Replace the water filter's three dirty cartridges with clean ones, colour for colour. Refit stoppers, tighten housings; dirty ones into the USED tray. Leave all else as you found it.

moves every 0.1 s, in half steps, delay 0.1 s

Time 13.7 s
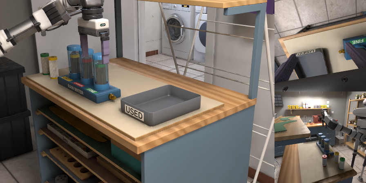C520 R465570522500600499437501578110e421540595

hold
B500498500
B500492500
B499484500
B499476500
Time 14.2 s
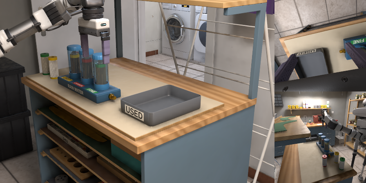C520 R466570521500600499437501578110e421540594

B499470500
B499465500
B499461500
B499459500
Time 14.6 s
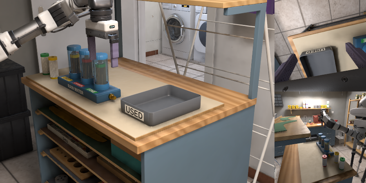C520 R473570510500600499437501578110e428540585

B499460500
B499462500
B499465500
B499470500
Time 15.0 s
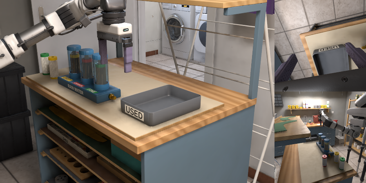C520 R484570495500600499437501578110e441540569

B499477500
B499484500
B500492500
hold
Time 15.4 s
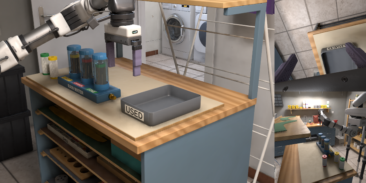C520 R489570489500600499437501578110e445540563

hold
hold
hold
hold
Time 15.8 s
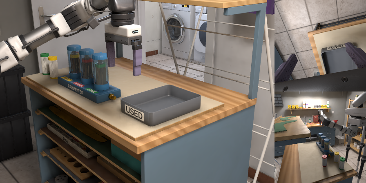C520 R489570490500600499437501578110e445540563

hold
R496500516500504500466
R491498533501510501500
R483498561501518501500
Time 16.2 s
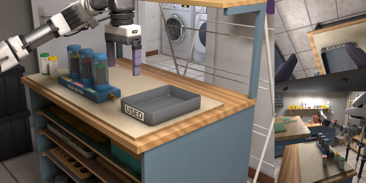C520 R488570492500600499439501579110e445540564

R475498584501524501500
R472496598500528500500
R471494602500530500500e441494582
R471496602501530501500e436494578
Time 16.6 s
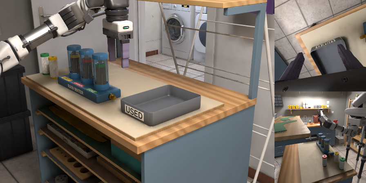C520 R483569512500600500456501590076e435542581

R471496602501530501500e436502572
R472498601499530501500e429498568
R471496602499530501500e425494564
R471494602501530501500e419486555
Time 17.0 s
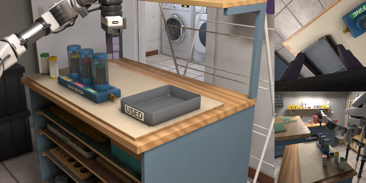C520 R477568533500600499477501597076e421541596

R472496601501530501500e426500551
R472496601501530501500e423500545
R472496601500530500500e420500543
R471496600500530500500e427508538
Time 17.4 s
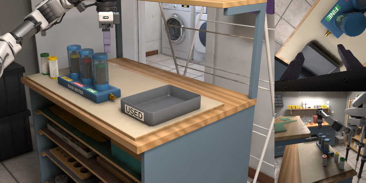C520 R471567554500600500498500600076e405541606

R472496592500528500500e437510531
R480498573501522501500e447496518
R487498548501514501500e462490508
R493498521
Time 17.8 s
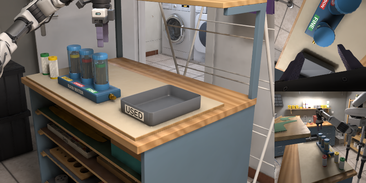C520 R466567569500600500514500599076e395542610

R499500507
hold
hold
R490508504500500500496
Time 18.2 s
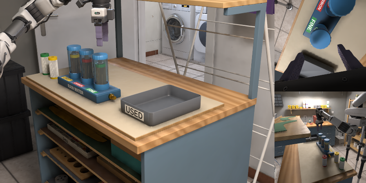C520 R466567570500600500515500599076e393541610

R480516509
R480526509
R487534504500502500500
R496548501
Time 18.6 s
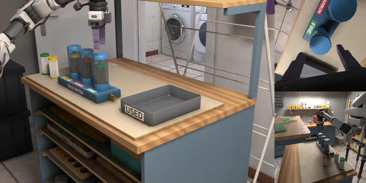C520 R463571572500600500516500599072e389544613

R499560501
R499564501
R500558500500502500500
R500544500
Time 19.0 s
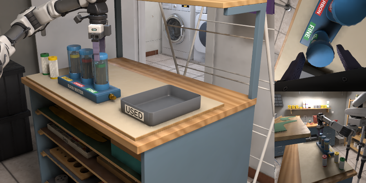C520 R462584572500600500516500599072e388551615

R500532500
hold
hold
R500500500
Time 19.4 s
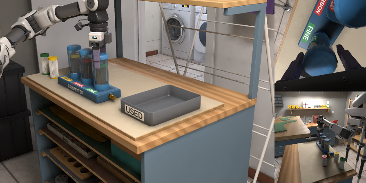C520 R462588572500600500517500599072e388553616

R500500500500500500475
hold
hold
hold
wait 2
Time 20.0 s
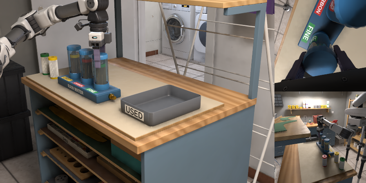C520 R462588572500600500517500599059e388553616

R500500500500474500500
R500500500500430500500e487468493
R500500500500396500500
R500500500500384500500
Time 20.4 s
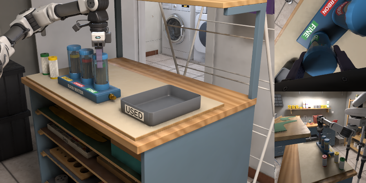C520 R462588572500600500476500597059e386548615

R500500500501382499500
R500500500501382499500
R500500500503382500500e493476493
R500500500503382500500e499494499
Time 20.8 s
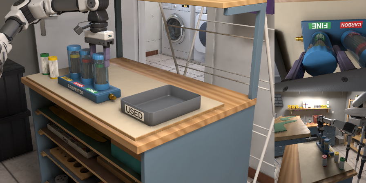C520 R462588572500600499417500556059e383541613

R500500500503384500500e501498499
R500500500503384500500e500494497
R500500500503382500500e500492497
R500500500504382501500e504498499
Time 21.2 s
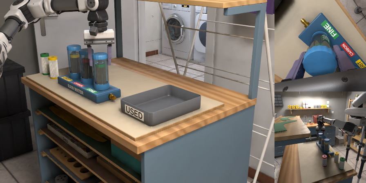C520 R462588572501600499406500466059e383540613

R500500500504382501500e504498499
R500500500501382501500e504504501
R500500500501382501500e500492497
R500500500501384501500e501498499
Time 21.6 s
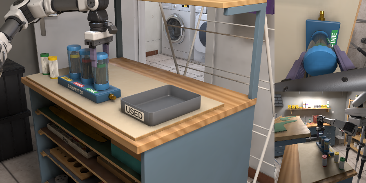C520 R462588572500600499463499407059e383540613

R500500500501384501500e501498499
R500500500501382501500e504500499
R500500500503382503500e506502500
R500500500503382503500e503494497
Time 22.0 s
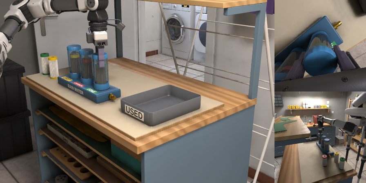C520 R462587572501600499535499406059e383541613

R500500500503382503500e503494497
R500500500503382503500e501490496
R500500500503384503500e506500500
R500500500503384503500e506502500
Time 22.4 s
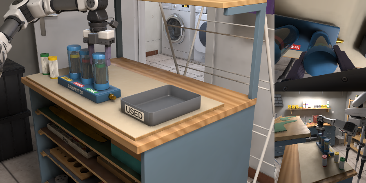C520 R462587572501600499596499473059e382540613

R500500500503382503500e506500500
R500500500501382504500
R500500500500408503510
R500500500500452503500
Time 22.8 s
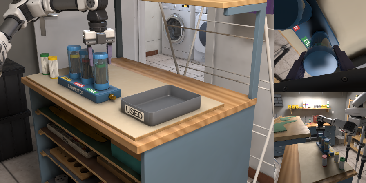C520 R462587572501600500590499543059e382539612

R500500500500512503500
R500500500500568503500e516534512
R500500500500604503500
R500502500499616501500
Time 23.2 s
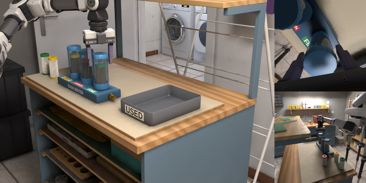C520 R463587572500600500599500514069e384542613

R500500500499618501500
R499500501500618500500e513534510
R500500500500618500500e506518506
R500500500500616500500e501504501
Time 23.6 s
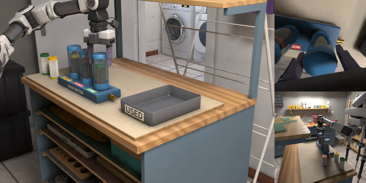C520 R462587572500600500577500436069e386549615

R500500500499616501500e500498500
R500500500499618501500e500500500
R500500500497618500500e501500499
R500500500497616500500e493492499
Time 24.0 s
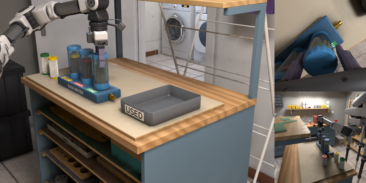C520 R462587572500600500503500400069e386549615

R500500500500616500500e497498500
R500500500500618500500e499496499
R500500500499618501500e501504501
R500500500499616501500e500498500
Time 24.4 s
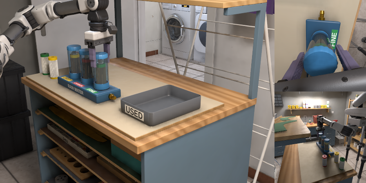C520 R463587572500600500436500423069e386548615

R500500500499618501500e504506501
R500500500500618500500e497498500
R500500500497618500500e503504500
R500500500499616501500e497496500
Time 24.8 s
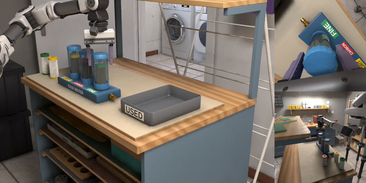C520 R462587572500600500400500507069e386549615

R500500500499616501500e501504501
R500500500500616500500e499496499
R500500500497618500500e501506501
R500500500499618501500e499494499
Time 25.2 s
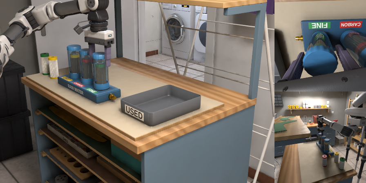C520 R462587572500600500438500578069e386549615

R500500500500618500500e501504501
R500500500500618500500
R500500500499592501478
R500502500500546500500
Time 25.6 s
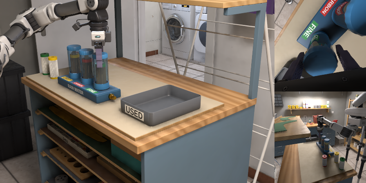C520 R462587572500600500511500599069e388553616

R500500500500512500500
hold
hold
hold
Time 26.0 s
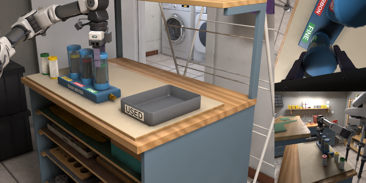C520 R462587572500600500517500599059e388553616

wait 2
R500500500500454500500
R500500500500406500500e483460492
R500500500501384499500
R500500500501384499500
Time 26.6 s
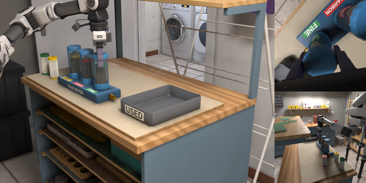C520 R462587572500600500475500597059e387550615

R500500500503384500500
R500500500503382500500e488468489
R500500500503382500500e494480492
R500500500503382500500e501498499
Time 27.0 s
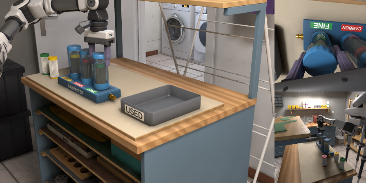C520 R462587572500600499407501537059e383541613

R500500500504384501500e500490497
R500500500504384501500e503494497
R500500500504382501500e503494497
R500500500501382501500e504500499
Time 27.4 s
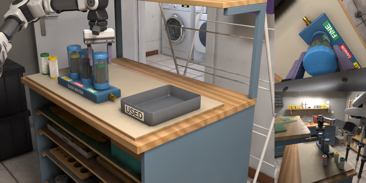C520 R462587572501600499406500466059e383540612

R500500500501382501500e504504501
R500500500501382501500e501498499
R500500500501382501500e503496497
R500500500501384501500e501490496
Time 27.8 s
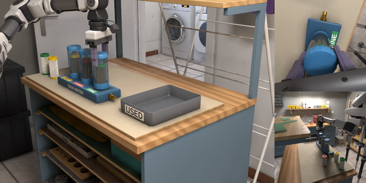C520 R462587572501600499463500407059e383541613

R500500500501384501500e504502501
R500500500501382501500e504498499
R500500500501382501500e504502499
R500500500501382501500e506504500
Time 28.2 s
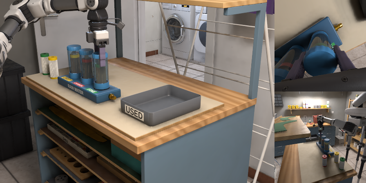C520 R462587572501600499553499415059e383540612

R500500500501382501500e504498499
R500500500501382501500e503494497
R500500500501384501500e501490496
R500500500501384501500e506502500
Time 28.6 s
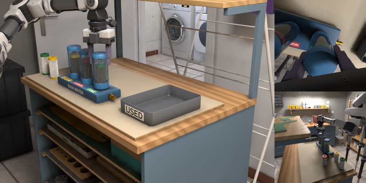C520 R462587572501600500599499483059e383540612

R500500500501382501500e501490496
R500500500500390503510
R500500500500430503500
R500500500500480503500
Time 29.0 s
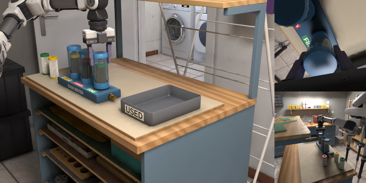C520 R462587572501600500586499551059e381536611

R500500500500542503500
R500500500500590503500
R500500500500612503500e522552518
R500500500499616501500
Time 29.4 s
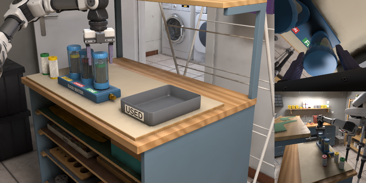C520 R463586572500600500600500504069e384542613

R500502500499618501500
R500500500500618500500e509518505
R500500500500616500500
R499500501500616500500e497496500
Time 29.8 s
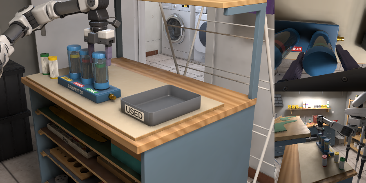C520 R463586572500600500570500428069e387549615

R500502500499618501500e500502500
R500500500499618501500e497492497
R500500500499618501500
R499498501500616500500e497496500
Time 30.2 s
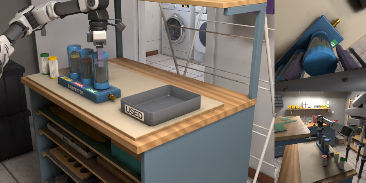C520 R462587572500600500493500400069e387549615

R500500500499616499500e497496500
R500500500497616500500e494488497
R500502500499618501500e500502500
R500500500500618500500e499496499
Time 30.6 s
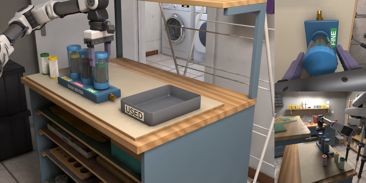C520 R462587572500600500429500430069e386548615

R501500499500618500500e501504501
R500500500499616501500e500500500
R500500500499618501500e501506501
R500500500499618501500e500498500
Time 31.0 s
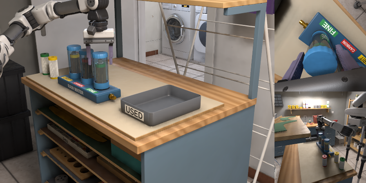C520 R462587572500600500401500517069e386548615

R500500500499618501500e501504501
R500500500500616500500e500498500
R500500500499616499500e496494499
R500498500499616501500e497496500
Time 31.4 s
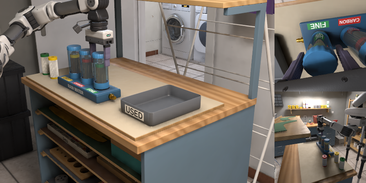C520 R463587572500600500447500585069e386548615

R500500500499618501500
R500500500500610500478e510520504
R500502500500570500500
R500500500500528500500e499494499
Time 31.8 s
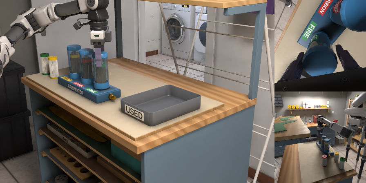C520 R462587572500600500515500599065e387551615

hold
R500500500
hold
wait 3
R500500500500452500500
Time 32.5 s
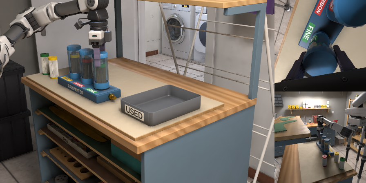C520 R462587572500600500517500599058e387550615

R500500500500406500500
R500500500500384500500
R500500500501384499500
R500500500503382500500e488466489
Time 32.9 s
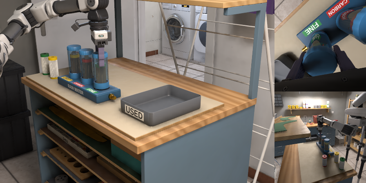C520 R462587572500600499456500590058e384543613

R500500500503382500500e494478492
R500500500503384500500e501498499
R500500500503384500500e499492496
R500500500503382500500e501498499
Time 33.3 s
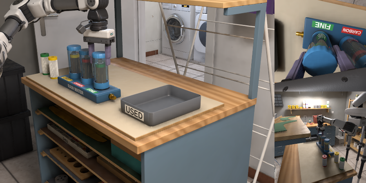C520 R462586572500600499407501537058e383541613

R500500500504382501500e501490496
R500500500503384503500e504498499
R500500500501384501500e506502500
R500500500501382501500e504498499
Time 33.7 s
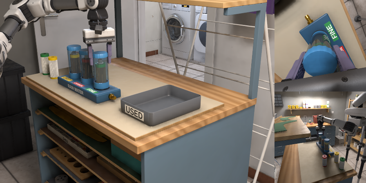C520 R462586572501600499415500447058e383541613

R500500500501382501500e506502500
R500500500501382501500e501492496
R500500500501382501500e503496497
R500500500501382501500e503494497
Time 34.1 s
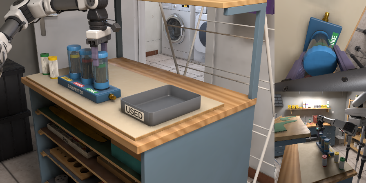C520 R462586572501600499483500401058e383540612

R500500500501382501500e506502500
R500500500501382501500e506502500
R500500500501384501500e503496497
R500500500501384501500e503494497
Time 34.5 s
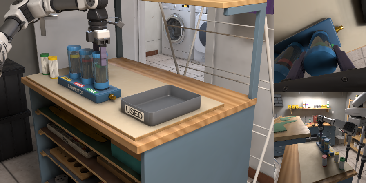C520 R462586572501600500562499422058e383540612

R500500500501382501500e501490496
R500500500501382501500e504500499
R500500500501382501500e504498499
R500500500500382503500e506502500
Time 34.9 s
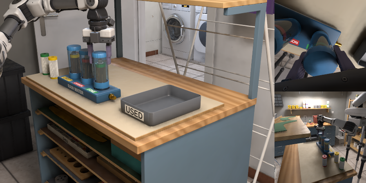C520 R462586572501600500599499483058e383540612

R500500500500390503511
R500500500500430503500e498484493
R500500500500480503500
R500500500500538503500
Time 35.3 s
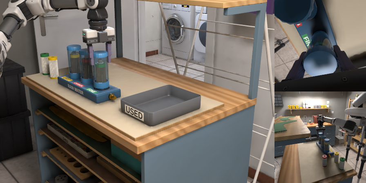C520 R462586572501600500586499552058e382538611

R500500500500582503500
R500500500499604501500
R500500500499608501500e519550515
R500500500500608500500e514538511
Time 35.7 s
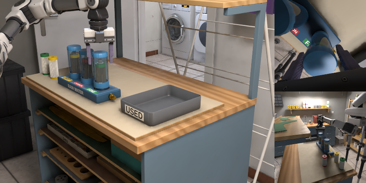C520 R463586572500600500600500508069e384543613

R500500500500608500500e504514504
R500500500500608500500e501504501
R500500500499608501500e499496499
R500500500499608501500
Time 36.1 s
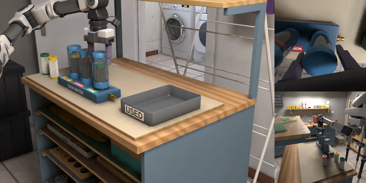C520 R462586572500600500570500429069e386548615

R500500500499608501500e497498500
R500500500499608499500e499502501
R499500501500608500500e496492499
R500500500499608501500e501504501
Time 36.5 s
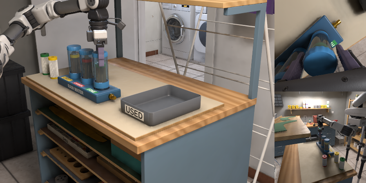C520 R462586572500600500511500401069e386548615

R500500500499608501500e499494499
R500500500497608500500e501506501
R500500500500608500500e496494499
R500500500500608500500e501504501
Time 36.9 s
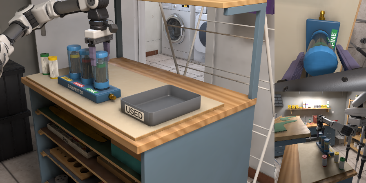C520 R462586572500600500438500421069e386548615

R500500500500602500478e501504501
R500500500499566501500
hold
hold
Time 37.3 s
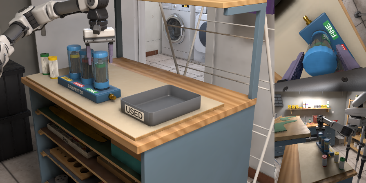C520 R462586572500600500403500478069e387549615

hold
hold
hold
hold
R500500500500454500500
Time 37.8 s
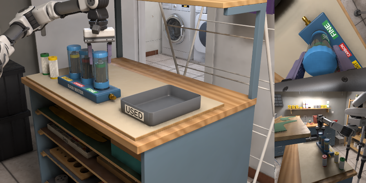C520 R462586572500600500403500477058e387549615

R500500500501406499500
R500498500501384499500
R500498500501384499500
R500498500501384499500e490472490
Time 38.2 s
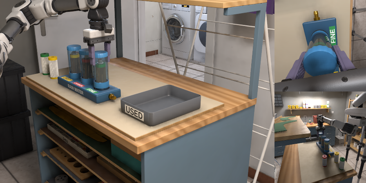C520 R462586572500600499442499418058e383540612

R500498500503382500500e499496499
R500498500503382500500e501498499
R500498500503382500500e503502500
R500498500504384501500e501496499
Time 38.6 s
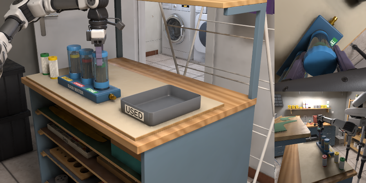C520 R462586572500600499523499403058e383540612

R500496500504384501500e504498499
R500496500504382501500e504498499
R500496500504382501500e503494497
R500496500504382501500e501490496
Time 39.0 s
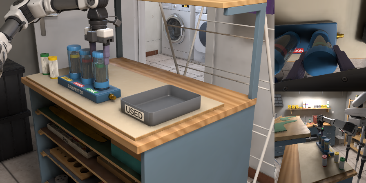C520 R462586572501600499587499451058e383541613

R500496500503382503500e501484493
R499496501503382503500e506496497
R499498501501390501500e500494497
R499500501501430501500
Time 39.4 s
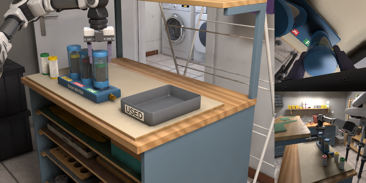C520 R463585572501600499595500531058e383539612

R499500501501472501500
hold
hold
hold
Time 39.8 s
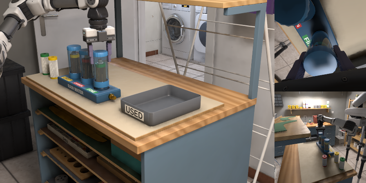C520 R463585572500600500590500543058e382538611

R500498500
R500488500
R500472500
R500446500
R500418500
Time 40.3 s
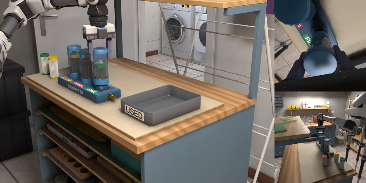C520 R462581572500600500591500542058e383537611

R499402499
R500398497e508464477
R503410500
R506430506
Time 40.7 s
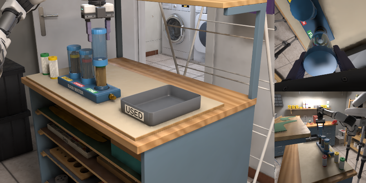C520 R463560572500600500591500542058e384528606

R519454515
R536472529
R550500540
R553530543
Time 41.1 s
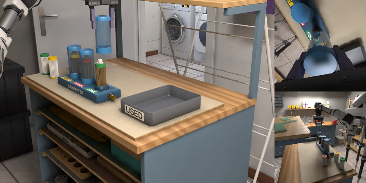C520 R468553576500600500591500542058e387525603

R550560540
R543586533
R533604526e516552527
R526610522
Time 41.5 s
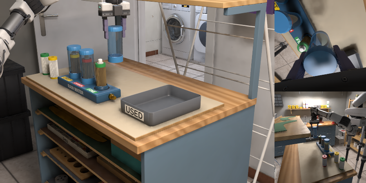C520 R478570584499600500591500542058e394534606

R519606515
R511596508
R506582503
R501566501
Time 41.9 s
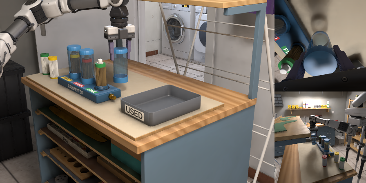C520 R481590586500600500591500542058e395543610

R500548500
R499528499
R500514500
R499504501
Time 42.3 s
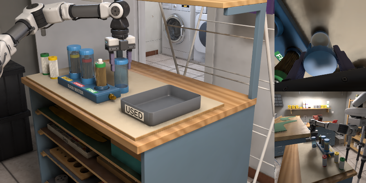C520 R481597586500600500591500542058e395546612

hold
hold
R500500500
hold
hold
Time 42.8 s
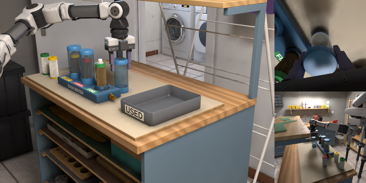C520 R481597586500600500591500542058e395546612

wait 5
R500500500500500500514
hold
hold
hold
hold
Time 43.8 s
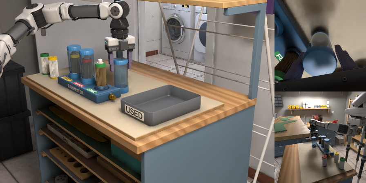C520 R481597586500600500591500542072e395546612

hold
R500496500
R500482500
R499464501
R500440500
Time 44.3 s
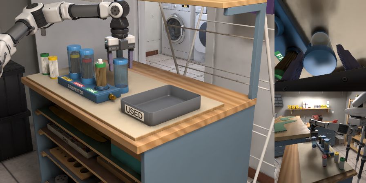C520 R481595586500600500591500542072e395544611

R497426497500500500462
R488426489
R471438478
R447452460
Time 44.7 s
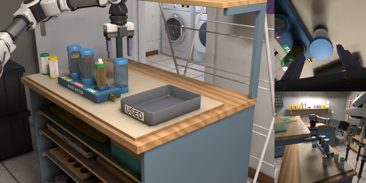C520 R479580585500600500591500542069e393537608

R430466446
R431490445e455490507
R443514453
R464534471
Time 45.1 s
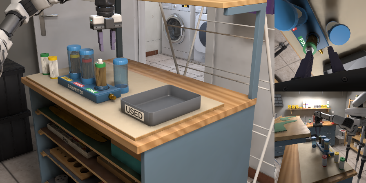C520 R466575575501600501591499542034e384534609

R481542485
R493538496
R499530499
R500516500
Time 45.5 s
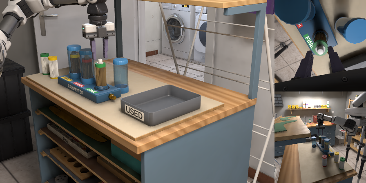C520 R462583572500600500591500542034e382536611

hold
hold
R500500500500500500466
hold
hold
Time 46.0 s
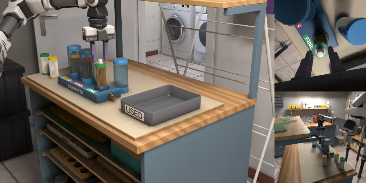C520 R462584572500600500591500542034e382536611

hold
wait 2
R500498500
R500492500
R500486500
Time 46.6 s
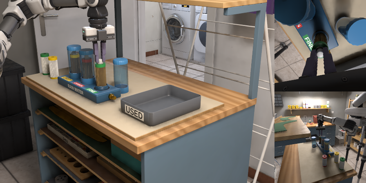C520 R462584572500600500591500542014e382536611

R500478500
R500474500
R500468500
R500472500
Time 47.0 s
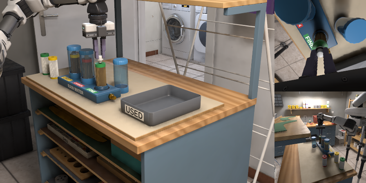C520 R462579572500600500591500542014e382534610

R500484500
hold
R500504500
hold
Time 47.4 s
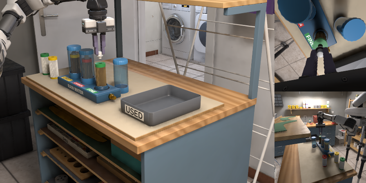C520 R462577572500600500591500542014e382533609

R499500501
R489486509
R476470522
R456454540e453500505
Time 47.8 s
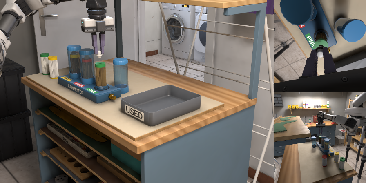C520 R461576573500600500591500542014e381533609

R439446558
R429454571499500501500
R425468578
R422486581
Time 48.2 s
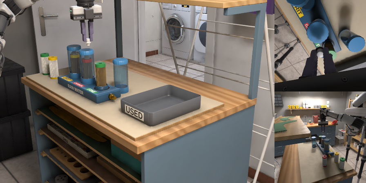C520 R446565588500600500591500542014e364534611

R421496585e419534506
R421504585e419532500
R422508586e415512485
R424514585e418506479
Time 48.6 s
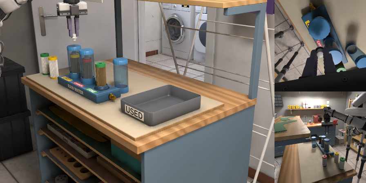C520 R432565603500600499591500542014e351540612

R424516585e422504475
R425522583e429504473
R425524583500500500500
R427528585e444510477
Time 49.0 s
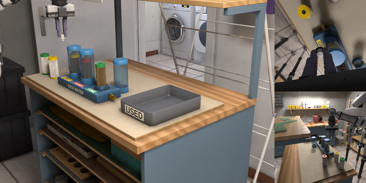C520 R414570623500600500591500542014e332542606

R427532585e450504474
R428534583
R431538581
R431544581
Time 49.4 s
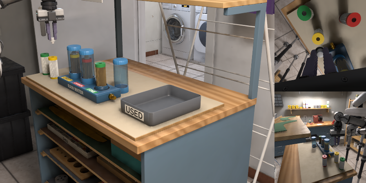C520 R401576638500600500591500542014e324543602

R436544575e476504485
R450534558e481494485
R468520539
R486512517
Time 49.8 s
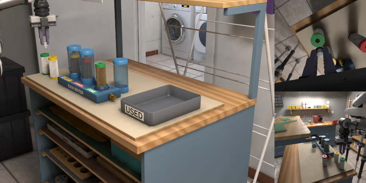C520 R388584653500600500591500542014e319547600

R497504506
hold
hold
hold
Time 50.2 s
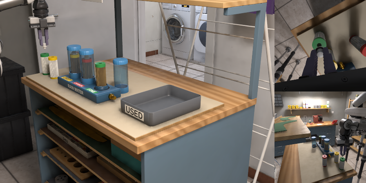C520 R388585653500600500591500542014e319547600

hold
R499502499
R499506499
R499510499
R500510500
R499510501
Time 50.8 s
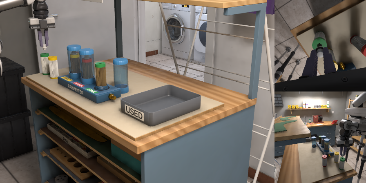C520 R388586653500600500591500542014e318548600

R497510500
R499510499
R499510499
R500510500
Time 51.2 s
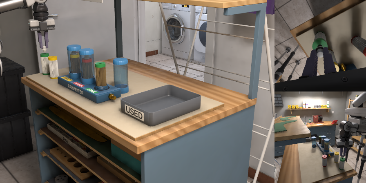C520 R388588653500600500591500542014e318548600

R497510500
R499510499
R500512500
R500512500
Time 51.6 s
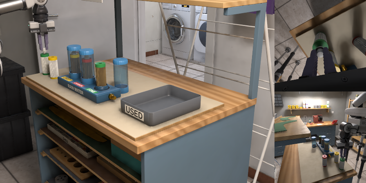C520 R387590653500600500591500542014e317550600

R500512500
R500512500
R500514500
R500514500
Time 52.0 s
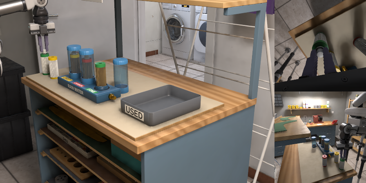C520 R387592653500600500591500542014e317550600

R500514500
R500516500
R500516500
R500516500
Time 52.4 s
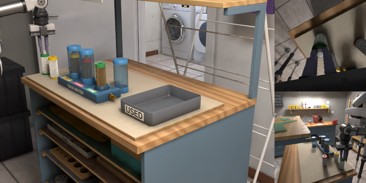C520 R387593653500600501591500542014e316551600

R500520500
R500522500
R501502501
hold
hold
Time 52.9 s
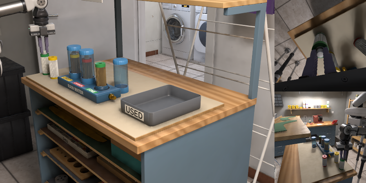C520 R388593653500600500591500542014e317551600

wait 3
R500502500500500500516
hold
hold
R500502500
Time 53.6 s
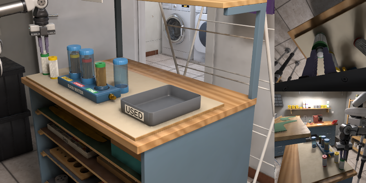C520 R387593653500600500591500542014e317551600

hold
hold
R500494500
R500478500
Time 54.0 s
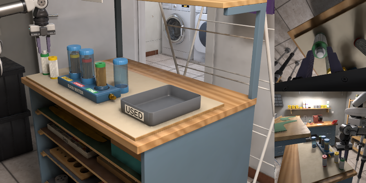C520 R387593653500600500591500542030e317551600

R504464496500500500528
R512454487
R526454473
R546454450
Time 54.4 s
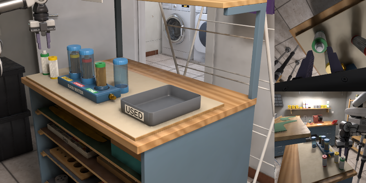C520 R389586651500600500591500542044e319546600

R562458432
R571462424
R572468422
R572474419e537486516
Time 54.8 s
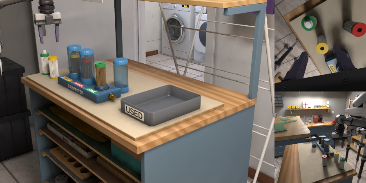C520 R400578639500600500591500542058e322541600

R573476418e542500526
R573480418e549496525
R573482418e551480516
R572482417e560484519
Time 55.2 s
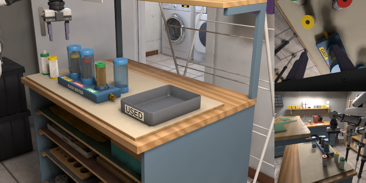C520 R417573620500600500591500542058e333537604

R572484417e568498527
R573490418e573494523
R575496417e575478511
R575498417500500500500e575472506
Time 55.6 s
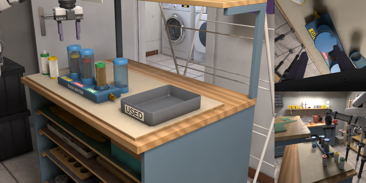C520 R432570603500600500591500542058e348534608

R575506417e588496515
R576514421e592508517
R576524424e589502508
R575530425e592502502
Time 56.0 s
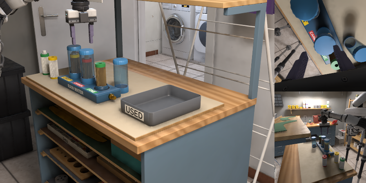C520 R448572586499600500591501542058e367533610

R568540432e592524508
R556550448e577532510
R537558464e548528508
R518562481e523524508
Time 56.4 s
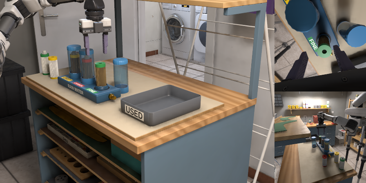C520 R461581573499600500591501542058e382538611

R506560494
R501548501
R499532501
R499514501
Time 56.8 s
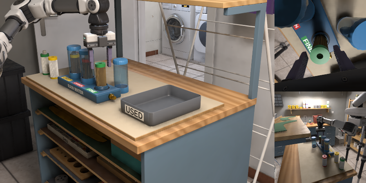C520 R463592572500600499591501542058e383542613

R499504501
hold
hold
R500500500500500500470
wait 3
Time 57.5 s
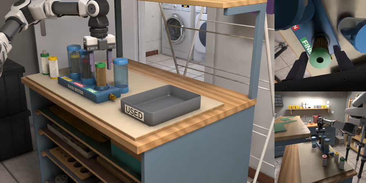C520 R462593572500600499591500542058e383542613

hold
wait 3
R500498500
R500490500
R500482500
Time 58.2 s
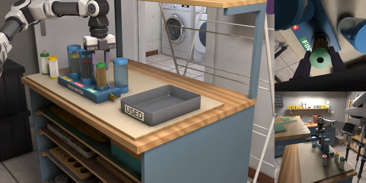C520 R462593572500600499591500542038e383542613

R500472500
R499468499501500499500
R499462499
R500462500
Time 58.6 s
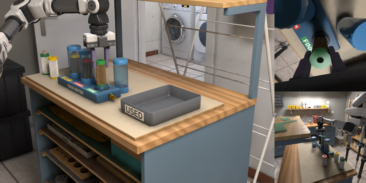C520 R462589572500600500591500542038e383539612

R500462500
R500474500
R500494500
hold
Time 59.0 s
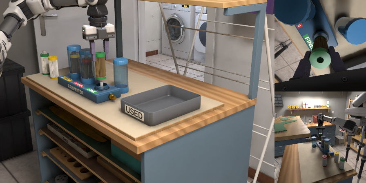C520 R462582572500600500591500542038e383537611

hold
hold
R515496490
R535494478
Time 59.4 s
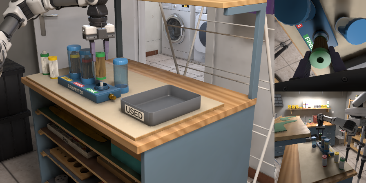C520 R462583572500600500591500542038e384537611

R560490461e570492479
R581490448e591492469
R592490439e602492457
R595492436e601492450
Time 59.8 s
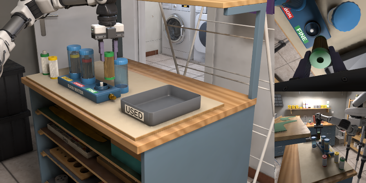C520 R474581565500600500591501542038e396536607

R596494437e597496446
R596494437e596500440
R596498437e594506435
R596502437e589510428
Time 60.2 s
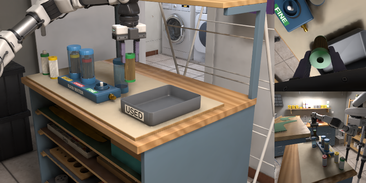C520 R493580552499600500591501542038e416535596

R595508439e585518423
R589514442
R571526455
R548538471
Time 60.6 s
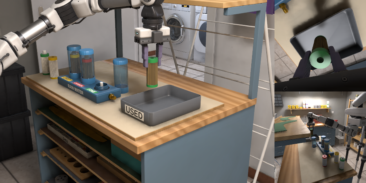C520 R513581539499600500591501542038e434538580

R524556487
R507568496
R501566501
R499556501
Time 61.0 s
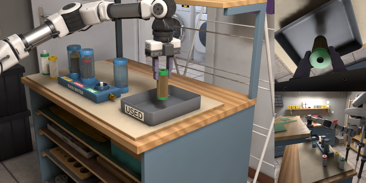C520 R519592535500600500591500542038e440544576

R499538501
R499522501
R500510500
hold
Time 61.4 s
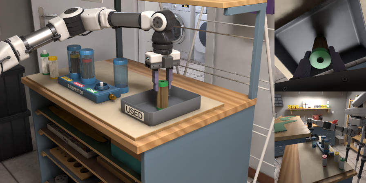C520 R519601535500600500591500542038e440547578

hold
R500502500500500500516
hold
hold
hold
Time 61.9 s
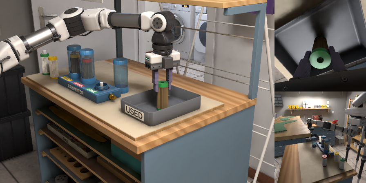C520 R519601535500600500591500542045e440547578

hold
hold
R500488500
R500472500
R500454500
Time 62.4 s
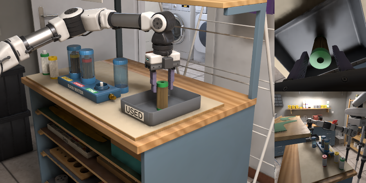C520 R519600535500600500591500542054e440546578

R499444501
R486442512500500500504
R467450529
R444458552
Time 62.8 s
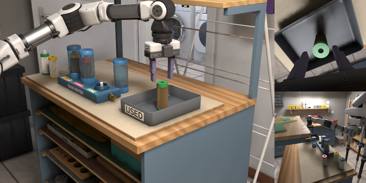C520 R517589537500600500591500542054e437541579

R431462566
R421468574
R418472577e418484568
R417476578
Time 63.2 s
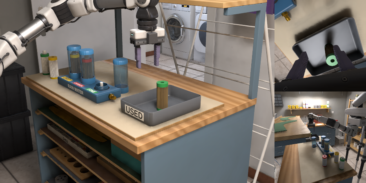C520 R505582548501600500591500542058e425536589

R417478578
R415478579
R415478579
R417480578
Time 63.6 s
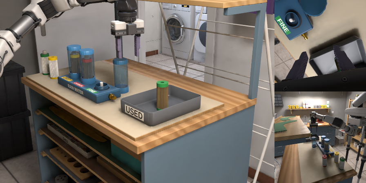C520 R487577564501600500591499542058e407534601

R417482578e410506536
R417482578e409510531
R417484578e410510524
R417484578e410510519
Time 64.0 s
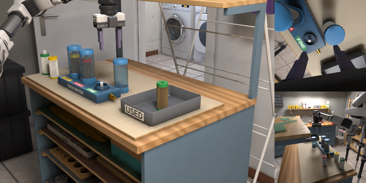C520 R468573583501600500591499542058e382535610

R415486579e411514514
R415490579
R415494579
R417498578
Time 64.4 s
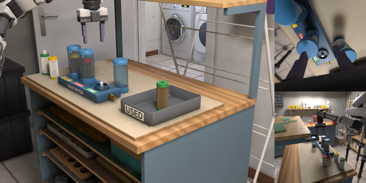C520 R450570599501600500591499542058e363538613

R415502577
R414508575
R414516575e419508483
R414522575499500501500e420506479
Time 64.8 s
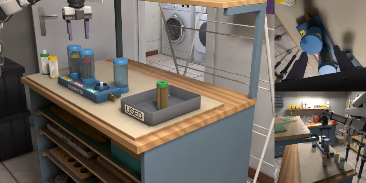C520 R432571615501600500591499542058e345542611

R415524574e429518482
R415528574e435514479
R417532572e434502470
R415532571
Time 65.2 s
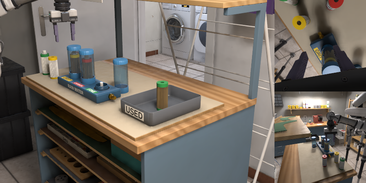C520 R415577631500600499591500542058e330544606

R416534570
R416538570e453514477
R418538568e457502473
R428532558e467504479
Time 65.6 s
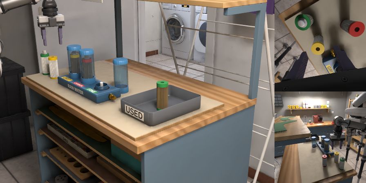C520 R397584645500600499591500542058e320547601

R447524543
R469514526
R487506510
hold
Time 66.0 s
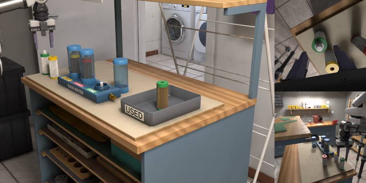C520 R387588653500600500591500542058e317549600

hold
R501514501
R501532501
R500550500
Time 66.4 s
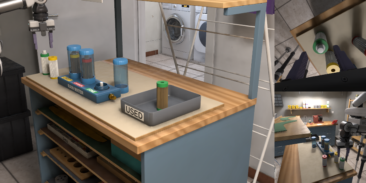C520 R387589653500600500591500542058e317549600

R500558500
R500550500
R501534499
R500516500
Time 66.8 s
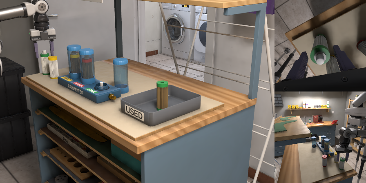C520 R387601653500600500591500542058e316555601

hold
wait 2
R500498500500500500470
hold
R500500500
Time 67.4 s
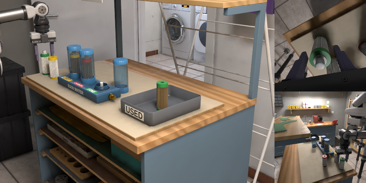C520 R387602653500600500591500542058e315555601

hold
hold
hold
R500492500
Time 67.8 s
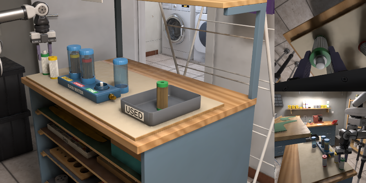C520 R387602653500600500591500542038e315555601

R500476500
R499460496
R496450490
R491448469
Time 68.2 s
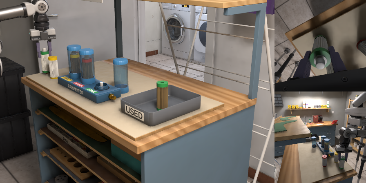C520 R387596652500600500591500542038e316551600

R486450439
R490456412
R502462400
R521468395
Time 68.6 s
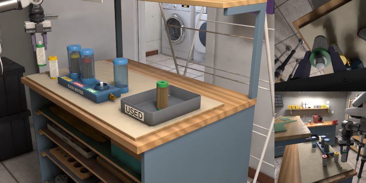C520 R385587642500600501591500542038e311547594

R535470395e495478485
R548472399
R558474403
R566476408e536480521
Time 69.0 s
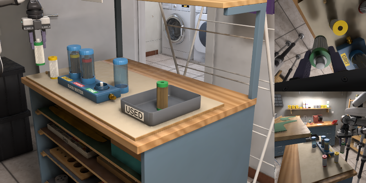C520 R391581620500600501591500542038e309542590

R572478411e547492537
R576480415e563498550
R579480418500500500500e576496554
R582482421e589494555
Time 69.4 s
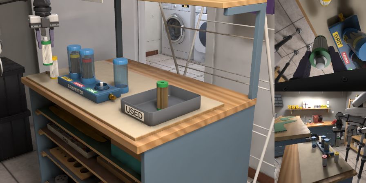C520 R406576602500600500591500542038e319538596

R585484423e597484546
R588488426e598468531
R591490432e608474526
R595494439e618484527
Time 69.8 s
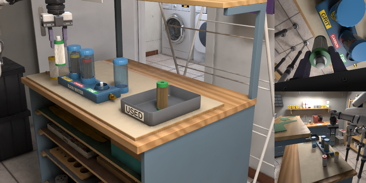C520 R425573584499600500591500543038e344533606

R599502446e621490522
R604510456e625504520
R605520465e622510512
R600532480e605510504
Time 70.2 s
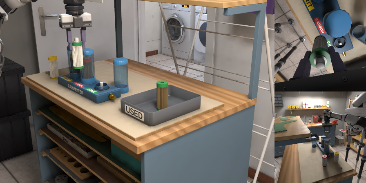C520 R446573573499600500591501542038e370533610

R588546493
R561548500
R530542504
R509528505
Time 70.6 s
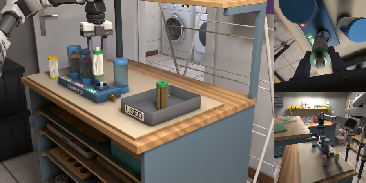C520 R461581571499600500591501542038e382535610

R500514503
hold
hold
hold
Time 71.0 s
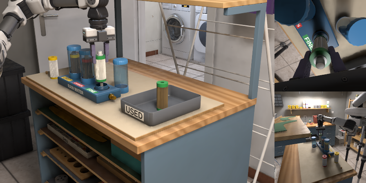C520 R462585572500600500591500542038e382536611

hold
R501504501
R501508501
R501512501
R500510500
R500510500
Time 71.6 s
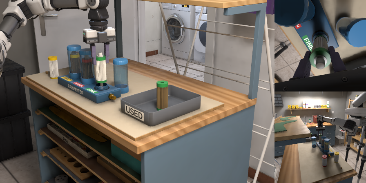C520 R463586572500600500591500542038e382537611

R500510500
R499512501
R500512500
R500514500
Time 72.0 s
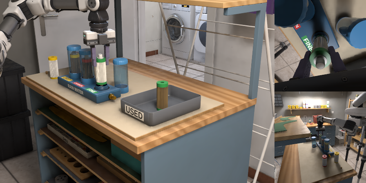C520 R463588572500600499591500542038e382537611

R500516500
R500518503
R500520503
R501520501
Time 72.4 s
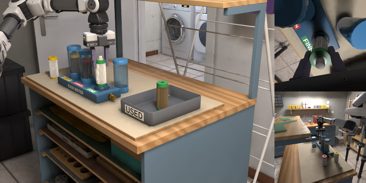C520 R462590572500600500591500542038e382538612

R501520501
R501518501
R500516503
R500516503
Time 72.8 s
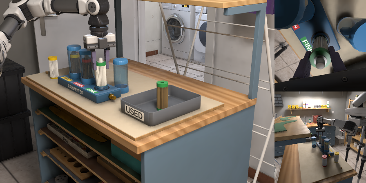C520 R463592572500600499591501542038e382539612

R500518503
R500518500
R500518500
R501522501
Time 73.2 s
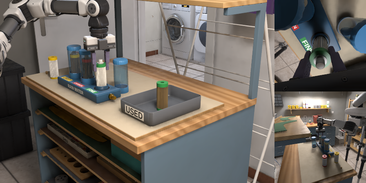C520 R462593572500600499591500542038e382539612

R501502501500500500500
hold
hold
hold
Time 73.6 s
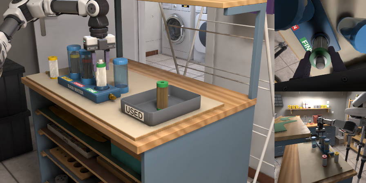C520 R463593572500600499591500542038e382539612

hold
hold
R501502501500500500520
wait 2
R500502500503500500500
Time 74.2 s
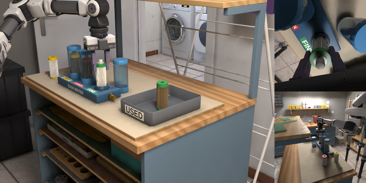C520 R463593572500600499591500542052e382539612

R499498499
R499486499
R500470500
R500448500
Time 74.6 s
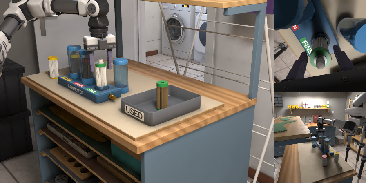C520 R463591572500600500591500542058e382537611

R500432500500500500518
R506434506
R516448512
R534466528
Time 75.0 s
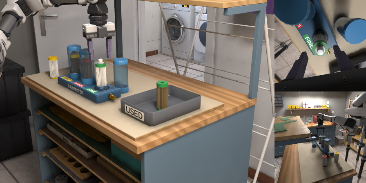C520 R463580572500600500591500542058e382533609

R553482543
R565506551e547520501
R566530550
R553538540
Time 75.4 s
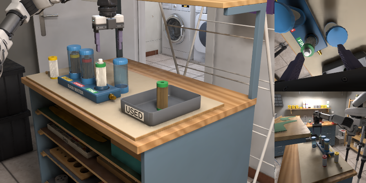C520 R474576581500600500591500542076e392535608

R536532526
R519520512
hold
hold
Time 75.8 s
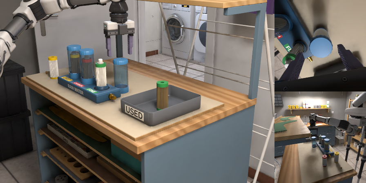C520 R481582586500600500591500542076e395538608

hold
R499516501499500499496
R499536501
R499558501
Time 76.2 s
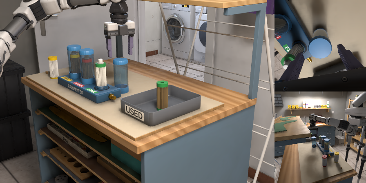C520 R481583586500600500591500542076e395538609

R500566500
R500556500
R500538500
R500518500
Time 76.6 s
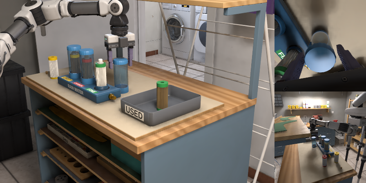C520 R481596586500600500591500542072e394544611

hold
hold
hold
R500500500500500500475
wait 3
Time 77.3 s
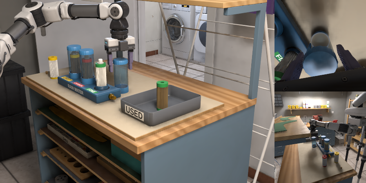C520 R481598586500600500591500542072e394544611

hold
hold
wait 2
R500490500
R500472500
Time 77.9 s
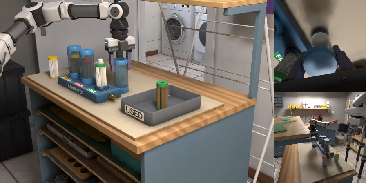C520 R481597586500600500591500542058e394544611

R500446500
R499416499500496500500
R491396495501494501500
R486390489501494501500e495454479
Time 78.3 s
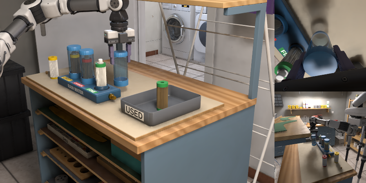C520 R480584586500600500590500544058e394536608

R478392482500492500500
R474394478500492500500e494468483
R467404474500492500500e496480487
R460422467500494500500e489482492
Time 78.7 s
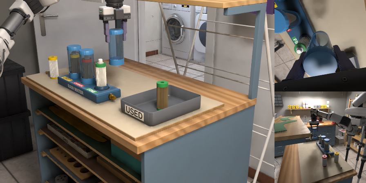C520 R476562582500600500587499549058e392530605

R453452463499494501500
R445480456499494501500
R451508461500494500500
R467528474
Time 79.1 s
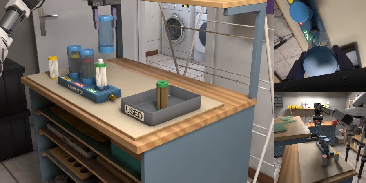C520 R466554574500600500585500553058e386526604

R484542488499498501500
R494552497
R500560500
R500568500e497530517
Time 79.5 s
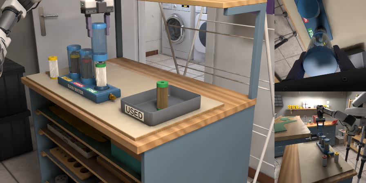C520 R462561572500600500584500554058e384528606

R500572500e499534518
R500574500e499532518
R500564503e497526514
R500548500e499520510
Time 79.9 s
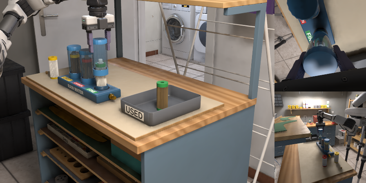C520 R462576572500600500584500554058e383535610

R500528500
R500510500
hold
R500500500
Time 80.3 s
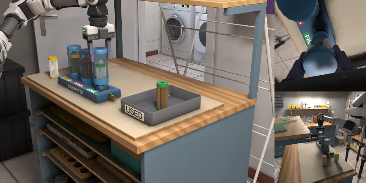C520 R462583572500600500584500554058e383538611

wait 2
R501502499
R503506500
R501508501
R500510500
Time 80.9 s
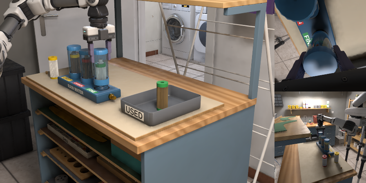C520 R463584572500600500584500554058e383538612

R500514500
R500512500
hold
hold
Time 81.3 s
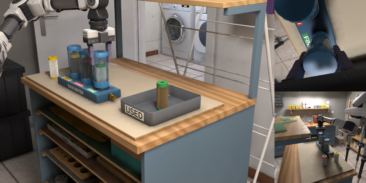C520 R462586572501600500584500554058e383539612

hold
R500502500500512500500
R500502500500528500500
R500502500500564500500
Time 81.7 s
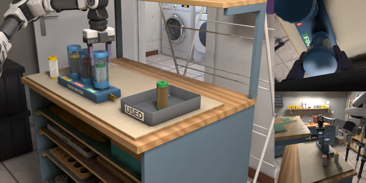C520 R462586572501600500589500546058e383540612

R500502500499596501500
R500502500499614501500e522552515
R500502500499618501500e516534510
R500502500500618503500e510516504
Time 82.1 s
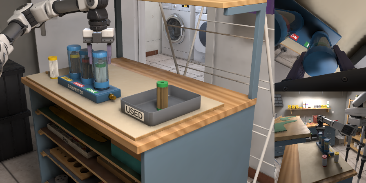C520 R462586572501600500596499474058e386548615

R500502500500618503500e503500500
R500502500500618503500e504500499
R500502500500618503500e501498499
R500502500500616503500e507502498
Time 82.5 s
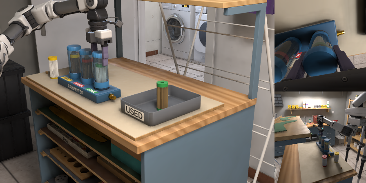C520 R462586572501600500545499411058e386548615

R500502500500616503500e504498499
R500502500500618503500e504498499
R500502500500618503500e501488496
R500502500500618503500e504500499
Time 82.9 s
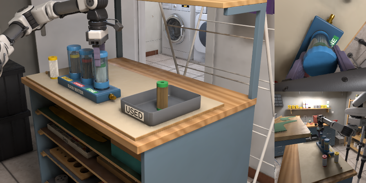C520 R462586572501600500464500407058e386548615

R500502500500618503500e503494497
R500502500500618503500e506504500
R500502500500616503500e503492497
R500502500500616503500e508504500
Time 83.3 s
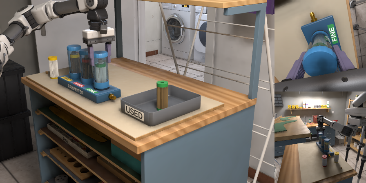C520 R462586572501600499406501465058e386548615

R500502500500618503500e506496497
R500502500500618503500e506504500
R500502500501618501500e504492496
R500502500501618501500e506502500
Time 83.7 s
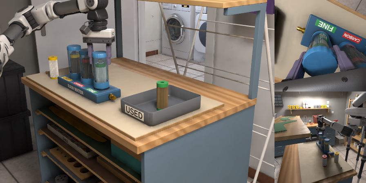C520 R462587572501600499407501536058e386549615

R500502500501618501500e503494497
R500502500501618501500e503502500
R500502500501616501500e503494497
R500502500501616501500e506504500
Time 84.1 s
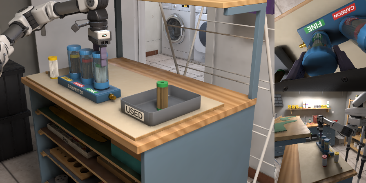C520 R463587572501600499475501597058e386549615

R500502500501610501511
R500502500501572501500
R500502500501520501500
R500502500501458501500
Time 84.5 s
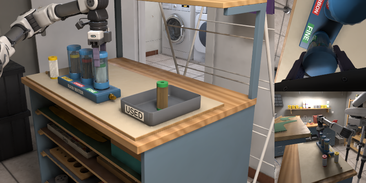C520 R462587572500600500525500597068e388552616

R500500500501410501500
R500498500503386500500e481450488
R500498500501382499500
R500500500501384499500
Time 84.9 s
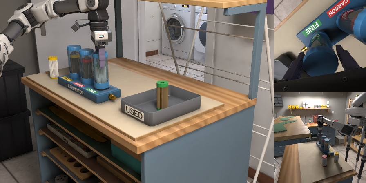C520 R463587572500600501464499593069e386546614

R500500500500384500500e490478493
R499500501500382500500e496490496
R500500500500382500500e499502501
R500500500501382499500e499496499
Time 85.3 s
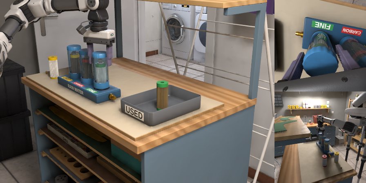C520 R462587572500600500407500536069e383540612

R500500500501384499500e500500500
R500500500501384499500e500504503
R500500500500382500500e500500500
R500500500500382500500e504506501
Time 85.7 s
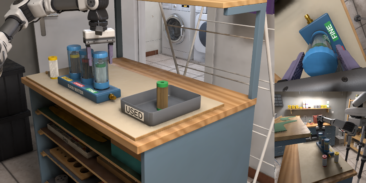C520 R462587572500600500416500446069e383540612

R500500500501382499500e499496499
R500500500501384499500e500500500
R500500500501384499500e499496499
R500500500500384500500e501504501
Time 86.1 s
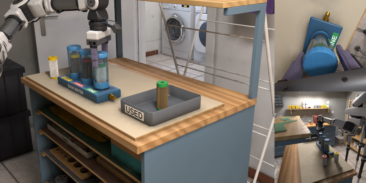C520 R462587572500600500473500404069e383540612

R500500500500382500500e500494497
R500500500500382500500e499498499
R500500500503382500500e501502501
R500500500503384500500e500500500
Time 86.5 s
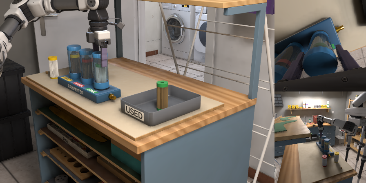C520 R462587572500600500554500416069e383539612

R500500500501384499500e501506501
R500500500501382499500e499504501
R500500500500382500500e501504501
R500500500500382500500e497486494
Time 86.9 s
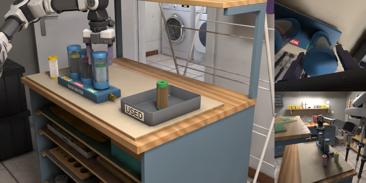C520 R462587572500600500600500494069e383540612

R500500500500390500478e499496499
R500500500501430499500e503506503
R500502500500474500500
hold
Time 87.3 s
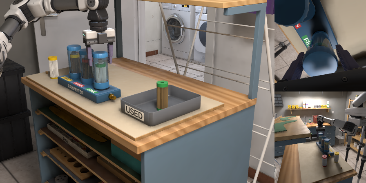C520 R463587572500600500589500545063e383540613

hold
R500500500500500500500
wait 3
R500500500500546500500
R500500500500594500500
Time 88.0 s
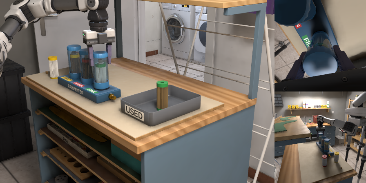C520 R462587572500600500594500535058e384541613

R500500500499616501500e520550514
R500500500499616501500e511530508
R500500500499616501500e507516504
R500500500499618501500e500498500
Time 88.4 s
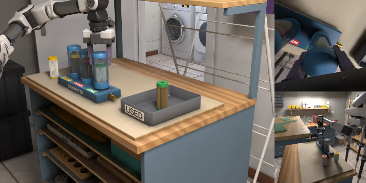C520 R462587572501600500589500454058e386548615

R500500500499618501500e503502500
R500500500499618501500e501498499
R500500500500618503500e504506501
R500500500500616503500e501496499
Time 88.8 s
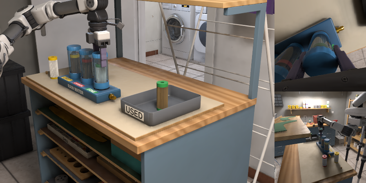C520 R463587572501600500535500406058e386548615

R500500500499616504500e503500500
R500500500500618503500e506496497
R500500500500618503500e506502500
R500500500500618503500e504498499
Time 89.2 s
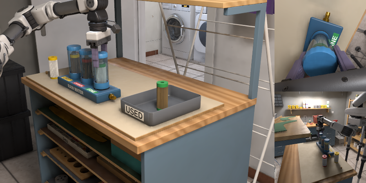C520 R463587572501600500445501416058e386549615

R500500500500618503500e504500499
R500500500500618503500e503496497
R500500500500616503500e504498499
R500500500500616503500e504496499
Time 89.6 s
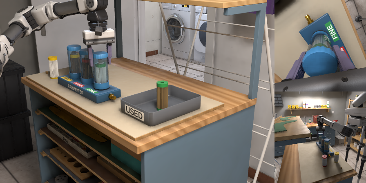C520 R463587572501600500401501485058e386549615

R500500500501618504500e506500500
R500500500501618504500e504496499
R500500500501618504500e504498499
R500500500501618504500e504496499
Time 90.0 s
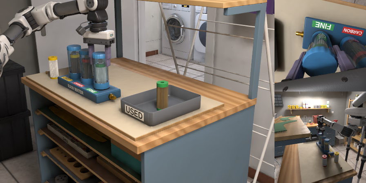C520 R462588572501600499423501563058e386549615

R500500500503618503500e504498499
R500500500501616501500e503492497
R500500500501616501500e504496499
R500500500501610501511
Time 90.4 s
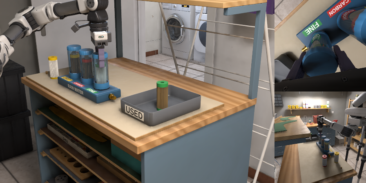C520 R462588572501600499495501600058e386549615

R500500500501572501500
R500500500501520501500
R500500500501458501500
R500500500501410501500e486458489
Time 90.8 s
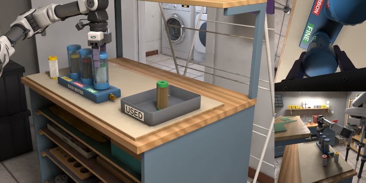C520 R462588572500600499514501599069e387551616

R499498501503386500500
R499498501503382500500
R500500500500384500500
R501502501500384500500e494482494
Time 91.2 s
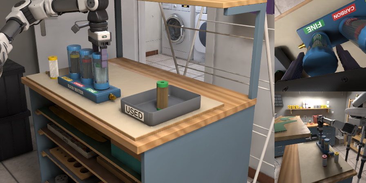C520 R462588572500600500446500584069e384543613

R500500500501382499500e497492497
R500500500501382499500e500500500
R500500500500384500500e501506501
R500500500500384500500e501502501
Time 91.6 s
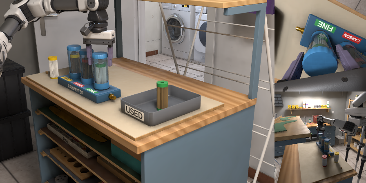C520 R462588572500600500400500506069e383540612

R500500500500382500500e503506503
R499500499501382499500e499496499
R500500500501384499500e500502500
R500500500501384499500e499498499
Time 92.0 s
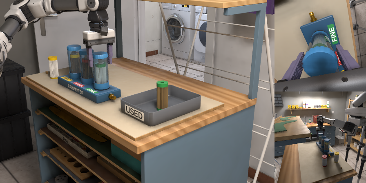C520 R462588572500600500422500437069e383540613

R500500500500382500500e501504501
R500500500500382500500e503506503
R500500500500382500500e500500500
R500500500501384499500e499498499
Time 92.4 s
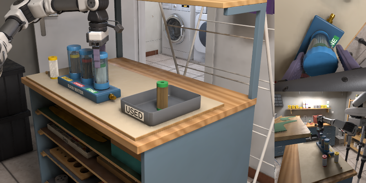C520 R462588572500600500505500400069e383540613

R500500500503384500500e500494497
R500500500501382499500e504504501
R500500500500382500500e499494499
R500500500500382500500e500500500
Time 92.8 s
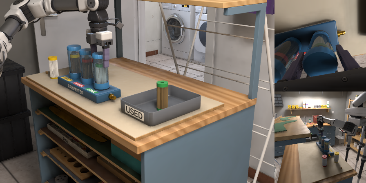C520 R462588572500600500577500437069e383540613

R500500500500382500500e500498497
R500500500501384499500e501506501
R500500500503384500500e499494499
R500500500501390501478e503500500
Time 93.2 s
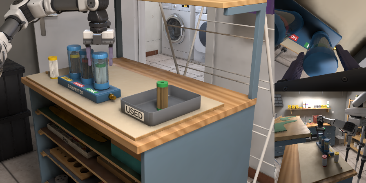C520 R462588572500600500600500504069e383540612

R500500500500430500500
R500500500500472500500
hold
hold
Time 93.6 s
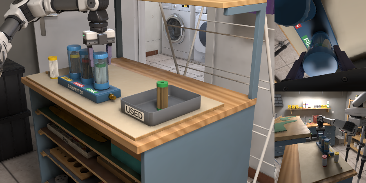C520 R462588572500600500589500545059e383540612

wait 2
R500500500500548500500e510526510
R500500500500594500500
R500500500499616501500
R500500500499616501500
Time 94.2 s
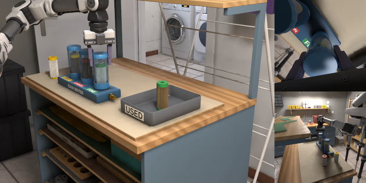C520 R462588572500600500600500505059e385546615

R500500500499618501500e507516504
R500500500499618501500e503504500
R500500500499616501500e500494497
R500500500497616503500e503504500
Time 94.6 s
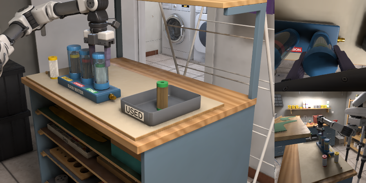C520 R463588572501600501570500429059e386549615

R499500499499618504500e503500500
R500500500500618503500e504504501
R500500500500618503500e501496499
R500500500500618503500e503500500
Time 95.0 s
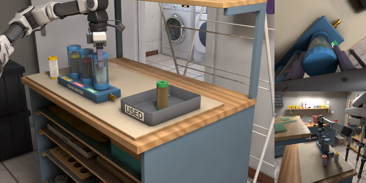C520 R463588572501600500494500400059e386549615

R499500501500618503500e500492497
R499500501500616503500e503500500
R499500501500616503500e503496497
R500500500500618503500e506502500
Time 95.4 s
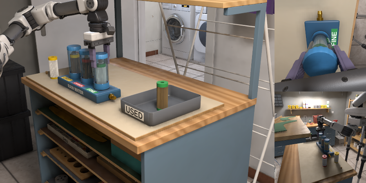C520 R463588572501600500422501437059e386549615

R500500500500618503500e503494497
R499500501500618503500e504500499
R499500501500616503500e503494497
R499500501501618504500e507500498
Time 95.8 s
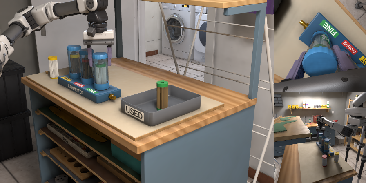C520 R462588572501600499401501516059e386549615

R500500500501618504500e506494497
R500500500501618504500e507498498
R499500501503616503500e503492497
R499500501503618503500e508504500
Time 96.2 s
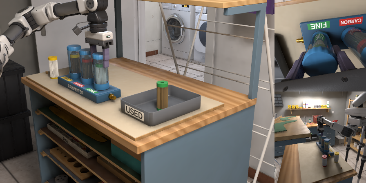C520 R462588572501600499446501584059e386550616

R501500501501618501500e504496499
R501500501501610501510e507500498
R500500500501570501500
R500500500501520501500
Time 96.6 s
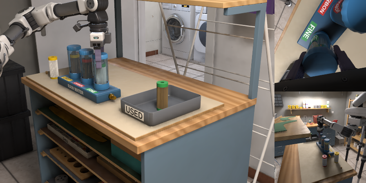C520 R462588572501600499522501598059e386551616

R500500500501458501500
R500500500501410501500
R500500500503386500500
R500500500503382500500e483446483
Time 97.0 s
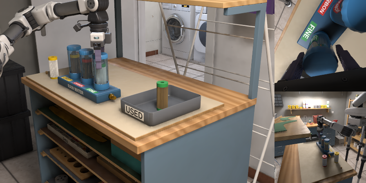C520 R462588572500600500495500600069e386548615

R500500500500384500500e488466489
R499498501500384500500e491484495
R500500500500382500500e500506503
R500500500501382499500e499496499
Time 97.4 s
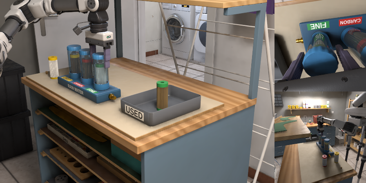C520 R462588572500600500417500555069e383541613

R500500500501384499500e500502500
R500500500501384499500e499498499
R500500500500382500500e501504501
R500500500500382500500e499494499
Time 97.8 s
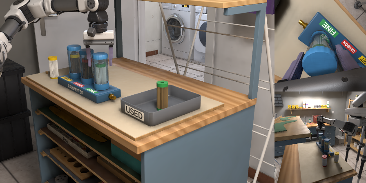C520 R463588572500600500403500475069e383540613

R500500500500382500500e500500500
R500500500501384499500e501504501
R500500500501384499500e500502500
R500500500501382499500e500500500
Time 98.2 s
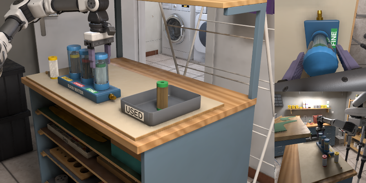C520 R462588572500600500445500416069e383541613

R500500500500382500500e499496499
R500500500500390500478e503508503
R500500500500430500500e504512504
hold
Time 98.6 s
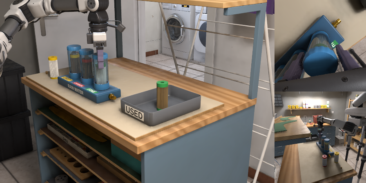C520 R462588572500600500524500403069e383541613

hold
hold
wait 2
R500500500500542500500
R500500500500584500500
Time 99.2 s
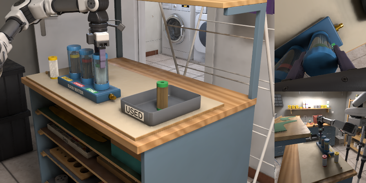C520 R462588572500600500533500406058e384543613

R500500500500606500500
R500500500500608500500e510526507
R500500500500608500500e506512503
R500500500499606501500e504508501
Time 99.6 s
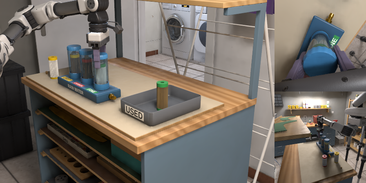C520 R462588572500600500469500405058e386548615

R500500500499606501500e500498500
R500500500499608501500e500498500
R500500500499608501500e499494499
R500500500499602501500
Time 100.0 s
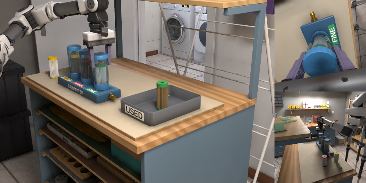C520 R462588572501600500408501462058e386548615

R500500500500578503500e506512503
R500500500500552503500e501496499
R500500500500538503500e493480496
R500500500500534503500
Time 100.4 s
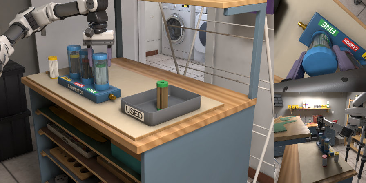C520 R462589572501600500400501508058e386550615

R500500500500534503500
R500500500500534503500
R500500500500536503500
R500500500500536503500e506504500
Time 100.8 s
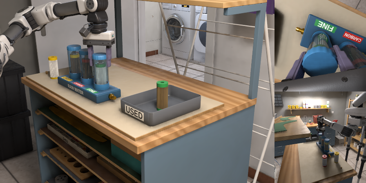C520 R462589572501600500406501534058e386550616

R500500500500536503500e501488496
R500500500500534503500e497480494
R500500500500536503500
R500500500500536503500
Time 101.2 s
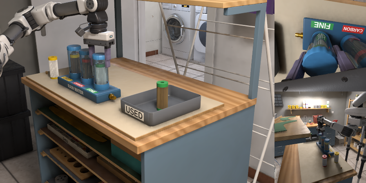C520 R463589572501600500417501555058e385548615

R499500499500530503500
R500500500500492500500
hold
hold
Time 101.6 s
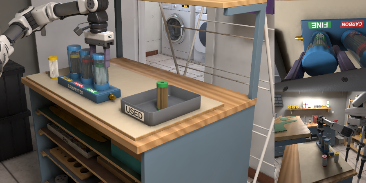C520 R463589572501600500420501559058e386549615

hold
hold
R500500500500506500500
R500500500500514500514
R500500500500514500500
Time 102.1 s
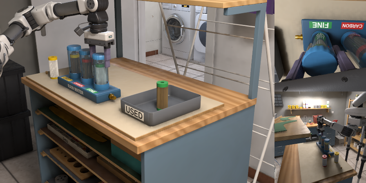C520 R463589572501600500422501562058e386549615

hold
hold
hold
hold
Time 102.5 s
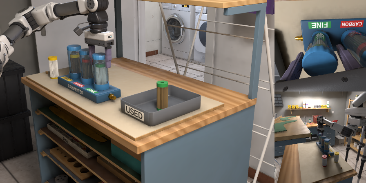C520 R463589572501600500424501564072e386550615

R500498500
R500484500
R500464500501500501500
R500440500
R497428500500502500504
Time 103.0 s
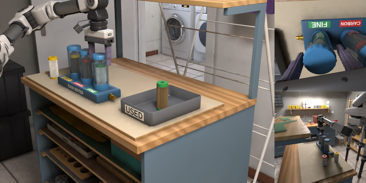C520 R463585572501600500424500565072e386548615

R493434507499516501500
R485450519499532501500e489488497
R470468537500552500500e462488502
R454482556500566500500e432490507
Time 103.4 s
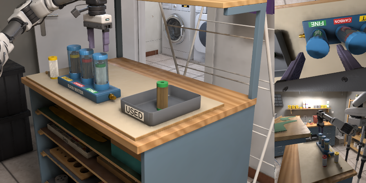C520 R461571575500600500435500576076e383542613

R443500568500578500500e422506511
R442514569499578501500e420510509
R456518555499562501500e438512507
R470512535501542501500
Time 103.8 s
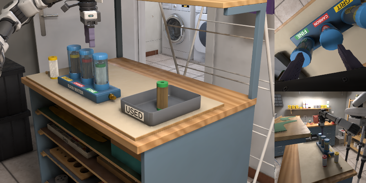C520 R451571587501600500476500597076e371543615

R488506516501522501500
R496502507
R500500500500500500500
hold
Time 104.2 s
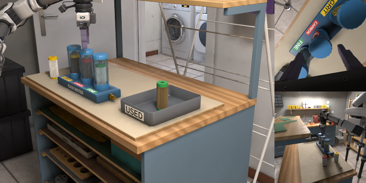C520 R447573591500600500495500600076e366546616

R500504500500500500496
R500518500
R500536500
R500554500500502500500
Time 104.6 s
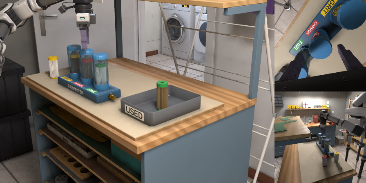C520 R447575591500600500495500600072e366548617

R500564500e483514503
R500556500e479494496
R500538500e484490496
R500518500
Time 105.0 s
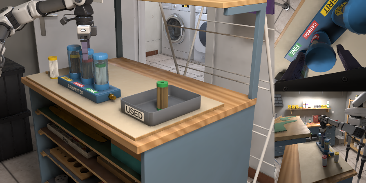C520 R447586591500600500496500600072e363549617

hold
hold
R500500500500500500475
R500500500
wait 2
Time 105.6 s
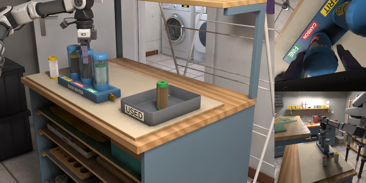C520 R447588591500600500496500600072e363549617

hold
hold
hold
hold
R500500500500494500500
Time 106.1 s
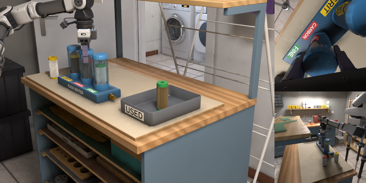C520 R447588591500600500496500600058e363549617

R500500500500454500500
R500500500501410499500
R500498500501386499500e484448479
R500498500501382499500e490464485
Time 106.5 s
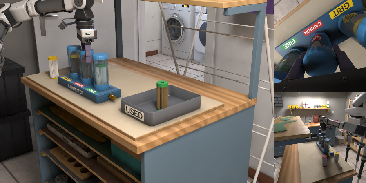C520 R447588591500600500448500585058e361543614

R500498500503382500500e494480492
R500498500503382500500e500500500
R500498500503382500500e499490496
R500498500503382500500e500494497
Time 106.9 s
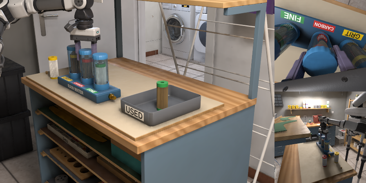C520 R447588591500600499404501528058e360541614

R499498501504382501500e500492497
R499498501504382501500e503498500
R497498500503382503500e503500500
R499498499501384501500e503494497
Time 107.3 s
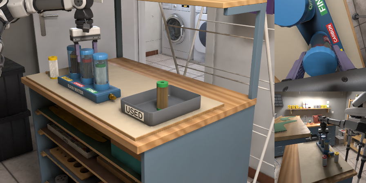C520 R447588591501600500421500438058e360541614

R499498499501384501500e503500500
R497498500501382501500e503498500
R497498500501382501500e506500500
R497498500501382501500e501490496
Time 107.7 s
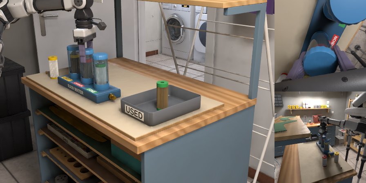C520 R447588591501600500493500400058e360541614

R499498499501384501500e503492497
R499498499501384501500e503498500
R499498499501382501500e503494497
R499498499501382501500e503500500
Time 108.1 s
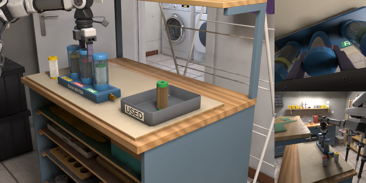C520 R447588591501600500561499421058e360540613

R499498499501382501500e503498500
R499498499500384503500e504500501
R499498499501384501500e504502501
R499498499501382501500e503496497
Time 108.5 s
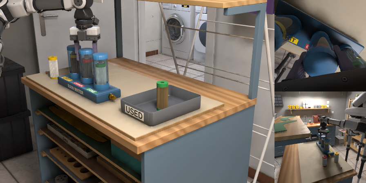C520 R447588591501600500600499492058e360540613

R499498499500382503500e503494497
R499500499501390501511e501490496
R499500499500430503500
R499500499500480503500
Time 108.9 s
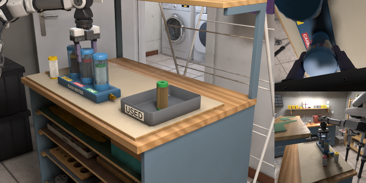C520 R447588591501600500574499568058e360539613

R499500499499542501500
R500500500499590501500
R501500501499612501500e517554522
R500500500500616500500
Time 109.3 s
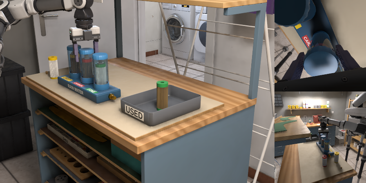C520 R446588591500600500594500534069e361543614

R500500500500618500500e507518507
R500500500500618500500e501502501
R500500500500616500500e499494499
R500500500499616501500e499494499
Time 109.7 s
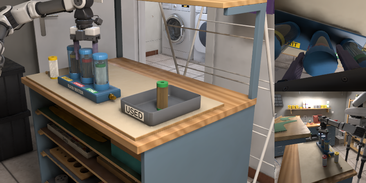C520 R447588591500600500583500444069e363549617

R500500500499618501500e500500500
R500500500500618500500e500502500
R500500500499618499500e500504500
R500498500500616500500e499496499
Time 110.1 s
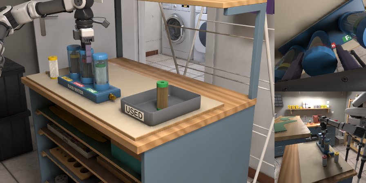C520 R447588591500600500524500403069e363548617

R500500500499616501500e501502501
R500500500499618501500e499494499
R500500500499618501500e501504501
R500500500500618500500e499498499
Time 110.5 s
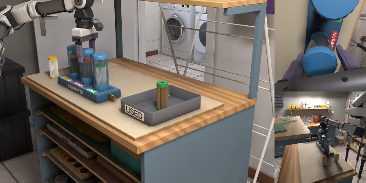C520 R447587591500600500435500424069e363548617

R500500500499618499500e501508501
R500500500499616501500e500498500
R500500500499616501500e500498500
R500500500500616500500e500492497
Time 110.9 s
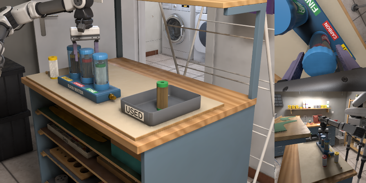C520 R447588591500600500400500497069e363548617

R500500500500618500500e499504501
R500500500499618501500e500500500
R500500500499618501500e503508503
R500500500499616501500e500498500
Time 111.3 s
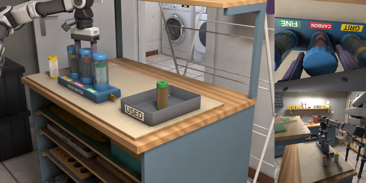C520 R447588591500600500431500572069e363549617

R500500500500618500500
R500500500500610500478e509528508
R500502500500570500500
R500500500500526500500
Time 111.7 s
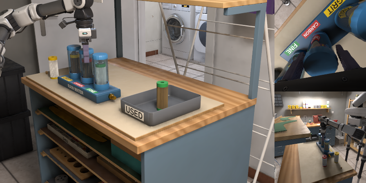C520 R447588591500600500495500600069e364553618

R500500500500504500500
R500500500
hold
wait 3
R501500499500454500500
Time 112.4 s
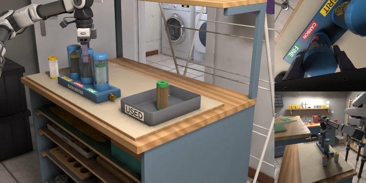C520 R446588591500600500497500600058e364553618

R501500499500406500500
R500500500500384500500
R500500500500384500500e483446481
R500500500500382500500
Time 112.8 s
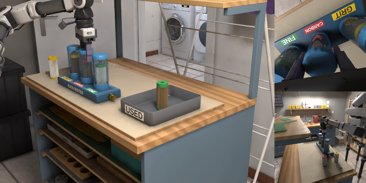C520 R447587591500600500447500585058e362547616

R500500500501382499500e491466486
R500500500503382500500e496484493
R500500500503382500500e500500500
R500500500503382500500e499498499
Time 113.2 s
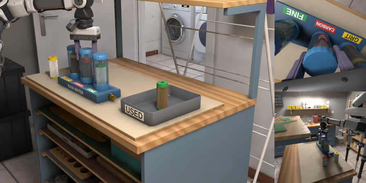C520 R447587591500600499400500507058e360540613

R499500501503384500500e500500500
R499500501503384500500e501502501
R499500501503382500500e501496499
R497500500503382503500e503500500
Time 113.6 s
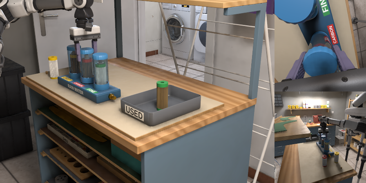C520 R447587591501600499428500431058e360540613

R497500500503382503500e501498499
R497500500503384503500e503500500
R497500500503384503500e499488496
R497500500503382503500e500492497
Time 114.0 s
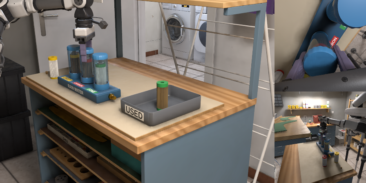C520 R447587591501600499503499400058e360540613

R497500500503382503500e503498500
R497500500503382503500e503494497
R497500497503384503500e503498500
R497500497503384503500e504496499
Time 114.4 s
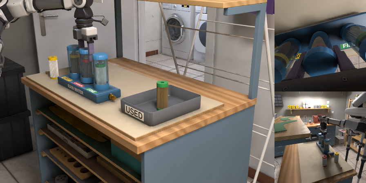C520 R447587591501600499569499428058e360540613

R497500497500384503500e506498500
R497500497500382503500e506500500
R497500497500382503500e504496499
R499500499500382503500e507502501
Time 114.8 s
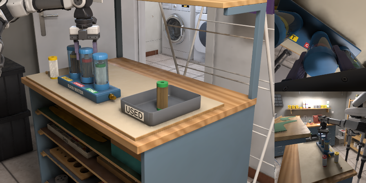C520 R447587592502600500599498514058e359540613

R499500499500390503511e504494499
R500500497500430503500
R500500497500480503500
R500500497500544503500
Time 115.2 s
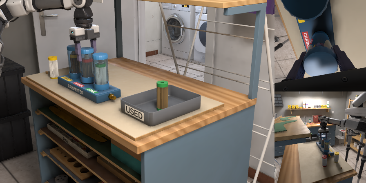C520 R447587592501600500572499569058e359539613

R500500497500590503500
R500500500499614501500
R499500501499618501500
R500500500499618501500e509522508
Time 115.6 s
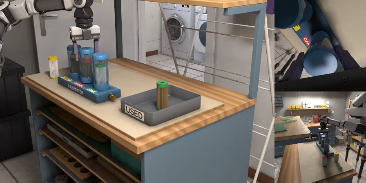C520 R447587591501600500599500513069e362547616

R500500500499616501500e504510504
R500500500500616500500e500500500
R500500500500618500500e501506501
R500500500500618500500e501498499
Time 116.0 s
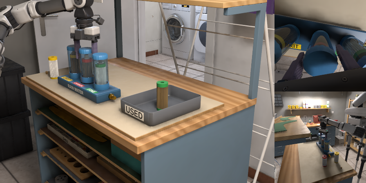C520 R447587591500600500583500444069e363548617

R500500500499616501500e496494499
R500500500499616501500e500498500
R500500500497618500500e500500500
R501500501497618500500e499504501
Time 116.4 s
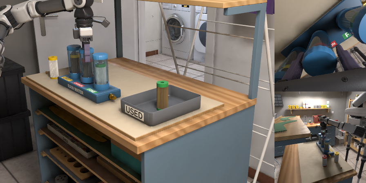C520 R447587591500600500503500400069e363548617

R500500500500616500500e497492497
R500500500500616500500e501504501
R500500500500618500500e499496499
R500502500499618501500e503508503
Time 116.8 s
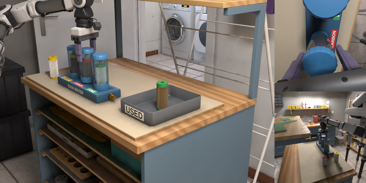C520 R447587591500600500428500431069e363548617

R500500500499618501500e500500500
R500500500497618500500e500502500
R500500500500616500500e497492497
R500500500500616500500e501502501
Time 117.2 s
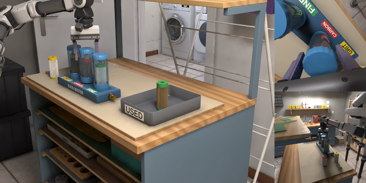C520 R447587591500600500400500497069e363548617

R500500500499618501500e500498500
R500500500499618501500e499496499
R500500500500616500500e497500500
R500500500500616500500
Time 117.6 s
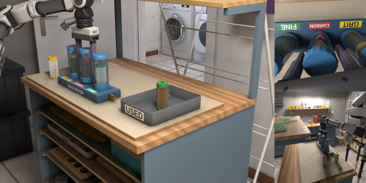C520 R447587591500600500439500579069e363548616

R500500500499610501478e507520507
R500500500499572501500
hold
hold
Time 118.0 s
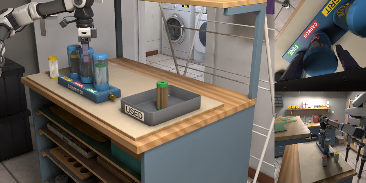C520 R446587591500600500497500600069e364551617

hold
hold
hold
hold
R501500499500454500500
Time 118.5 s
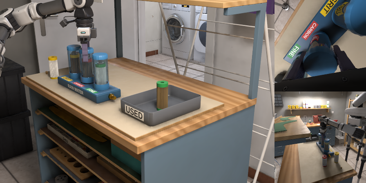C520 R446587591500600500497500600058e364551617

R501500499501406499500e486458486
R500500500501384499500
R500500500501382499500
R500500500503382500500e490464485
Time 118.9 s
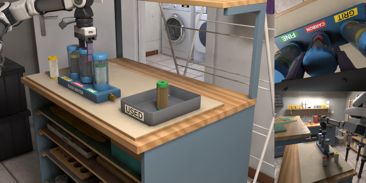C520 R447587591500600499431500572058e361542614

R500500500503382500500e494476489
R500500500503384500500e499496499
R500500500503384500500e500500500
R499500501503382500500e501500499
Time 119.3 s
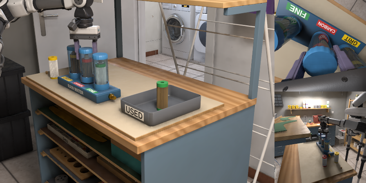C520 R447587591501600499400501497058e360540613

R499500501504382501500e503500500
R499500501503382503500e501494499
R499500501501382501500e503500500
R497500500501382501500e501498499
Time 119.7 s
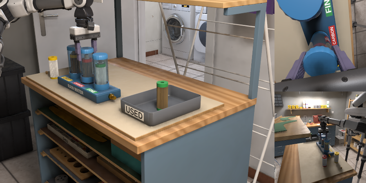C520 R447587591501600499428500431058e360540613

R497500500501384501500e503500500
R497500500501384501500e500488494
R497500500503382503500e500492497
R497500500503382503500e503498500
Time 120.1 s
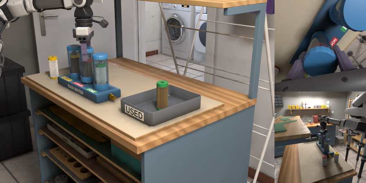C520 R447586591501600499503499400058e360540613

R497500500501382501500e501496499
R496500499501382501500e503500500
R497500497500382503500e504496499
R497500497500384503500e506500500
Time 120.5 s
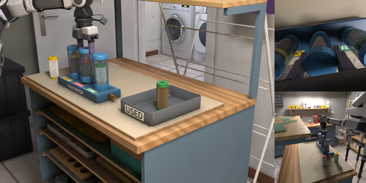C520 R447586591501600500583499444058e360540613

R497500497500384503500e506500500
R497500497500384503500e504496499
R497500497500382503500e504500501
R499500499500382503500e501490496
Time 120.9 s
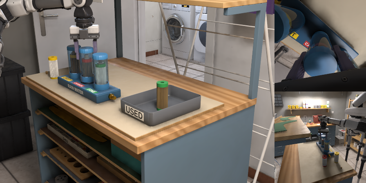C520 R447586592501600500597499524058e360540613

R500500497500390503511
R500500497500430503500
R500500497500480503500
R500500497499540501500
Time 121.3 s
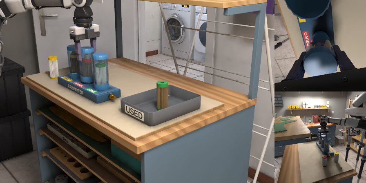C520 R447586591501600500573499568069e359535611

R500500500499582501500
R499500501499604501500e515554525
R500502500500608500500
R500500500500608500500
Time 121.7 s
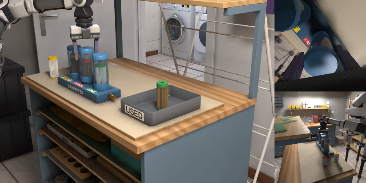C520 R447586591501600500600499509069e361545615

R500500500500608500500e510526510
R500500500500608500500e506510503
R500500500500608500500e500500500
R500500500499608501500e503500500
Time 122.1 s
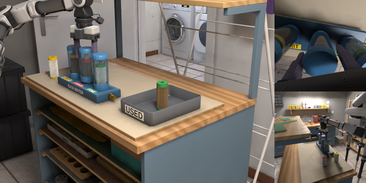C520 R447586591500600500577500437069e363548616

R500500500499606501500e500498500
R500502500500606500500e500500500
R500500500500608500500e499496499
R500500500500608500500e500500500
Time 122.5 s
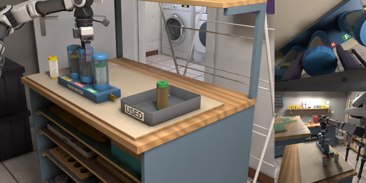C520 R447586591500600500522500402069e363548616

R500500500499608501500e497498500
R500500500499608501500e499502501
R500500500499608501500e499496499
R500500500497608500500e500502500
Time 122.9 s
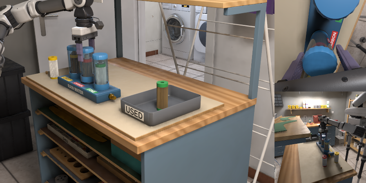C520 R447586591500600500439500421069e363548616

R500500500499600499478e500502500
R500500500500564500500
hold
R500500500500504500500
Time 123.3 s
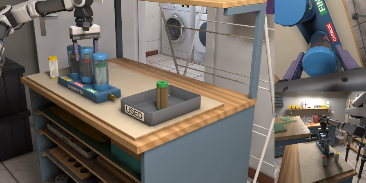C520 R447586591500600500410500457061e363548617

hold
hold
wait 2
R499500499500452500500
R499498499500406500500
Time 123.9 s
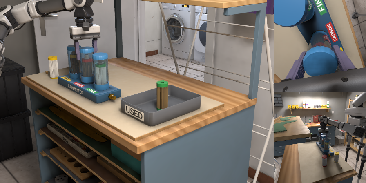C520 R447586591500600500409500458059e363548617

R499498499500384500500
R499498499501382499500e488462483
R499498499503380500500e493472487
R499498499503380500500e500494497
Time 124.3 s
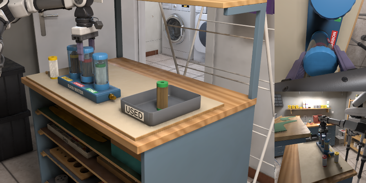C520 R447586591500600500470500405059e360539613

R497498500503380500500e499496499
R497496500503380500500e500500500
R499496499503380500500e501498499
R499496499501380501500e501492496
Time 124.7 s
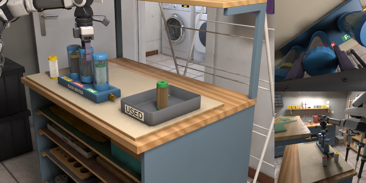C520 R447586591501600499551499414059e360540613

R499496499503382503500e504496499
R499496499503382503500e501494499
R499496499503382503500e504494499
R499496499503382503500e504494499
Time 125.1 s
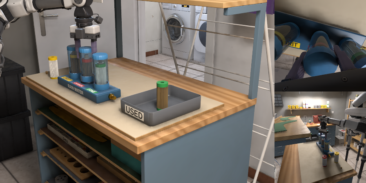C520 R447586591501600499598499481059e360540613

R499496499503382503500e504490496
R497498500501390501500
R497498500499428501500
R499498499499472501500
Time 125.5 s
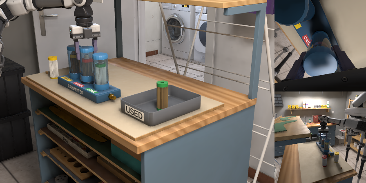C520 R447585591501600501583499556059e359536611

hold
hold
R499480501
R499458501
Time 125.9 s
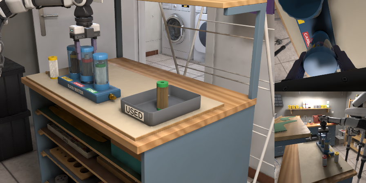C520 R447585591500600500580499560059e359535611

R499430499e505478489
R501408499e508470486
R501398499e511464480
R501402499e518476487
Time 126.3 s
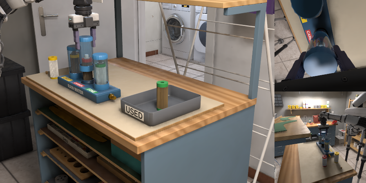C520 R447569591500600500580500560059e361529608

R504420504e527498501
R512442511e530500504
R527466524
R545484535
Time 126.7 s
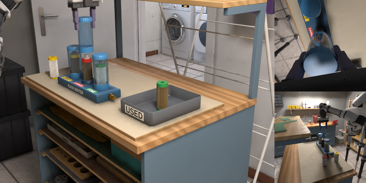C520 R448554593500600500580500560059e367528607

R553516543
R552546544
R545578537
R537598530
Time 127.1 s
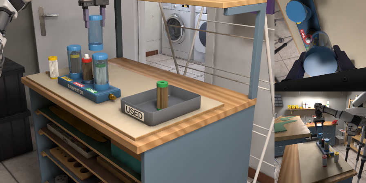C520 R457558600500600500580501560059e373529608

R529610525e510554527
R522610518e506556525
R513600512e502548521
R506584506e497542517
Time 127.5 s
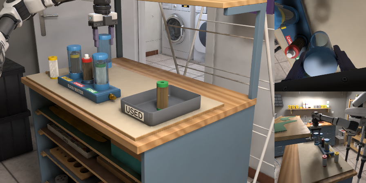C520 R464582606500600500580500560059e377542614

R501568501e496532513
R501556501
R500538500
R500524500
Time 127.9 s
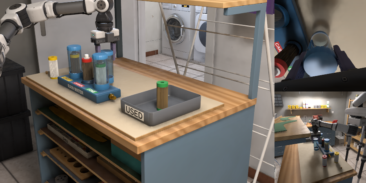C520 R465596606500600500580500560059e376547616

hold
hold
R500502500500500500513
hold
hold
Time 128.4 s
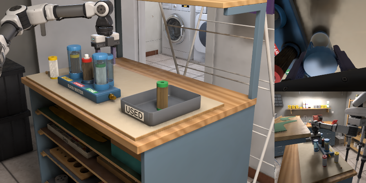C520 R465597606501600500580500560059e376548616

hold
hold
R500500500
R500496500
R500482500
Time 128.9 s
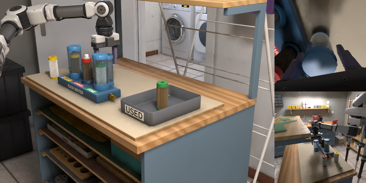C520 R465598606500600500580500560072e376548616

R500462500
R500438500
R497424497500500500462
R488426489
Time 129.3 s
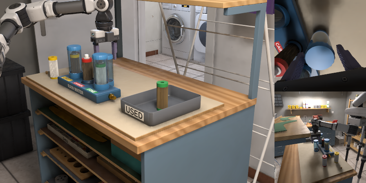C520 R465588606500600500580500560072e376542614

R476438479
R451450461
R434464445e446482493
R430488443e442494497
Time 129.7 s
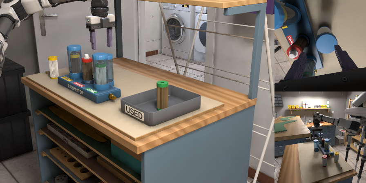C520 R458576600501600500580499560049e369537612

R440514450e450504500
R461534468e466512503
R480542483e483518506
R494540494
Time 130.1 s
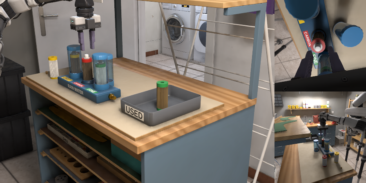C520 R447578592501600501580499560034e362538612

R499530499
R500516500
hold
hold
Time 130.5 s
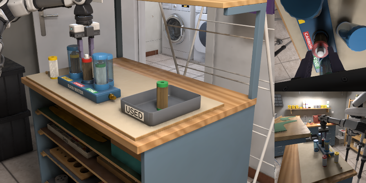C520 R447584591500600500580500560034e361540613

hold
R500500500500500500466
hold
hold
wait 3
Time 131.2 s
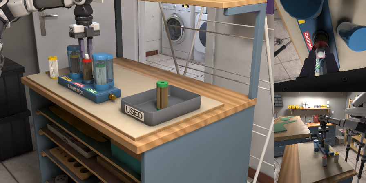C520 R447584591500600500580500560014e361540613

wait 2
R500496500
R500490500
R500482500
R500476500
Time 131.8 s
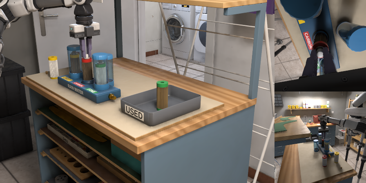C520 R447583591500600500580500560014e361540613

R500474500
R500470500
R500476500
hold
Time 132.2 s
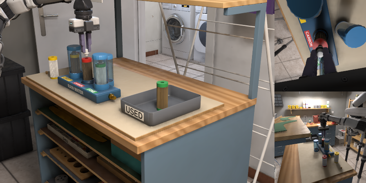C520 R447578591500600500580500560014e361537612

hold
hold
hold
R502496516
R503494534
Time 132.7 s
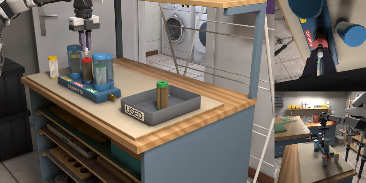C520 R447578591500600500580500560014e361537612

R508494563
R509498586
R505504602
R495510603e496524510
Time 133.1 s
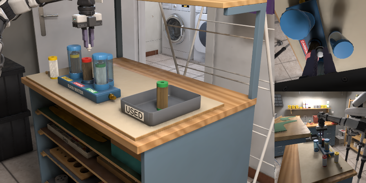C520 R448577608500600500580500560014e361540613

R481516601e485528510
R467518598
R454518594
R447518590
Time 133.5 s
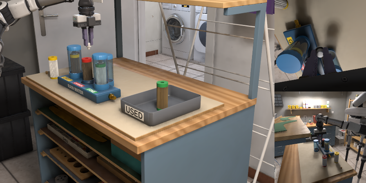C520 R442580629500600500580500560014e356545615

R442520586
R439520586
R439518583
R443516576
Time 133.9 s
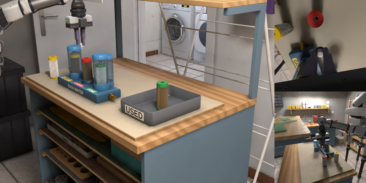C520 R431584645500600500580500560014e350548615

R454514559
R471510539
R485504519e497492497
hold
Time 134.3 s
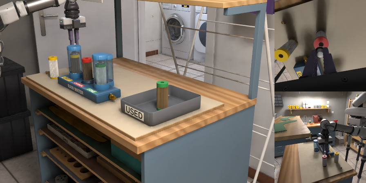C520 R423587656500600500580500560014e346550614

R500498500
hold
hold
R504506501
R507512501
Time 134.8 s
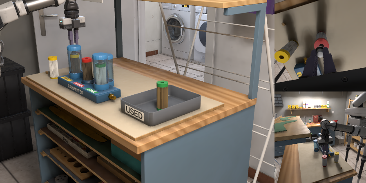C520 R423587656500600501580499560014e346549614

R507516501
R503514500
R500508500
R499504501
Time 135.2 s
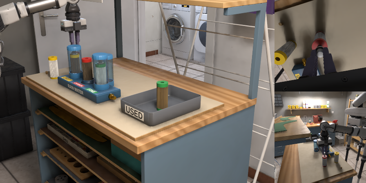C520 R424589656500600500580500560014e346550614

hold
hold
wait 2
R500502500
R500506500
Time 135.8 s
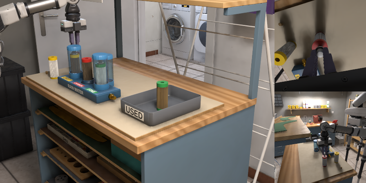C520 R424590656500600501580500560014e346550614

R500510500
R500512500
R500512500
R500514500
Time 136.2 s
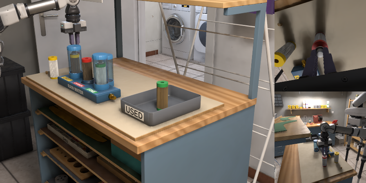C520 R423592656500600501580499560014e346551615

R500514500
R500514500
R500516500
R500518500
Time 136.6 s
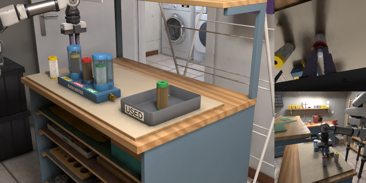C520 R423593656500600501580499560014e345552615

R500518500
R501516499
R501520499
R500522500
R501502501
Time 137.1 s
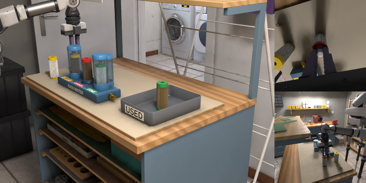C520 R423594656501600501580499560014e345552615

hold
hold
hold
hold
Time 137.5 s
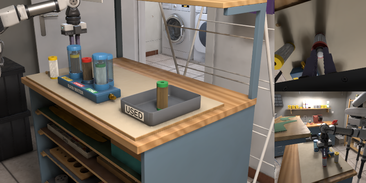C520 R424594656500600501580499560014e346552615

hold
R500502500500500500516
hold
hold
R501502499497500500500
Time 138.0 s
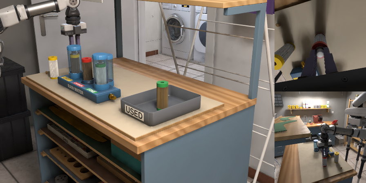C520 R423594656500600501580499560030e345552615

hold
R500500500500500500500
R500496500
R500482500
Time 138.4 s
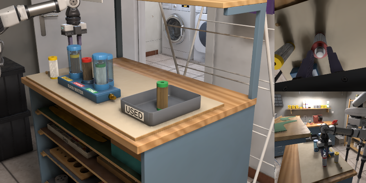C520 R424594656500600500580500560030e346552615

R500466497500500500528
R504452484
R511444466
R523442439
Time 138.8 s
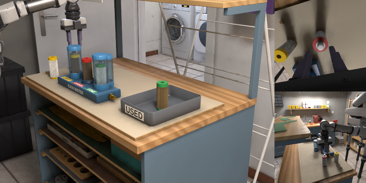C520 R424586654500600500580500560047e346549614

R531446416
R536452402
R536458396
R538468395
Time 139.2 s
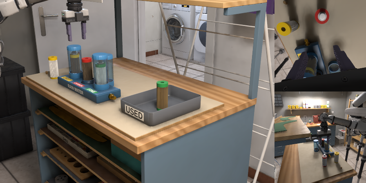C520 R432574634500600500580499560058e348540611

R539476393e521478495
R540488392
R539500390
R538518392
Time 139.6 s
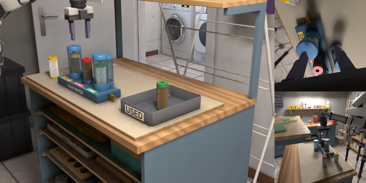C520 R440571611500600500580500560058e353535610

R536532399
R531550416
R524560434500500500500e528512511
R513566463
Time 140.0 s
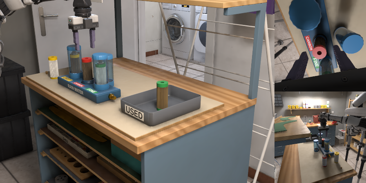C520 R446579595500600500580500560058e357534610

R505566486
R500556497
R500540500
R500520500
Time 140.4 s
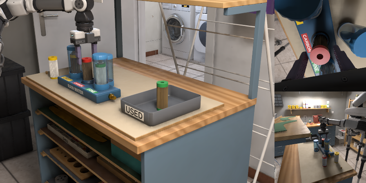C520 R447592591500600500580500560058e360538613

hold
R500500500
hold
R500500500500500500470
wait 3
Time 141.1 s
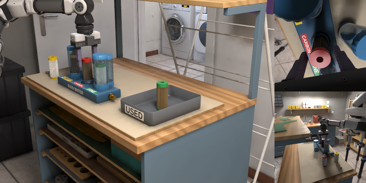C520 R447593591500600500580500560056e360539613

hold
hold
hold
R500492500
R500484500
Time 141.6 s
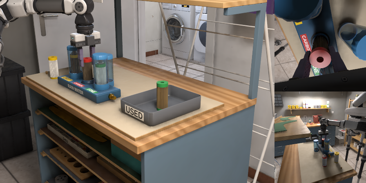C520 R447593591500600500580500560039e360539613

R500476500
R500470500
R500464500
R500464500
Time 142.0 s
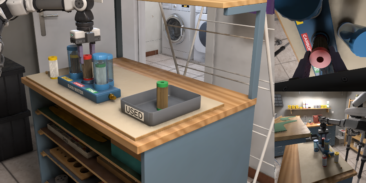C520 R447589591500600500580500560039e360537612

R500464500
R500470500
R500484500
hold
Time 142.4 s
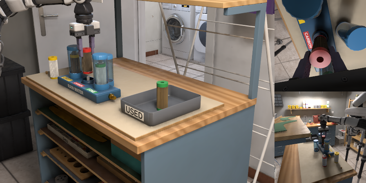C520 R447582591500600500580500560039e360534611

R500506500
hold
R500502497
R497490486
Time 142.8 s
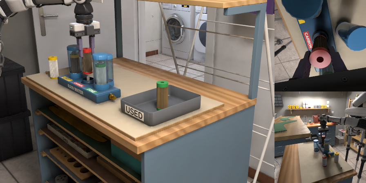C520 R447583591500600500580500560039e360535611

R494480469500502500500e504498499
R490464441500506500500e517512508
R490456418499508501500e527502504
R495458407499508501500e532480492
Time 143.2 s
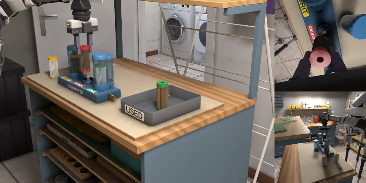C520 R445578582501600500581499558039e361535611

R505466402500506500500e541466484
R526480403500506500500
R546494409500508500500e589482486
R566504417500508500500e613502489
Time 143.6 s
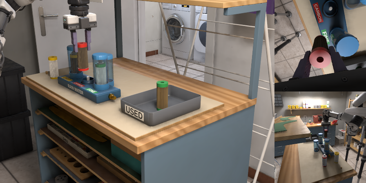C520 R448572563500600500584500554039e370529608

R579510424499508499500e616502481
R586512428499506499500e618510475
R588512432500506500500e618520469
R591514435500508500500e611520463
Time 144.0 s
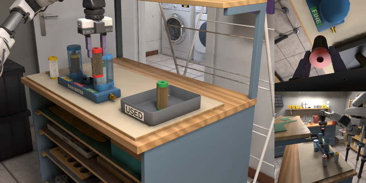C520 R467574545499600500587501549039e400531603

R592516439500508497500e599510451
R592516439500508497500
R594516440499508499500
R595520442499508499500
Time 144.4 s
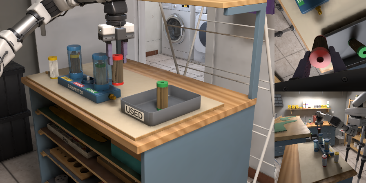C520 R486577532499600500590501544039e420533591

R594522443500506497500
R592526444501506499500
R585530449501508499500
R566534463
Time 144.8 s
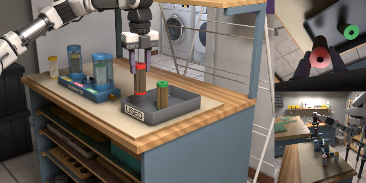C520 R504583520499600500592501539039e436537576

R542536479500504497500
R521550493499502499500
R507562498e512536511
R501564501
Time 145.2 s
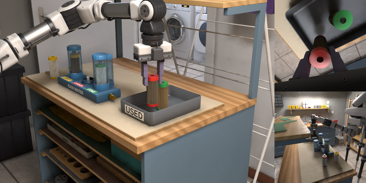C520 R510593517500600500593500538039e441542574

R500552503
R499536501
R500522500
R500510500
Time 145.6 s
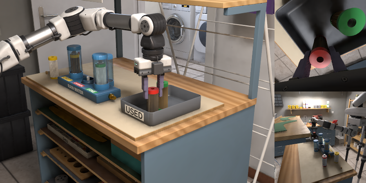C520 R510601517500600500593500538039e442546575

hold
hold
R500500500
hold
hold
hold
R500502500500500500515
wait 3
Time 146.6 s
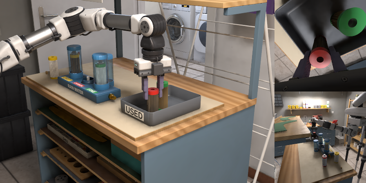C520 R510601517500600500593500538042e442546575

hold
hold
R500492500
R500478500
R500462500
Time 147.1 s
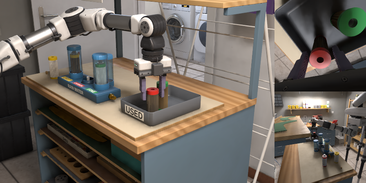C520 R510600517500600500593500538054e441545575

R499454501
R495452511500500500504
R484458534
R473464560
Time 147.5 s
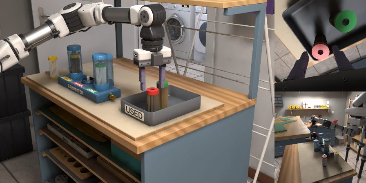C520 R509591519500600500593500538054e439541576

R463466584
R455464596
R452464601
R452464601e430490561
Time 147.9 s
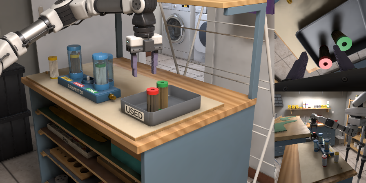C520 R503585534500600500593500538058e430538585

R451466600e432496556
R450470601
R450472601
R450472601
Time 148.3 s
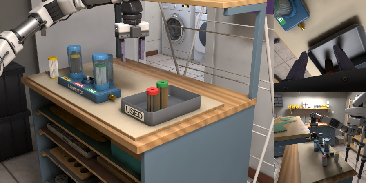C520 R491577557501600500593500538058e411536600

R448474600
R447478601
R445482600
R443486600e433512530
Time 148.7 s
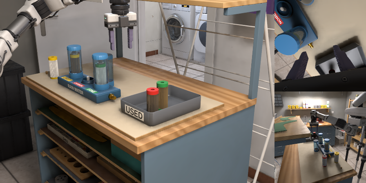C520 R480572578501600500593499538058e396536607

R443490600
R440494600
R438500599
R435508596
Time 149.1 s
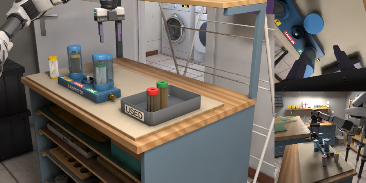C520 R469570597501600500593499538058e385538611

R434516595499500501500
R431520592
R431526589e435532513
R431530586e434522506
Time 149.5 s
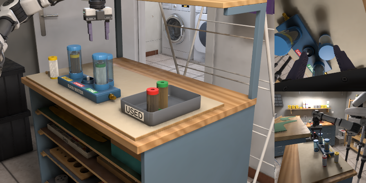C520 R454573619500600499593500538058e367544615

R431534586e433504497
R430534588e436504494
R430536588
R431538586
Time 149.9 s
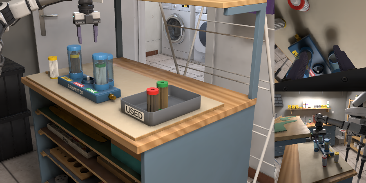C520 R439580637500600500593500538058e354546615

R431536583
R436532575
R453526557
R472516537
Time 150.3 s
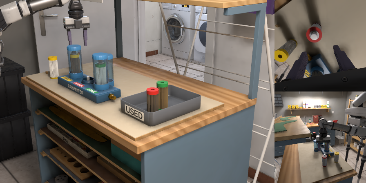C520 R427587652500600500593500538058e348550615

R488508516
R496502504
hold
hold
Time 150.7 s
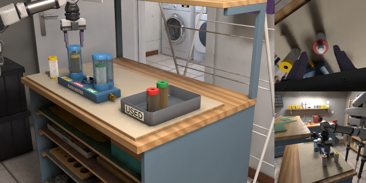C520 R423589656500600500593500538058e346551615

R501514499
R501532499
R500550500
R501556501
R500548500
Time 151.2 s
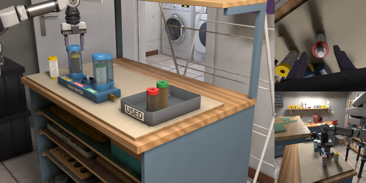C520 R423596656500600500593500538058e345555616

R500532500
R500516500
hold
hold
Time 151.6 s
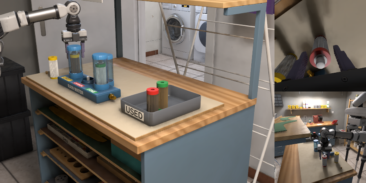C520 R423602656500600500593500538058e344558616

hold
R500500500500500500470
hold
hold
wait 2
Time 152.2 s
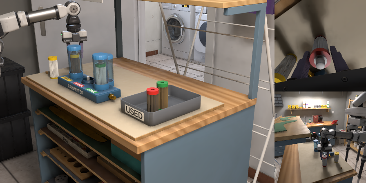C520 R423602656500600500593500538039e344558616

hold
R500490500
R500476500
R503460497
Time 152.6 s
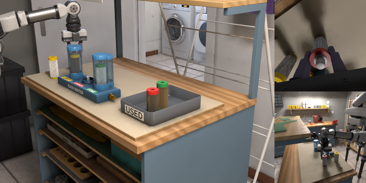C520 R423600656500600500593500538038e345556616

R507448490
R521442473
R537442447
R551444427e527472498
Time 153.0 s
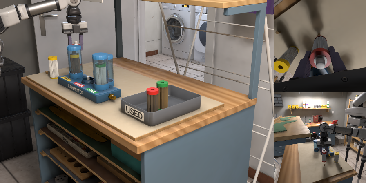C520 R426590653500600500593500538038e346552615

R559448418
R563452417
R566452420
R561454420
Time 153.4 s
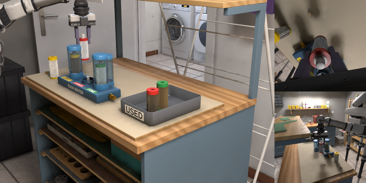C520 R440578634500600500593500538038e356544614

R551460418
R534472410
R516486399
R504504390500500500500e499492496
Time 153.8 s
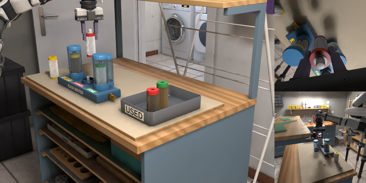C520 R448572615500600500593500538038e361538613

R496518388
R494534400
R493546421
R495550451
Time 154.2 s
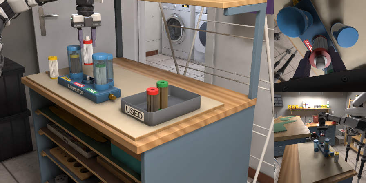C520 R447577596500600501593500538038e361537612

R498544476
R500530494
R500514500
hold
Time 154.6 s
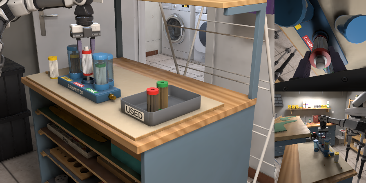C520 R447585591500600500593500538038e361540613

hold
R500500500
R500504500
R500508500
R500510500
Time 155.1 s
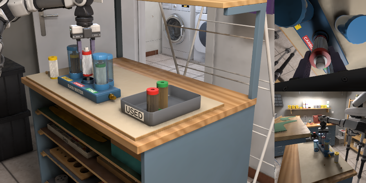C520 R447586591500600500593500538038e361540613

R500510500
R500510500
R500510500
R500512500
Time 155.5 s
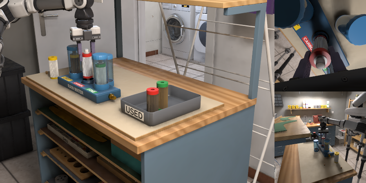C520 R447588591500600500593500538038e361541614

R500514500
R500514500
R500514500
R500516500
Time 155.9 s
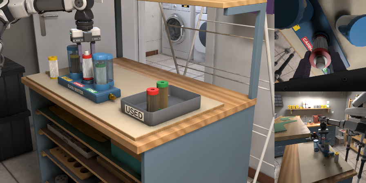C520 R447589591500600500593500538038e361541614

R500518500
R500518500
R500518500
R500518500
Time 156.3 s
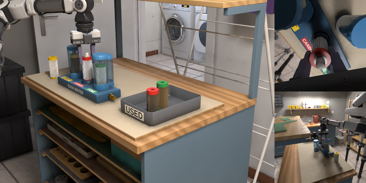C520 R447591591500600500593500538038e360542614

R500516500
R500516500
R500516500
R500516500
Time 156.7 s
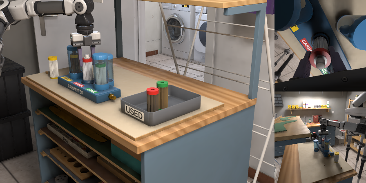C520 R447593591500600500593500538038e360543614

R500518500
R500522500
R501502501
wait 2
R500502500
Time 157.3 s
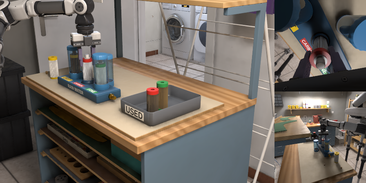C520 R447593591500600500593500538038e360543614

hold
hold
R500500500
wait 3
R500500500500500500520
hold
hold
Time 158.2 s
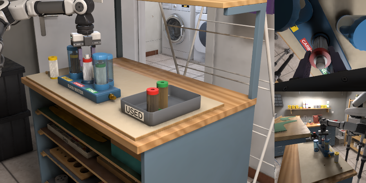C520 R447593591500600500593500538038e360543614

hold
hold
hold
hold
R500486500
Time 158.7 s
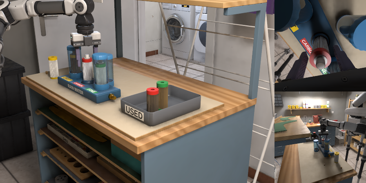C520 R447593591500600500593500538058e360543614

R500470500
R500446500
R500432500500500500518
R506434506
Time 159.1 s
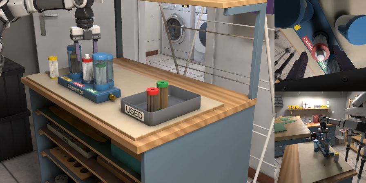C520 R447583591500600500593500538058e361538612

R517450514
R536470529
R552484544
R562508551
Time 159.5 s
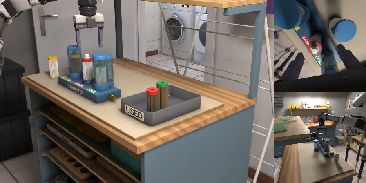C520 R453576597500600500593500538076e367535611

R565530551e557524510
R552538541
R536532529
R517518514
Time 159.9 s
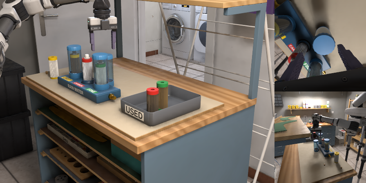C520 R463581605499600499592501538076e375539613

hold
R500502500
hold
R500502500500500500496
R499516501
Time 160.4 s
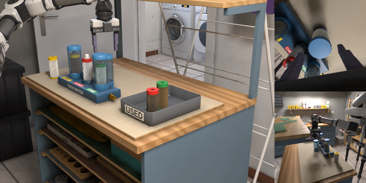C520 R465583606500600500593500538076e377540613

R499534501
R499552501
R499562501
R497556500
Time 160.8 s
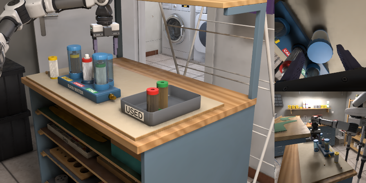C520 R464590606500600500593500538072e376544615

R499540499
R501520499
hold
R500500500
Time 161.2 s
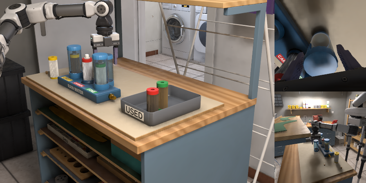C520 R464597606500600500593500538072e376546616

hold
hold
hold
R499500499500500500475
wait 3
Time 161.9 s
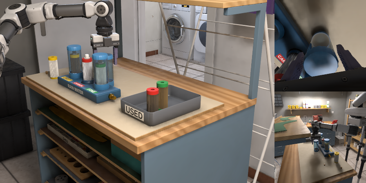C520 R464597606500600500593500538067e375546616

hold
hold
hold
R500486500
R500464500
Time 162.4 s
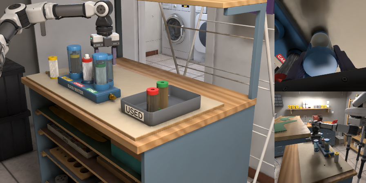C520 R464597606500600500593500538058e375546616

R499432499501494499500
R497408497501488499500
R493392493500480500500e502454480
R488390489500478500500e501450476
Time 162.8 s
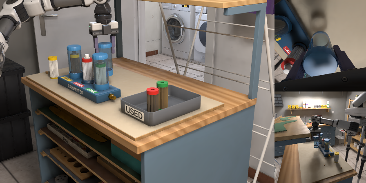C520 R463579606500600500589500545058e375538612

R481392482500476500500e494446472
R473396476500476500500e488448472
R463410467500478500500e486474486
R451432461499478501500e476486493
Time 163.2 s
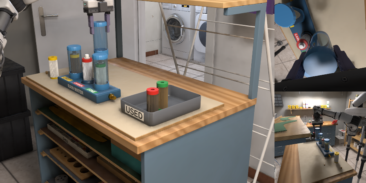C520 R459560602501600500581499558058e374529608

R447464457499480501500e465488494
R448492459501484501500
R461520468501488501500
R476538479499490501500
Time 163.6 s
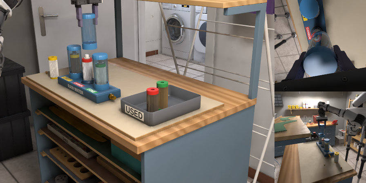C520 R448555593500600501573499569058e365526606

R490550490
R497556497
R500564500
R501568501e492532517
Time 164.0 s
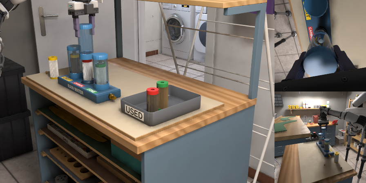C520 R447566591500600500571500571058e362530609

R500572503e493534519
R500572500e493532516
R500558500e495524511
R500540500
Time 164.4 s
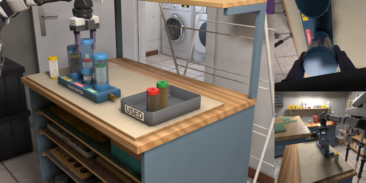C520 R447581591500600500571500571058e361537612

R500520500
hold
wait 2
R500502500
R500504500
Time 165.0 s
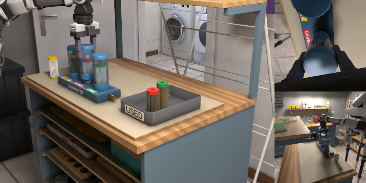C520 R447583591500600500571500571058e360538612

R500506500
R500508500
R500512500
R500514500
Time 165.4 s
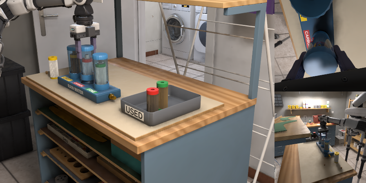C520 R447585591500600500571500570058e360538613

hold
hold
R500506500500546500500
R500506500500592500500
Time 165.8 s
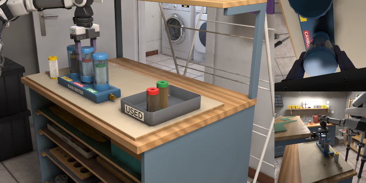C520 R447586591500600500571500571058e360539613

R500506500500616500500e517556522
R500506500499618501500e515550520
R500506500499620501500e506522508
R500506500499620501500e500500500
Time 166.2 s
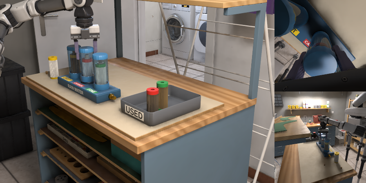C520 R447586591500600501600500496058e363548616

R500506500497618503500e500500500
R500506500497618503500e501502501
R500506500497618503500e503506503
R500506500497620503500e501496499
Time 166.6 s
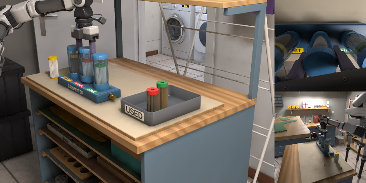C520 R447586591501600501564500423058e362548616

R500506500499620504500e504504501
R500506500499618504500e503500500
R500506500500618503500e506508503
R500506500500618503500e501502501
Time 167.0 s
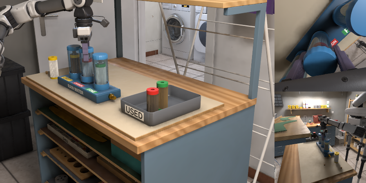C520 R447586591501600500485501401058e363548616

R500506500500618503500e501502501
R500506500500618503500e500492497
R500506500500620503500e504504501
R500506500500620503500e503500500
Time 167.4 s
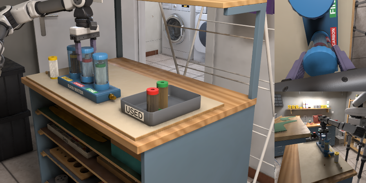C520 R447586591501600500417501445058e362548617

R500506500500620503500e507504501
R500506500500618503500e503498500
R500506500500618503500e501494499
R500506500500618503500e504496499
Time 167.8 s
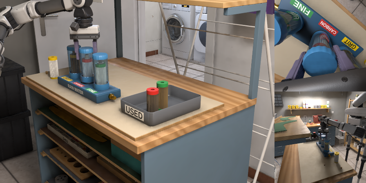C520 R447586591501600500403502525058e362548617

R500506500500620503500e504496499
R500506500500620503500e507504501
R500506500501618501500e507512504
R500506500501610501511e504502501
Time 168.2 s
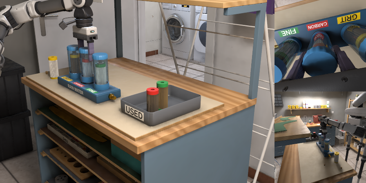C520 R447587591501600499454501589058e363550617

R500506500501572501500
R500506500501522501500
R501506501503460503500
R500506500503412503500e490458485
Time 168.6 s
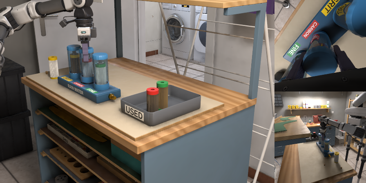C520 R447587591501600499493501600058e363549617

R500506500501386501500
R500506500501380501500
R501502501501382501500e497472489
R499498501503384500500e503494497
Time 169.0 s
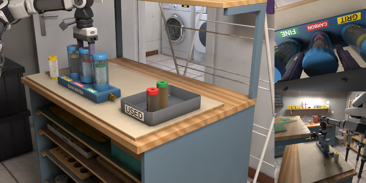C520 R447588591500600500422501563069e360540613

R500500500503382500500e500500500
R500500500501382501500e501504501
R500500500500382500500e500500500
R500500500501382499500e499502501
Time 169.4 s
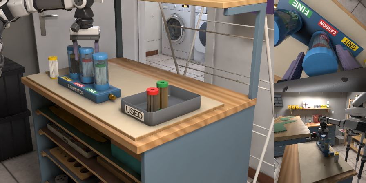C520 R447587591500600500400500495069e360540613

R499500501501382499500e500506503
R500500500500384500500e500500500
R500500500500384500500e501504501
R500500500503382500500e499492496
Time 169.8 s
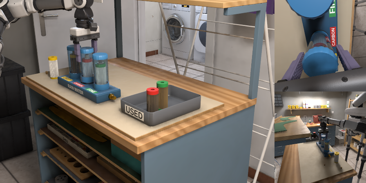C520 R447587591500600500437500422069e360540613

R500500500501382499500e500500500
R500500500501384499500e499496499
R500500500500384500500e501502501
R500502500500382500500e501504501
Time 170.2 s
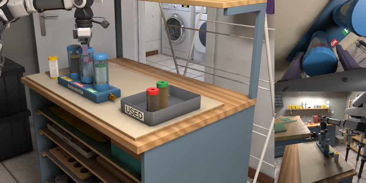C520 R447587591500600500526500403069e360540613

R500500500500382500500e500500500
R500500500503382500500e501504501
R500500500503384500500e500500500
R500500500501384499500e500502500
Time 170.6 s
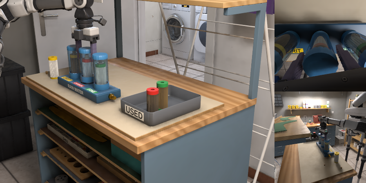C520 R447587591500600500589500455069e360540613

R500500500500382500500e501502501
R500500500500382500500e500498500
R500500500500382500500e496484493
R500500500501390499478e499492496
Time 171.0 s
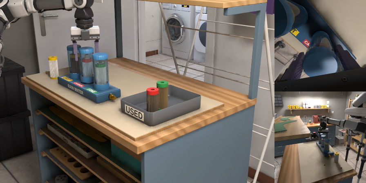C520 R447587591500600500597500526069e360540613

R500500500500430500500
R500500500500474500500
hold
hold
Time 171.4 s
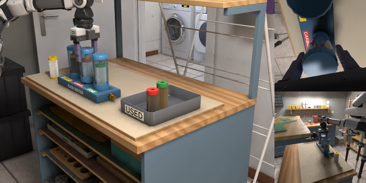C520 R447587591500600500571500571061e360539613

hold
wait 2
R500500500500546500500
R500500500500594500500e515546520
R500500500500616500500
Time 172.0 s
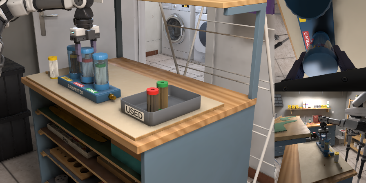C520 R447587591500600500584500554059e361543615

R500500500499616501500
R500500500499616501500e507518507
R500500500499618501500e503506503
R500500500499618501500e501496499
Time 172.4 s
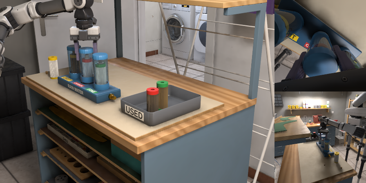C520 R447587591501600501597500474059e363549617

R500500500499618501500e500492497
R499500499499616501500e501498499
R499500499497616503500e503500500
R499500499499618504500e504502501
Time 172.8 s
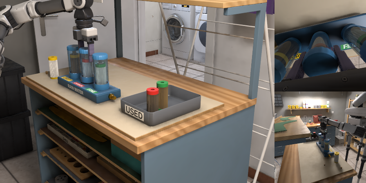C520 R447588591501600501555500416059e362548617

R499500501500618503500e503498500
R499500501500618503500e504502501
R499500501500618503500e500492497
R499500501500618503500e506500500
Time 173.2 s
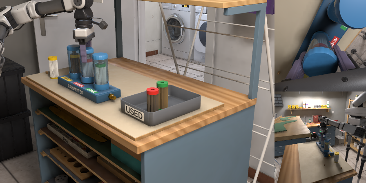C520 R447588591501600500464501407059e362549617

R499500501500616503500e503494497
R499500501500616503500e507504501
R499500501500618503500e504494499
R499500501500618503500e504494499
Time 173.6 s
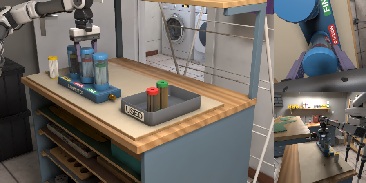C520 R447588591501600500407501464059e362549617

R499500501500618503500e503490497
R499500501500616503500e506500500
R499500501500616503500e504496499
R499500501500618503500e507504501
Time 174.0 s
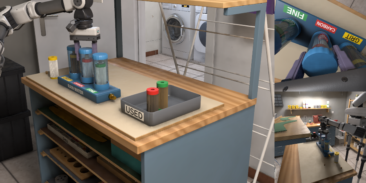C520 R447588591501600499411501545059e362549617

R500500503501618501500e504496499
R500500503501618501500
R501500501501610501510e514524508
R501500501501570501500
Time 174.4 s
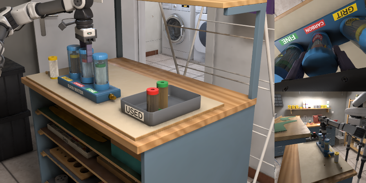C520 R447588591501600499474501597059e363552618

R500500500501520501500
R501500501501458501500
R501500501501410501500
R500500500501386501500
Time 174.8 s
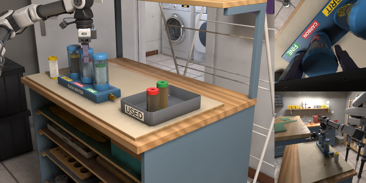C520 R447588592501600500474501597069e363550617

R499500499501382501500
R500498500503384500500e483444478
R500500500501384499500e488462483
R500500500501382499500e494482492
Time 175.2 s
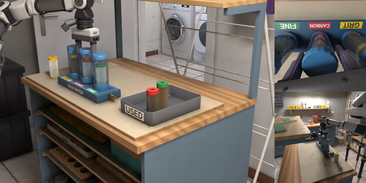C520 R447588592500600501411500546069e360540613

R500500500500382500500e500504503
R500500500500384500500e500500500
R500500500500384500500e499504501
R499500501501382499500e501506501
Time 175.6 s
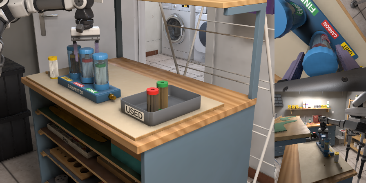C520 R447588591500600500403500474069e360540613

R500500500501382499500e500502500
R500500500501382499500e501504501
R500500500500382500500e500492497
R500500500500384500500e500498500
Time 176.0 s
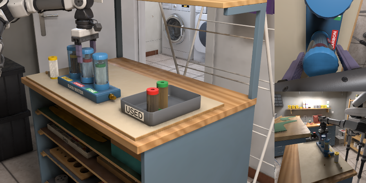C520 R447588591500600500464500407069e360540613

R500500500501384501500e499496499
R500500500501384499500e501504501
R500500500501382499500e499504501
R500500500501382499500e500500500
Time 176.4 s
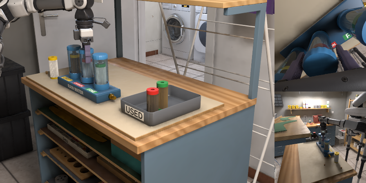C520 R447588591500600500545500411069e360540613

R500500500501382501500e503506503
R500500500500382500500e501492496
R500500500500384500500e499498499
R500500500503384500500e499494499
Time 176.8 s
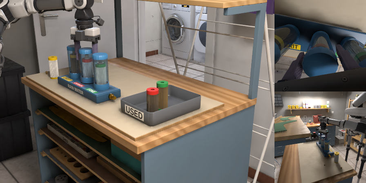C520 R447588592500600500597500474069e360540613

R500500500501384499500e501504501
R500500500501382499500e499492496
R500500500500390500478e500500500
R500500500500430500500
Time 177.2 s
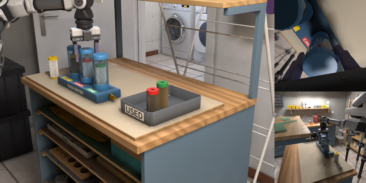C520 R447588592500600500584499554069e360539613

R500500500500472500500
hold
hold
hold
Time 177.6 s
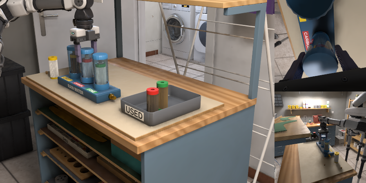C520 R447588591500600500571500571059e360539613

hold
hold
R500500500500548500500e509526511
R500500500500594500500
R500500500499616501500
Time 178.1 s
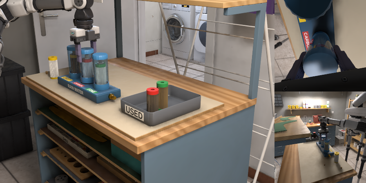C520 R447588591500600500578500562059e360541614

R500500500499616501500
R500500500499618501500e507520507
R500500500499618501500e506508503
R499500499499616501500e501498499
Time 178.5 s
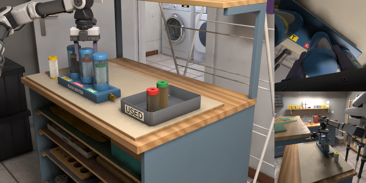C520 R447588592501600501599499484059e363549617

R499500499497616503500e500492497
R499500499499618504500e501494499
R499500499499618504500e503498500
R497500500500618503500e504502501
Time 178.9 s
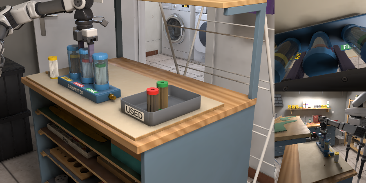C520 R447588591501600500555500416059e362549617

R497500500500618503500e503498500
R497500500500618503500e506500500
R499500501500616503500e501490496
R499500501500616503500e506500500
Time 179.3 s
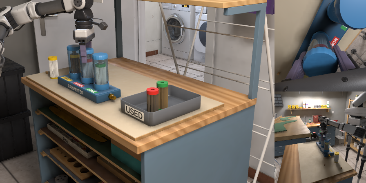C520 R447588591501600500464500407059e362549617

R499500501500618503500e501494499
R499500501500618503500e507502501
R499500501500618503500e501494499
R499500501500618503500e507504501
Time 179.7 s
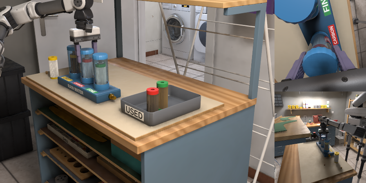C520 R447588591501600500407501464059e362549617

R499500501500616503500e504494499
R500500503500616503500e504494499
R500500503501618501500e501488496
R500500503501618501500e506500500
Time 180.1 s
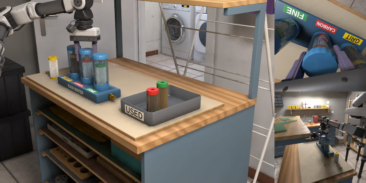C520 R447589591501600499411501545059e362549617

R500500503501616501500e504496499
R500500503501616501500
R501500501501610501510e514524508
R501500501501572501500
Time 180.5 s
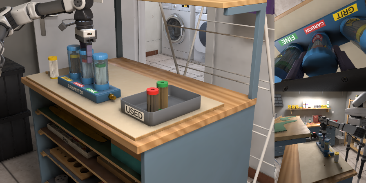C520 R447589591501600499464501593059e363550617

R501500501501520501500
R501500501501458501500
R500500500501410501500
R500500500501386501500
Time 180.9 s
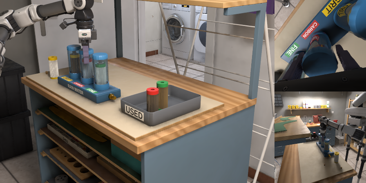C520 R447589592500600500474500597069e363550617

R500500500501382499500e484446479
R500500500501384499500
R499498499501384499500e493478490
R500500500500382500500
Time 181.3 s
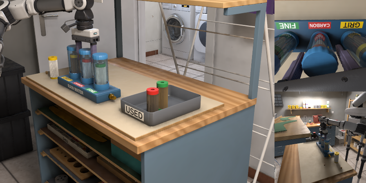C520 R447589591500600500411500546069e360541614

R500502500500382500500e500500500
R500500500500382500500e499498499
R500500500501384499500e500506503
R500500500501384499500e501504501
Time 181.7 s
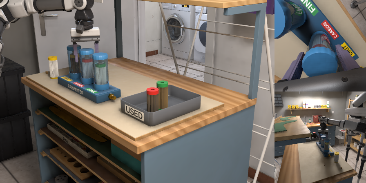C520 R447589591500600500403500474069e360540613

R500500500501384499500e500500500
R500500500500382500500e501504501
R500500500500382500500e500494497
R500500500500382500500e500500500
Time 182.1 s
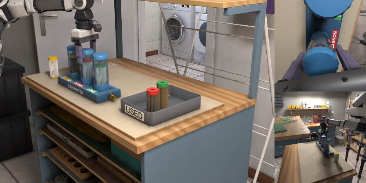C520 R447589591500600500455500411069e360541613

R500498500503382500500e499496499
R500500500503384500500e501502501
R500500500501392499478e500500500
R500500500500430500500
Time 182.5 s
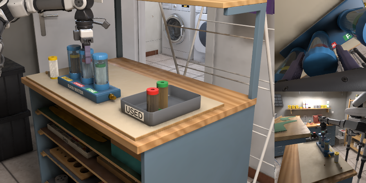C520 R447589591500600500536500407069e360540613

R500500500500472500500e500502500
hold
hold
hold
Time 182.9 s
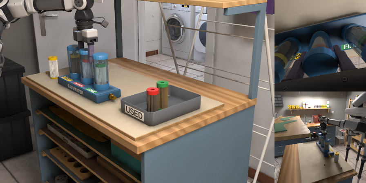C520 R447589591500600500563500422058e360540613

hold
hold
R500500500500546500500
R500500500500590500500
R500500500499612501500
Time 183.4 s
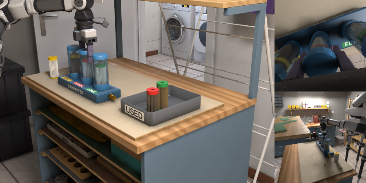C520 R447589591500600500536500407058e361544615

R500500500499612501500
R500500500499614501500e506514506
R500500500499614501500e501502501
R500500500499612501500e499494499
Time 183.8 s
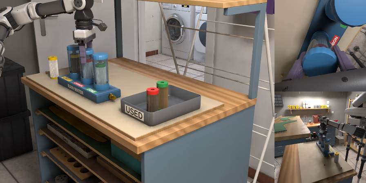C520 R447589591501600501467501406058e363549617

R500500500497612503500e501502501
R500500500497614503500e501496499
R500500500499610504500
R500500500499582504500e503498500
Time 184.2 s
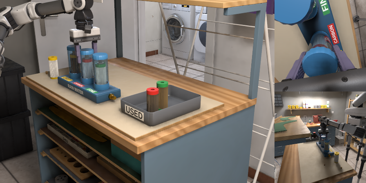C520 R447589591501600501406501467058e362550617

R499500501500552503500e497482494
R499500501500536503500
R500500500499534504500
R500500500500534503500
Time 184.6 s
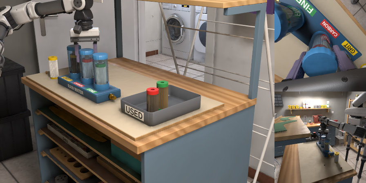C520 R447589591501600500400501499058e362549617

R500500500500534503500e507504501
R499500501500534503500e501488496
R499500501500534503500e498478493
R499500501500534503500
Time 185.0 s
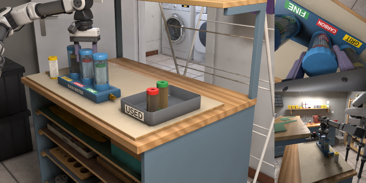C520 R447589591502600500403501523058e362549617

R500500500500534503500
R500500500500534503500
R500500500500534503500e507504501
R499498501500534503500
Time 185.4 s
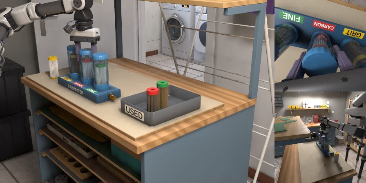C520 R447589591502600500411501546058e362550617

R499498501500534503500e503490497
R499498501500536503500e501478493
R500498500500534503500
R500498500500522503500
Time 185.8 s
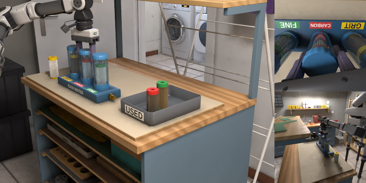C520 R447589591502600500424501565058e362549617

hold
R500500500500500500500
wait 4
R500500500500500500514
hold
hold
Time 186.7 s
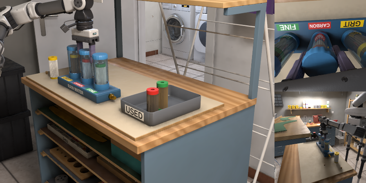C520 R447589591501600500425501566058e362549617

hold
hold
hold
R500496500
R500482500
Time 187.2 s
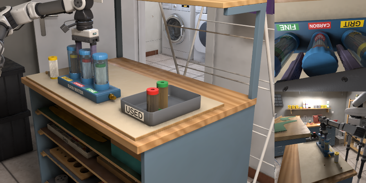C520 R447589591501600500425501566072e362549617

R500464500501500501500
R500440500
R499428501501502501504
R493434507500510500500
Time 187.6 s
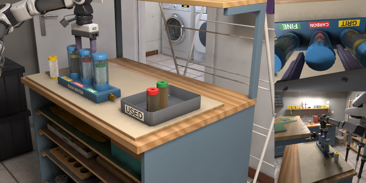C520 R447580591501600500425500566072e363543615

R483452517500522500500
R468470539499534501500e469500498
R454484556499544501500e448498494
R445500569500552500500e430498489
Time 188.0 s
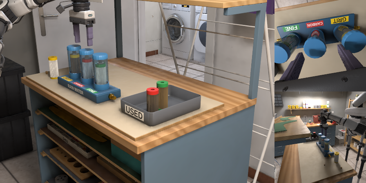C520 R442571597500600500438500578076e358542614

R443512570500554500500e432510490
R454516556500542500500e453520497
R471512536500526500500e473522502
R488506516500512500500e490512502
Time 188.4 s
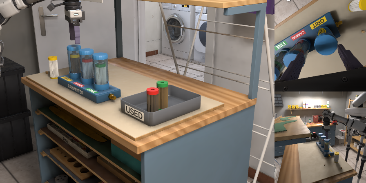C520 R432572609501600500464500593076e348545613

hold
hold
R500500500501500501500
R500504500501500501496
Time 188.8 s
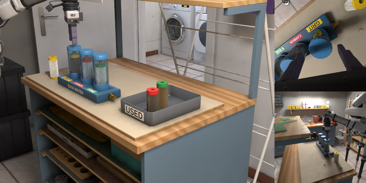C520 R431573611501600500470500595076e347546613

R500520500
R501538501
R501556501500502500500e486518503
R500562500e480500495
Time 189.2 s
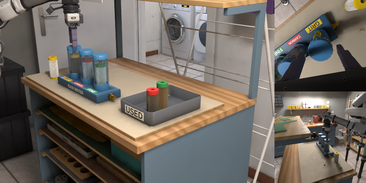C520 R431577611500600500470500595072e346548614

R499552499e481496493
R500534500e490504499
R500518500e496506501
hold
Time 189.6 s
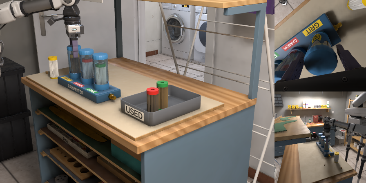C520 R431588611500600501471499596072e343549613

hold
R500500500500500500475
hold
hold
hold
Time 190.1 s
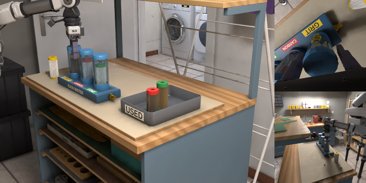C520 R431588611500600500471500596072e343549613

hold
hold
R500500500500490500500
R500500500500450500500
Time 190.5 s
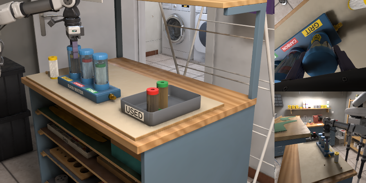C520 R431588611500600500469500595059e343549613

R500498500500408500500
R500498500500384500500e491450478
R500498500501380499500e493458479
R500498500501382499500e496480490
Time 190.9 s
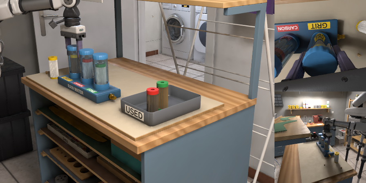C520 R431588611500600500419500559059e342543611

R500498500503384500500e501502501
R500498500503382500500e500498500
R500498500503382500500e501498499
R500498500503382500500e500494497
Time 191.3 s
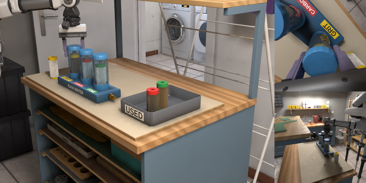C520 R431588611500600499402500479059e342541610

R500498500501384501500e501502501
R500498500501384501500e503498500
R500498500501382501500e503498500
R500498500501382501500e503492497
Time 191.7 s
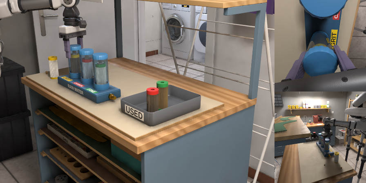C520 R431588611501600499459500409059e341541610

R500498500503382503500e501494499
R500498500503382503500e504500501
R500498500501382501500e504494499
R500498500501384501500e501494499
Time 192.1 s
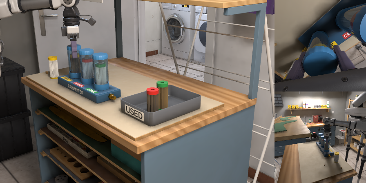C520 R431588611501600499541499409059e341541609

R500498500501384501500e503490497
R500498500501382501500e504502501
R500498500501382501500e504502501
R500498500501382501500e504500501
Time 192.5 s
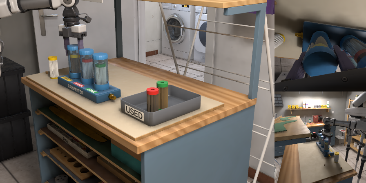C520 R431588611501600500595499469059e341541609

R500498500500382503500e503490497
R500498500500382503500e506492497
R500498500500384503500e504500501
R500498500500384503500e504494499
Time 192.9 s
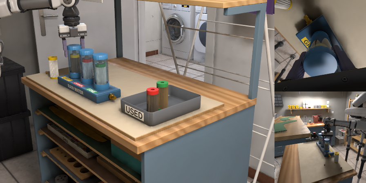C520 R431588611501600500587499550059e341541609

R500498500500394503510
R500498500500432503500
R500500500500486503500
R500500500500548503500e506524514
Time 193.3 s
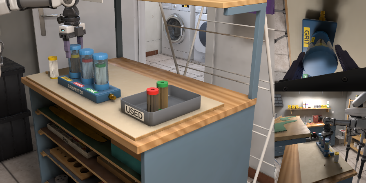C520 R431588611501600500554499584069e341537607

R500500500499592501500
R499500501499614501500
R500500500499618501500
R500502500500618500500
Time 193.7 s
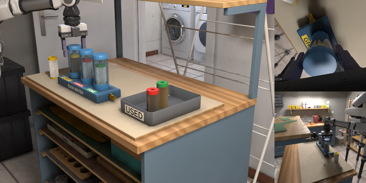C520 R431588611500600500596500527069e343546612

R500500500500616500500e502516507
R499500501500616500500e500500500
R499498499499616501500e499494499
R500502500499618501500e501504501
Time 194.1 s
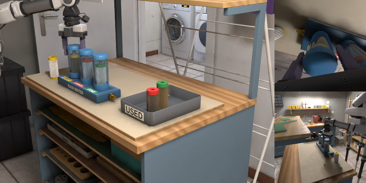C520 R431588611500600500585500447069e343548613

R500500500499618499500e500502500
R500500500499618499500e500502500
R500500500500616500500e499496499
R500500500499616501500e503498500
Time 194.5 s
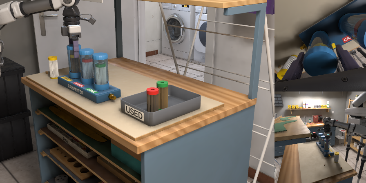C520 R431588611501600500527500404069e343549613

R500500500499618501500e500498500
R500500500500618500500e501504501
R500500500500618500500e500500500
R500500500497616500500e500502500
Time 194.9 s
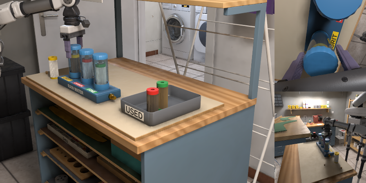C520 R431588611500600501447501416069e343549613

R500500500497616500500e500500500
R500500500500618500500e497494497
R500500500500618500500e499496499
R500500500500618500500e500494497
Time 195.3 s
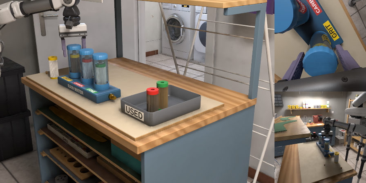C520 R431588611500600500401501483069e343549613

R500500500499616501500e501502501
R500500500499616501500e500498500
R500500500499618501500e501502501
R500500500500618500500
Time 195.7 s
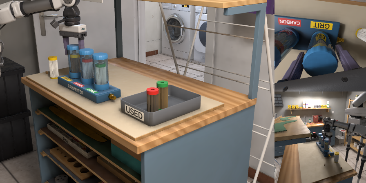C520 R431588611500600500428500570069e343548613

R500500500500606500478
R500500500500566500500
hold
hold
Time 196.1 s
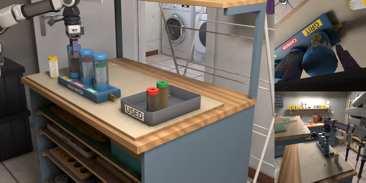C520 R431588611500600501471500596069e345553615

hold
hold
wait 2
R500500500500454500500
R500500500500408500500e491462486
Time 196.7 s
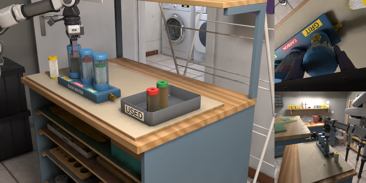C520 R431588611500600501471499596058e345553615

R500500500500384500500
R500500500500382500500
R500500500501382499500
R500500500501382499500e493468485
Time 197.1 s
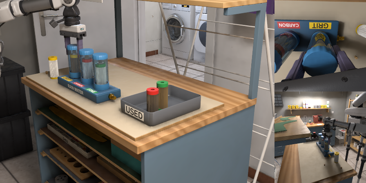C520 R431587611500600500409500542058e342543611

R500500500503382500500e497476489
R500500500503384500500e499492496
R500500500503384500500e500494497
R500500500501382501500e503504503
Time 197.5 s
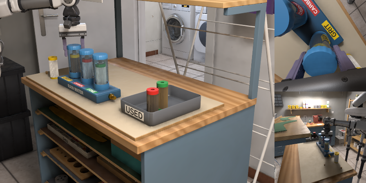C520 R431587611500600500408500461058e342540609

R500500500501382501500e501500501
R500500500501384501500e501502501
R500500500501384501500e500492497
R500500500501382501500e501496499
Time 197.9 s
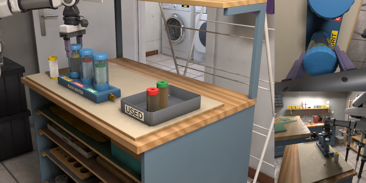C520 R431587611501600499467500406058e342540609

R500500500501382501500e501502501
R500500500501382501500e501498499
R500500500501382501500e503494497
R500500500503382503500e503490497
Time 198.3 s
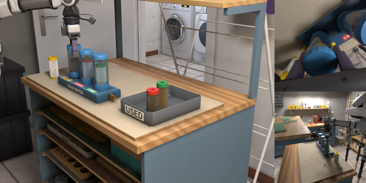C520 R431587611501600500548499412058e341540609

R500500500503384503500e504498501
R500500500501384501500e504498501
R500500500500382503500e504500501
R500500500500382503500e506502503
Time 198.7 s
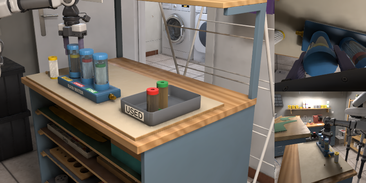C520 R431587611501600500594499467058e341540609

R500500500500382503500e506496500
R500500500500382503500e504494499
R500500500500382503500e504488496
R500500500500390503511
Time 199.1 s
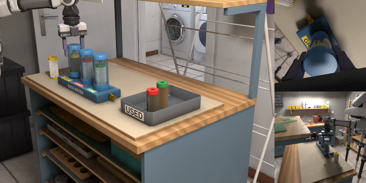C520 R431587611501600500587499548058e341540609

R500500500500430503500
R500500500500480503500
R500500500499542501500e506524514
R500500500499590501500
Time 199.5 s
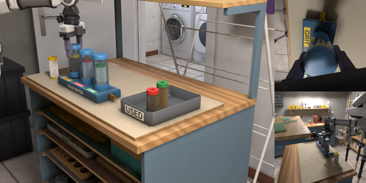C520 R431587611501600501556499583069e341538608

R500502500499614501500
R500500500500618503500
R500500500501616501500
R500500500500616500500e504518507
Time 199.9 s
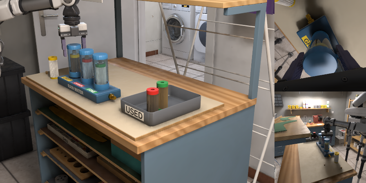C520 R431587611500600500598500519069e343548613

R500502500499618501500e500508503
R500500500499618501500e499496499
R500500500499616499500e499504501
R500500500499616499500e499498499
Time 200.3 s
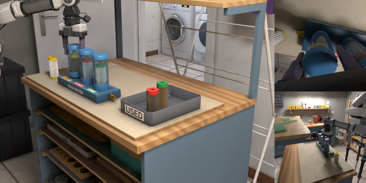C520 R431587611500600500585500448069e344548613

R500500500500618500500e501504501
R500500500500618500500e501498499
R500500500499618501500e501502501
R499500501499616501500e500498500
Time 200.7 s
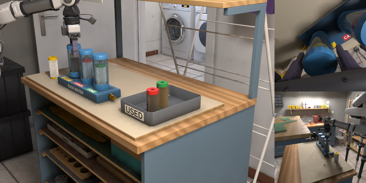C520 R431587611500600500508500400069e343548613

R500500500500616500500e497492497
R500500500499616499500e497496497
R499500499499618501500e499498499
R500500500499618501500e501504501
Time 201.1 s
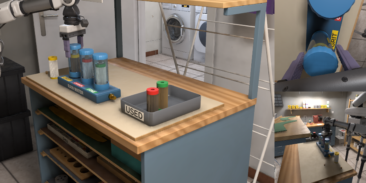C520 R431587611500600500440501420069e343548613

R500500500500618500500e500500500
R500500500499618499500e501504501
R500500500499616501500e500498500
R500500500499616501500e501502501
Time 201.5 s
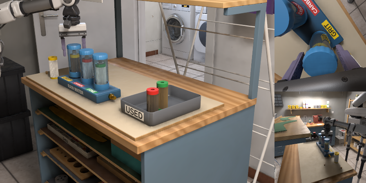C520 R431587611501600500400501502069e343548613

R500500500500618500500e500500500
R500500500499618499500e501504501
R500500500500618500500
R500500500500610500478e501504501
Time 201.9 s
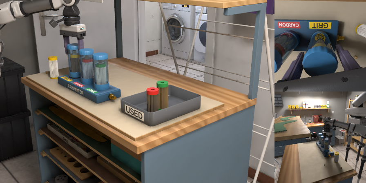C520 R431587611500600500427500568069e343549613

R500500500500570500500e499488496
hold
R500500500500504500500
hold
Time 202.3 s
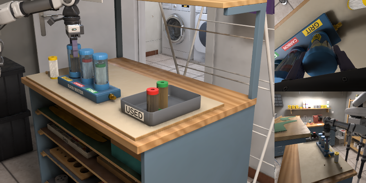C520 R431587611500600500471500596058e343549613

hold
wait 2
R500500500500452500500
R500500500500406500500
R500500500500384500500e492448476
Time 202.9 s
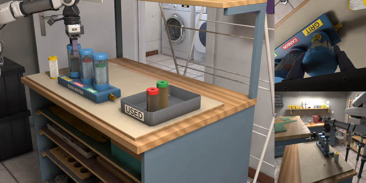C520 R431587611500600500451500587058e343546612

R500500500500384500500
R500500500500382500500e497478489
R500500500501382501500e500504503
R500500500501384501500e500504503
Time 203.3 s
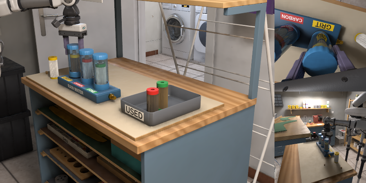C520 R431587611500600500403500522058e342540609

R500500500501384501500e503504503
R500500500501382501500e500492497
R500500500501382501500e503498500
R500500500501382501500e501496499
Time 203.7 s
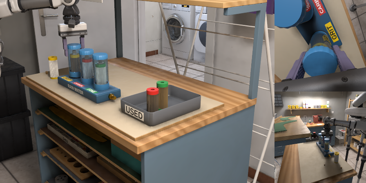C520 R431587611501600499418500443058e342540609

R500500500501384501500e503500500
R500500500501384501500e504500501
R500500500501382501500e503498500
R500500500501382501500e506502503
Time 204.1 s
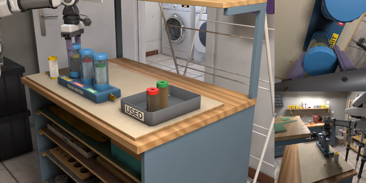C520 R431587611501600500477500403058e341540609

R500500500501382501500e503492497
R500500500500382503500e504494499
R500500500500382503500e504494499
R500500500500384503500e504500501
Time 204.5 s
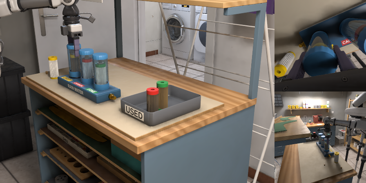C520 R431587611501600500566499425058e341540609

R500500500500384503500e506502503
R500500500500382503500e504498501
R500500500500382503500e503496500
R500500500500382503500e503490497
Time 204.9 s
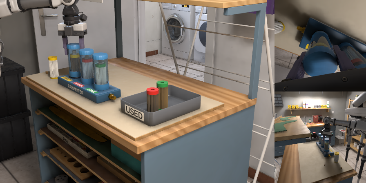C520 R431586611501600500599499487058e341540609

R500500500500382503500e504500501
R500500500500382503500e503490497
R500500500499390501511
R500500500499430501500
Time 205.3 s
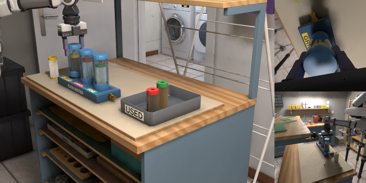C520 R431586611501600500576499565058e341539609

R500500500499480501500
R500500500499538501500
R500500500499582501500
R500500500500604500500
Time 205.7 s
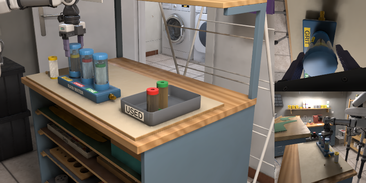C520 R431586611500600500567500574069e342539609

R500500500500608500500e509548522
R500500500500606500500
R500500500500606500500
R500500500500606500500e506512506
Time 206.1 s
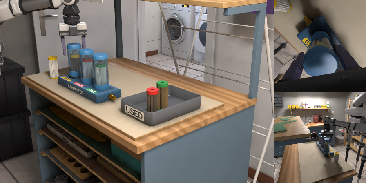C520 R431586611500600500599500516069e343546612

R500500500500608500500e501502501
R500500500499608501500e500492497
R500500500499608501500e500500500
R500500500500606500500e497494497
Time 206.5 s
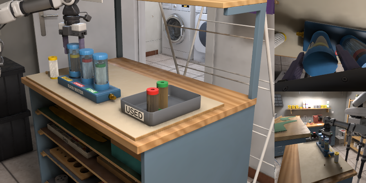C520 R431586611500600500577500436069e344548613

R500500500499606499500
R500500500500606500500e499498499
R500500500499608501500e501502501
R500500500499608501500e499488496
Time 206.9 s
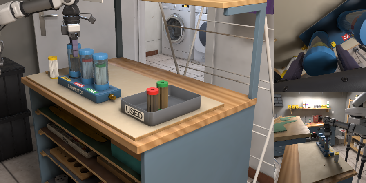C520 R431586611501600500520500402069e344549613

R500500500499608499500e500502500
R500500500500606500500e497494497
R500500500500600500478e500500500
R500500500500564500500
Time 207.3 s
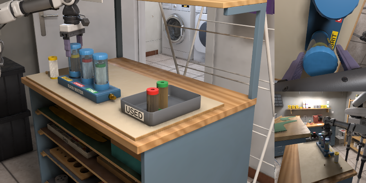C520 R431586611500600500447500415069e343548613

hold
hold
R500500500499500501500
hold
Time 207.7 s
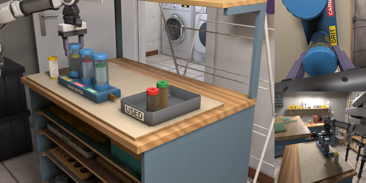C520 R431586611501600501425501434058e343548613

hold
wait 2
R500500500500454500500
R500498500500406500500
R500498500500384500500
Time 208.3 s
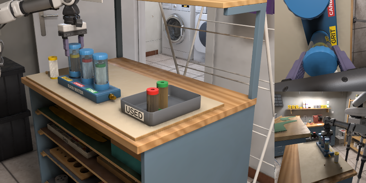C520 R431586611500600500433501426058e343547612

R500498500500384500500e494458480
R500498500500382500500e498480490
R500498500500382500500e499498499
R500498500501382501500e500498500
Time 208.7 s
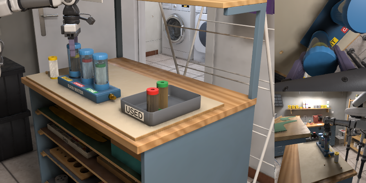C520 R431586611500600500509500400058e342539609

R500496500501384501500e503504503
R500496500501384501500e500492497
R500496500501382501500e501496499
R500496500501382501500e503492497
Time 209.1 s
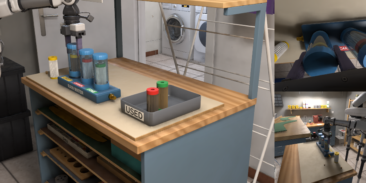C520 R431586611501600499586499449058e342540609

R500496500501382501500e503498500
R500496500501382501500e504500501
R500496500501384501500e504496499
R500494500501384501500e504500501
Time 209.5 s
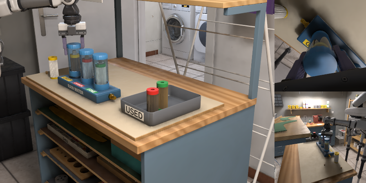C520 R431586611501600499598499520058e341540609

R500498500501390501500e503492497
R500500500501428501500
hold
R500498500500496500500
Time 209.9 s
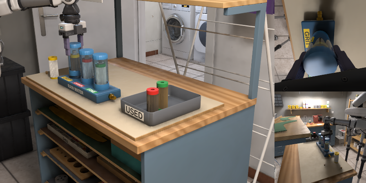C520 R431585611500600500560500580058e342538608

hold
R500496500
R499482499
R499460499
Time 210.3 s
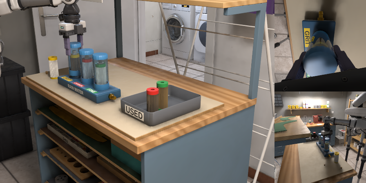C520 R431585611500600500560500580058e342537608

R500430500
R500408500e513472490
R501398499e523490502
R501402501e527490504
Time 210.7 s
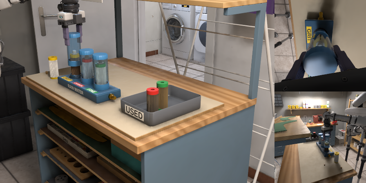C520 R431572611500600500560500580058e343533606

R504420504
R511442508
R529464522
R545486537
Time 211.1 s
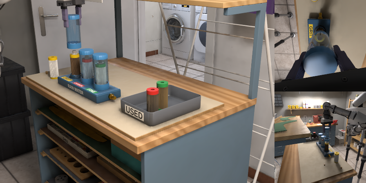C520 R432555612500600500560500580058e349530606

R553518543
R552546541
R545576537
R537598530e518550528
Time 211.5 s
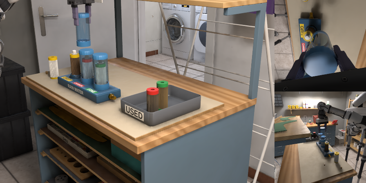C520 R443559621500600500560500580058e360532609

R530610523
R523610519
R513598512
R506586506
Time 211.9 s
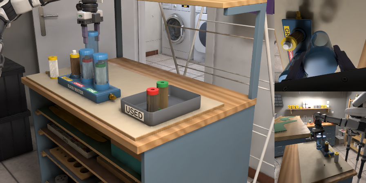C520 R449582625500600500560500580058e362542614

R501570501
R500556500
R500538500
R500524500
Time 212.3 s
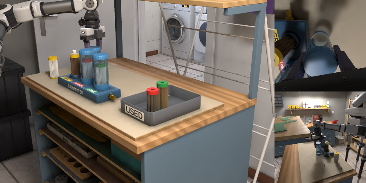C520 R449595626500600500560500580058e361547616

hold
R500502500
hold
hold
R500500500
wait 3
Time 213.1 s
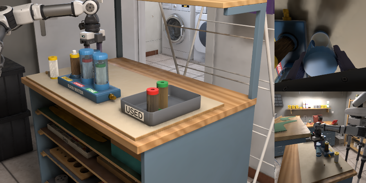C520 R449597626500600500560500580058e360548616

R500500500500500500514
hold
hold
hold
R500494500
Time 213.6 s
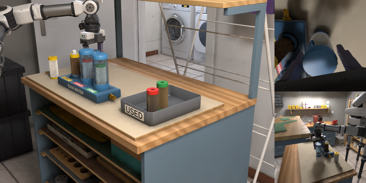C520 R449597626500600500560500580072e360548616

R500478500
R500456500
R500434500
R496426496500500500462
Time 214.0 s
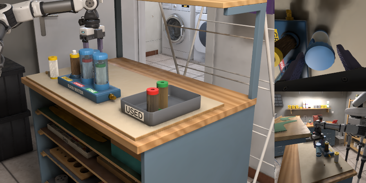C520 R449589626500600500560500580072e361544615

R484430488
R467442474
R444452454
R430468443e432486482
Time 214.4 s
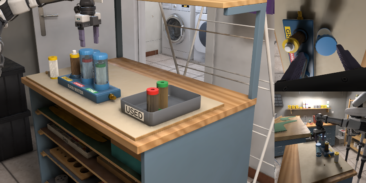C520 R445578622501600501560499580064e358539613

R431496445e433502486
R447522457
R468538475
R484542488
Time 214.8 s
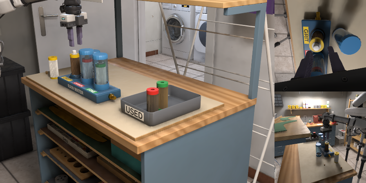C520 R432579611501600501560499580034e344539609

R496538496
R499526499
R500512500
R500504500
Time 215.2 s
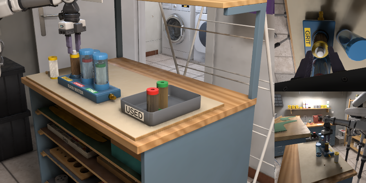C520 R431584611500600500560500580034e342541610

hold
hold
R500500500500500500466
hold
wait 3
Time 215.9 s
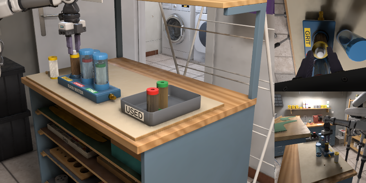C520 R431585611500600500560500580016e342541610

hold
R500496500
R500490500
R500484500
R500478500
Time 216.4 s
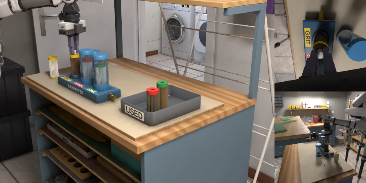C520 R431584611500600500560500580014e342541610

R500474500
R500466500
R500470500
hold
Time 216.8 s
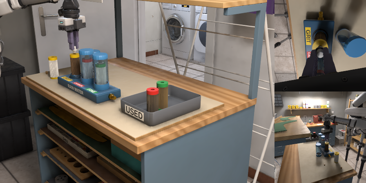C520 R431579611500600500560500580014e343539609

R500502500
hold
hold
hold
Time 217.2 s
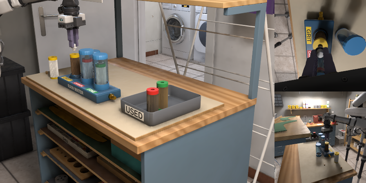C520 R431578611500600500560500580014e343538609

R487496510
R472494523
R447496543e459518494
R430504558e445528491
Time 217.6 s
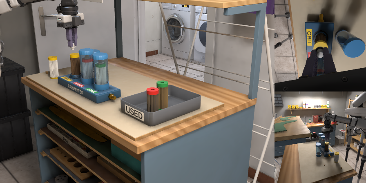C520 R427577614500600500560500580014e338540608

R422518567
R422530567
R422536564
R428536561e450520477
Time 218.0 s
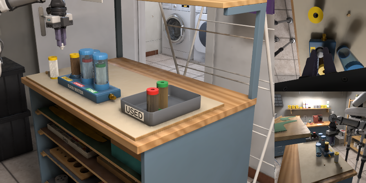C520 R411581627501600500560500580014e326547605

R443528548e464494474
R462518530e477490481
R482508513
R494504506
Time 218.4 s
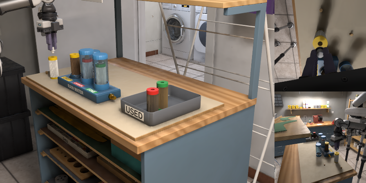C520 R401586636500600500560500580014e320547601

hold
hold
hold
R500504500
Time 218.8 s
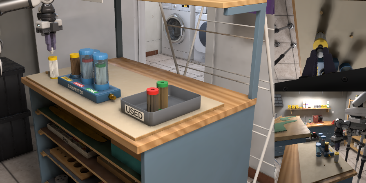C520 R401587636500600501560499580014e320547601

R500508500
R500510500
R501508499
R501508499
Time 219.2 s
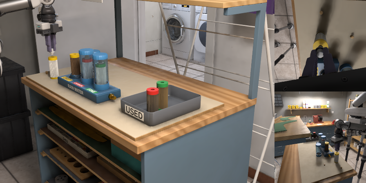C520 R401588636500600501560499580014e320547601

R503510500
R501510501
R500512500
R500512500
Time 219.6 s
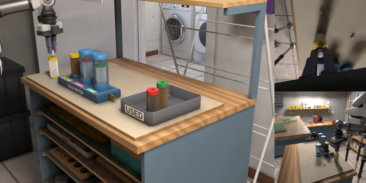C520 R401590636500600501560499580014e320548601

R500512500
R500510500
R500512500
R499514501
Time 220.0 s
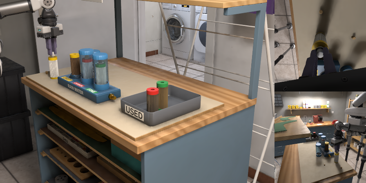C520 R401592636500600501560499580014e319549602

R499514501
R500514500
R500516500
R500516500
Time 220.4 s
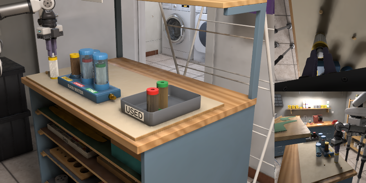C520 R401594636500600501560499580014e319550602

R500516500
R500520500
R500522500
R500502500
hold
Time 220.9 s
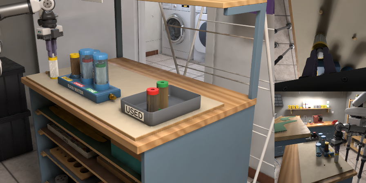C520 R401594636501600501560499580014e319550602

hold
R500502500
hold
hold
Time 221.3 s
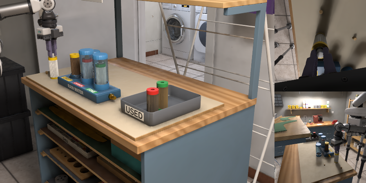C520 R401594636500600501560499580014e319550602

R500502500500500500516
hold
hold
hold
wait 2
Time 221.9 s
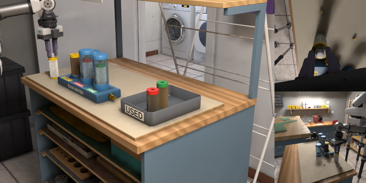C520 R401594636500600501560499580030e319550602

R500490500
R500476500
R504462496500500500528
R514454488
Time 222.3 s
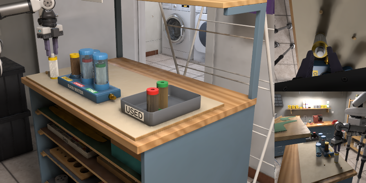C520 R401591636500600501560499580030e320547601

R532454473
R556456454
R574462438
R581470431
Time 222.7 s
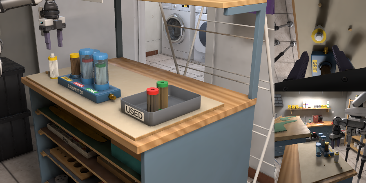C520 R409581629500600500560499580058e327540603

R581482431e560474519
R578496433e561482520
R568512444
R550528459
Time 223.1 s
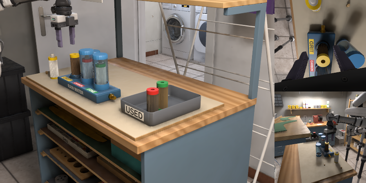C520 R426579615500600500560500580058e339536606

R529544475
R513556490
R501556499
R500544500
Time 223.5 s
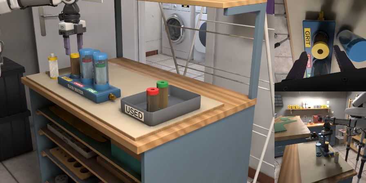C520 R431588611500600500560500580058e342538608

R499528501
R500512500
hold
hold
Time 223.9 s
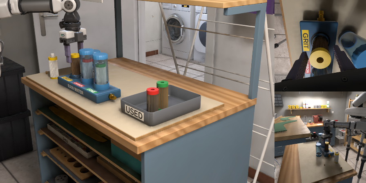C520 R431593611500600500560500580058e341540609

R500500500500500500470
hold
hold
hold
hold
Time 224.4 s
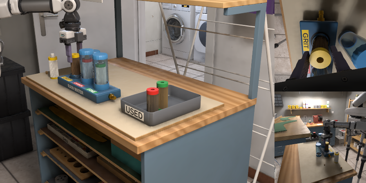C520 R431593611500600500560500580038e341540609

hold
R500496500
R500488500
R500480500
R500472500
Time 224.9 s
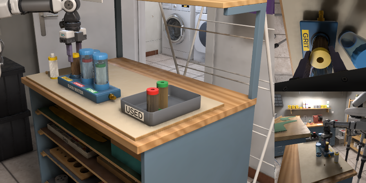C520 R431592611500600500560500580038e341539609

R500468500
R500464500
R500462500
R499464499
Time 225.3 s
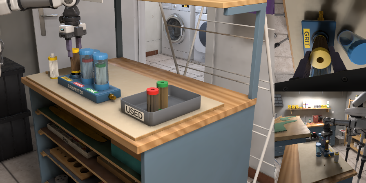C520 R431585611500600500560500580038e342536608

R499478499
R500496500e503504503
hold
hold
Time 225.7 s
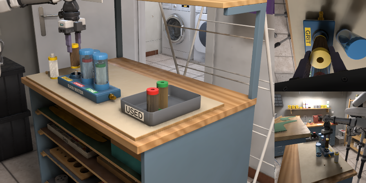C520 R431583611500600500560500580038e342536608

hold
R495498482500502500500
R488494461500506500500
R482490427500510500500
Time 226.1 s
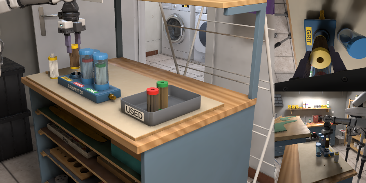C520 R430583607500600500561500579038e341536607

R480486403500514500500e490506499
R489486387499516501500e513516512
R503490387499516501500e531504514
R523494386499516501500e554478507
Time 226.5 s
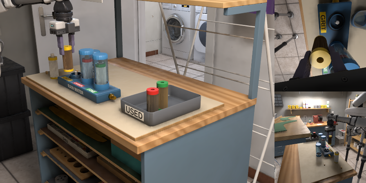C520 R428580588500600500568500573038e340536607

R542496390500516500500e575464503
R562496398500516500500e599466504
R575498408499516499500e623492513
R585500418499516499500e632496507
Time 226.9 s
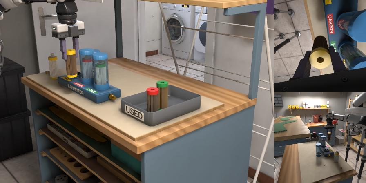C520 R439579565500600501577500564038e362530609

R592500425499516499500e639504500
R596498432500516500500e640510490
R601500436500516500500e631508479
R604500441499516499500e618500464
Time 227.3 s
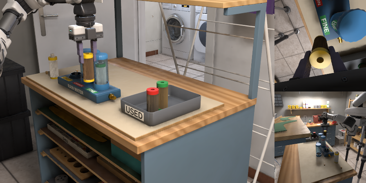C520 R456579552499600500583500556038e384531608

R604500444500516497500e612502458
R605502448500516497500e619530460
R607506450501516499500e615536455
R608514451500516500500
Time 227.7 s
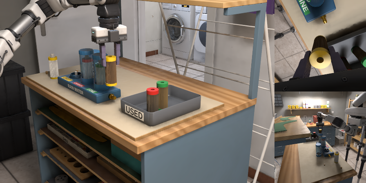C520 R480580539499600500590500545038e414535598

R605516454499514499500
R584526464499512499500
R560538478500510497500
R532554489500506497500
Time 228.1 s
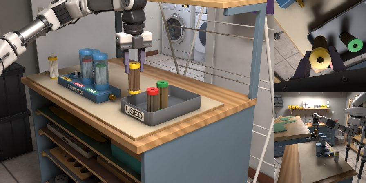C520 R497584531499600500593501537038e427538588

R513566498
R501566501
R500558503
R499540501
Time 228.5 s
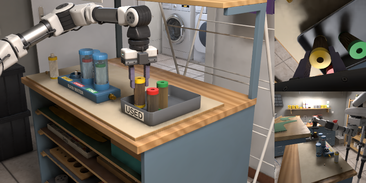C520 R499598530500600500594500535038e431545589

R500524500
R500510500
hold
hold
R500500500
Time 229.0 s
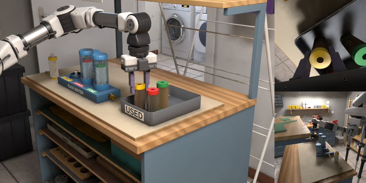C520 R499601530500600500594500535038e431546589

hold
hold
hold
R500502500500500500516
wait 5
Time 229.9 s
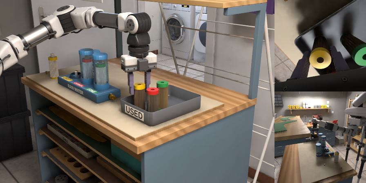C520 R499602530500600500594500535054e431546589

R500492500
R501478501
R501464501
R500452500
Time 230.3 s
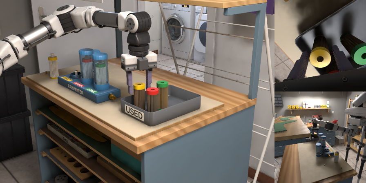C520 R499600530500600500594500535054e431545589

R493450507500502500504
R479452522
R464458543
R450456560
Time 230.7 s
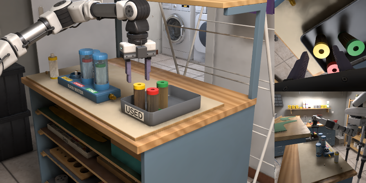C520 R498590532500600500594500535054e428541589

R439452572
R434452578e422486550
R432456579e422492547
R431460581e419496544
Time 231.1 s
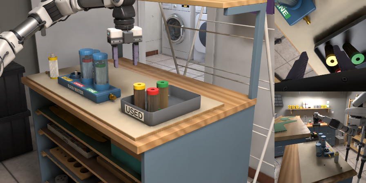C520 R484579548501600500594499535058e410536601

R431462581e416496538
R429466582e414500534
R428472581500500503500e414504531
R427478582e413510530
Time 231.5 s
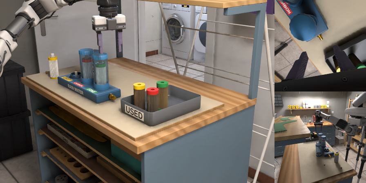C520 R472572563501600500594499535058e396536607

R427486582e413516527
R425494583e410522524
R425500583
R424508582e400508506
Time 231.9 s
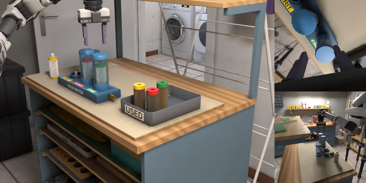C520 R456569580500600500594500535058e378539613

R424514582e397504498
R422520581e398506493
R424524579e402504486
R425528578e411514486
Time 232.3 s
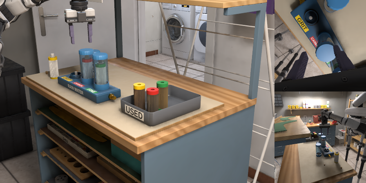C520 R440571597500600500594500535058e357542614

R424530576e415516482
R424532576e416508475
R424532576e425512475
R424532576e430514474
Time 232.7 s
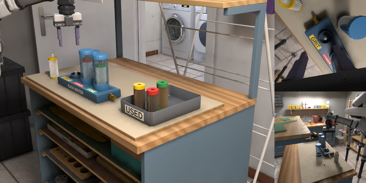C520 R422578615500600500594500535058e334545608

R425534575e436504469
R424534574500500500500e443506470
R432530565e456518480
R449524550e472520489
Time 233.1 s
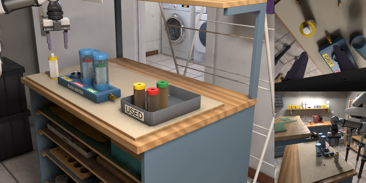C520 R406585631500600500594500535058e322548603

R468516530e483516495
R485506513
hold
hold
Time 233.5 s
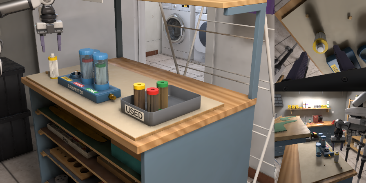C520 R401588636500600500594500535058e320550602

R503516500
R501534501
R500552500
R500556500
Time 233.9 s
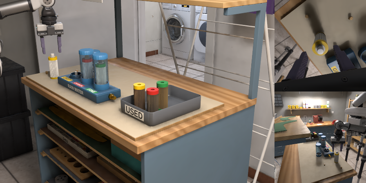C520 R401591636500600501594500535058e320551603

R500548500
R500534500
R500518500
hold
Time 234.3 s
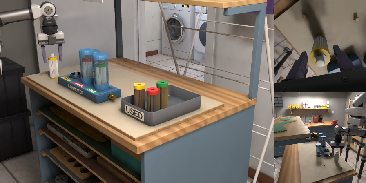C520 R401602636500600501594500535058e318556603

hold
hold
R500500500500500500470
hold
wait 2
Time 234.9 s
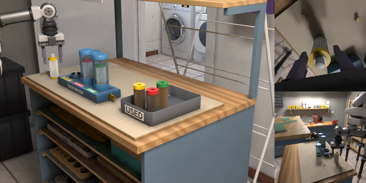C520 R401602636500600501594500535056e318556603

hold
hold
R499492499
R500476500
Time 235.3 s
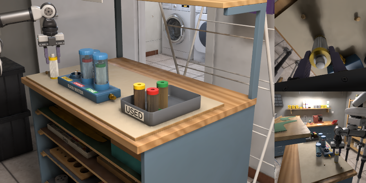C520 R401601636500600501594500535038e318556603

R503458497
R510448493
R525442480
R547438459
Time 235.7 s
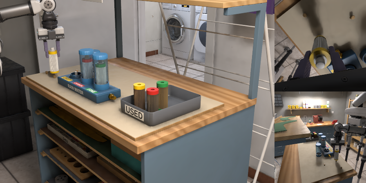C520 R403592635500600501594500535038e321550603

R567442442
R577448435
R581458433
R581468431e568470518
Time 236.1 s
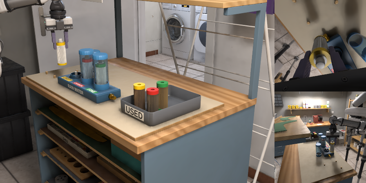C520 R418581622500600501594500535038e332541606

R572488439
R558510451
R536528468
R518532484
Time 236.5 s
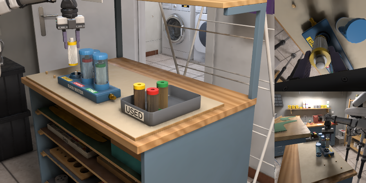C520 R430581611500600500594500535038e342539609

R506526497
R500514500
R500504500
hold
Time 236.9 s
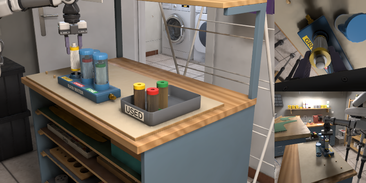C520 R431585611500600500594500535038e342540609

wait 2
R500504500
R500506500
R500506500
R501506501
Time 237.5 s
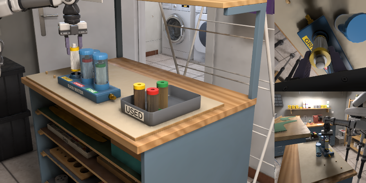C520 R431586611500600500594500535038e342540610

R501508501
R500510500
R500510500
R500510500
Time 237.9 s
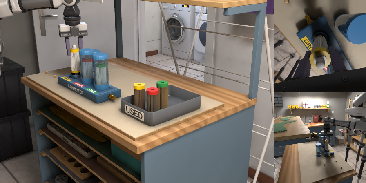C520 R431588611500600500594500535038e342541610

R500512500
R500514500
R500514500
R500516500
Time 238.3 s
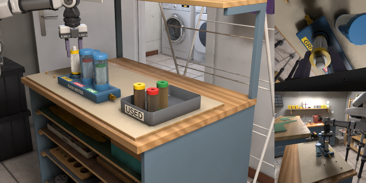C520 R431589611500600500594500535038e342541610

R500518500
R500518500
R500518500
R500518500
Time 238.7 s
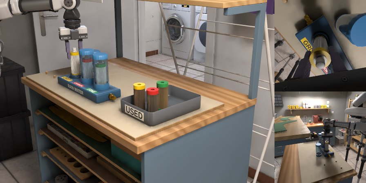C520 R431591611500600501594500535038e342542610

R500518500
R500516500
R501516501
R501516501
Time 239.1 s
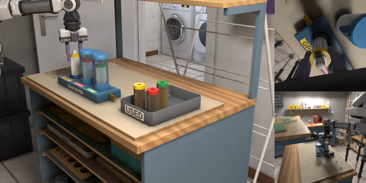C520 R431593611500600501594500535038e342543611

R500516500
R500520500
R501524501
R501502501
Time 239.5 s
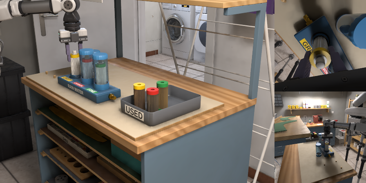C520 R431593611501600501594499535038e342543611

hold
hold
hold
hold
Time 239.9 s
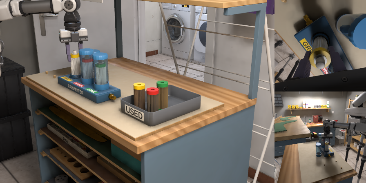C520 R431593611500600500594500535038e342543611

hold
R500500500
hold
hold
hold
R500500500500500500520
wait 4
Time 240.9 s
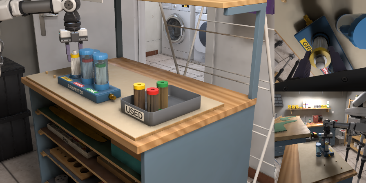C520 R431593611500600500594500535049e342543611

hold
R500498500
R500484500
R500466500
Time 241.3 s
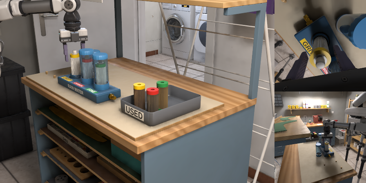C520 R431592611500600500594500535058e342542610

R501444499
R501432501500500500518
R510436507
R519454515
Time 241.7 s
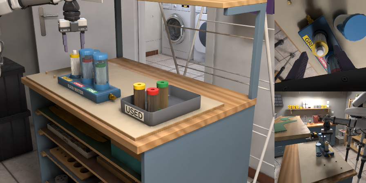C520 R431581611500600500594500535058e343538609

R536474532
R552490544
R565514554
R566534552
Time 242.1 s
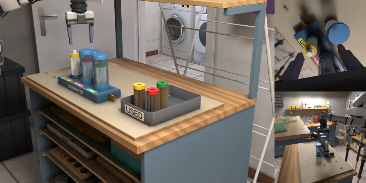C520 R442577620500600500594500535076e354536611

R550538540
R532528525
R514516511
hold
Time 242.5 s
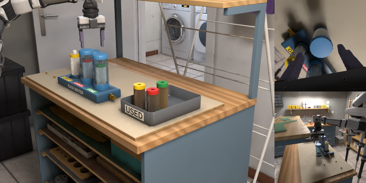C520 R449583626500600500594500535076e362539613

hold
hold
R499516501500500500496
R499536501
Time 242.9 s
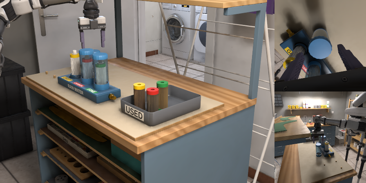C520 R449584626500600500594500535076e361539613

R499556501e495530511
R499562499e493534513
R499554499
R500536500
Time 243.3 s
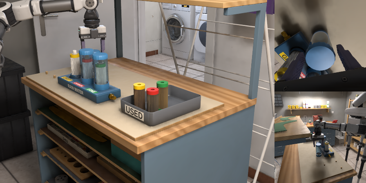C520 R449595626500600500594500535072e360545615

R500516500
R500506500
hold
hold
R500500500500500500475
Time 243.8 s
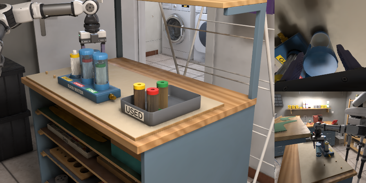C520 R449598626500600500594500535072e360546616

hold
hold
hold
hold
hold
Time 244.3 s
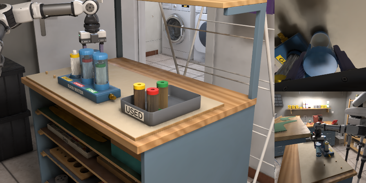C520 R449597626500600500594500535058e360546616

R500490500
R500474500
R499446499500492500500
R497416497500482500500
R493396493500470500500
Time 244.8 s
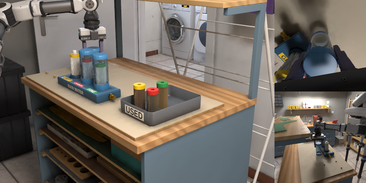C520 R449590626500600500592500538058e360541614

R487390488500462500500
R481392485500458500500e497458477
R476392479500458500500e497470483
R468406472500460500500e487468479
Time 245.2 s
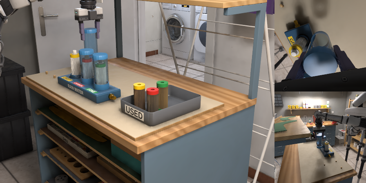C520 R446567623500600500579500562058e360532609

R458424465501462501500e471460472
R451452459501466501500e461478480
R447480457499470501500e453504494
R454508464497474500500e456522505
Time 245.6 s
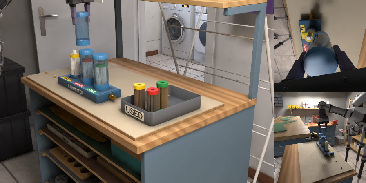C520 R437554615500600501560499580058e352527605

R468528475499480501500e466528509
R486544486500488500500e478526509
R494554494e485526510
R499562499
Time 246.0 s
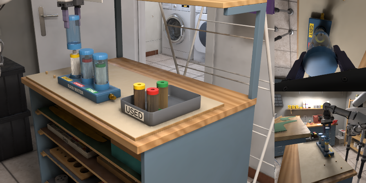C520 R431559611500600500550500587058e347531606

R499568501
R499572501
R500572500
R501564499
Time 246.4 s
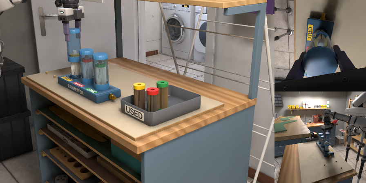C520 R431574611500600500550500587058e344539609

R500548500
R500528500
R500512500
R500502500
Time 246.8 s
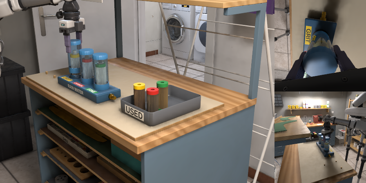C520 R431583611500600500550500587058e343541610

hold
hold
R500502500
R499504501
R499506501
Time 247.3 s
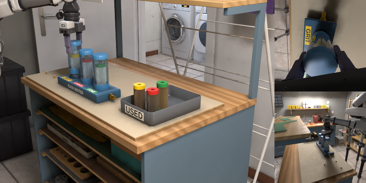C520 R431583611500600500550500587058e343541610

R500508500
R500512500
R500514500e500514506
R500512500
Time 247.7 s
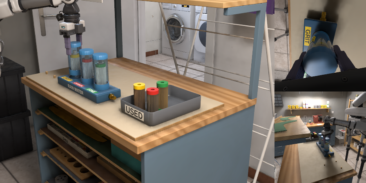C520 R431585611500600500550500587058e342543611

hold
hold
R499502499
R499494499
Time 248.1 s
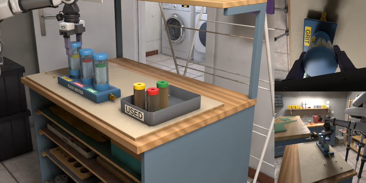C520 R431585611500600500550500587058e342543611

R500492497
hold
R500500500
R500506500
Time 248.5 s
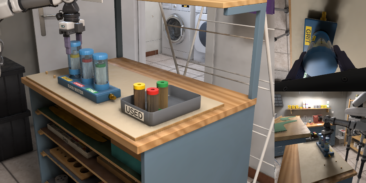C520 R431584611500600500550500587058e343542611

R500512500
R500514500
hold
hold
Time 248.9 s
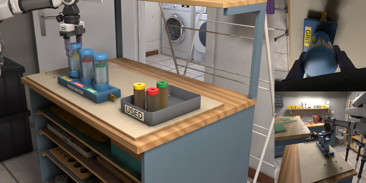C520 R431586611500600500550500587058e342543611

hold
R500502500500512500500
R500502500500528500500
R500502500500564500500
R500502500500596500500
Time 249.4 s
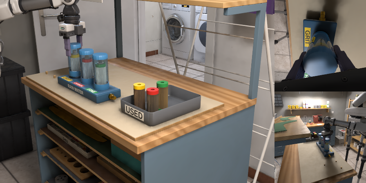C520 R431586611500600500561500579058e343546612

R500504500499614501500e506518508
R500504500499618501500e499496499
R500504500499618501500e499496499
R500504500499618501500e500500500
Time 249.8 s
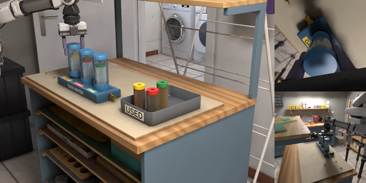C520 R431586611500600501597500522058e343547613

R499504499499620501500e501504501
R499504499497620503500e500500500
R499504499497618503500e503506503
R499504499497618503500e501500501
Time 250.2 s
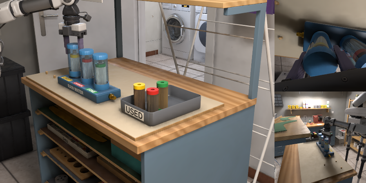C520 R431586611501600501582500442058e343548613

R499504499497618503500e503504503
R497504500497618503500e503500500
R497504500497620503500e501502501
R497504500497620503500e500492497
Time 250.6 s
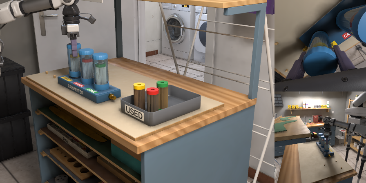C520 R431586611501600501512500401058e343548613

R497504500497618503500e504502501
R497504500497618503500e503498500
R497504500499618504500e504506504
R499504501499618504500e503496500
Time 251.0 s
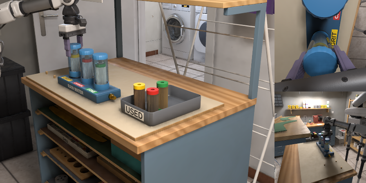C520 R431586611501600500434501425058e343548613

R499504501499618504500e506504503
R499504501500618503500e501494499
R499504501500618503500e506504503
R499504501500618503500e503496500
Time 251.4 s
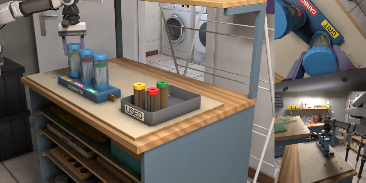C520 R431587611501600500400501499058e343549613

R499504501500620503500e503496500
R499504501500620503500e503488497
R499504501500618503500
R499504501500610503511e512526511
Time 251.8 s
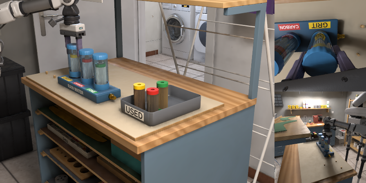C520 R431587611501600500440501580058e343549613

R499504501500572503500
R499504501500522503500
R499504501501458501500
R500502500501410501500
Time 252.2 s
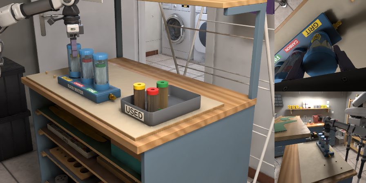C520 R431587611501600500477501597058e344552614

R499504501501386501500e491450480
R500502500501382501500
R500498500501382501500
R500498500501382501500e497476489
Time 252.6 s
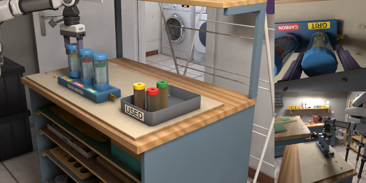C520 R431587611500600500413500549069e342541610

R499500501500382500500e499492496
R501500501501384499500e501504501
R500500500503384500500e500494497
R501500499501384501500e501496499
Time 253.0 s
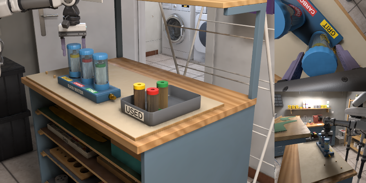C520 R431587611500600500402500478069e342540609

R500500500500382500500e501502501
R500500500501382499500e497502500
R500500500501382499500e499506501
R500500500500384500500e500494497
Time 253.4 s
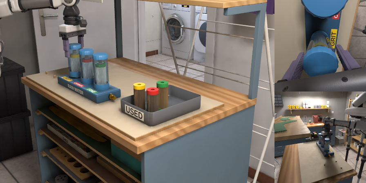C520 R431587611500600500460500408069e342540609

R500500500500384500500e501502501
R500500500501382501500e500498500
R500500500503382500500e501504501
R500500500503382500500e501504501
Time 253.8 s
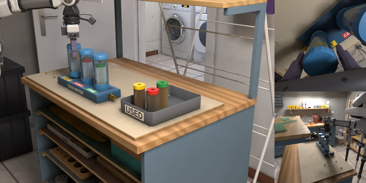C520 R431587611500600500542500409069e342540609

R500500500500384500500e500500500
R500500500500384500500e499496499
R500500500501382501500e499492496
R500500500503382500500e501504501
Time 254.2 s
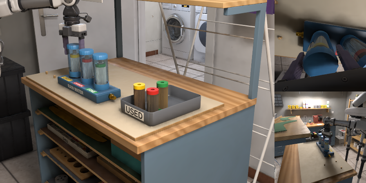C520 R431587611500600500592500460069e342540609

R500500500503382500500e499502501
R500500500500384500500e500504503
R500500500500384500500e500494497
R500500500500390500478e500500500
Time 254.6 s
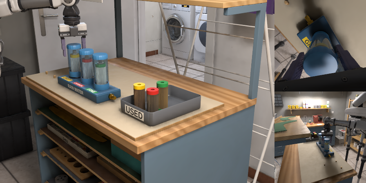C520 R431587611500600500586500551069e342540609

R500500500501428501500
hold
hold
R501500501
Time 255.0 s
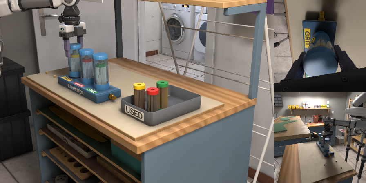C520 R431587611500600500558500581058e342539609

hold
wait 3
R501500501500546500500e502528513
R501500501499594499500
R501502501499616499500
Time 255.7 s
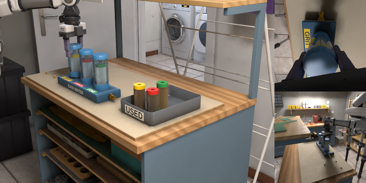C520 R431587611500600500567500575058e342541610

R500502500497618500500e504528513
R501502499497618500500e504516507
R500502500497618500500e501504501
R500502500496618501500e503506503
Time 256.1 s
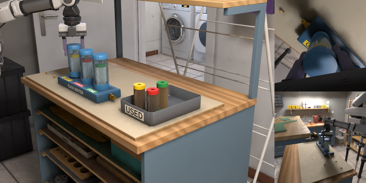C520 R431587611500600501600500491058e343548613

R500502500496618501500e500500500
R500502500497618503500e503504503
R500502500499616501500e503500500
R500502500499616501500e501502501
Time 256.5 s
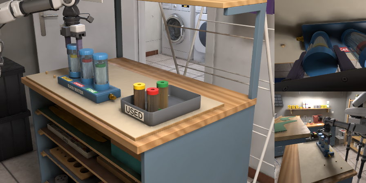C520 R431587611501600500559500419058e343548613

R500502500499618501500e503498500
R500502500499618501500e504502501
R500502500497618503500e503498500
R500502500497618503500e506502503
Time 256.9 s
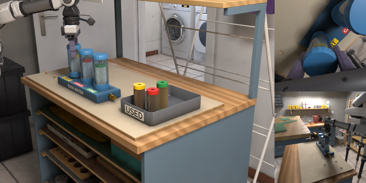C520 R431587611501600501480501402058e343548613

R500502500499618501500e504498501
R500502500499616501500e504502501
R500502500497616503500e503498500
R500502500497618503500e504500501
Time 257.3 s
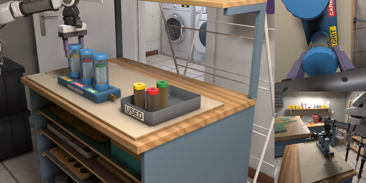C520 R431587611501600501420501440058e343549613

R500502500497618503500e503488497
R500502500499618504500e506500503
R500502500499618504500e506494500
R500502500499618504500e506502503
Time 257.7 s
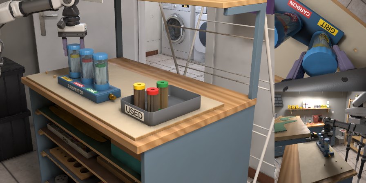C520 R431588611501600500405501530058e343549613

R500502500500616503500e504492499
R501502501500618503500e507504504
R501502501500610503511
R501500501500570503500
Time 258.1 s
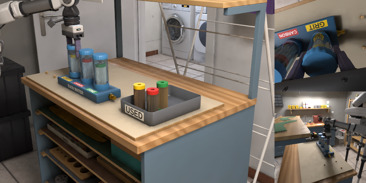C520 R431588611501600500458501591058e343551614

R501500501500520503500
R500500500500458503500
R500500500501410501500
R499500501501386501500e490448479
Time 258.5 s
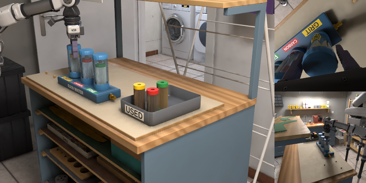C520 R431588611500600499467501594069e344551614

R500500500501382501500
R500500500501382501500
R500500500501384499500e497484492
R500498500501384499500e497496497
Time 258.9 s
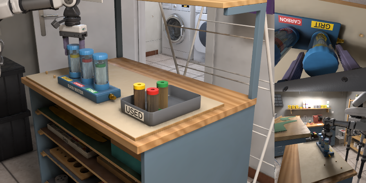C520 R431588611500600500405499530069e342540609

R500500500500384500500e500502500
R500500500500382500500e501504501
R500500500500382500500e500500500
R500500500503382500500e500498500
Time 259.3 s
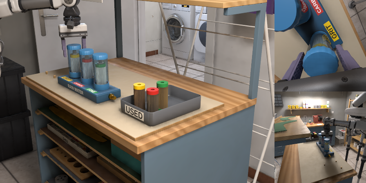C520 R431588611500600500414500449069e342540609

R500500500503384500500e500494497
R500500500500384500500e500506503
R499500501500382500500e500502500
R500500500500382500500e499504501
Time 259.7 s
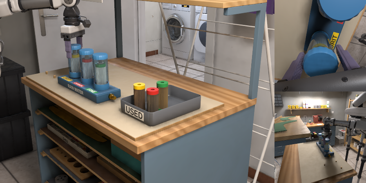C520 R431588611500600500480500402069e342540609

R500500500503382500500e500494497
R500500500503384500500e500498500
R500500500501384501500e501502501
R500500500500382500500e500502500
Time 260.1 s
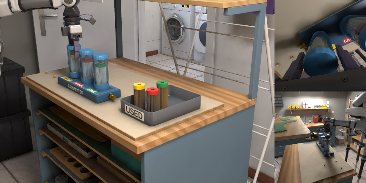C520 R431588611500600500559500419069e342540609

R500500500500382500500e500506503
R500500500503382500500e499496499
R500500500503384500500e500500500
R500500500501384501500e499498499
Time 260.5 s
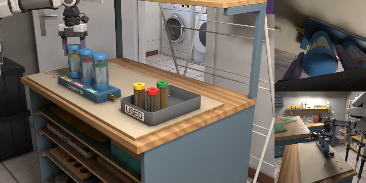C520 R431588611500600500600500491069e342540609

R500500500500382500500e501504501
R500500500500382500500e500494497
R500500500501390499478e500500500
R500500500501430501500
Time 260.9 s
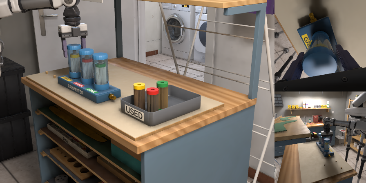C520 R431588611500600500580500560069e342540609

hold
R500500500500496500500
hold
hold
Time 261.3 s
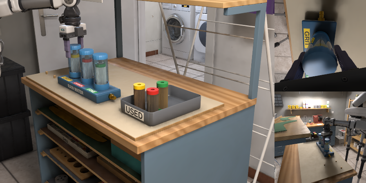C520 R431588611500600500558500581058e342539609

hold
hold
R500500500500546500500e504526513
R500500500500594500500
R501500501497616500500
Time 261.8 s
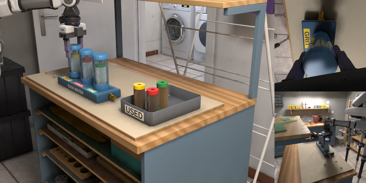C520 R431588611500600500567500575058e342541610

R501500501497616500500
R500500500497618500500e504518507
R500500500497618500500e501504501
R500500500497618500500e501496499
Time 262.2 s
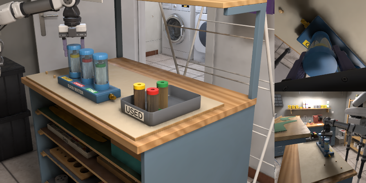C520 R431588611500600501600500501058e343549613

R501500501497618503500e503502503
R501500501497616503500e503496500
R500500500497616503500e504502501
R500500500499618501500e501496499
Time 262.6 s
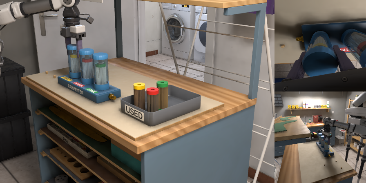C520 R431588611501600501560500420058e343549613

R500500500499618501500e500490497
R501500501499618501500e501492499
R501500501497618503500e503496500
R500500500497618503500e504500501
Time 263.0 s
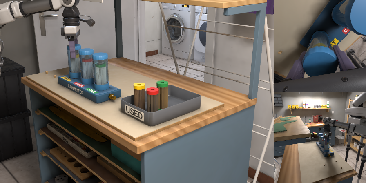C520 R431588611501600501490501400058e343548613

R500500500499616501500e503498500
R500500500497616503500e504500501
R500500500499618504500e506494500
R500500500499618504500e504498501
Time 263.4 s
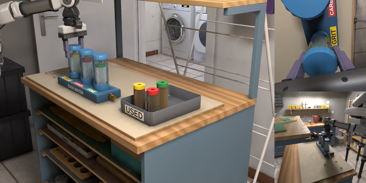C520 R431588611501600500414501449058e343549613

R500500500499618504500e506494500
R500500500499618504500e507498501
R500500500500618503500e506494500
R500500500500616503500e507498501
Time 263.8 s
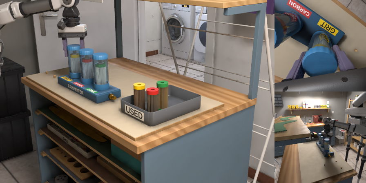C520 R431588611501600500405501530058e343549613

R500500500500616503500e506494500
R500500500500618503500e507498501
R500500500500610503511
R500500500500570503500
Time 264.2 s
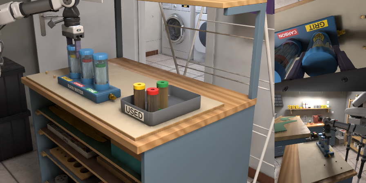C520 R431588611501600500449501586058e343549613

R500500500500520503500
R499500501501458501500
R499500501501410501500e491458483
R500500500501388501500
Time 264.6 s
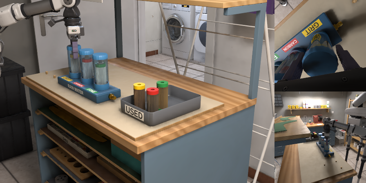C520 R431588611500600500458500591069e343548613

R500500500501384501500
R500500500500382500500
R500500500501382499500e496480490
R500500500501382499500e499502501
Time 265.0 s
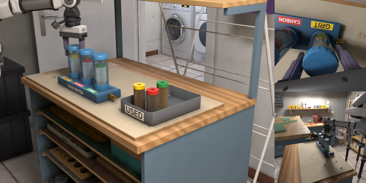C520 R431588611500600500405500530069e342540609

R500500500500384500500e500504503
R500500500500384500500e500506503
R499500499501382501500e500496497
R500500500503382500500e500502500
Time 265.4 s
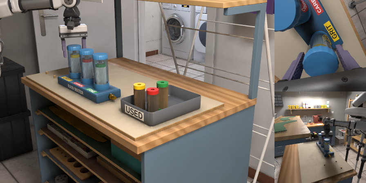C520 R431588611500600500414500450069e342540610

R500500500503382500500e497500500
R500500500501384499500e500504503
R500500500500384500500e497494497
R500500500500382500500e499498499
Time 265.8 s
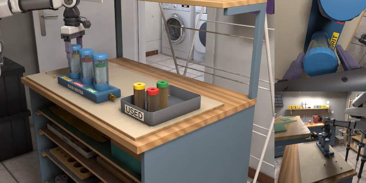C520 R431588611500600500480500402069e342540610

R500500500500382500500e501504501
R500500500503384500500e500502500
R500500500503390500478e500494497
R500500500500430500500
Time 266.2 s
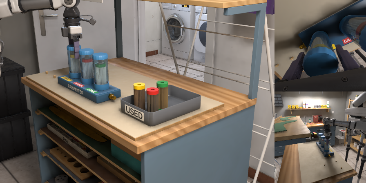C520 R431588611500600500559500419069e342540609

R500500500500472500500
R500500500500496500500
hold
hold
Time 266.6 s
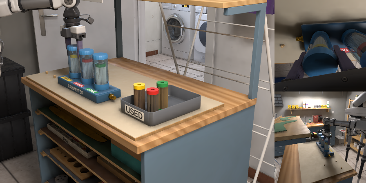C520 R431588611500600500575500434059e342539609

hold
hold
R500500500500544500500
R500500500500586500500
R500500500500606500500
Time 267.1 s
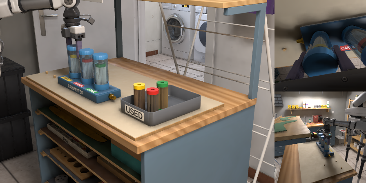C520 R431589611500600500560500420059e342541610

R500500500497606500500
R500500500497606500500e506528511
R500500500497608500500e503514506
R500500500497608500500e500500500
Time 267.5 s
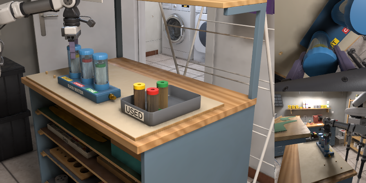C520 R431589611500600501479501402059e343549613

R500500500497608500500e500500500
R500500500497606503500e503506503
R500500500497602503500e503498500
R499500501497578503500
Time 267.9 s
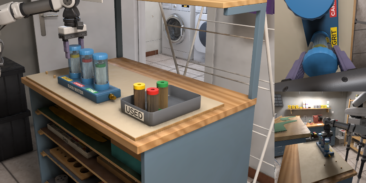C520 R431589611501600501423501436059e343549613

R499500501497552503500
R499500501497538503500e506502503
R500500500497534503500e503488497
R500500500497534503500e501478493
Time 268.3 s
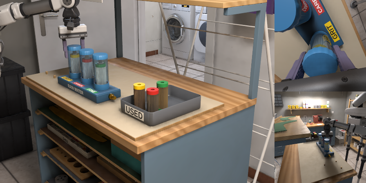C520 R431589611501600501404501473059e343549613

R499500501497534503500
R499500501497534503500
R499500501497532503500
R500500500499534504500
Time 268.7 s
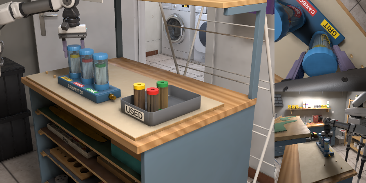C520 R431589611501600501400501496059e343550613

R500500500499534504500e507502504
R499500501499534504500e504488499
R499500501499534504500e501476493
R499500501499536504500
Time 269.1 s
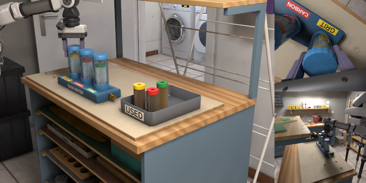C520 R431589611501600500401501517059e343550613

R500500503499536504500
R501500501500536503500
R500500500500534503500
R499500499499524501500
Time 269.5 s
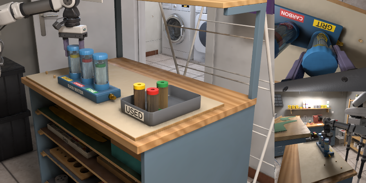C520 R431589611501600500409501542058e343550614

R500500500500512503500
hold
hold
R500500500500512503500
R500500500500518503500e503496500
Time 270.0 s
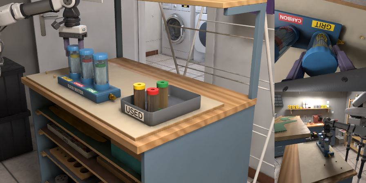C520 R431589611501600500411501545058e343551614

R500500500501522501500
R499500499501524501500e499488496
R500500500500498500500e500500500
hold
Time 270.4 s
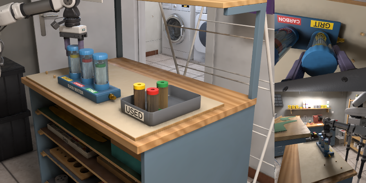C520 R431589612501600500415501552058e343550613

hold
hold
hold
R500500497499506501500
R500500497499512501514
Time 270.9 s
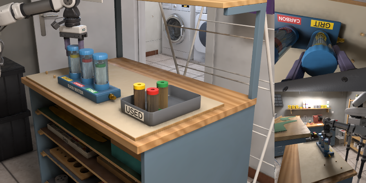C520 R431589612501600500414501550058e343550614

hold
hold
hold
R499500499500504500500
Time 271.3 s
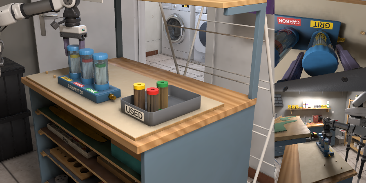C520 R431589611501600500416501554072e344551614

R499500501
R499498501
R500486500499500501500
R500470500
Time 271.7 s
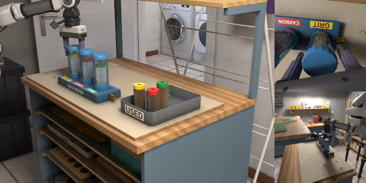C520 R431588611501600500416501555072e343551614

R500446500
R499432499
R496430496
R490438490
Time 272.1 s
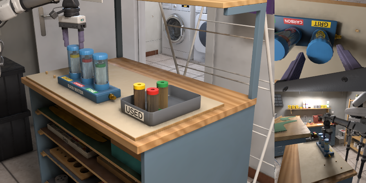C520 R431575611500600500416501555072e345545612

R474436478
R460430467
R451430459
R450438457e466468472
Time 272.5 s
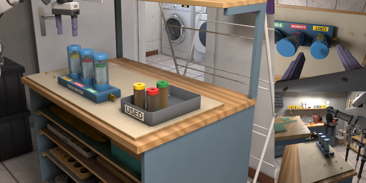C520 R424561605501600500416501555072e341539609

R460456467
R473472476
R488486489
hold
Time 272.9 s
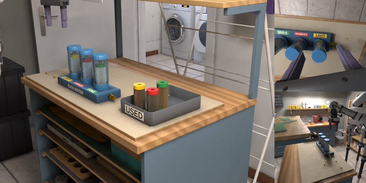C520 R417554599500600500416500555072e337535605

hold
hold
hold
hold
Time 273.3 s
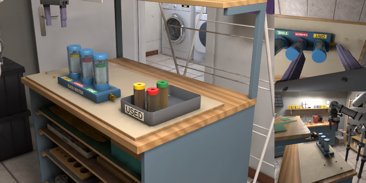C520 R417554600500600500416500555072e337535605

hold
hold
hold
hold
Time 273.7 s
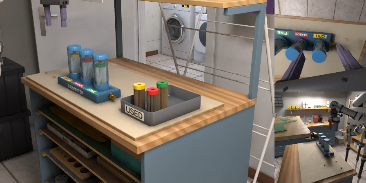C520 R417554600500600499416500555072e337535605

done
